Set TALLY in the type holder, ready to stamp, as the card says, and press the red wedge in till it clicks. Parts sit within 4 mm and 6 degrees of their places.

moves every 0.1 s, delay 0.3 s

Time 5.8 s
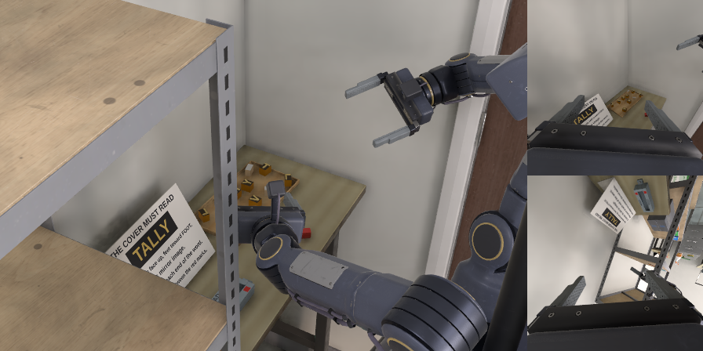C539 R550710556409523466541540418110e639660517 L498713502479525595597517517110e550664388

hold
B499498505
B497492517
R501499500 L501499500 B495483532
B494476546
B492470559
B491467565
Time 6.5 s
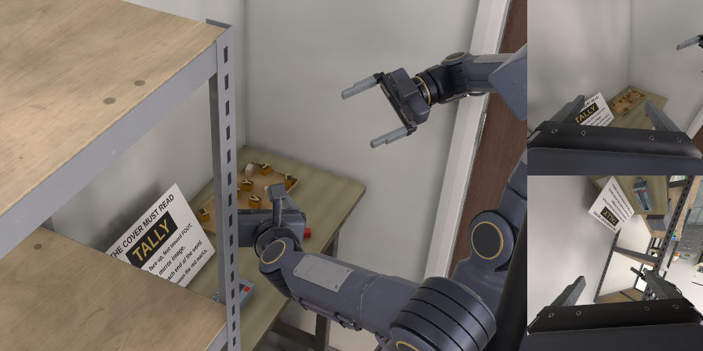C539 R548710555410523463544540420110e639660519 L498713499476525594596517520110e552664388

B491465569
B491466567
L500500500 B492469561
R500500499 B493474553
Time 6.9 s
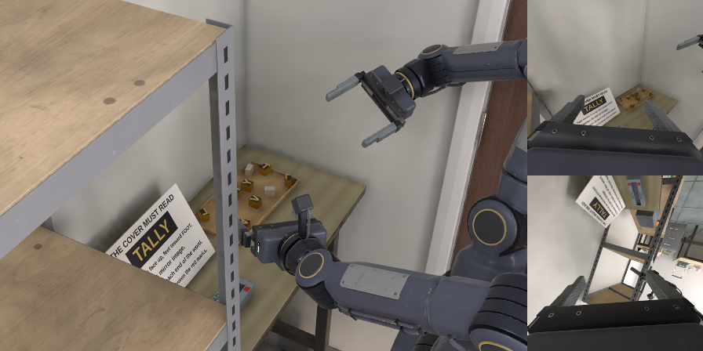C539 R542710554418523447558540429110e638660533 L503713489459525588591517538110e574664389

B494480541
B496488525
hold
hold
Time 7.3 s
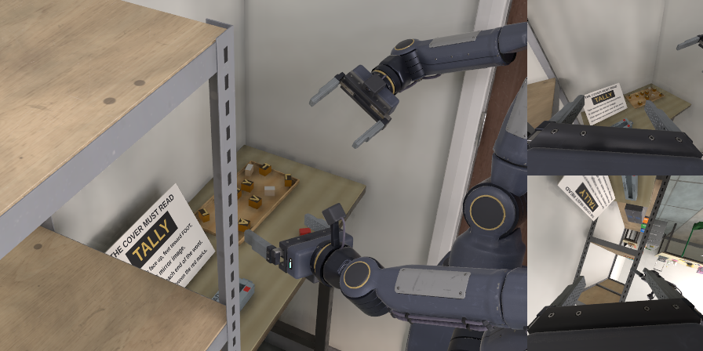C539 R535710551429523434569540440110e634660548 L509713481444525579583517553110e598664395

hold
hold
hold
hold
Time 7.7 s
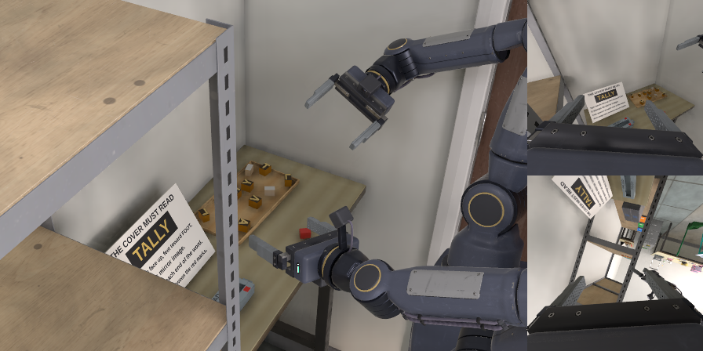C539 R534710550431523432571540442110e632660551 L509713479442525578581517555110e603664397

hold
R500501503503500500460 L501500497
R499503508508501501460 L502500493
R495509519518502502460 L504499484
R492518532529503503460 L506499475
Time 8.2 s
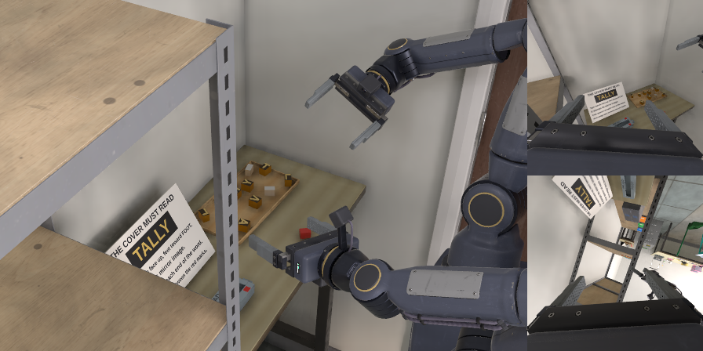C539 R534710550431523432571540442110e632660551 L509713479442525578582517555110e603664397

R488527543537502503460 L508500466
R486535550542499502460 L509500459
R485540552542496500466 L509500456
R485541550539494499500 L508500456
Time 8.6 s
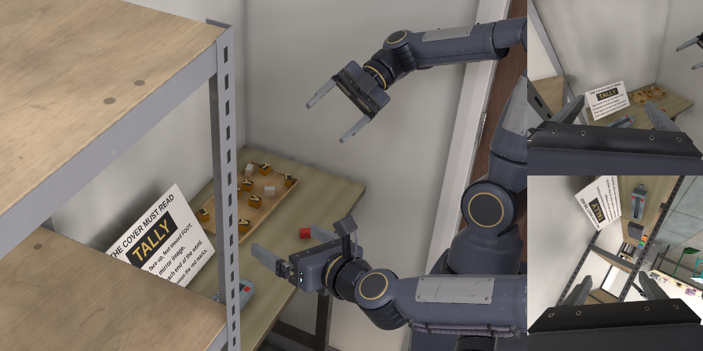C539 R532714559428538442568556453077e632660551 L511713473442525578582517555110e609665396

R484543547536492498500 L508500456
R484545545534490497500 L509500457
R483545543531488496500 L508500462
R482545541529487495500 L506499470
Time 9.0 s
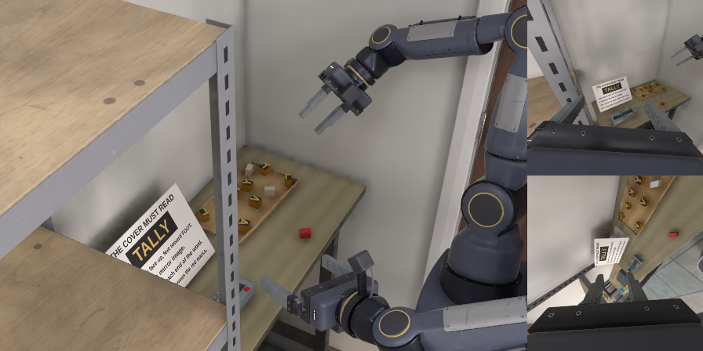C539 R525733583431567473568573504036e621661559 L515713452442525578582517555110e621668400

R480546539528486494500 L503499481
R479546538526485494500 L501499490
R478546535524484494500
R476546534523482494500
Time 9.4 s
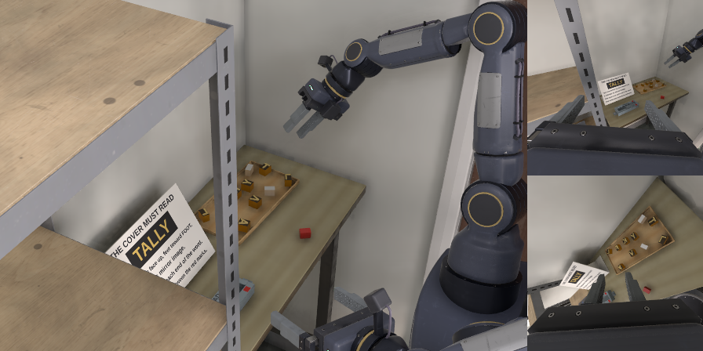C539 R518751600437577492568560543036e610665567 L518713438442525578582517555110e623668402

R473544531522481494500
R470543529521481494500
R470538524518482494500 L501500499
R475530519514484495500
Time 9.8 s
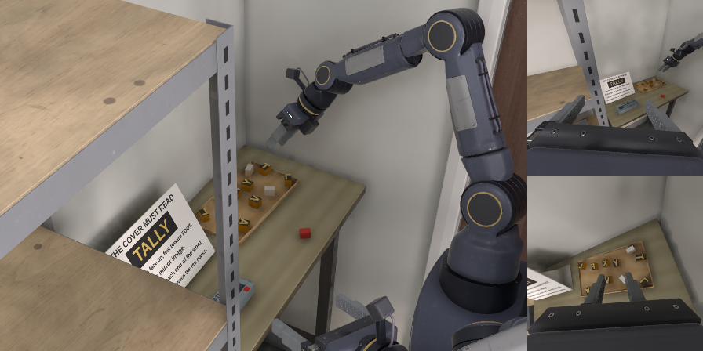C539 R508771616445583507557531576036e592675577 L518713436442525578582517555110e623668402

R483519511509489497500
R492510505505495499500
R497505501
R500503499
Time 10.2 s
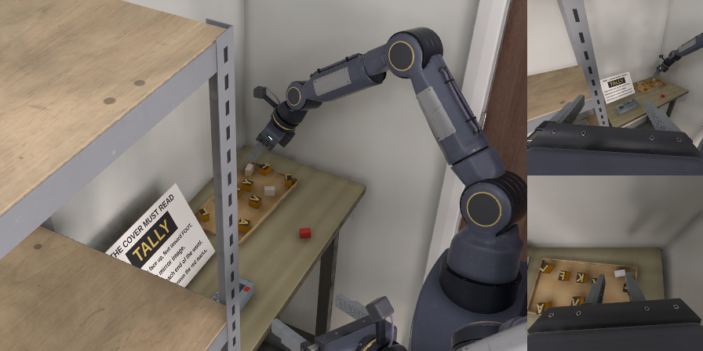C539 R495787628449585515534504594036e577690584 L518713436442525578582517555110e623668402

R501502499500500500500
hold
hold
R500500499
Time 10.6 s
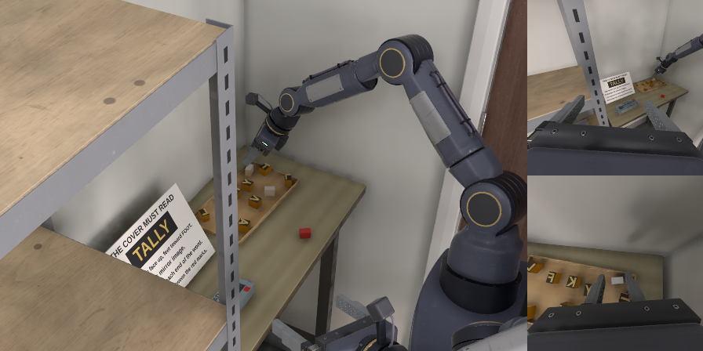C539 R493790629449585516530500595036e574693585 L518713436442525578582517555110e623668402

hold
hold
hold
hold
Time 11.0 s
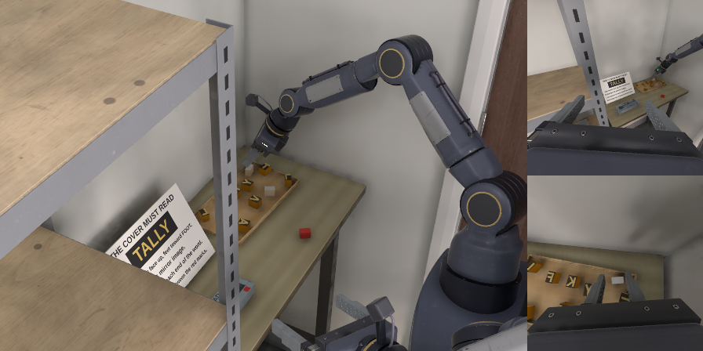C539 R493791629449585516530500595036e574693585 L518713436442525578582517555110e623668402

R501498500 L502499499
R502498499
hold
L501499499
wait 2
R500503501
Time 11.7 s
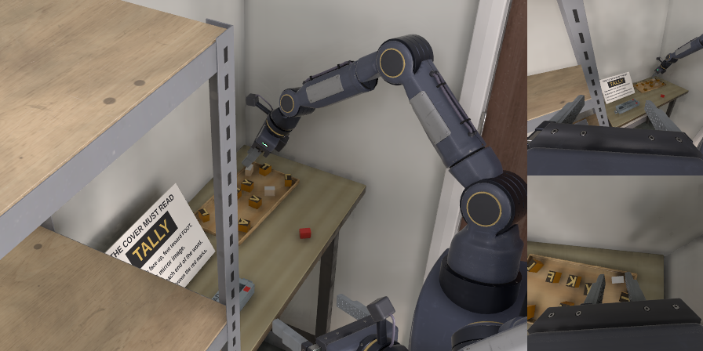C539 R493791629449585516530500595036e574693585 L519713436442525578582517555110e623668403

R500508503
R500511503
R501511502
R501509500
R501507499
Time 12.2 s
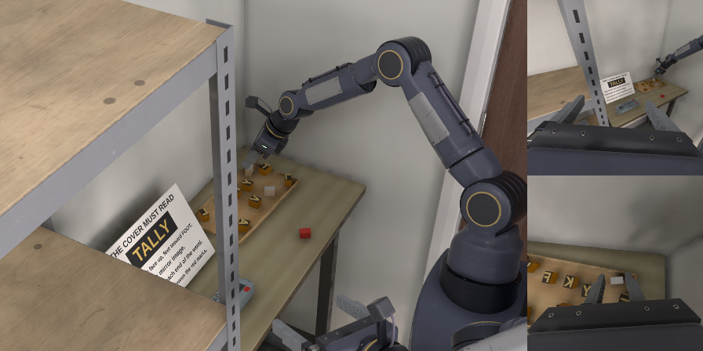C539 R493794630449585516530500595036e573695587 L518713436442525578582517555110e623668403

R500503499
R500501500
hold
hold
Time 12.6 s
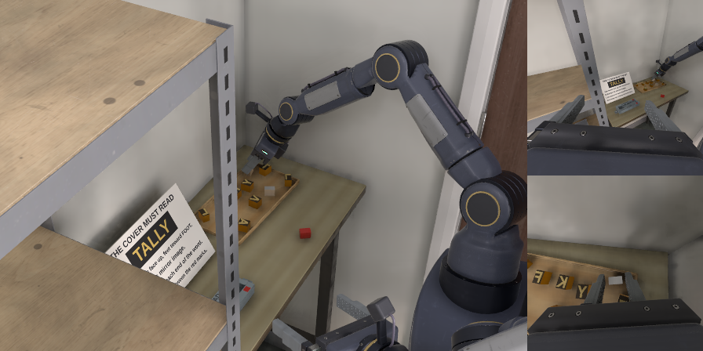C539 R493798630449585516530500595036e573697588 L519713436442525578582517555110e624668403

R501499499500500500464
hold
hold
hold
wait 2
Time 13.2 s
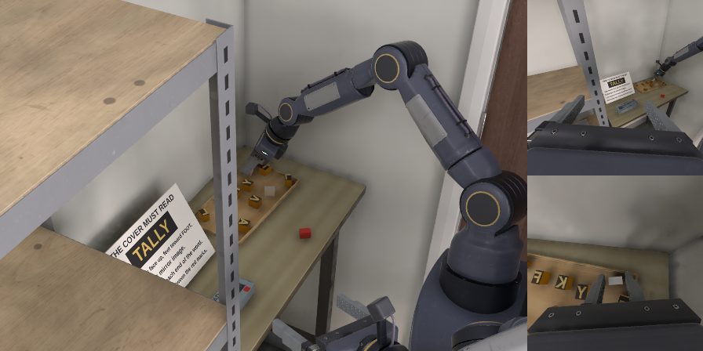C539 R493798630449585516530500595036e573698588 L519713436442525578582517555110e624668403

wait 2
R501495499
R501490498
R500481494500499500500
R498474486500496500500
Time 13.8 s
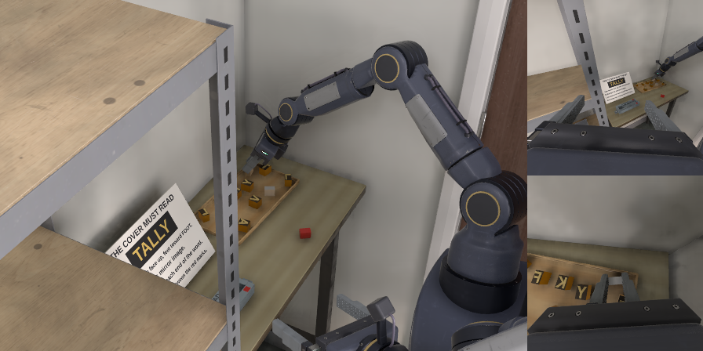C539 R493797630449585516530500595024e573697588 L519713436442525578582517555110e624668403

R496475469500491500500
R494482452500486500500
R491490440500482500500
R491497435500480500500
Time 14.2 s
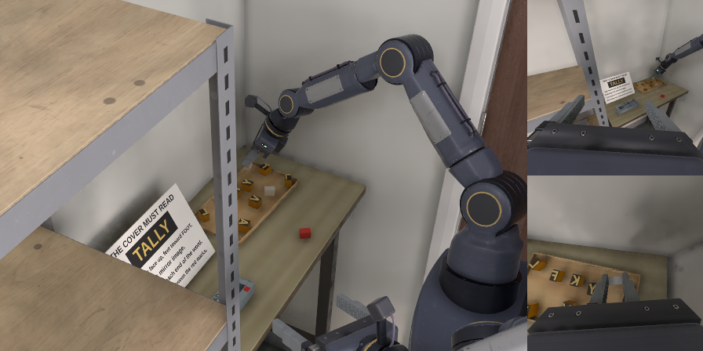C539 R492790626449585514526500597024e574693585 L519713436442525578582517555110e624668403

R490499432500479500500
R491499432499480500500
R491499432499480500500
R491499431500479500500
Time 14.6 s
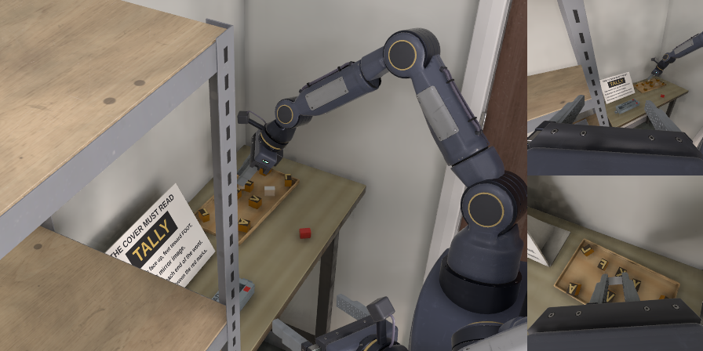C539 R488786599447585500499499600024e577687581 L518713436442525578582517555110e623668403

R491500431500479500500
R491499432500480500500
R492499434500480500500
R492499433500480500500
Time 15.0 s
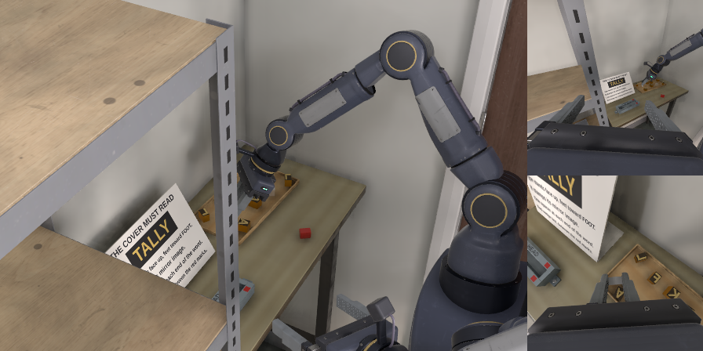C539 R484786569450585483468499595024e573685577 L518713436442525578582517555110e623668403

R492499432500479500500
R492499433499480500500
R492499433499480500500
R492499435500480500500
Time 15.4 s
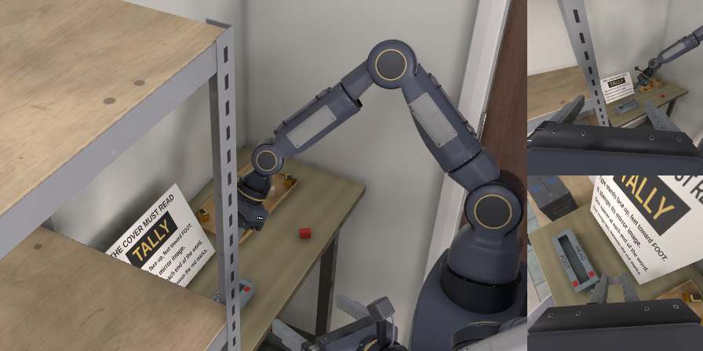C539 R479786540457585469441499581024e566687571 L518713435442525578582517555110e623668403

R493499440500482500500
R495500451500485500500
R497500468500490501500
R499500484499495501500
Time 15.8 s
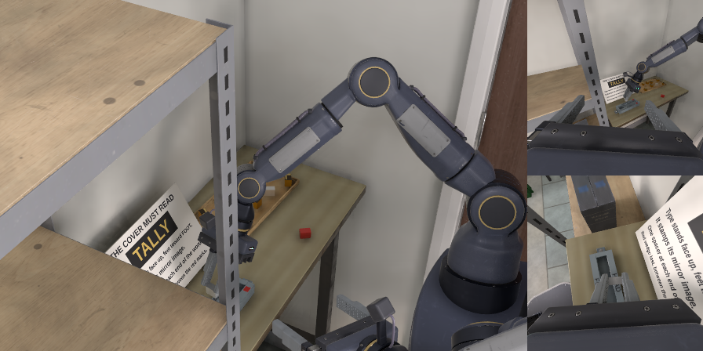C539 R475786511469585458419500559024e555692562 L518713435442525578582517555110e624668403

R500501494
R501503500
R501503501
R501502501
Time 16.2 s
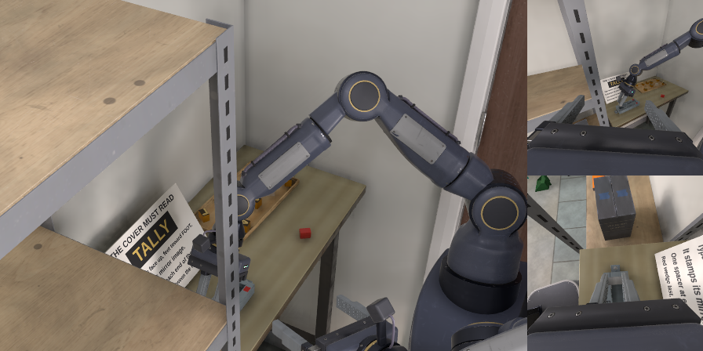C539 R474787498474585453412500548024e549697556 L519713435442525578582517555110e624668403

R501502500
hold
hold
hold
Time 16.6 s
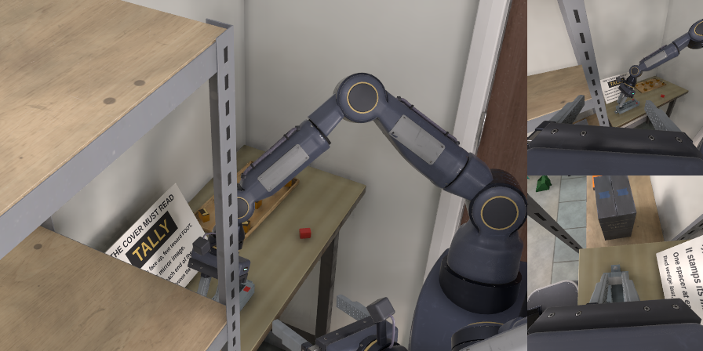C539 R474788499474585453412500548024e549697556 L518713435442525578582517555110e624668403

R500502501
R499506500
R500509500
R501510500
R501510500
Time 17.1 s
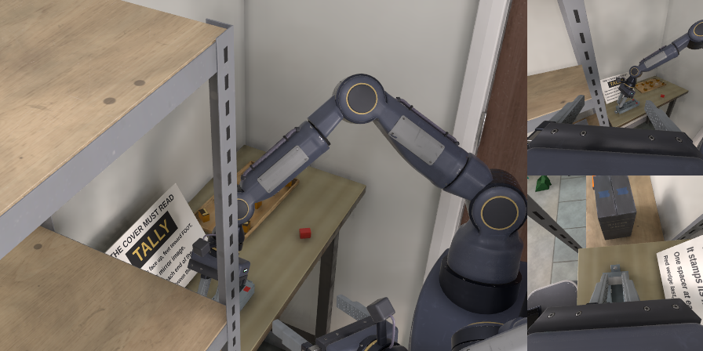C539 R474790499474585453412500548024e548698556 L519713435442525578582517555110e624668403

R500509500
R500507500
R500505500
hold
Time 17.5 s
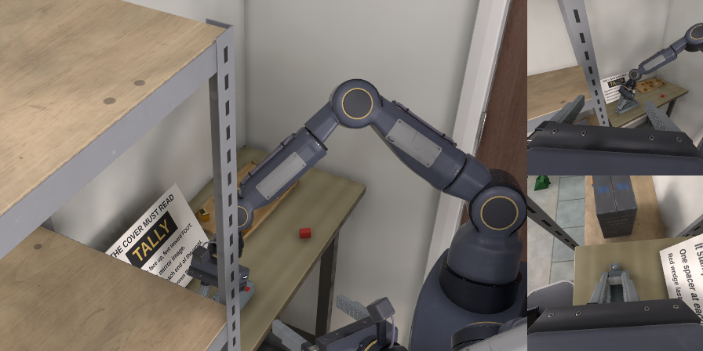C539 R474794498474585453412500548024e547701556 L518713435442525578582517555110e624668403

hold
hold
R500502500500500500512
hold
hold
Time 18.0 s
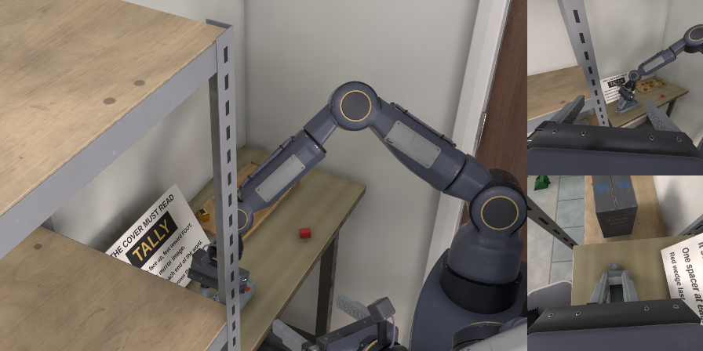C539 R473795498475585453412500548024e546702556 L519713435442525578582517555110e623668403

hold
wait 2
R502497500
R502493500
R502487505
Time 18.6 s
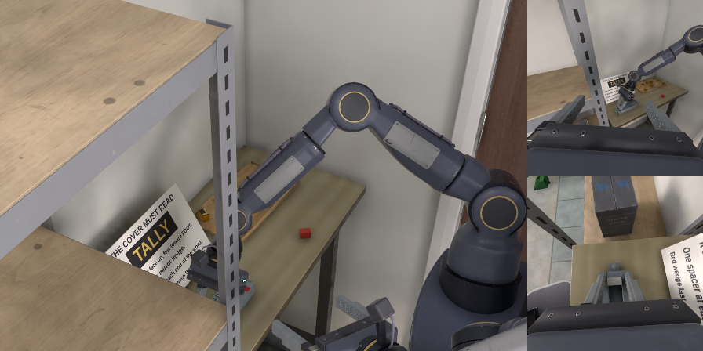C539 R473796498475585453412500548036e546703556 L518713435442525578582517555110e623668403

R503478514
R506478529501500500500
R509483546502500499500e518486519
R511491557503500498500e518491524
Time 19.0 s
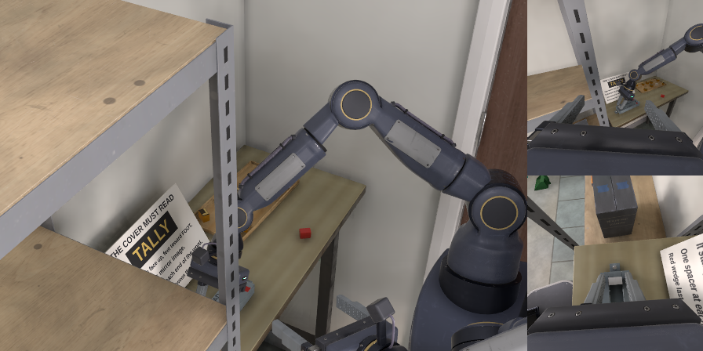C539 R473793499474585453412500548036e547701556 L518713435442525578582517555110e624668403

R511496563503499498500e518497528
R512500566503499498500
R512500564503500498500
R512500564503500498500
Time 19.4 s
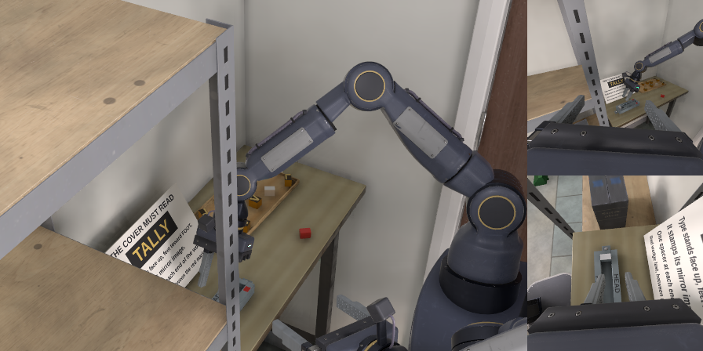C539 R477786517475586456412500548036e554695565 L519713435442525578582517555110e624668403

R511500563503499499500
R511500565504499499500
R511499564504500498500
R512499563503500498500
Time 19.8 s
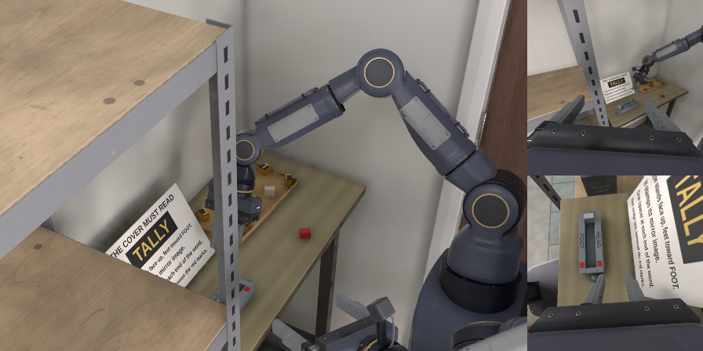C539 R481786545478589459412500548036e562696576 L519713435442525578582517555110e623668403

R512500565503500498500
R512501565503500498500
R512502565504499498500
R511505560504499499500
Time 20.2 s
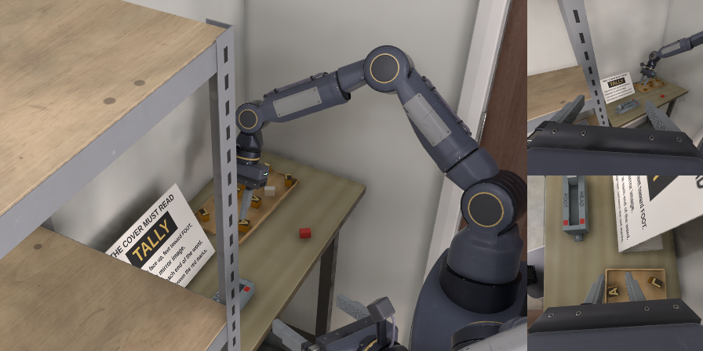C539 R486786574481591464412500547036e568699584 L519713435442525578582517555110e623668403

R509508552503500499500
R507509538502500499500
R505507523
R503504510
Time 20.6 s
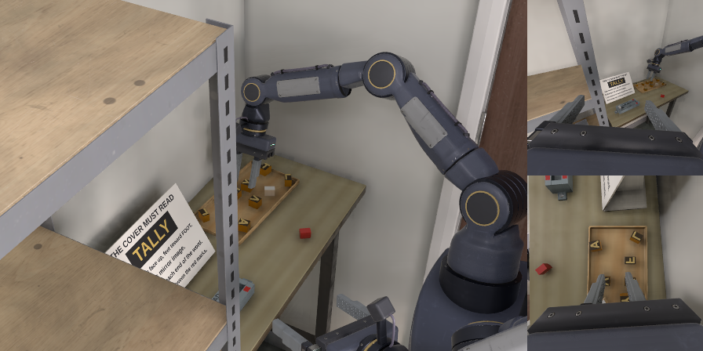C539 R491788602483593468411500546036e569707591 L519713436442525578582517555110e623668403

R501502503
R500501500
hold
hold
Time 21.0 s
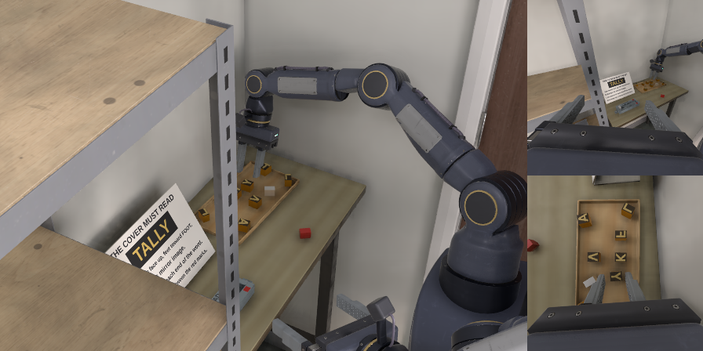C539 R493791614484594469411500546036e567714593 L519713436442525578582517555110e623668403

hold
R500503499
R500508499
R500511500
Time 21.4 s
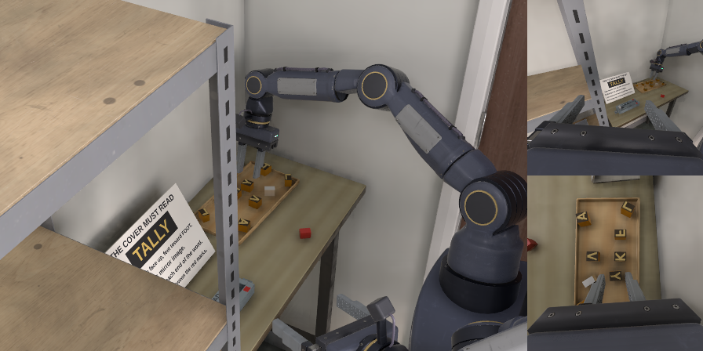C539 R493792614484594469411500546036e567715593 L519713436442525578582517555110e623668403

R501512500
R501510499
R501506499
R500503499
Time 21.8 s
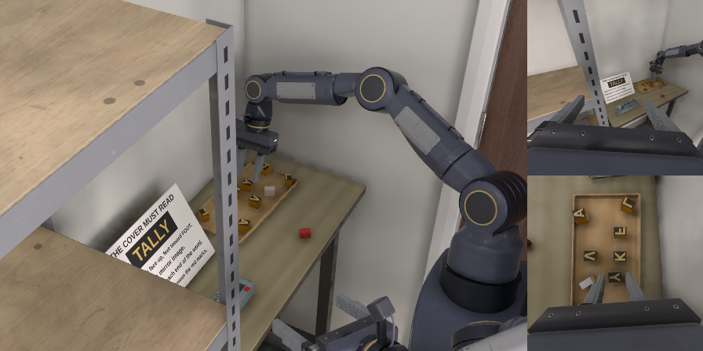C539 R493796614484594469411500546036e566717593 L519713436442525578582517555110e623668403

R500502500
hold
R501499499
R501498499500500500464
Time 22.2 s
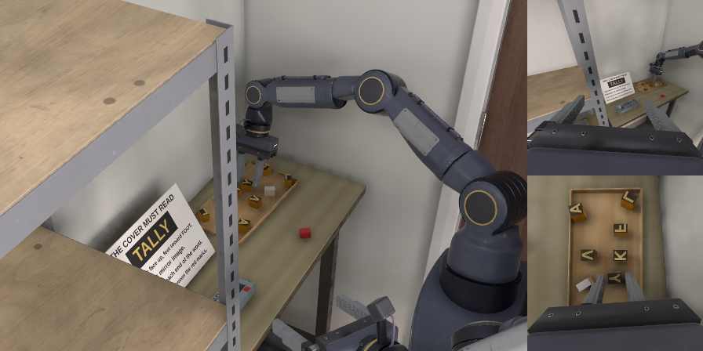C539 R493798614484594469411500546036e566718594 L519713436442525578582517555110e623668403

hold
hold
hold
hold
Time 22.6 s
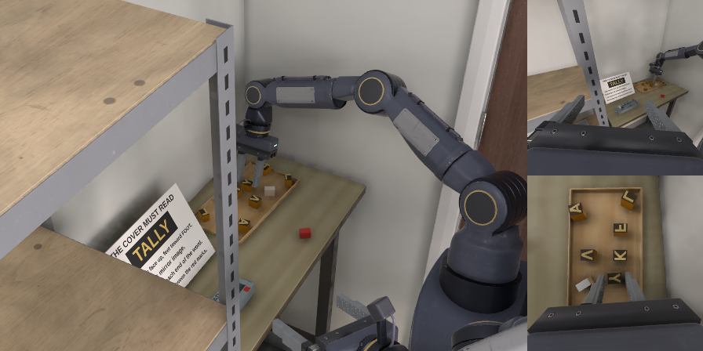C539 R493798614484594469411500546036e566719594 L519713436442525578582517555110e623668403

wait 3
R501496499
R501490498
R500480494
R499474487
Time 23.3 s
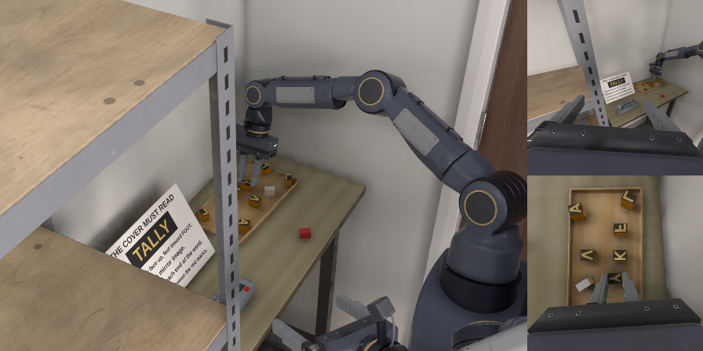C539 R493798614484594469411500546025e566719593 L519713436442525578582517555110e623668403

R496475471
R494482455500501500500
R493489444
R492495439
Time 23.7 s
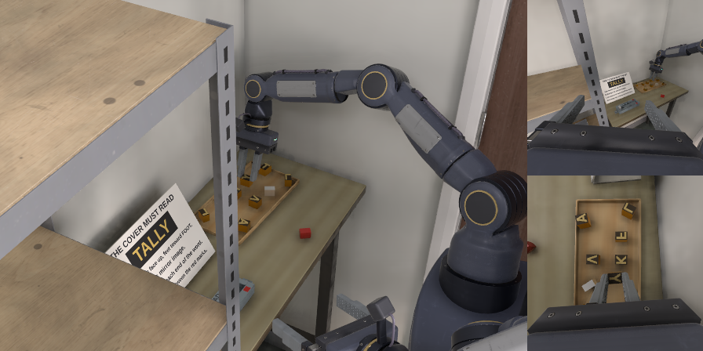C539 R492790609484594470411500546025e568710591 L519713436442525578582517555110e624668403

R492499436
R492499436
R491498437
R491499437
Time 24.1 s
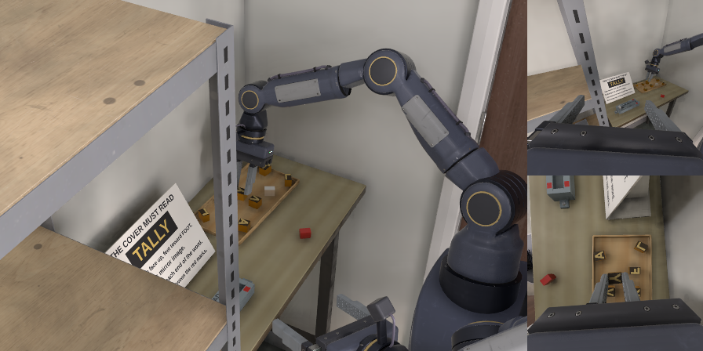C539 R488787585484594470412500547025e567699584 L519713436442525578582517555110e623668403

R492499437500501500500
R492499437
R492499436
R491499435
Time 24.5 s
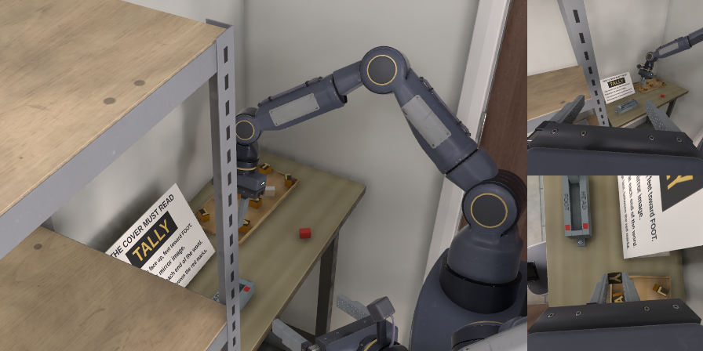C539 R485787560484594470412500547025e563695577 L519713436442525578582517555110e623668403

R491499438
R492499439
R493500445
R494500453
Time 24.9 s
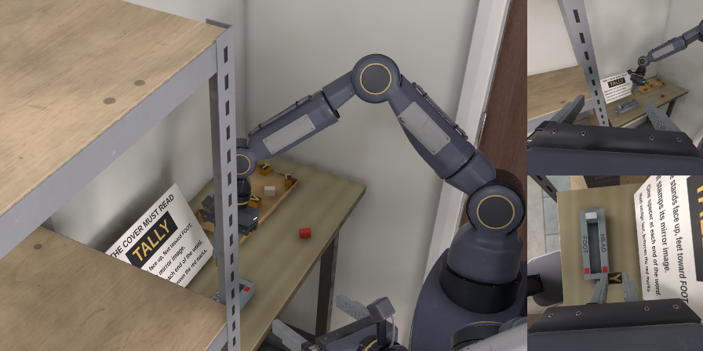C539 R481787532484594470412500548025e556692564 L518713435442525578582517555110e623668403

R497500471
R499501486
R500502495
R501503499
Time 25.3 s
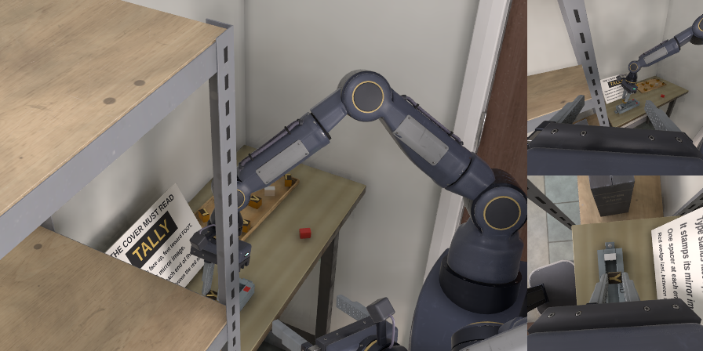C539 R477787506484594470412500548025e549693549 L518713435442525578582517555110e624668403

R501503500
R501502501500501500500
hold
R501500501
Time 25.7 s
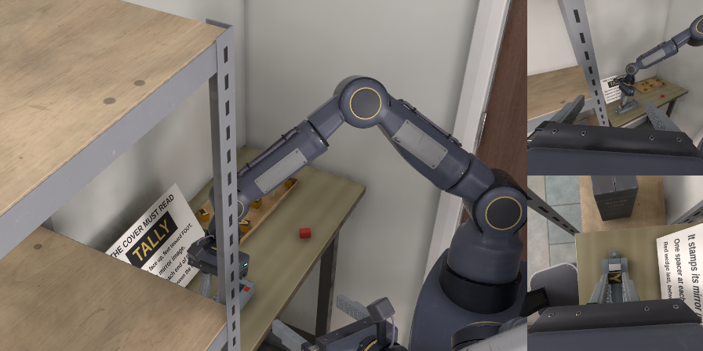C539 R476789504484594470412500548025e548694548 L518713435442525578582517555110e623668403

hold
hold
hold
hold
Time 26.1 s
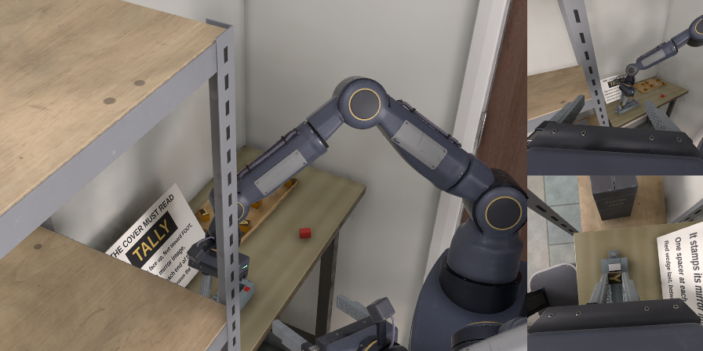C539 R476789504484594470413500549025e548694548 L518713435442525578582517555110e623668403

hold
hold
R502499501
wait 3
R501502500
R501505499
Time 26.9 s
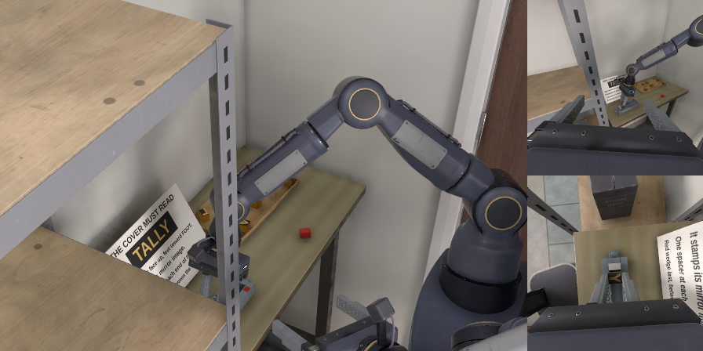C539 R477790504484594470413500548025e548694548 L518713435442525578582517555110e623668403

R501506500
R501506500
R501508500
R501508500
R501506500
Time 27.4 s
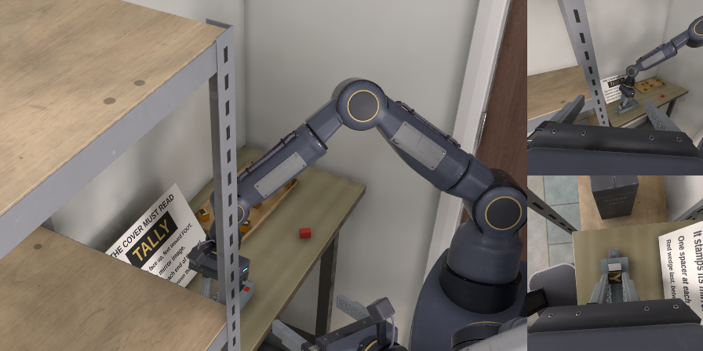C539 R477792504484594470413500548025e547695548 L518713435442525578582517555110e623668403

R500504499
R500502500
R501500500
hold
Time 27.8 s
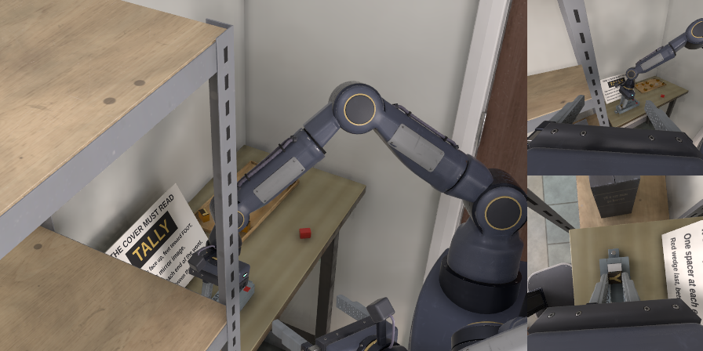C539 R477795503484594470413500548025e546697547 L518713435442525578582517555110e623668403

hold
R501500500500499500511
hold
hold
hold
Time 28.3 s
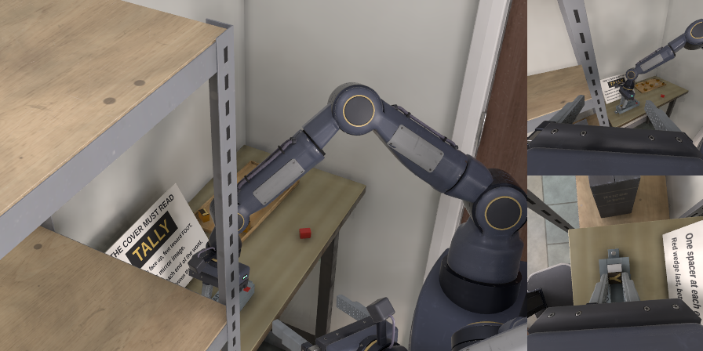C539 R476796503484594470413500549025e546697547 L518713435442525578582517555110e623668403

R501498501
R501495501
R501491502
R501483509499502501500
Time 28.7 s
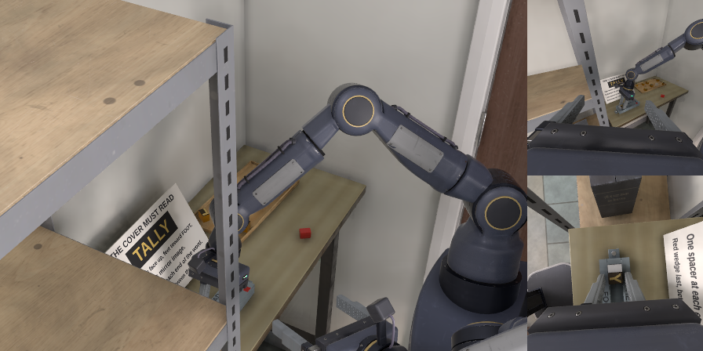C539 R476796503484594470412500548036e546698547 L518713435442525578582517555110e623668403

R502477520499503501500
R503480537498505501500
R502488550498506501500
R501495559497508502500
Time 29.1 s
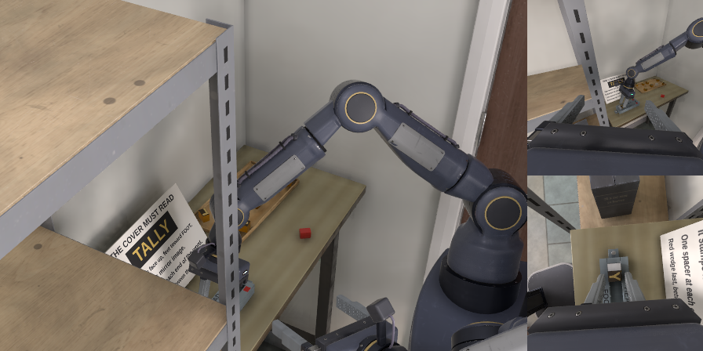C539 R476792505483594470413500549036e547695549 L518713435442525578582517555110e623668403

R501498561497509502500
R500499562497510502500
R498499564497510502500
R496499563497511503500
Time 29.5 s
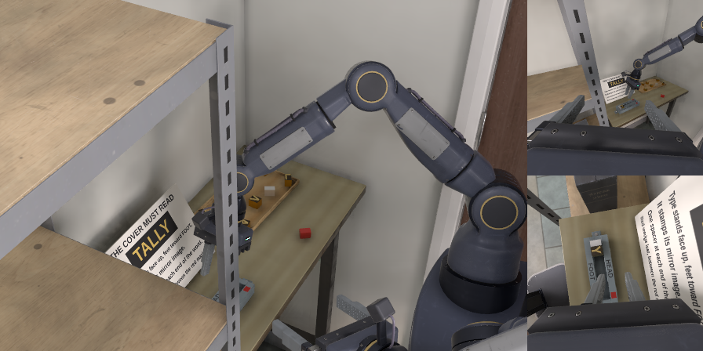C539 R477787525478592469418500557036e554692561 L518713435442525578582517555110e623668403

R495499561497512503500
R491500562497513504500
R488502560497514504500
R486506552497514504500
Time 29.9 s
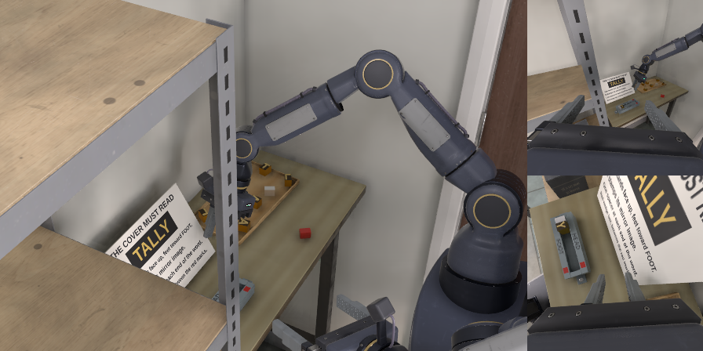C539 R476786552470590468427500569036e561694574 L519713435442525578582517555110e623668403

R486509544498513504500
R489508527499509503500
R494505514499505502500
R498503504
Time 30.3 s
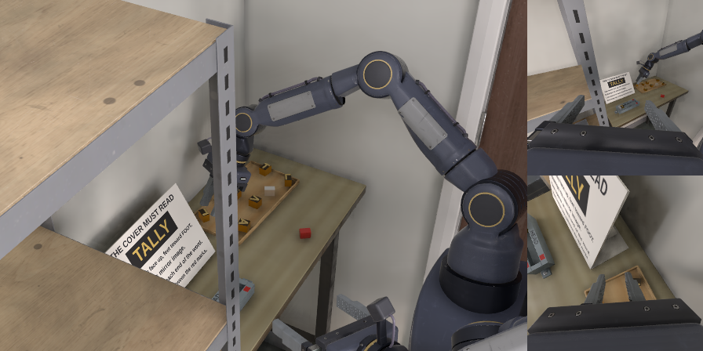C539 R471788578459587471443500582036e564702583 L519713436442525578582517555110e623668403

hold
R500500499
hold
hold
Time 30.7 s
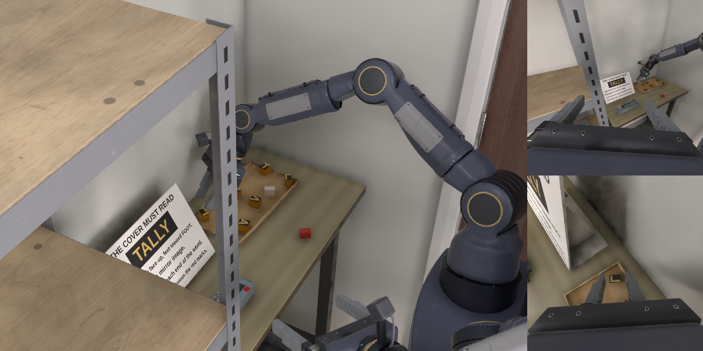C539 R467791586454585474450500587036e563707585 L519713436442525578582517555110e624668403

hold
hold
hold
R501499499
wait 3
R500503499
R500508498
R501511498
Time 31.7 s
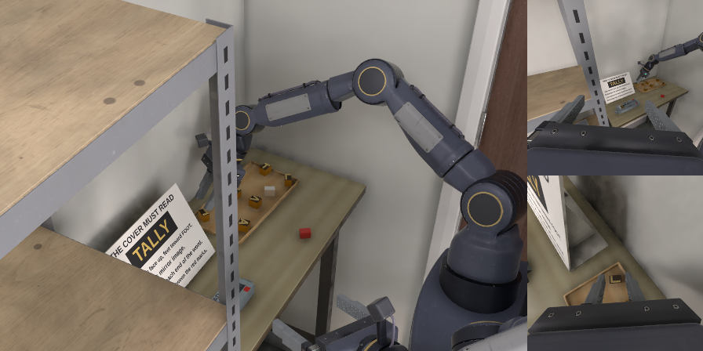C539 R467791586454585474450500587036e563707585 L519713436442525578582517555110e623668403

R501512499
R501509500
R501506500
R501504499
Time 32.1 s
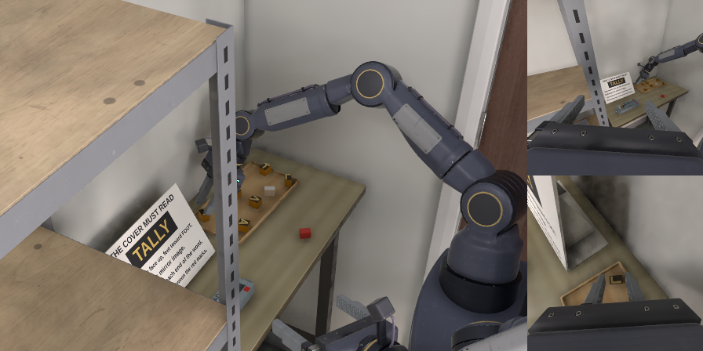C539 R467795585454585474450500587036e562708586 L519713436442525578582517555110e623668403

hold
R501500500
R501499500500500500464
hold
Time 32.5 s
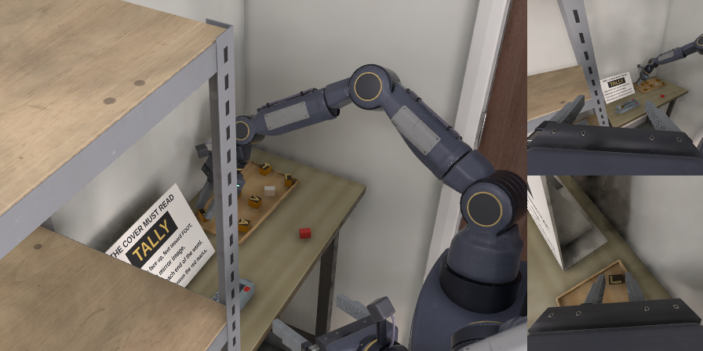C539 R467798585454585474450500587036e561711586 L519713436442525578582517555110e624668403

hold
hold
hold
hold
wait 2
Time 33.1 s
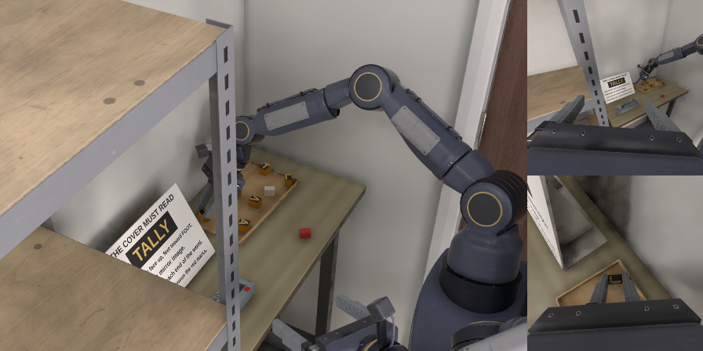C539 R467798585454585474450500587025e561711586 L519713436442525578582517555110e624668403

R501495500
R501490499
R503481495500499501500
R505474488500498501500
R510475473500495500500
R515481458500491499500
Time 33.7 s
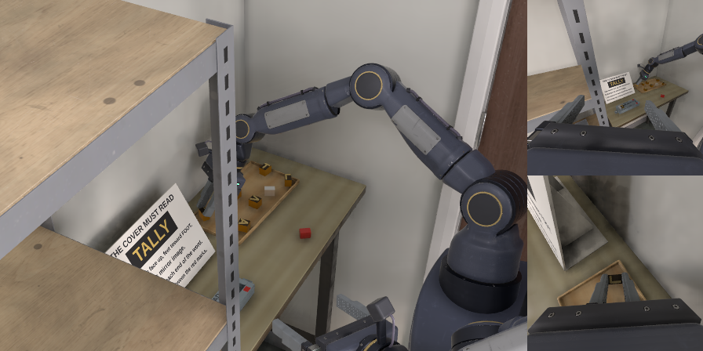C539 R467796585454585474450500587025e562709586 L518713436442525578582517555110e624668403

R517491449500489500500
R517497442500488500500
R516499439500487500500
R513499438500487500500
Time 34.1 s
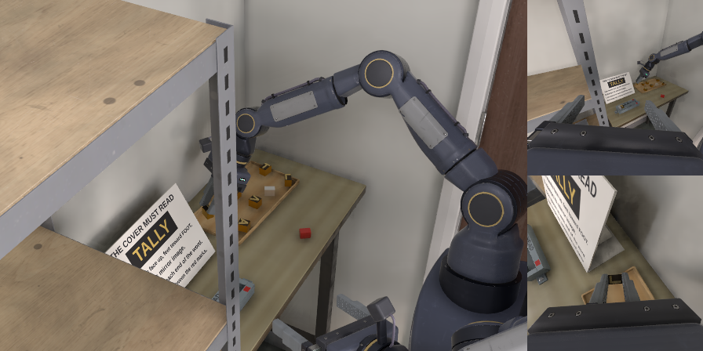C539 R472786572457585470442500582025e566698582 L519713435442525578582517555110e623668403

R510499439500488500500
R508499439500488500500
R505499440500487500500
R502499441499488500500
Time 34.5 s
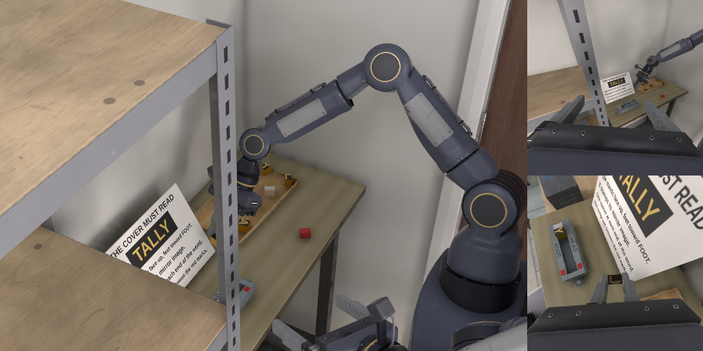C539 R478786545463585462428499569025e564693576 L519713435442525578582517555110e623668403

R500499446499489500500
R499499455500491500500
R499500471500494500500
R500500485
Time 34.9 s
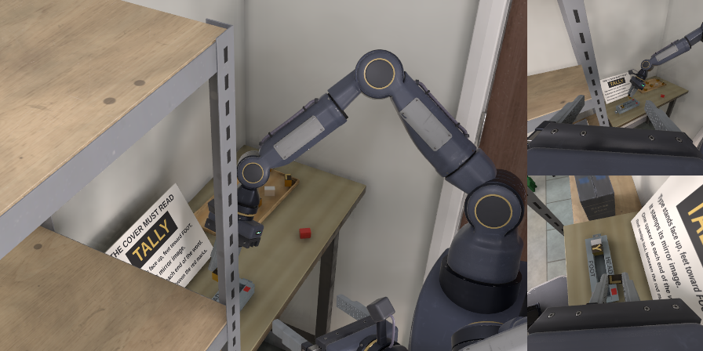C539 R479786518471585456416500555025e556694567 L518713435442525578582517555110e623668403

R501502495
R501503499
R501503501
R501502501
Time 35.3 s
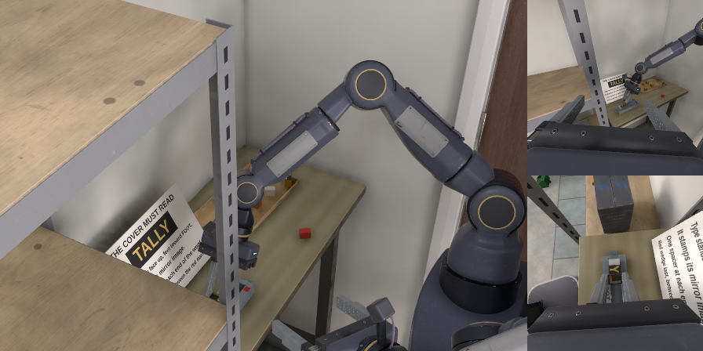C539 R479787508475585454412500548025e553695563 L518713435442525578582517555110e623668403

R501501500
hold
hold
hold
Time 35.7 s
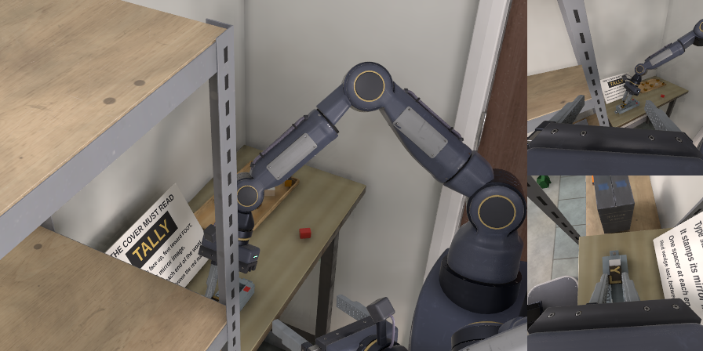C539 R479788507474585454413500549025e553695563 L518713435442525578582517555110e623668403

hold
R501499501
hold
R501499501
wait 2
R501502500500499500500
R500506500
R500508500
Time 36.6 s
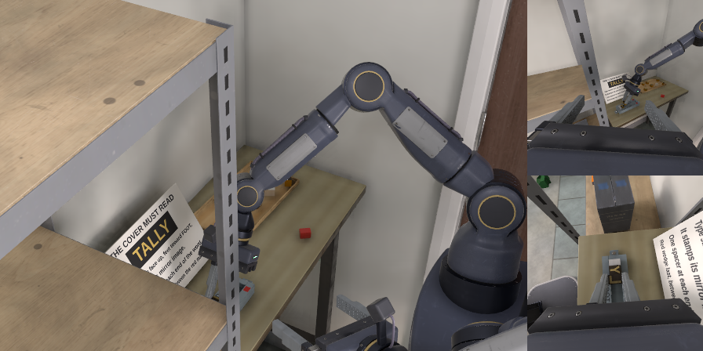C539 R479789507474585454413500549025e553696563 L518713435442525578582517555110e623668403

R501509500
R501509500
R501509500
R500507499
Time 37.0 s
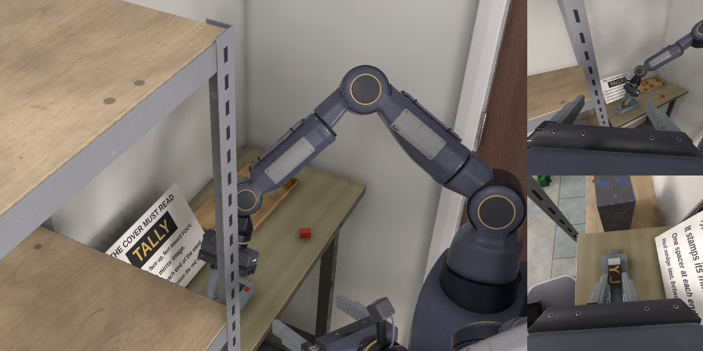C539 R478791507475585453412500548025e552697563 L518713435442525578582517555110e623668403

R500504499
R501502500
hold
hold
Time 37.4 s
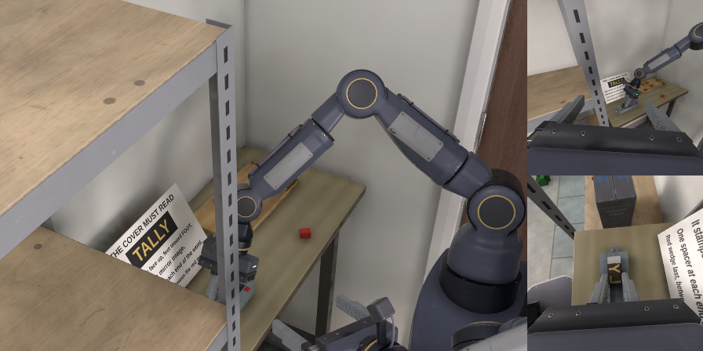C539 R478795507475585453412500548025e550700563 L518713435442525578582517555110e623668403

R501501500501500500512
hold
R501501500500500500500
hold
hold
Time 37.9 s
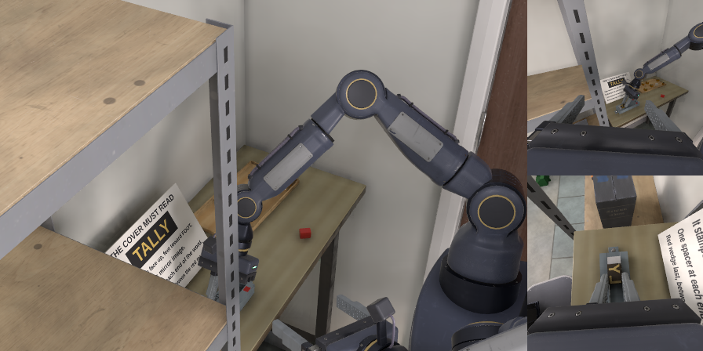C539 R478795507475585454412500548025e550700563 L519713435442525578582517555110e623668403

R501498500
R501496500
R501493501
R502487504500504500500
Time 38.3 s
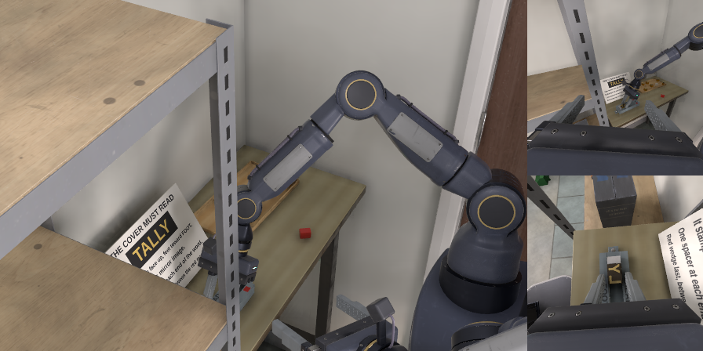C539 R478796507475585454412500548037e550700563 L518713435442525578582517555110e623668403

R503479510501511500500
R506478521501522500500
R510485533501534499500
R512493541501543498500
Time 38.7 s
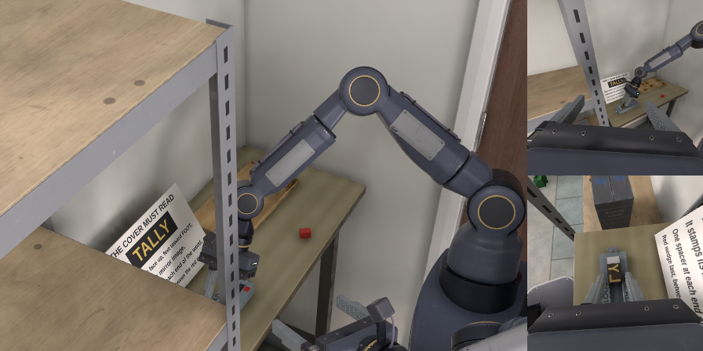C539 R478792508473585455415500552037e551698563 L518713435442525578582517555110e623668403

R513497546501547498500
R513499548501548497500
R514500550501551497500
R515499549501550498500
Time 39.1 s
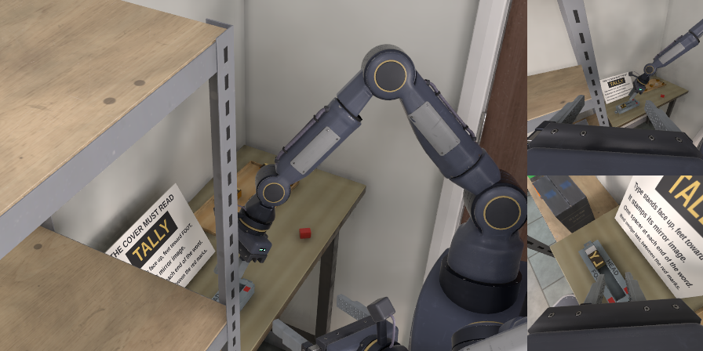C539 R483787523456586476453500588037e561682555 L519713435442525578582517555110e623668403

R516499550501550498500
R517499550500550497500
R517499548499549498500e486524446
R517500548499550498500e481531455
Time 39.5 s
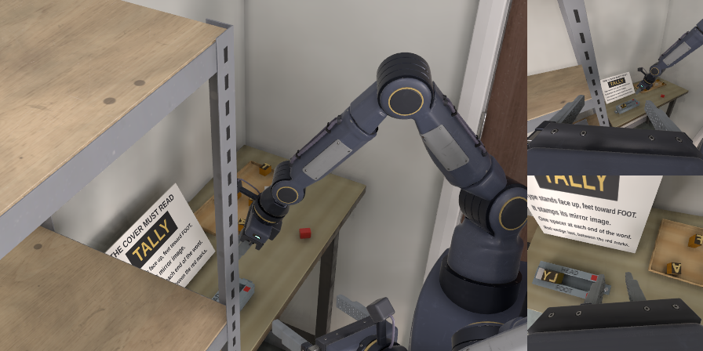C539 R489787545455588512527501596037e564674530 L518713435442525578582517555110e623668403

R518500547499550498500
R519500546499549499500
R520500547498550499500
R520501546497550500500
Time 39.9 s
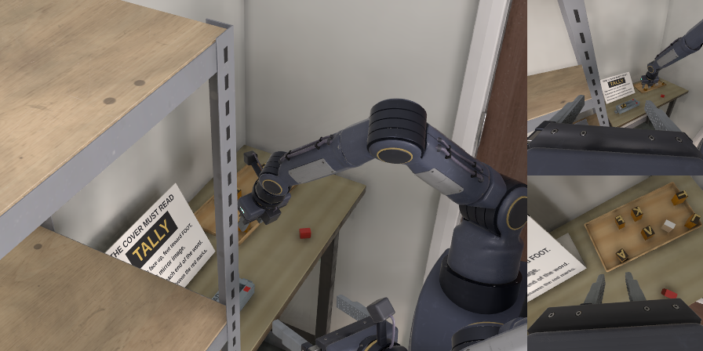C539 R496786566477590537586501551037e558682508 L518713435442525578582517555110e623668403

R520501546498550500500
R519500544498549501500
R519500544498549502500
R520500544498550502500
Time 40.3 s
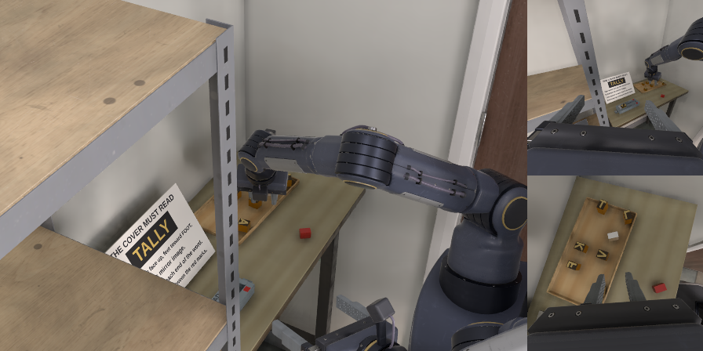C539 R504786586509592539597500478037e547697508 L518713435442525578582517555110e623668403

R519502543498550502500
R517505540499547502500e495527560
R515509535499541502500e500527554
R511510525500530502500e503519541
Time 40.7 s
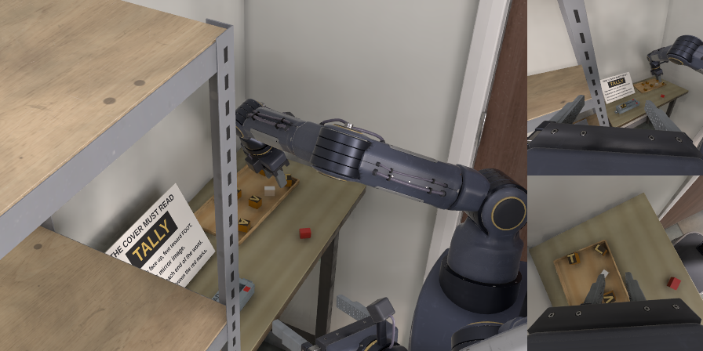C539 R512787605530593521556500417037e538709528 L518713435442525578582517555110e624668403

R507507514500518501500
R503503505500508501500
R501502502
R500501500
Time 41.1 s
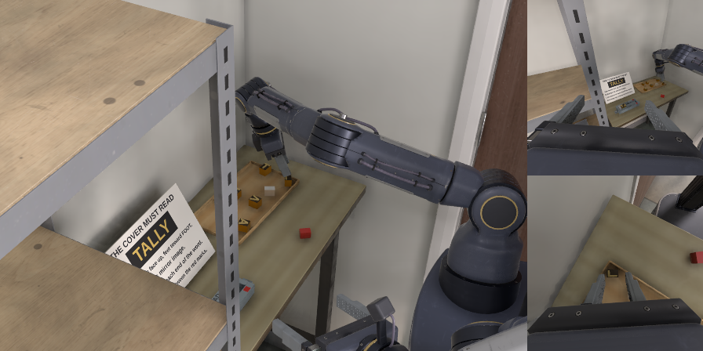C539 R517790618535594502505500400037e538719551 L519713436442525578582517555110e624668403

hold
hold
hold
R502504500
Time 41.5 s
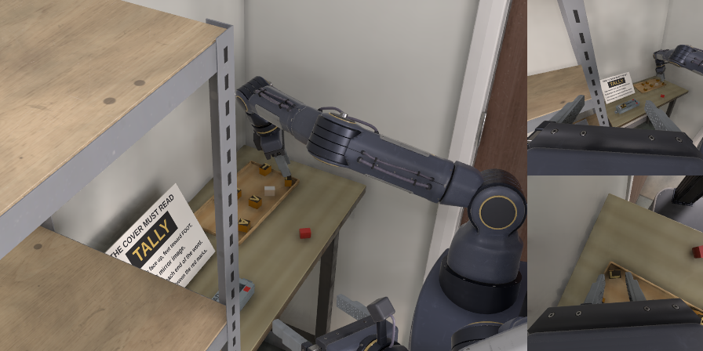C539 R518791619534594500501500400037e538720554 L519713435442525578582517555110e624668403

R502508500
R502511501
R501512501
R501510500
R501507499
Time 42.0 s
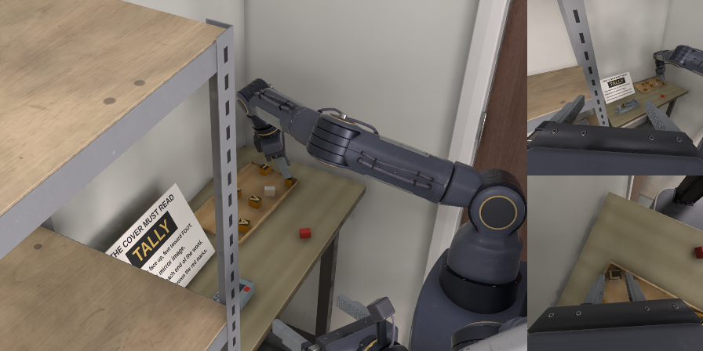C539 R518793619534594500501500400037e538721554 L519713435442525578582517555110e624668403

R501504499
hold
hold
R501499500500499500464
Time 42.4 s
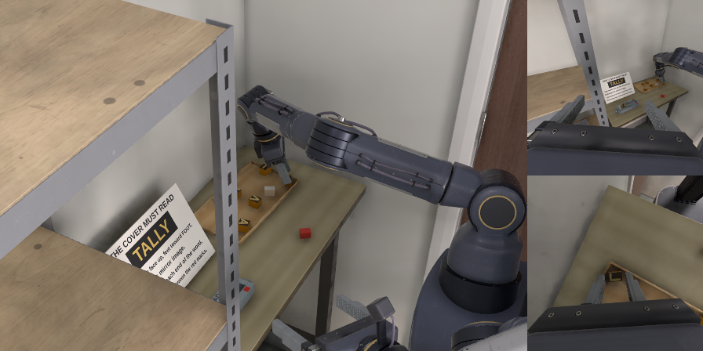C539 R518798619534594500501500400037e537723554 L519713436442525578582517555110e624668403

hold
R500500500500500500500
hold
hold
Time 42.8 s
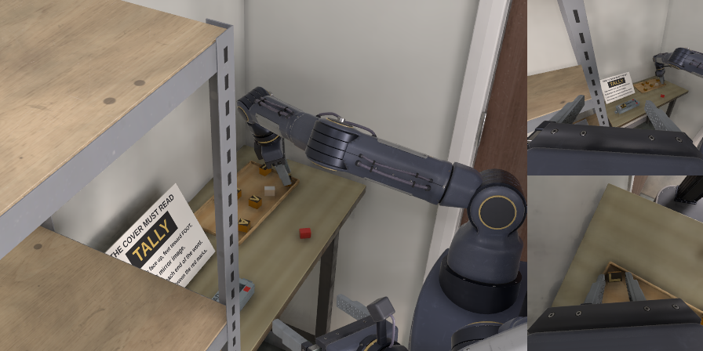C539 R518798619534594501501500400037e537723554 L519713435442525578582517555110e624668403

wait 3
R501496500
R501490499
R500480496500496500500
R498474492500489500500
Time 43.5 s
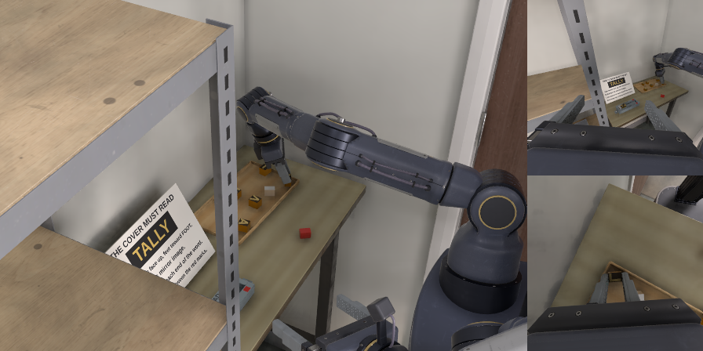C539 R518798619534594500501500400024e537724554 L519713435442525578582517555110e624668403

R494475482500477500500
R490481472500465500500e498477452
R487489464501456500500
R486496460501452500500
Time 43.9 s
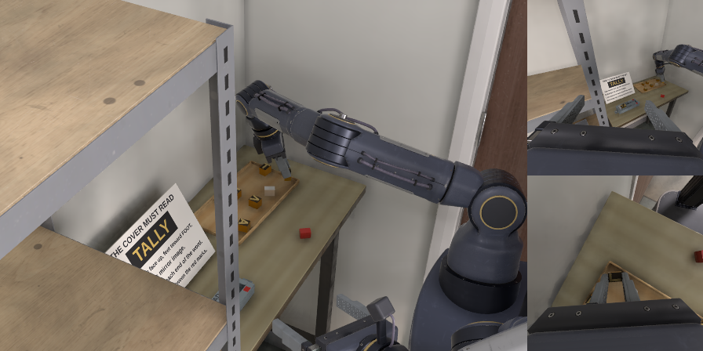C539 R517791618534594503509500400024e538718551 L519713436442525578582517555110e624668403

R484499458500450499500
R484499459500449499500
R484499459500450500500
R483499456500449500500e523470473
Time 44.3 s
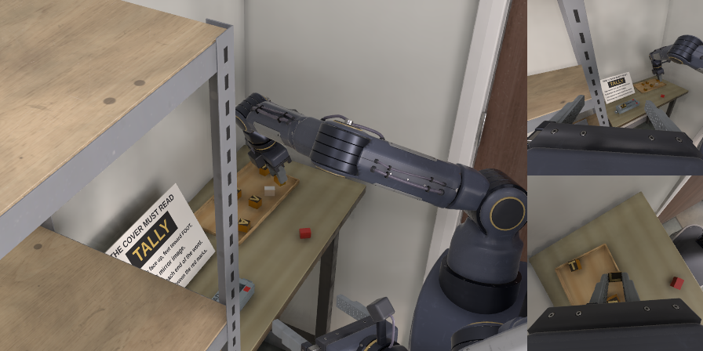C539 R512787603525594523566501425024e539707528 L518713435442525578582517555110e624668403

R483499457500450499500
R482500456500449499500
R483500456499450500500
R483499453499449500500
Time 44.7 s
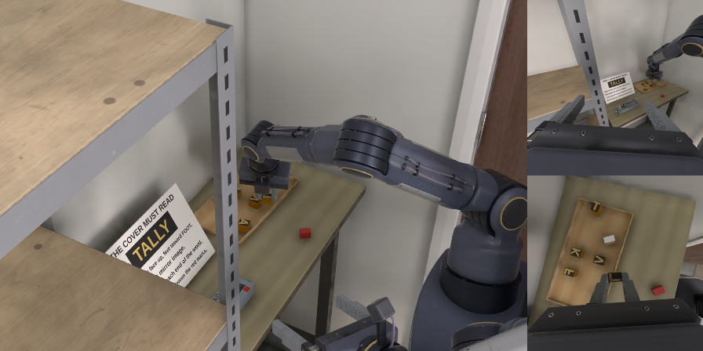C539 R503787582499594535600500502024e550691511 L518713435442525578582517555110e623668403

R484498454499450500500
R485499454500450500500
R486499454500450500500
R486499453499449500500
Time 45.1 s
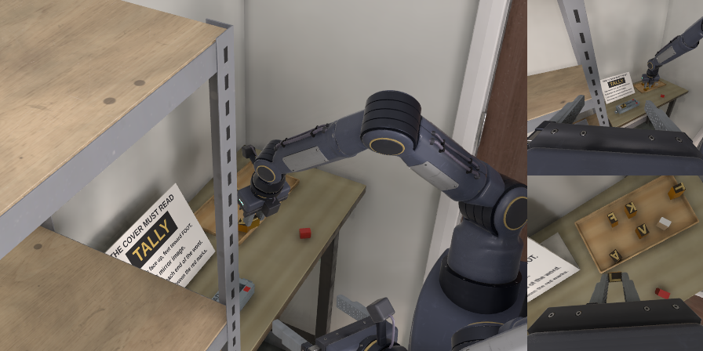C539 R496787564478594527577500564024e558681515 L519713435442525578582517555110e623668403

R486499453499450500500
R487499453499450500500
R489499453500449500500e490513527
R490499455500450500500
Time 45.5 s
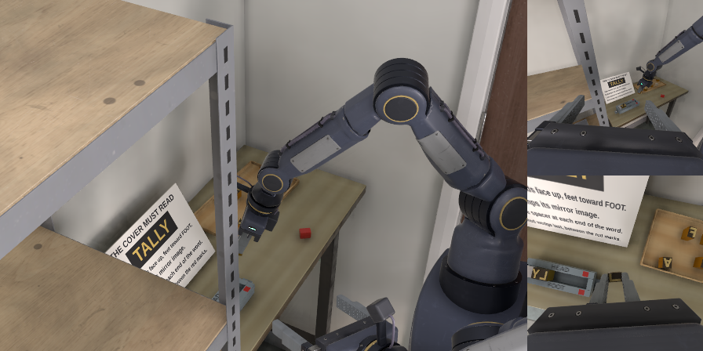C539 R489787543466594504510499599024e562675530 L518713435442525578582517555110e623668403

R492501460499456500500
R493501467499463500500
R496500478500476500500
R499500488500487500500
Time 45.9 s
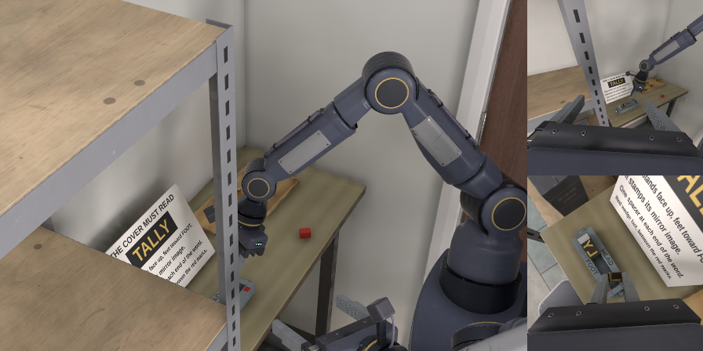C539 R483787520475594477432499573024e556682544 L518713435442525578582517555110e624668403

R500502496
R501504500
R501504501500500500500
R501503501
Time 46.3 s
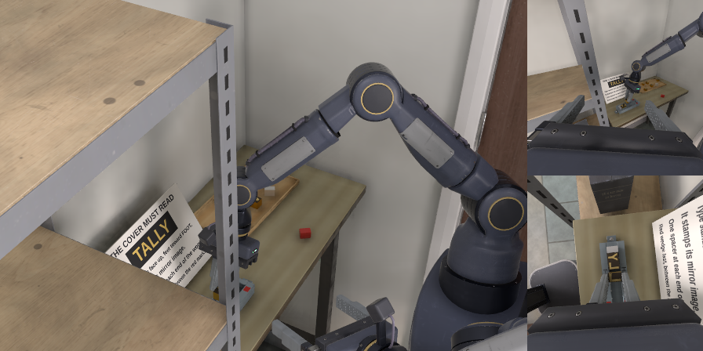C539 R481787512483594471413500549024e553686544 L518713435442525578582517555110e624668403

hold
R501500500
hold
hold
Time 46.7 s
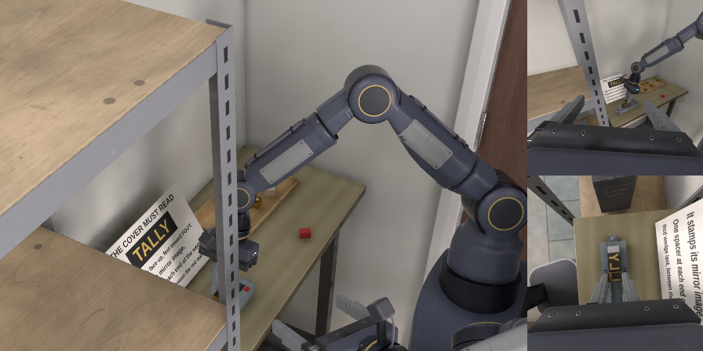C539 R481789512484594470412500548024e552687545 L518713435442525578582517555110e624668403

hold
R501502500
R501505500
R501507500
R501508500
R501508500
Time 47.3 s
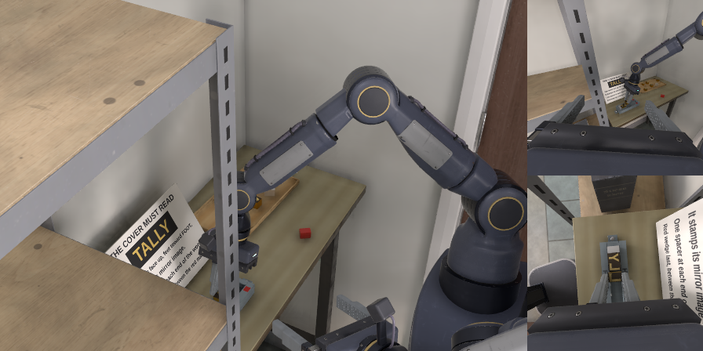C539 R481790512484594470412500548024e552688544 L518713435442525578582517555110e624668403

R501508499
R501507499
R501505499
hold
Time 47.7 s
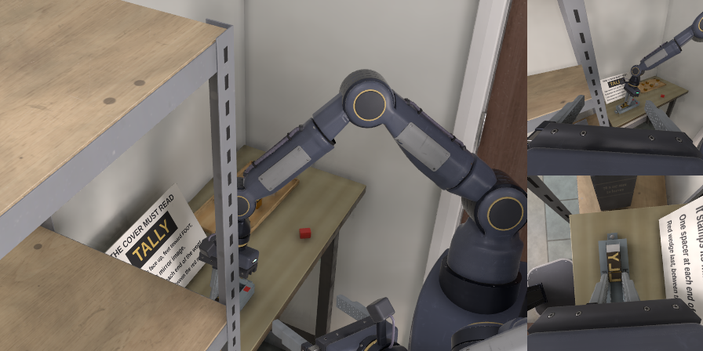C539 R481794512484594470412500548024e550690544 L518713435442525578582517555110e624668403

R501500500
hold
hold
R501500500500500500512
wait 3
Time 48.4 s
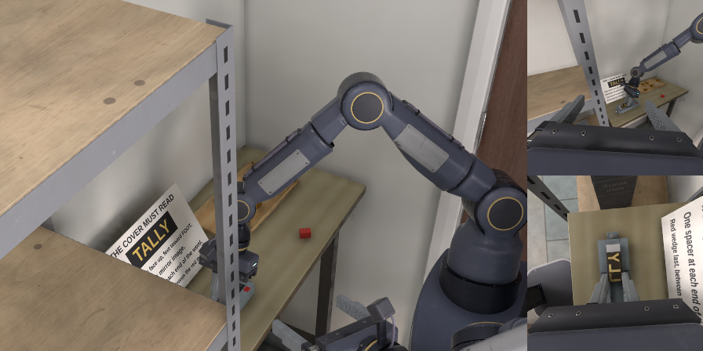C539 R481796511484594470412500548024e549691544 L518713435442525578582517555110e624668403

R500497501
R501493501
R502487505
R503479513
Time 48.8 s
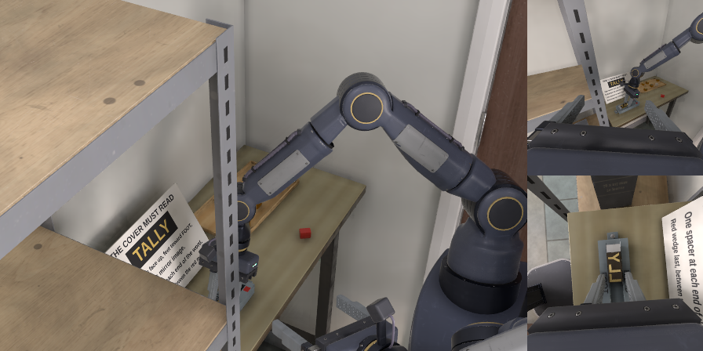C539 R481796511484594470412500548036e549691544 L518713435442525578582517555110e624668403

R505479526499499501500
R507484541498497501500
R509492552498496500500
R509497555498496500500e512502530
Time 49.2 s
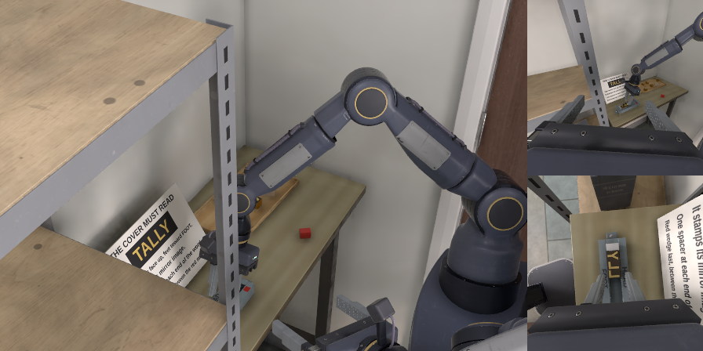C539 R481791514484594470412500548036e552688546 L518713435442525578582517555110e624668403

R510499557499496501500
R510499557499496501500
R510500557498497501500
R510501557498497501500
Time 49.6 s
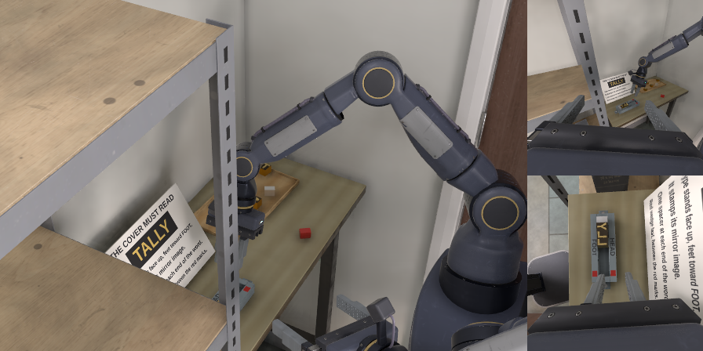C539 R484787534484593467410500543036e558687559 L518713435442525578582517555110e624668403

R510504554499496500500
R509509548499497500500
R506510535499498501500
R504507520
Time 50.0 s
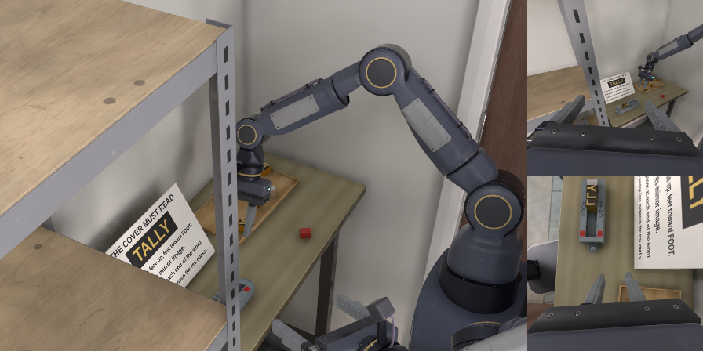C539 R489787560485592464408500539036e563691572 L519713435442525578582517555110e624668403

R502503508500499500500
R501502502
R500502500
hold
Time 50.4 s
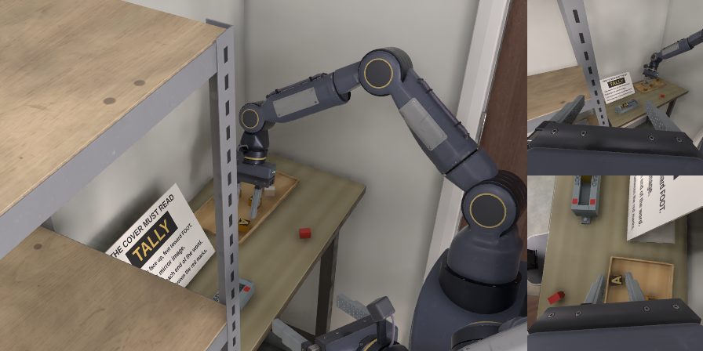C539 R491791576486591462406500535036e564697580 L519713436442525578582517555110e624668403

hold
hold
hold
R501499499
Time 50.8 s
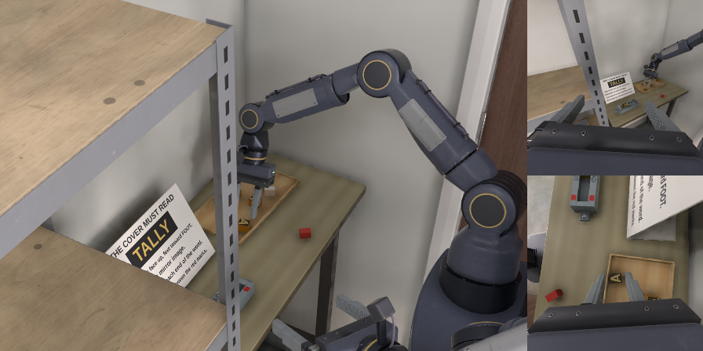C539 R491792576486591462406500535036e564698580 L519713436442525578582517555110e624668403

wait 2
R500503499
R500508498
R501511499
R501512499
R501510499
R501507500
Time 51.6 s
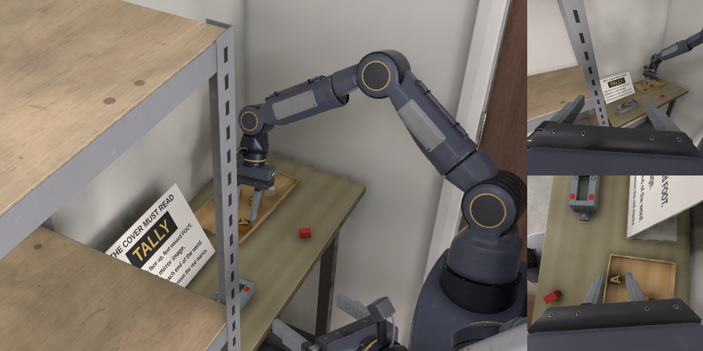C539 R491794576486591462406500535036e563699580 L519713435442525578582517555110e624668403

R501504500
hold
hold
R501499500500500500464
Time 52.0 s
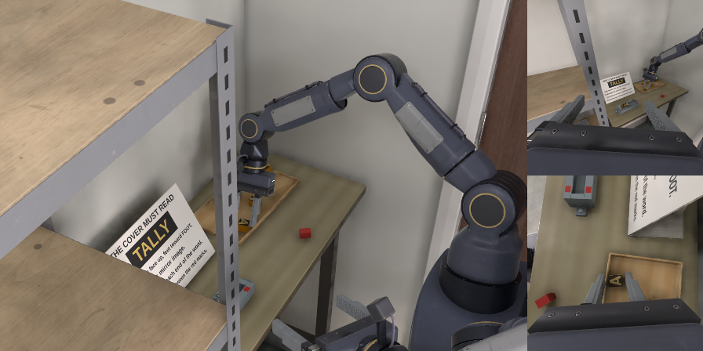C539 R491798576486591462406500535036e562701581 L519713436442525578582517555110e624668403

hold
hold
hold
hold
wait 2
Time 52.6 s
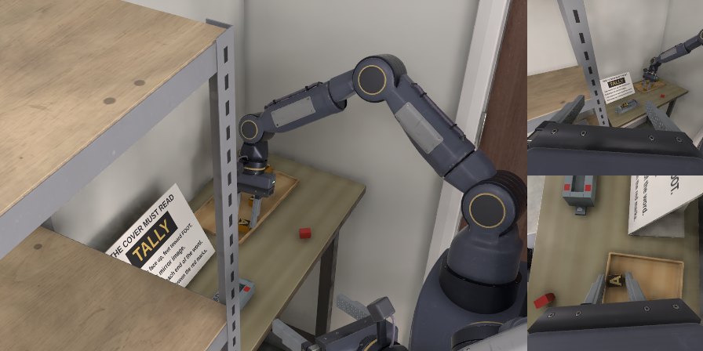C539 R491798576486591462406500535030e562701581 L519713436442525578582517555110e624668403

hold
R501496499
R501490499500501500500
R500480497500504500500
R499473494500510500500
R497476486500521500500
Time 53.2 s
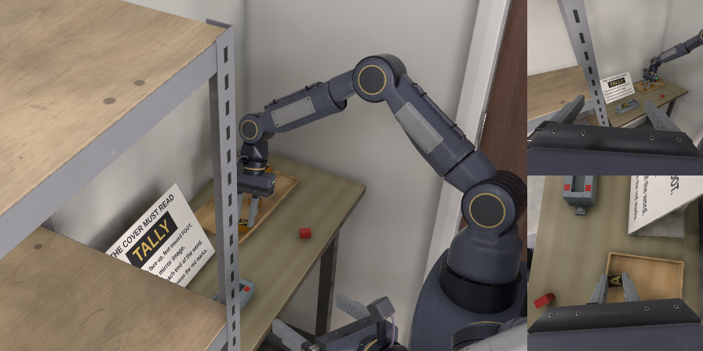C539 R491798576486591462406500535025e562701581 L518713436442525578582517555110e624668403

R495482478500533500500
R494490473500542500500
R494496472500546500500e499470458
R494498471500547500500
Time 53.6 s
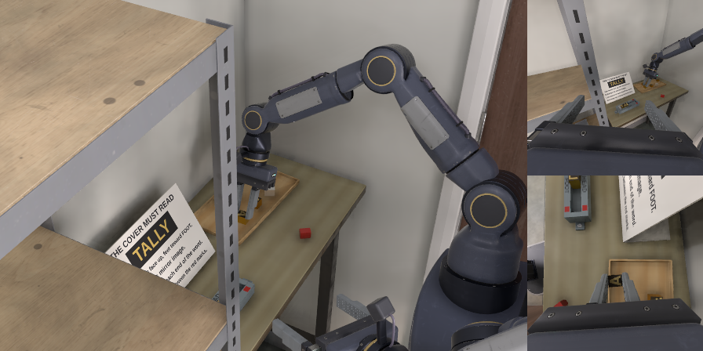C539 R490788571477591467418500557025e567689575 L519713436442525578582517555110e624668403

R495499472500546500500
R496500471500547500500
R497499473500546500500
R497499473501547500500
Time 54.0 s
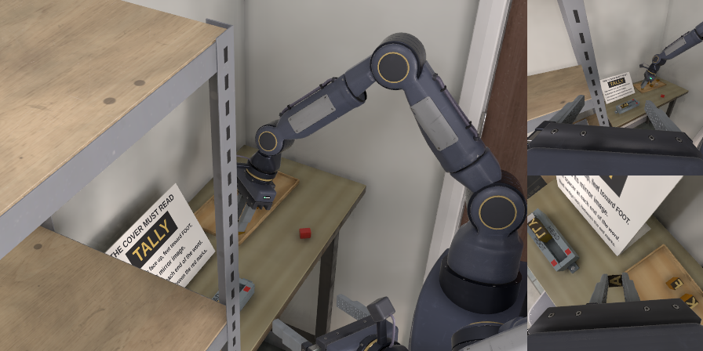C539 R487787560463592485464500593025e566680560 L519713435442525578582517555110e624668403

R497499472501548500500
R496498469501549500500
R498498470500548500500e498550414
R499499470500549501500e498553435
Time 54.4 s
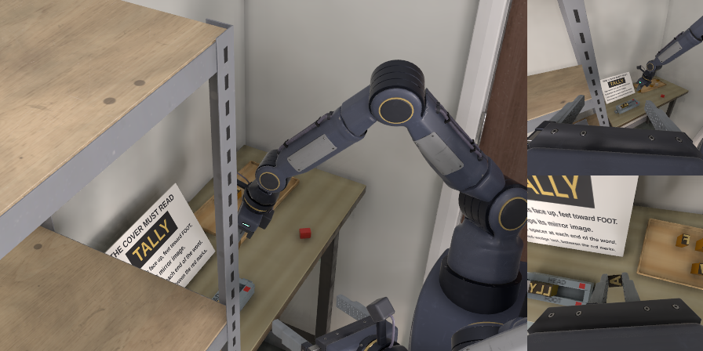C539 R485787547464592517543500590024e559681510 L518713435442525578582517555110e624668403

R499499469500548501500
R500500469500549500500
R500500470500548500500
R501501472500544500500
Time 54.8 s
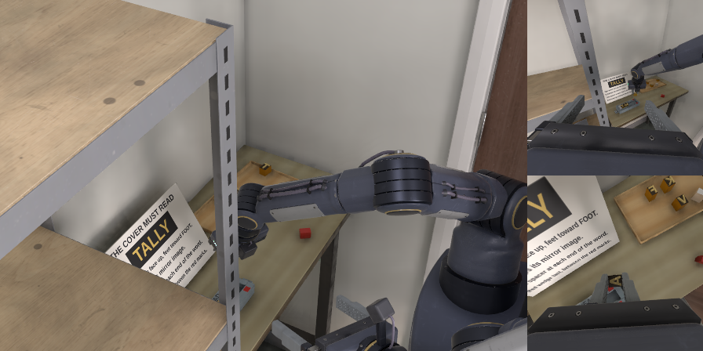C539 R484786535481591536588500547024e559697485 L518713435442525578582517555110e623668403

R501501475499539500500
R501501483499528500500
R501501492499515500500
R501502498499506501500
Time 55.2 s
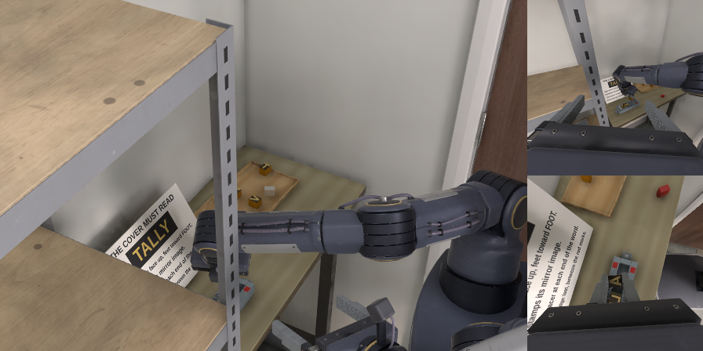C539 R484787520512591540596500471024e550716482 L518713435442525578582517555110e624668403

R501503500
R501503501
R501503501500500500500
R501502501
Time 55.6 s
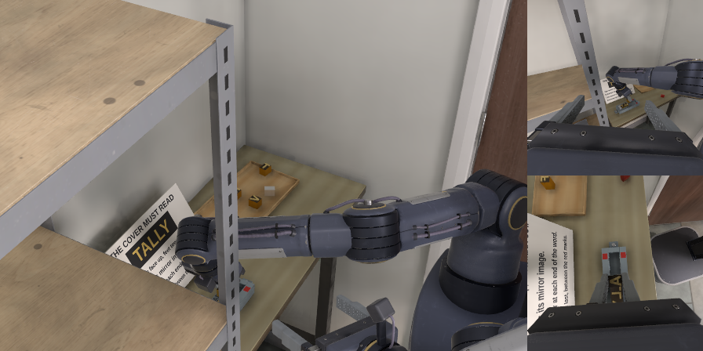C539 R483787516519591536588500452024e548718484 L518713435442525578582517555110e624668403

hold
hold
hold
hold
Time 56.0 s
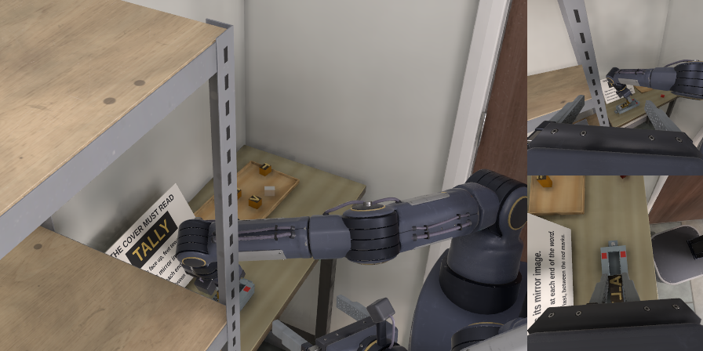C539 R483789516520591536588500452024e548719484 L518713435442525578582517555110e624668403

R501499501
R501499502
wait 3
R502502502
R503505504500501500500
R502508503
R501508501
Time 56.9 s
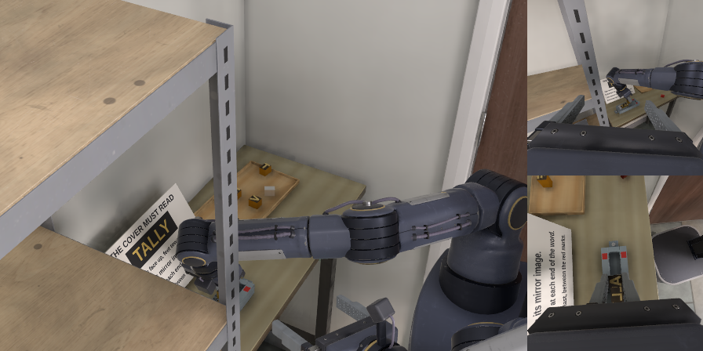C539 R483789516519591536588500452024e548719484 L518713435442525578582517555110e624668403

R501508500e499508498
R501507500
R501507500
R500505499
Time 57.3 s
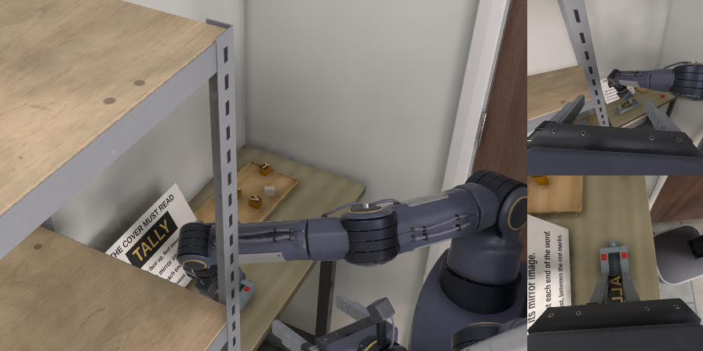C539 R484793517520591536587500451024e547720484 L518713435442525578582517555110e624668403

hold
R501500500
hold
hold
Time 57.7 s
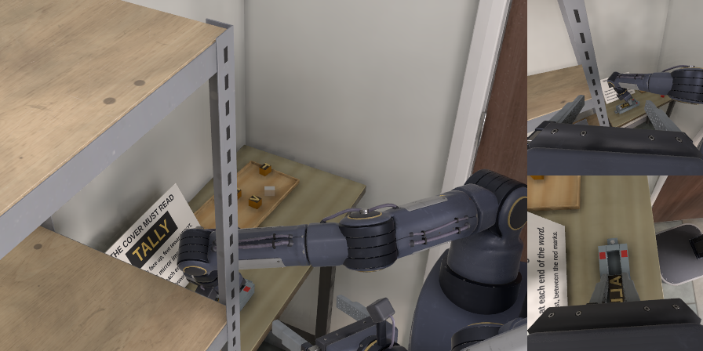C539 R484796517520591536587500451024e547723484 L518713435442525578582517555110e624668403

R501500501500500500512
hold
hold
hold
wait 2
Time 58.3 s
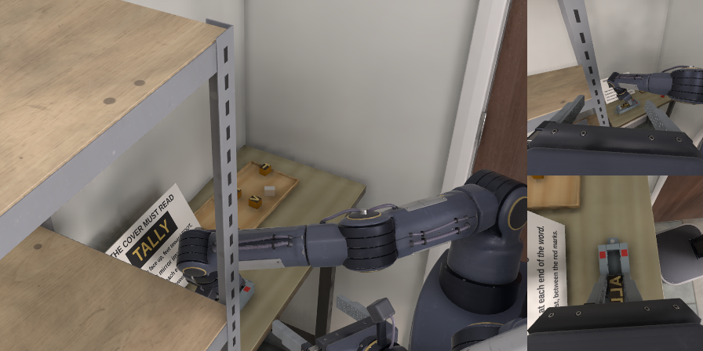C539 R484796517520591536587500451036e547723484 L518713435442525578582517555110e624668403

R501497501
R501494501
R502487506500498500500
R504479514500495500500
R506478528500490500500
R509485545500484500500
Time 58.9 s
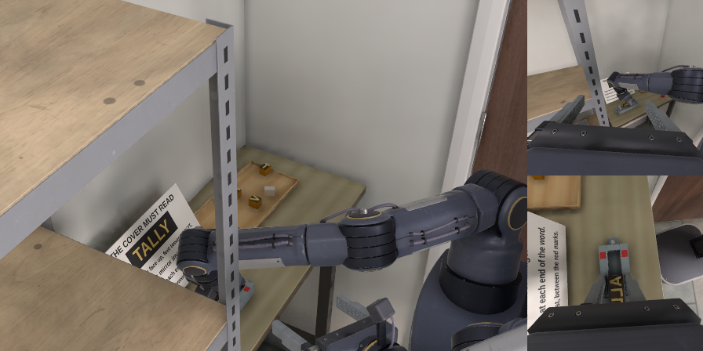C539 R484795517520591536587500451036e547723484 L518713435442525578582517555110e624668403

R511492557500480500500e506478504
R512496563500479500500e503480509
R512498564500478500500
R513499566500477500500
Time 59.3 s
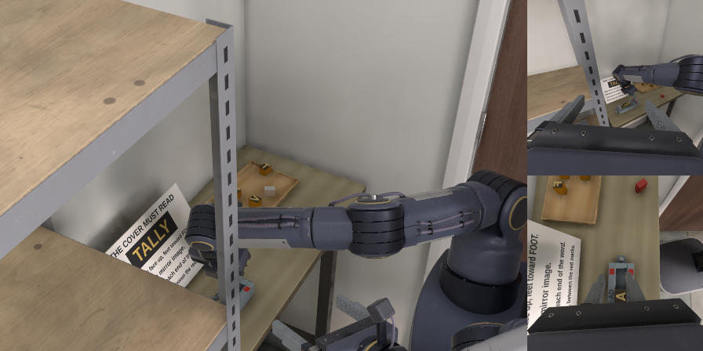C539 R486787529514591538594500465036e550714484 L518713435442525578582517555110e624668403

R513499566501477501500
R512500565501477501500
R512499563500477500500
R513499564500477500500
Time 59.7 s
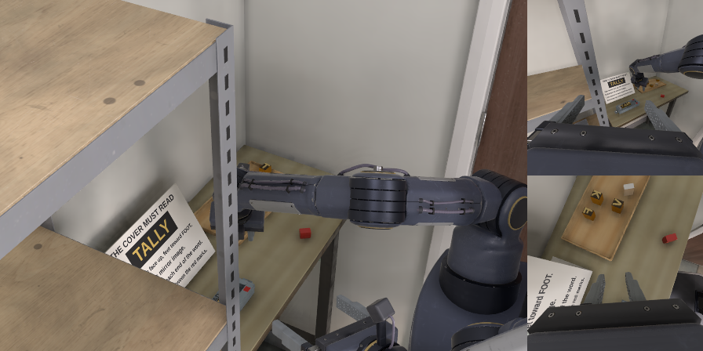C539 R491787560499592540600500502036e550700496 L518713435442525578582517555110e624668403

R513499565500477500500
R513499564501477500500
R512499563501478500500e513487571
R512501563500478500500e518493574
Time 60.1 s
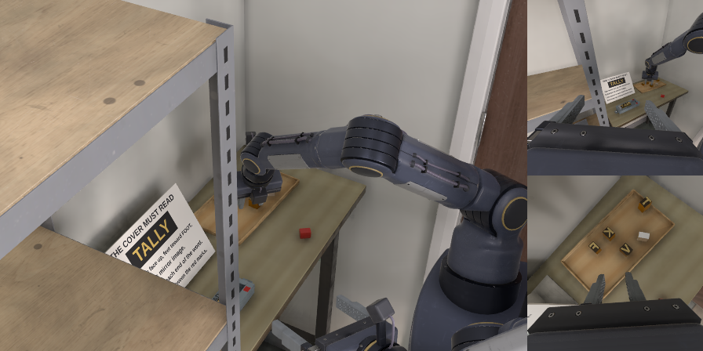C539 R497787588486592538593500536036e550688522 L518713435442525578582517555110e623668403

R512504559500479500500e521500571
R511507552500481501500e520506562
R509508539500485501500
R505506522500491501500
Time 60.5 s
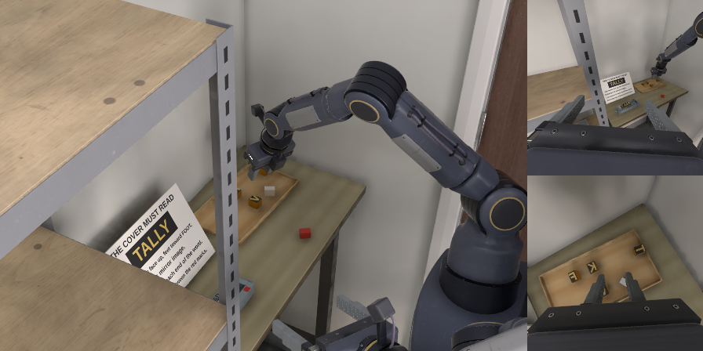C539 R501787612476592532579499562036e555685546 L519713435442525578582517555110e624668403

R502503509500496500500
R501502502
hold
hold
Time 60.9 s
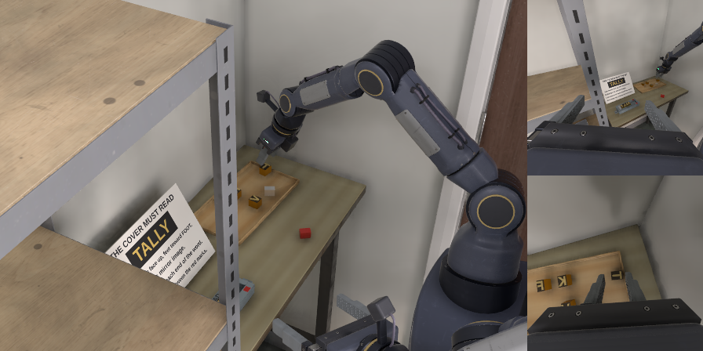C539 R504791630468591526563500577036e561688567 L519713436442525578582517555110e623668403

hold
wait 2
R501500498
hold
R500499499
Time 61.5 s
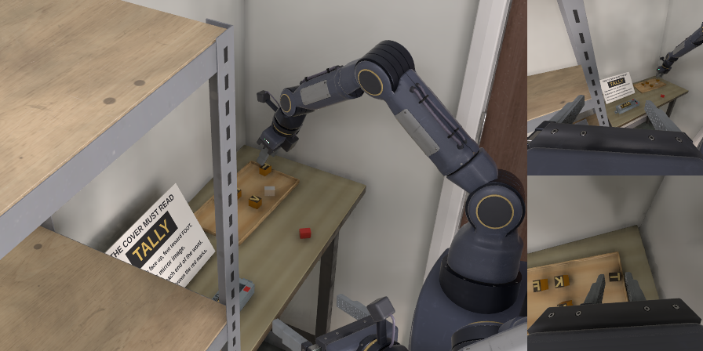C539 R504791630468591525563500578036e562689568 L519713436442525578582517555110e623668403

hold
hold
R501503500
R501508500
R500511500
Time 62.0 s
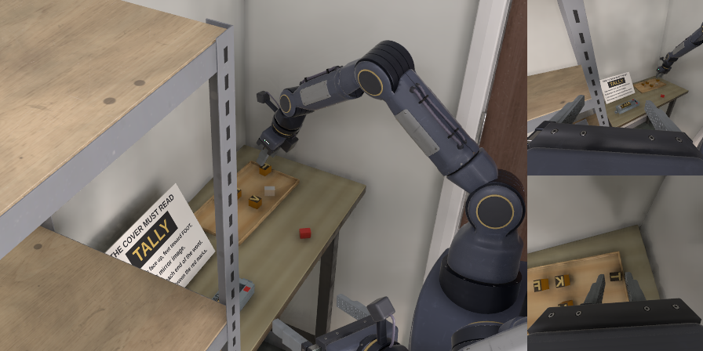C539 R504791630468591525563500578036e561689567 L519713436442525578582517555110e623668403

R500512500
R501510500
R501507500
R500503500
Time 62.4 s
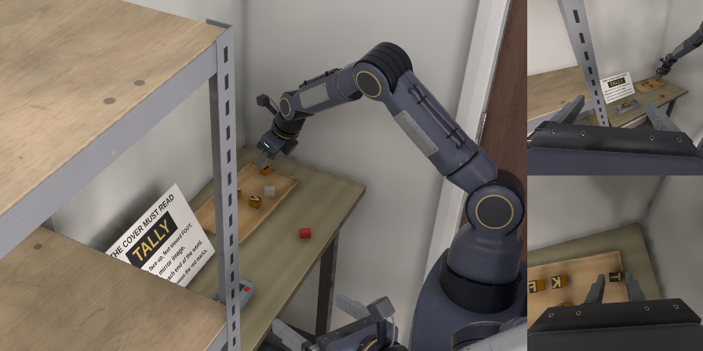C539 R504794630468591525563500578036e561690568 L519713436442525578582517555110e623668403

R500501500
hold
hold
R501499499500500500464
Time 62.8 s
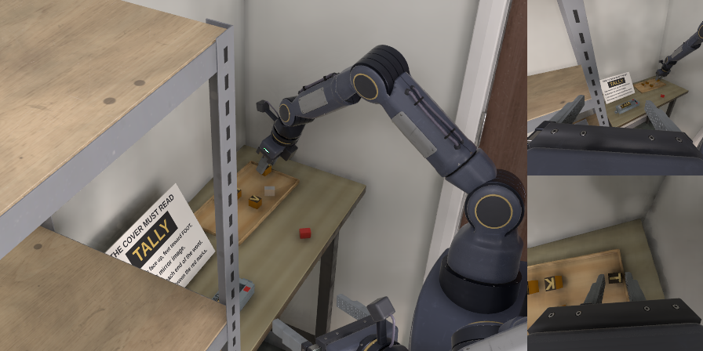C539 R504798630468591525563500578036e560692570 L519713436442525578582517555110e623668403

hold
hold
hold
hold
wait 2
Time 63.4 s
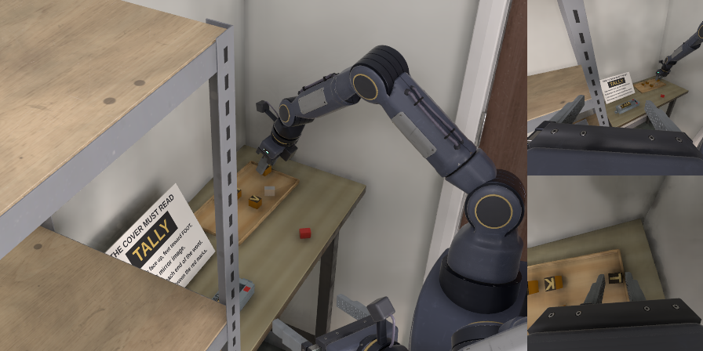C539 R504798630469591525563500578036e560692570 L519713436442525578582517555110e624668403

hold
R501495500
R501490499
R500481494500498500500
R498474487500494500500
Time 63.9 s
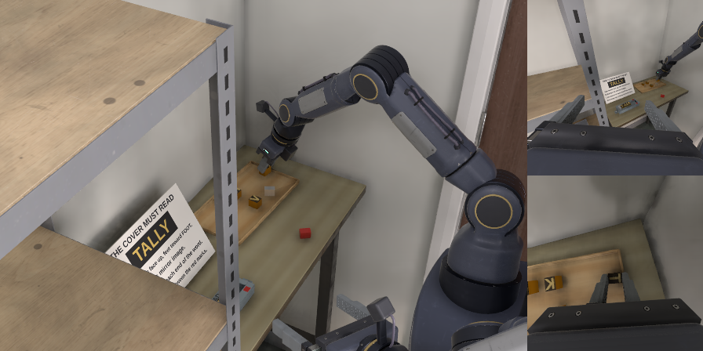C539 R504798630469592525563500578025e560692570 L519713436442525578582517555110e623668403

R495475471500487500500
R492482456500480501500
R490490445500475500500
R490497439500473500500
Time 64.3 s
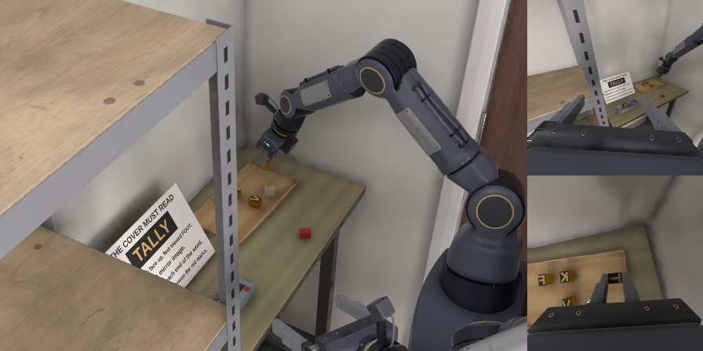C539 R503790626467591523557500582025e562687567 L519713436442525578582517555110e624668403

R489500436500471500500
R489499436500470500500
R490499437500471500500e502496495
R491499437499472500500e499498494
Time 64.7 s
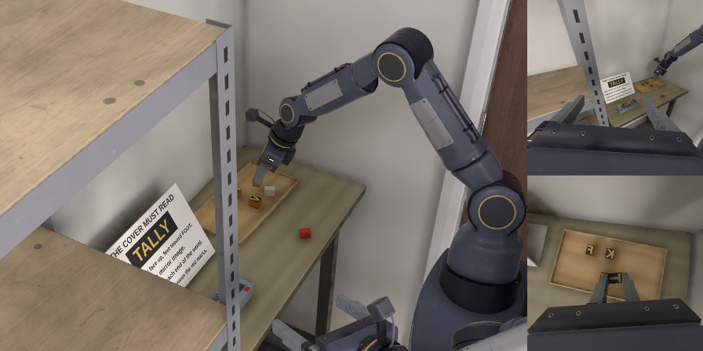C539 R499787601460591509522500598025e569680564 L518713436442525578582517555110e623668403

R491499436499472500500
R491499437500471500500
R491499436500471500500
R491499437500471500500
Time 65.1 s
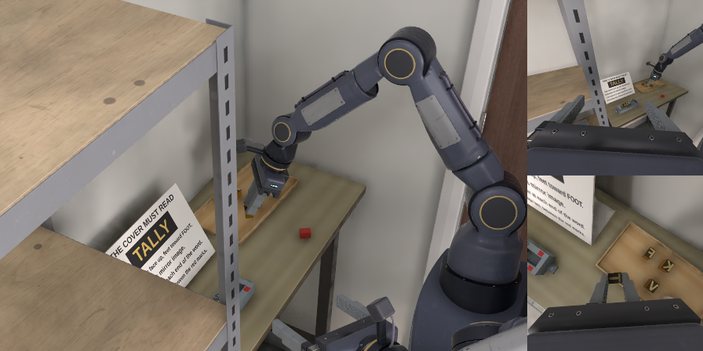C539 R494787573460591491478500598025e570677562 L518713435442525578582517555110e623668403

R491499436499471500500
R492499439499473500500
R493499446500475500500
R495500455500479500500
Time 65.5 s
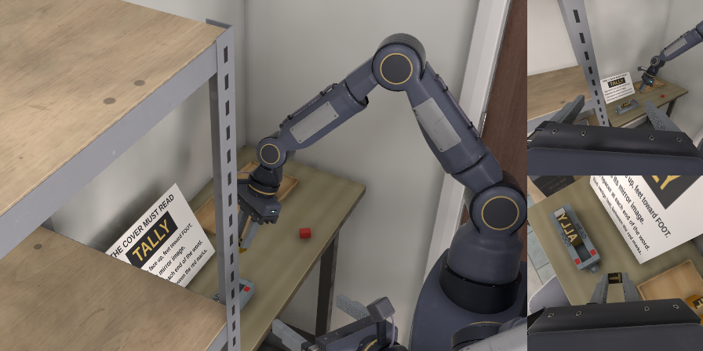C539 R489787545469592475437500578025e566679559 L518713435442525578582517555110e623668403

R497500470500486500500
R499500485499493501500
R500501494499497501500
R501503499e497502496
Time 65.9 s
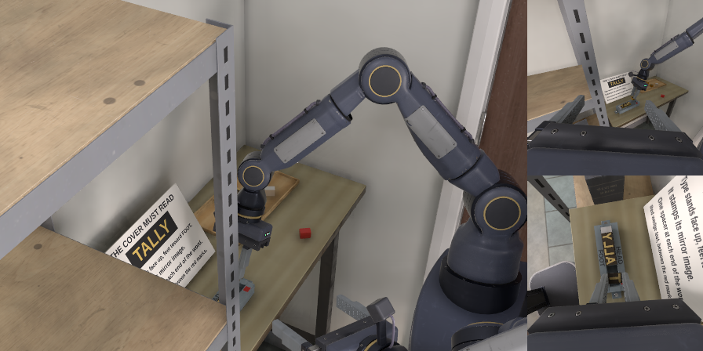C539 R486787523480592466415500552025e559683554 L518713435442525578582517555110e624668403

R500504501e497501496
Re498501499
R501501501
hold
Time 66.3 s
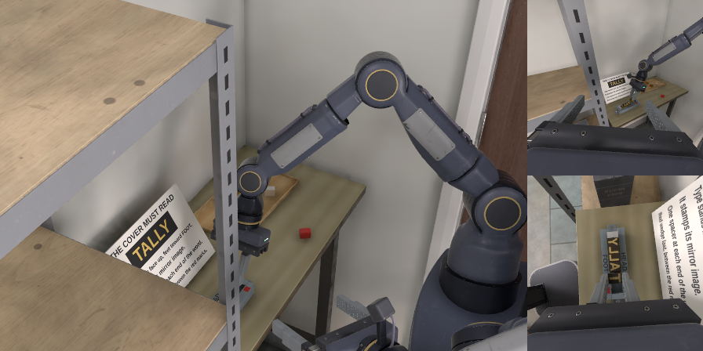C539 R486788520480591464412500548025e557685552 L518713435442525578582517555110e624668403

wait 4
R501499501
hold
hold
hold
R501502500
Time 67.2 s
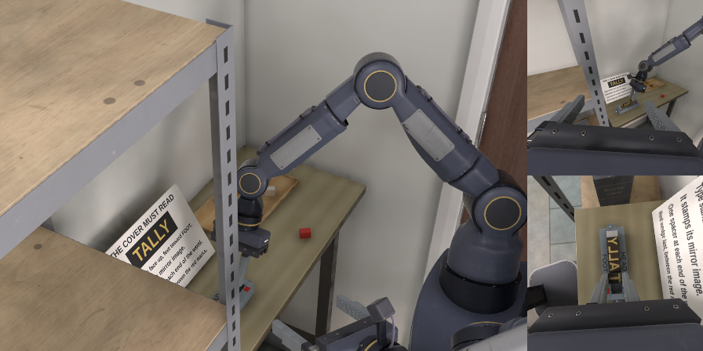C539 R486789520480591465413500548025e557685553 L518713435442525578582517555110e624668403

R501506500
R501508500
R501508500
R501508500
R501508500
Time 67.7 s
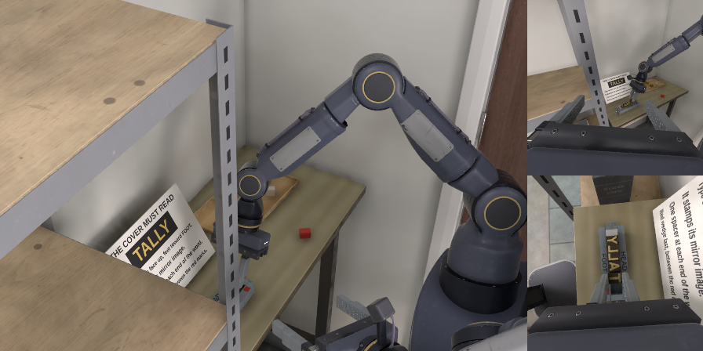C539 R486791520480591465413500548025e556686553 L518713435442525578582517555110e624668403

R500507499
R500505499
hold
hold
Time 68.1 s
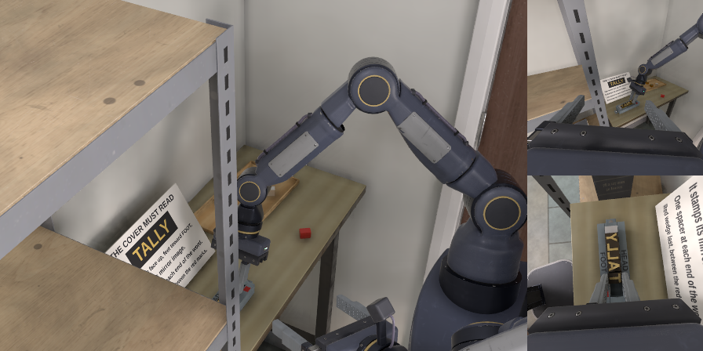C539 R486795520480591465413500549025e554688553 L518713435442525578582517555110e624668403

R501500500500500500511
hold
hold
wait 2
R501495500
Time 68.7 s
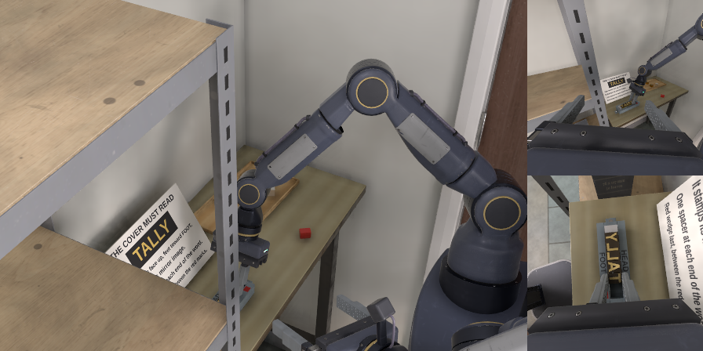C539 R486796520481591464413500548035e553689553 L518713435442525578582517555110e624668403

R501490502500501500500
R503483509500507500500
R504478518500515501500
R506481533499528501500
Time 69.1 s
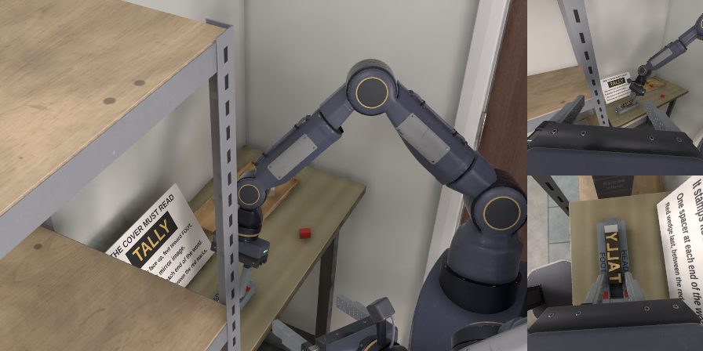C539 R485795520480591464413500548036e554689553 L518713435442525578582517555110e624668403

R509488546499539501500
R511494555499545502500
R511498558499548502500
R512499558499548502500
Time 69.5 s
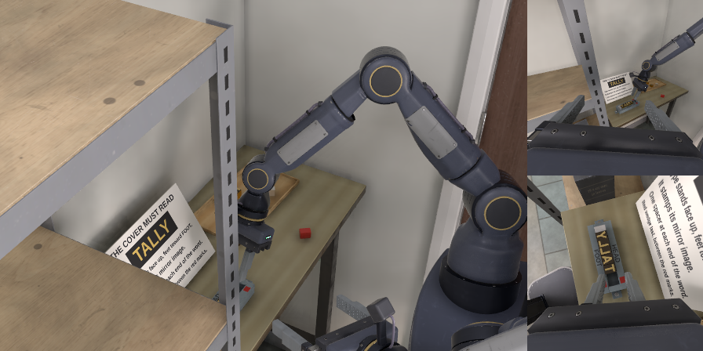C539 R487787531469591472432500573036e563679553 L519713435442525578582517555110e624668403

R513499559500549503500
R514499558501548502500
R515500558501548502500
R515500559502549502500
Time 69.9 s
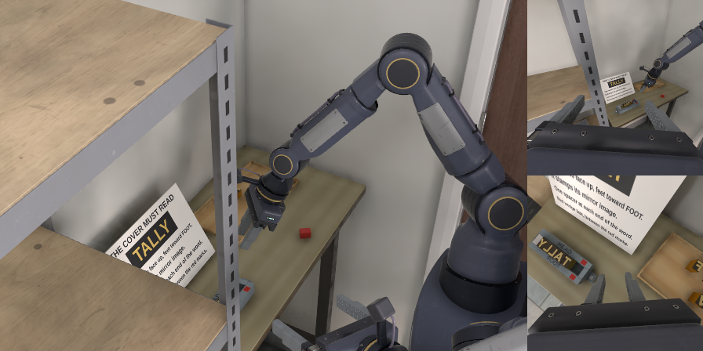C539 R492786553456590495489500599036e567674549 L518713435442525578582517555110e623668403

R515500559502549501500e466530443
R515500558502549501500
R515501555503548501500
R514506550503543501500
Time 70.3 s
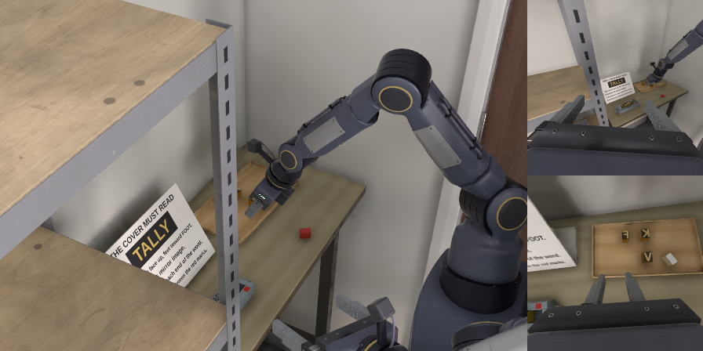C539 R499787582464588531566500575036e557679526 L519713435442525578582517555110e623668403

R512509541503536501500
R510509527502524500500
R506506513501512500500
R503503505500504500500
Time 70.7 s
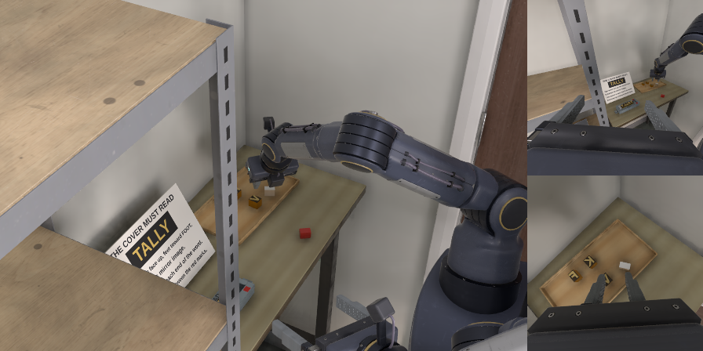C539 R504788602488587549597500524036e545697516 L518713435442525578582517555110e624668403

R501502502500501500500
hold
hold
hold
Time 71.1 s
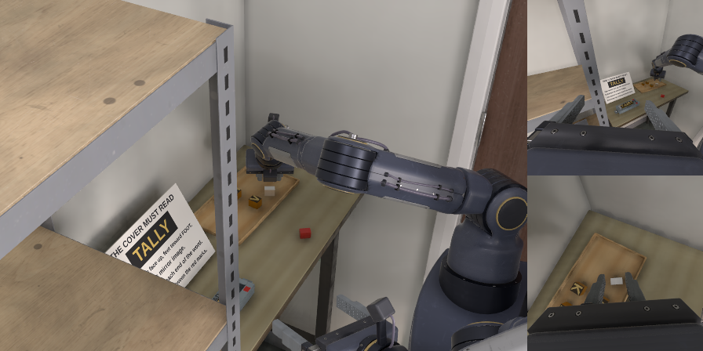C539 R507791610500586551600500500036e539707517 L519713435442525578582517555110e624668403

R502504500
R502509501
R502512501
R501511501
R501510501
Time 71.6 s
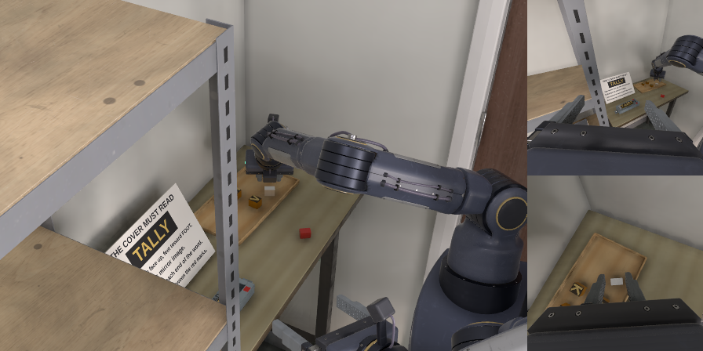C539 R507792610500586551600500500036e539708517 L519713435442525578582517555110e624668403

R501507500
R501504500
R501502500
hold
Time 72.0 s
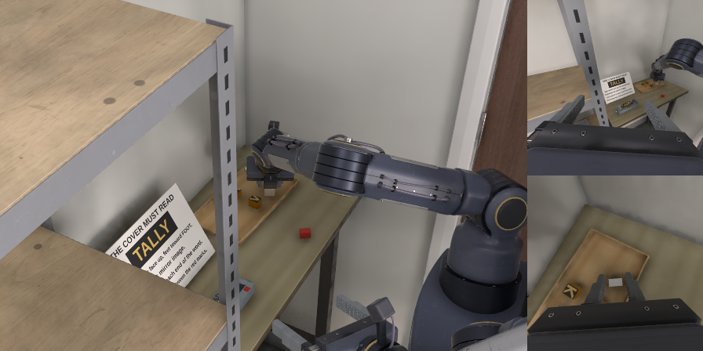C539 R507797611500586551600500500036e538711518 L518713435442525578582517555110e624668403

hold
R501499501500500500464
hold
hold
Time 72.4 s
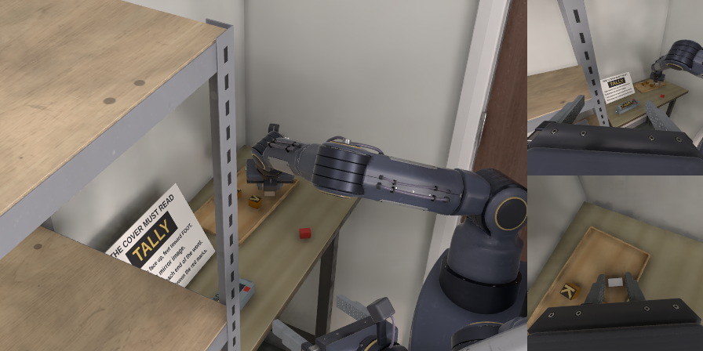C539 R507798611500586551600500500036e538711518 L518713435442525578582517555110e624668403

hold
hold
hold
hold
hold
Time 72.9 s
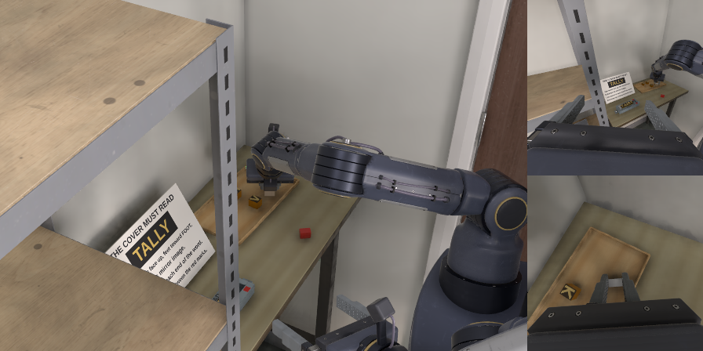C539 R507798611500586551600500500024e538711519 L518713435442525578582517555110e624668403

R501495500
R501490499
R500482494500501500500
R498475486500503500500
R494475470500505500500e507499470
R491482454500508500500
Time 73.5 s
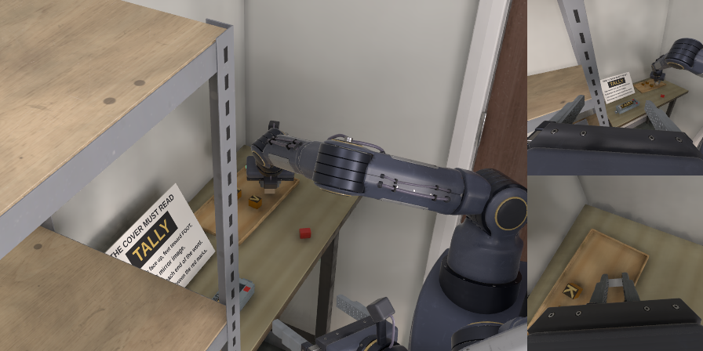C539 R507794610500586551600500499024e539709517 L518713435442525578582517555110e624668403

R488490442500510500500
R487497437500511500500
R487500435500511500500
R487500436500511500500e510518467
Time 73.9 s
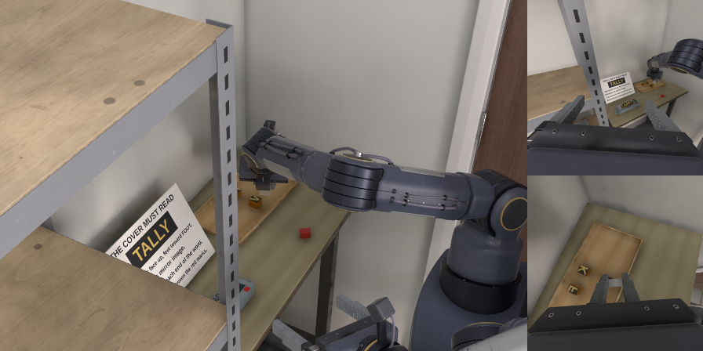C539 R504786595505586551600500490024e541709506 L518713435442525578582517555110e624668403

R487500435499511500500e510517472
R487501436499511500500e509515478
R487501435499511500500e507515483
R487500436499511500500
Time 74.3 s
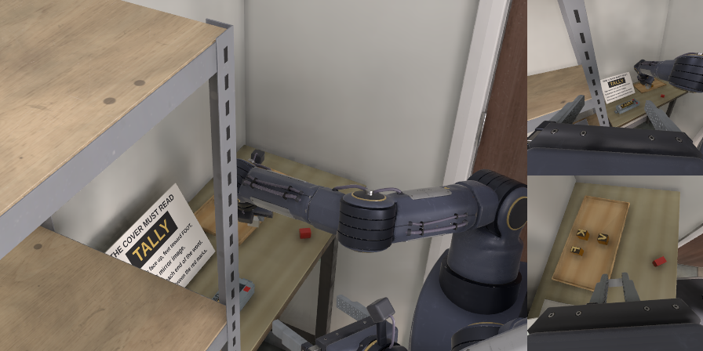C539 R497786566513585550597501474024e546716488 L518713435442525578582517555110e624668403

R489500442499510500500
R491501452499509500500
R494502469499506500500
R497502485
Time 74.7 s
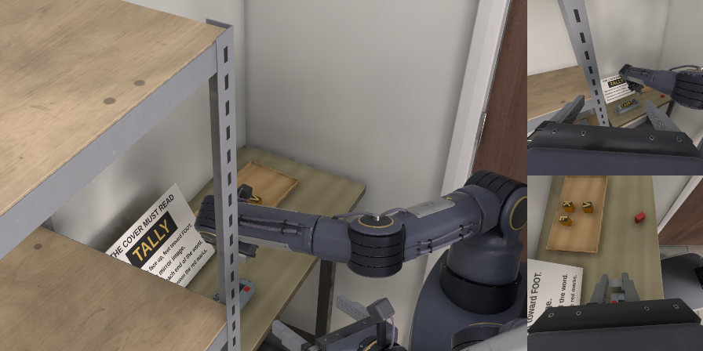C539 R491786535522586547590501457024e550723480 L518713435442525578582517555110e624668403

R499503495499501500500
R500504500
R501503501
R501502501
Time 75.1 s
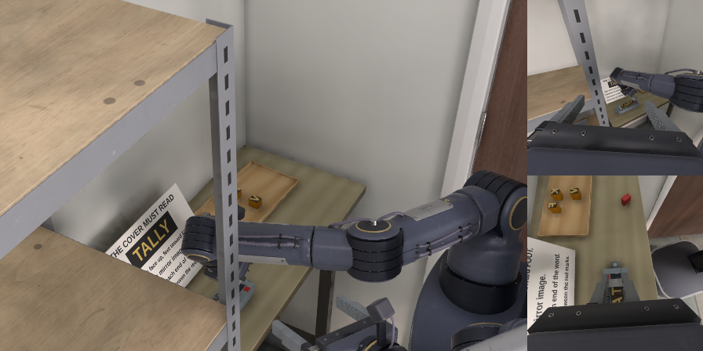C539 R489787526525586545588500452024e549725480 L518713435442525578582517555110e624668403

R501501501
R501501501
hold
hold
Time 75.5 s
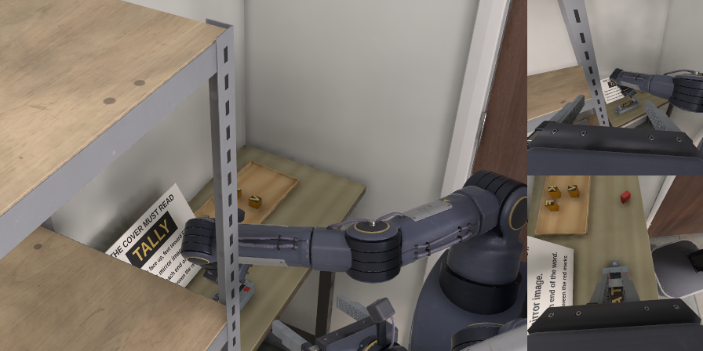C539 R489789525525586545587500452024e549725480 L518713435442525578582517555110e624668403

hold
R501502501
R501506502
R501508502
R501509501
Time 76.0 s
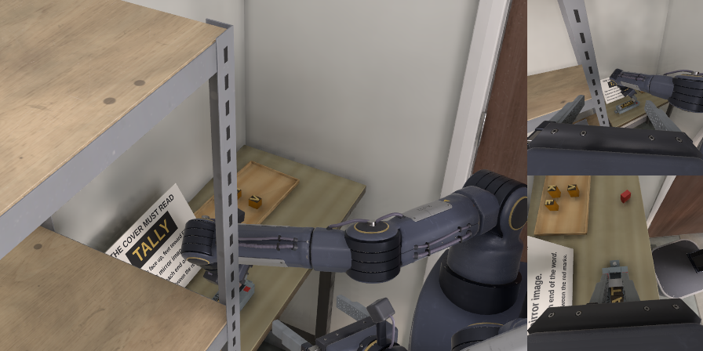C539 R489789526525586545588500452024e549726480 L518713435442525578582517555110e624668403

R501510500e499511498
R500509500e499510499
R500507500e500505500
R500505499e500503500
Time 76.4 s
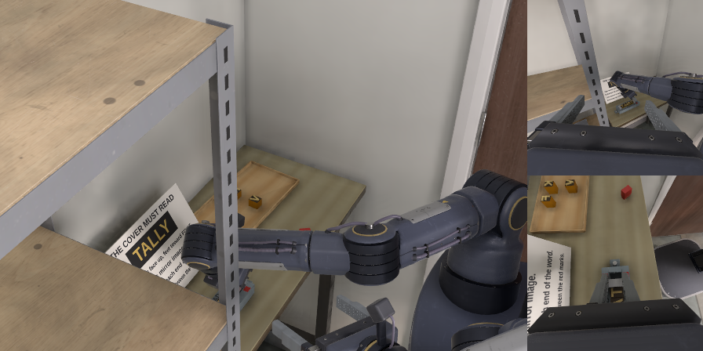C539 R489794526525586545587500452024e549729480 L518713435442525578582517555110e624668403

Re499503500
R500501500
hold
hold
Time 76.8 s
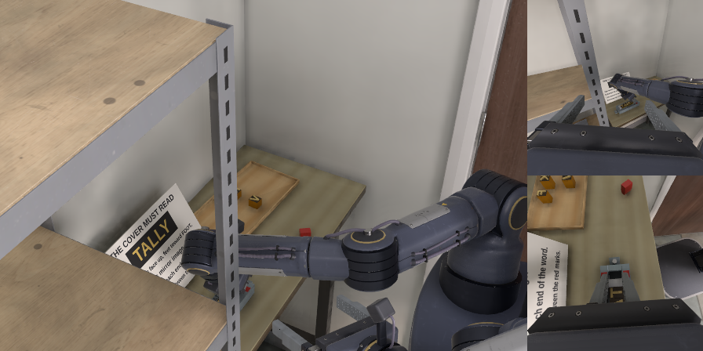C539 R488796526525586545587500452024e548730480 L519713435442525578582517555110e624668403

R501501500500500501512
hold
hold
hold
hold
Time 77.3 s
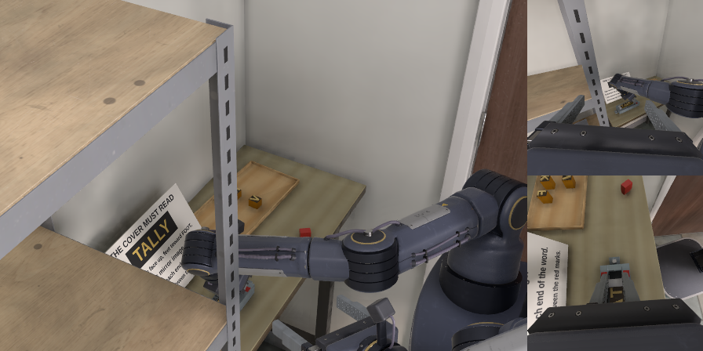C539 R488796525525586545587500452024e548731480 L518713435442525578582517555110e623668403

hold
R501497501
R501493501
R505486505500498500500
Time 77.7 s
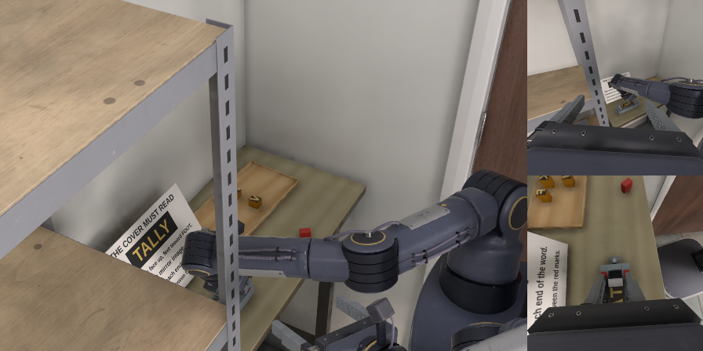C539 R488796525525586545587500451036e548731480 L518713435442525578582517555110e624668403

R510479512500495500500
R520478524499491500500
R530484537499487500500
R539491547499483501500
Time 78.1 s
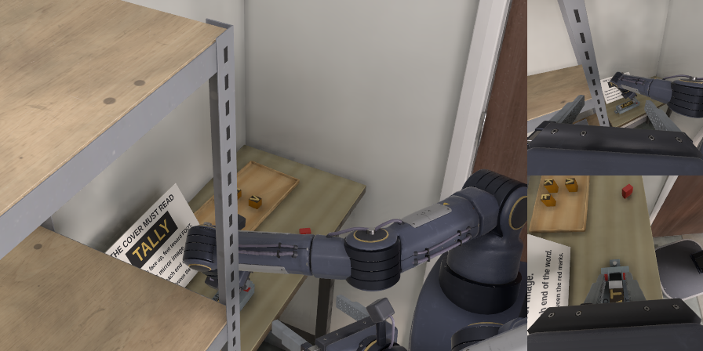C539 R490791528523586546589500455036e550727478 L518713435442525578582517555110e624668403

R543496552499481501500e519471492
R543500553499480500500e512470502
R543503554499480500500e506465513
R542507552499481500500e500462524
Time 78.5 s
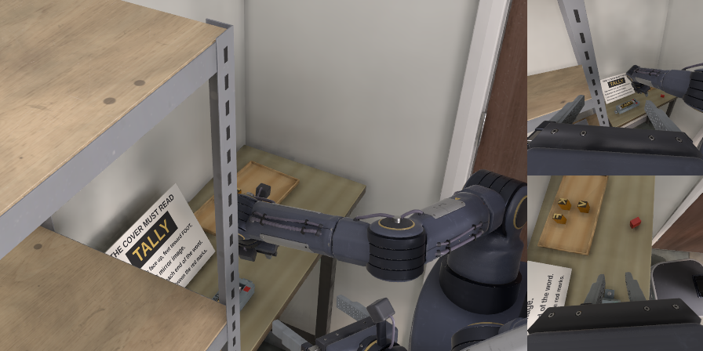C539 R503786544513587548596501474036e557717473 L518713435442525578582517555110e624668403

R537511545499483500500e495463534
R527511533499488500500
R517508521500493500500
R508504509501497500500
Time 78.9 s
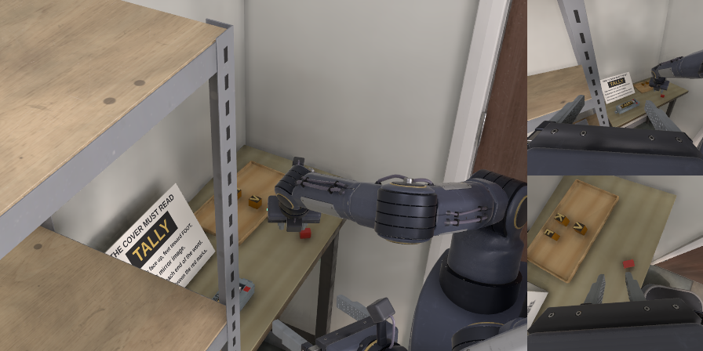C539 R521789566499588547600500502036e560702479 L519713435442525578582517555110e623668403

R503502503
R501501501500500500500
hold
hold
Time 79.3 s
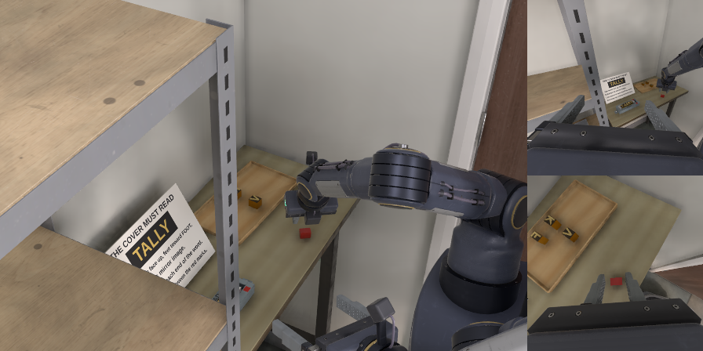C539 R527792573494588547599500512036e558693490 L518713435442525578582517555110e623668403

hold
R501504500
R501509500
R501512500
R501512500
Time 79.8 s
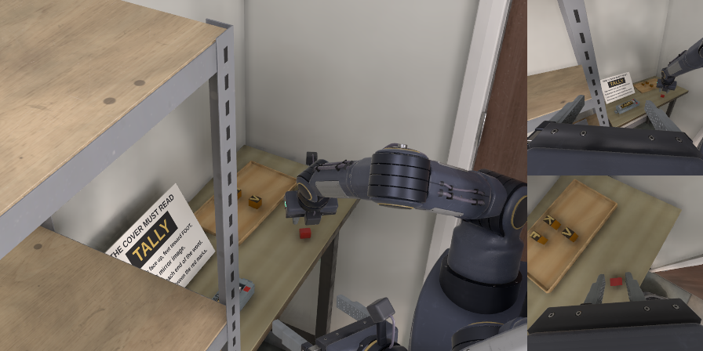C539 R527792573494588547599500512036e558693490 L518713435442525578582517555110e623668403

R501510500
R501507500
R501504500
R501502500
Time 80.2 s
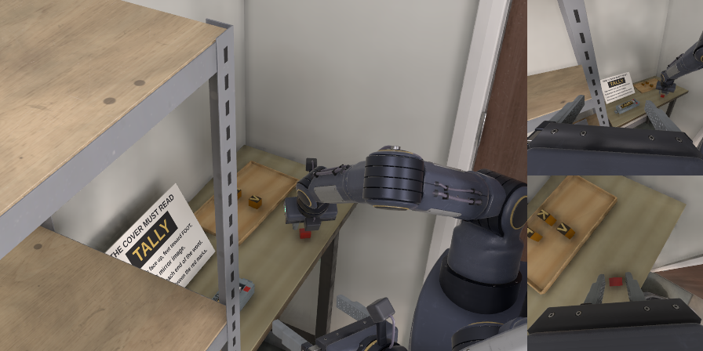C539 R527797573494588547599500512036e555696491 L518713435442525578582517555110e623668403

hold
hold
R501499500500499500464
hold
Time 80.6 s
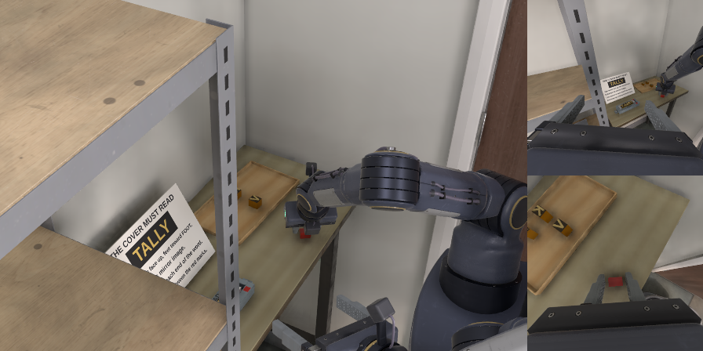C539 R527799573494588547599500512036e555696492 L518713435442525578582517555110e623668403

hold
R501500501
hold
hold
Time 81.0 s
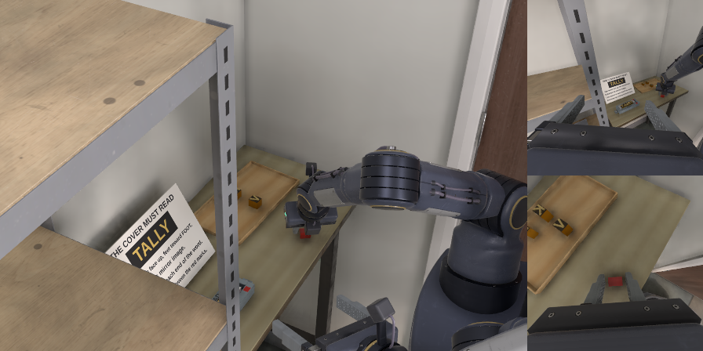C539 R527799573494588547599500513029e555696492 L518713435442525578582517555110e623668403

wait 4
R501501501
hold
hold
R501497501
R500492500499501500500
R497481496499502500500
R492473490500504500500
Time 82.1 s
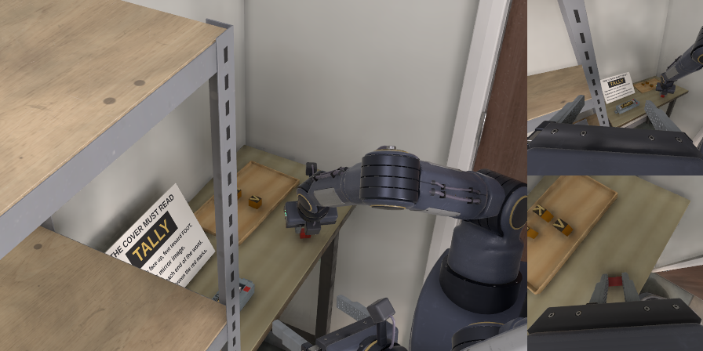C539 R527799573494588547599500513024e555696492 L518713435442525578582517555110e623668403

R481474477501510500500
R470479464501515500500
R462488454500518500500
R459496450500520500500e495539481
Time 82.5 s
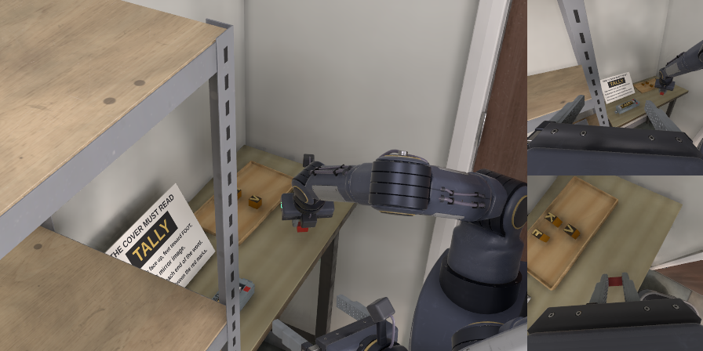C539 R524791570497589546600500507024e558695487 L519713435442525578582517555110e623668403

R457500448500522500500e488538492
R458501449499521500500e484531503
R463502455499519501500
R469503461499516501500
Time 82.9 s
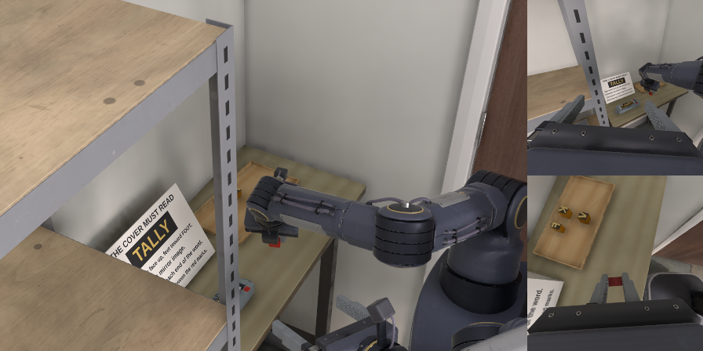C539 R507786549510588547598500479024e559710474 L518713435442525578582517555110e623668403

R479502474499511500500
R490502488499505500500
R496503496499502501500
R499504500
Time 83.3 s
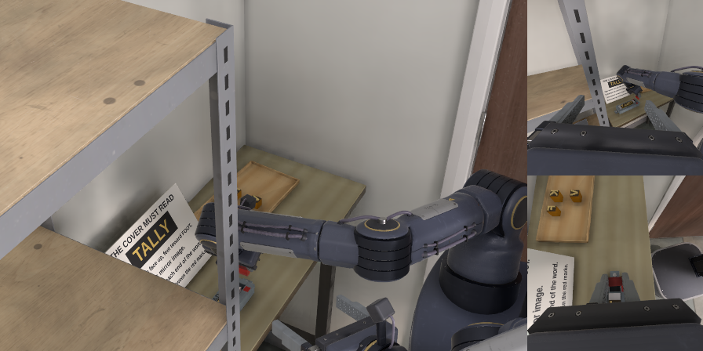C539 R492787530522588543589500454024e552721477 L518713435442525578582517555110e624668403

R500504501
R501503501
hold
R501500501
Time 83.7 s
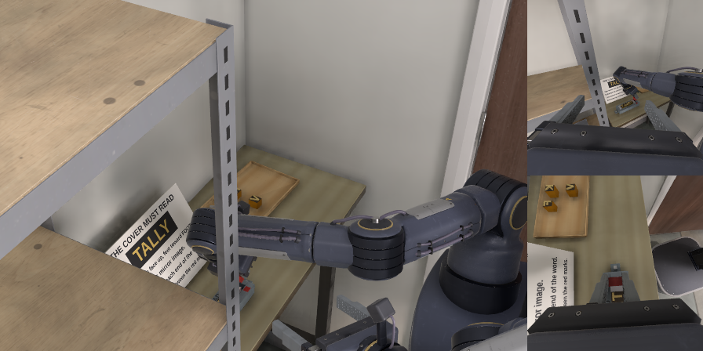C539 R490788528523588541587500452024e550723480 L519713435442525578582517555110e624668403

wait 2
R501503500
R502507500501500500500
R502509500
R501508500
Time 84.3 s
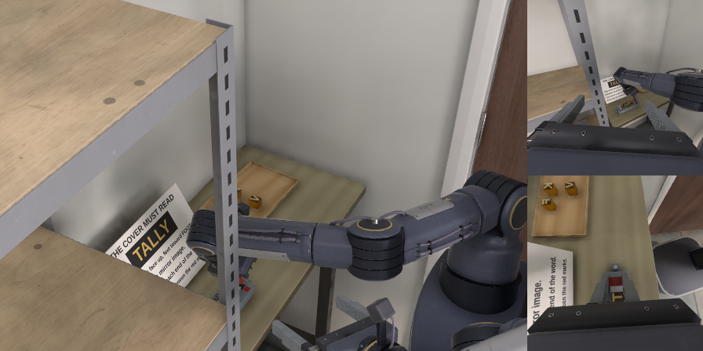C539 R490789528523588541588500452024e550724480 L518713435442525578582517555110e624668403

R501508501
R501508501
R501508500
R501508500
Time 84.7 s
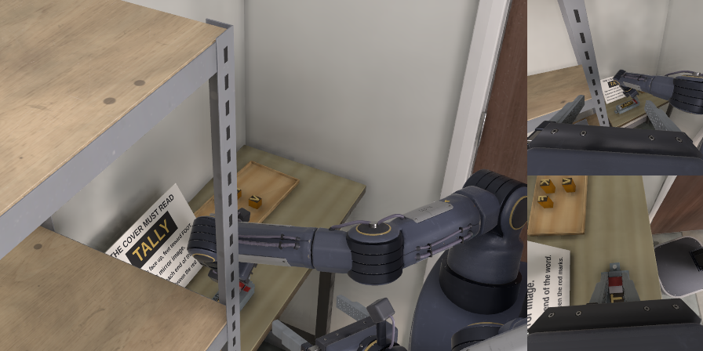C539 R490793528523588542587501452024e550726479 L518713435442525578582517555110e624668403

R501509500
R501511500
hold
hold
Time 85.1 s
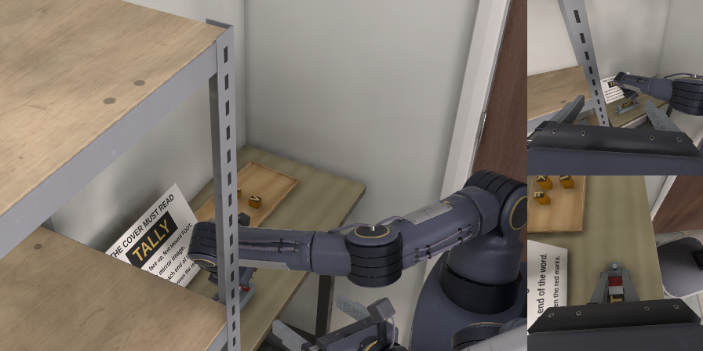C539 R490795528523588543588501452024e549727479 L519713435442525578582517555110e624668403

hold
R501506501
R501502500e500502499
R501500500
R501498500
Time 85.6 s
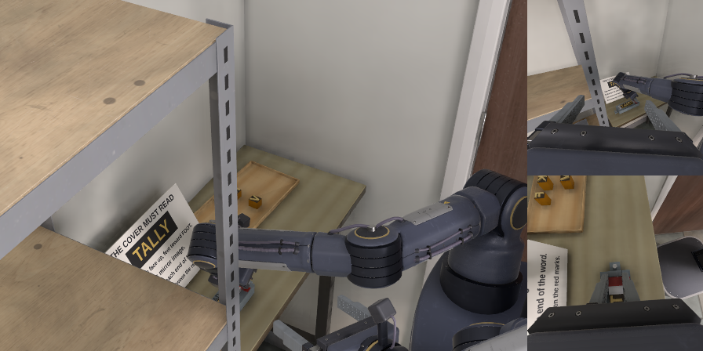C539 R490796528523587543588501452024e549728479 L519713435442525578582517555110e623668403

hold
hold
R501498500499500500512
hold
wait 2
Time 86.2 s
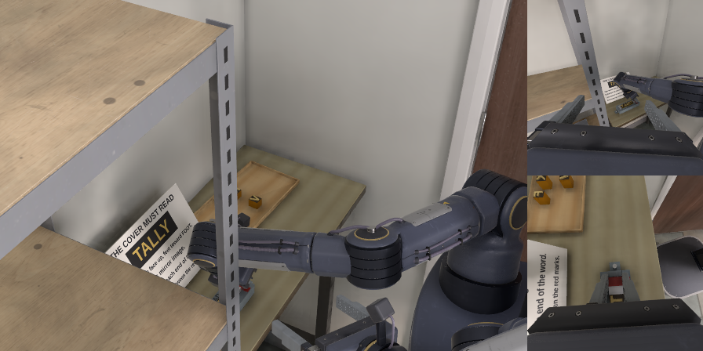C539 R490796528523588542587501452024e549728479 L518713435442525578582517555110e624668403

hold
hold
R501497501
R501493501
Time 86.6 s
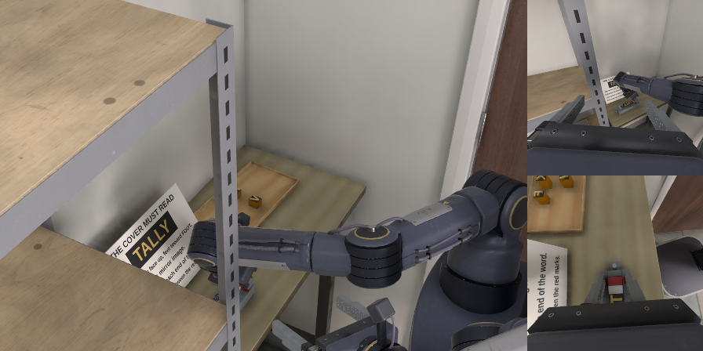C539 R490795528523588542588500452036e549727479 L518713435442525578582517555110e624668403

R502485499
R504476495
R506469489
R509467484
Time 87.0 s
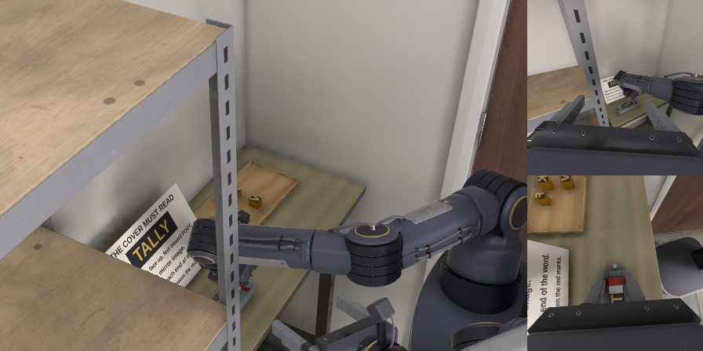C539 R490793528523588542587500452036e549727479 L518713435442525578582517555110e624668403

R510466481e513486490
R510467482e512488491
R508473486
R505484492
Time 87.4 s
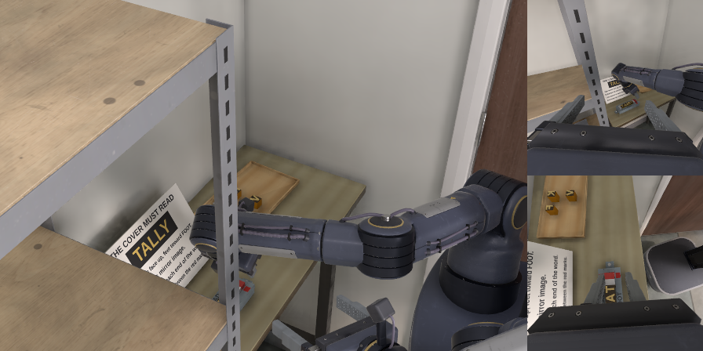C539 R493780522523588542588500452036e553719477 L518713435442525578582517555110e624668403

R503494497
hold
hold
hold
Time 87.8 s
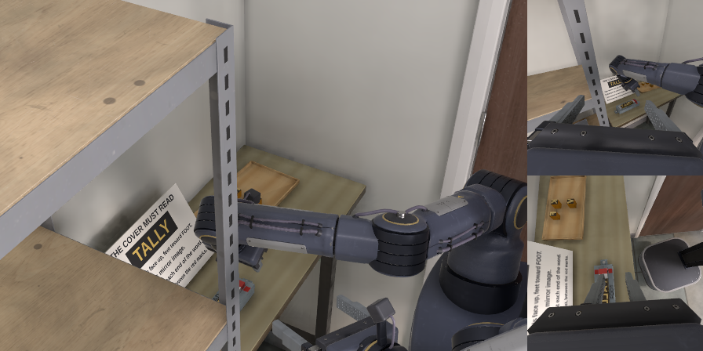C539 R495771517523588542588500452036e558715474 L518713435442525578582517555110e624668403

hold
hold
R501499500
hold
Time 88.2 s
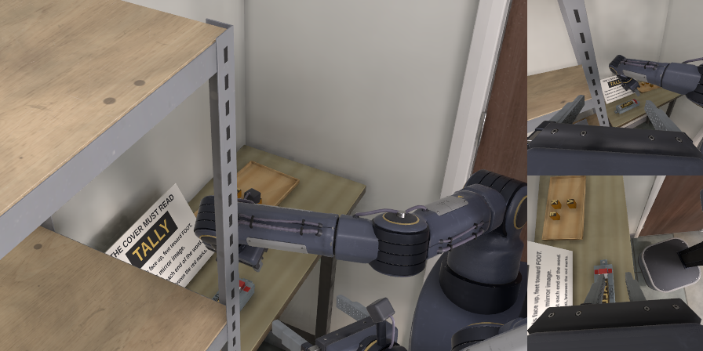C539 R495770517523588542587500452036e558715474 L518713435442525578582517555110e624668403

hold
hold
hold
hold
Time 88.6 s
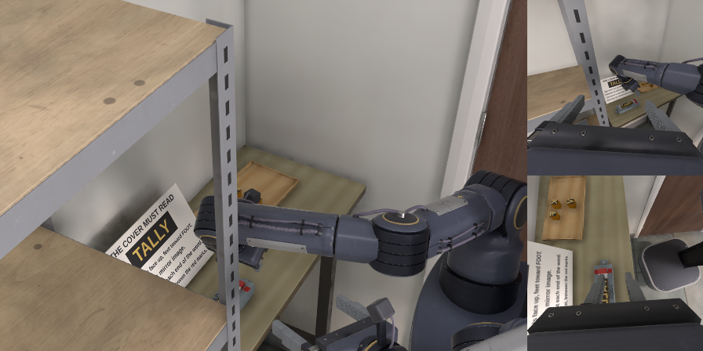C539 R495770517523588542587500452036e558715474 L518713435442525578582517555110e624668403

done
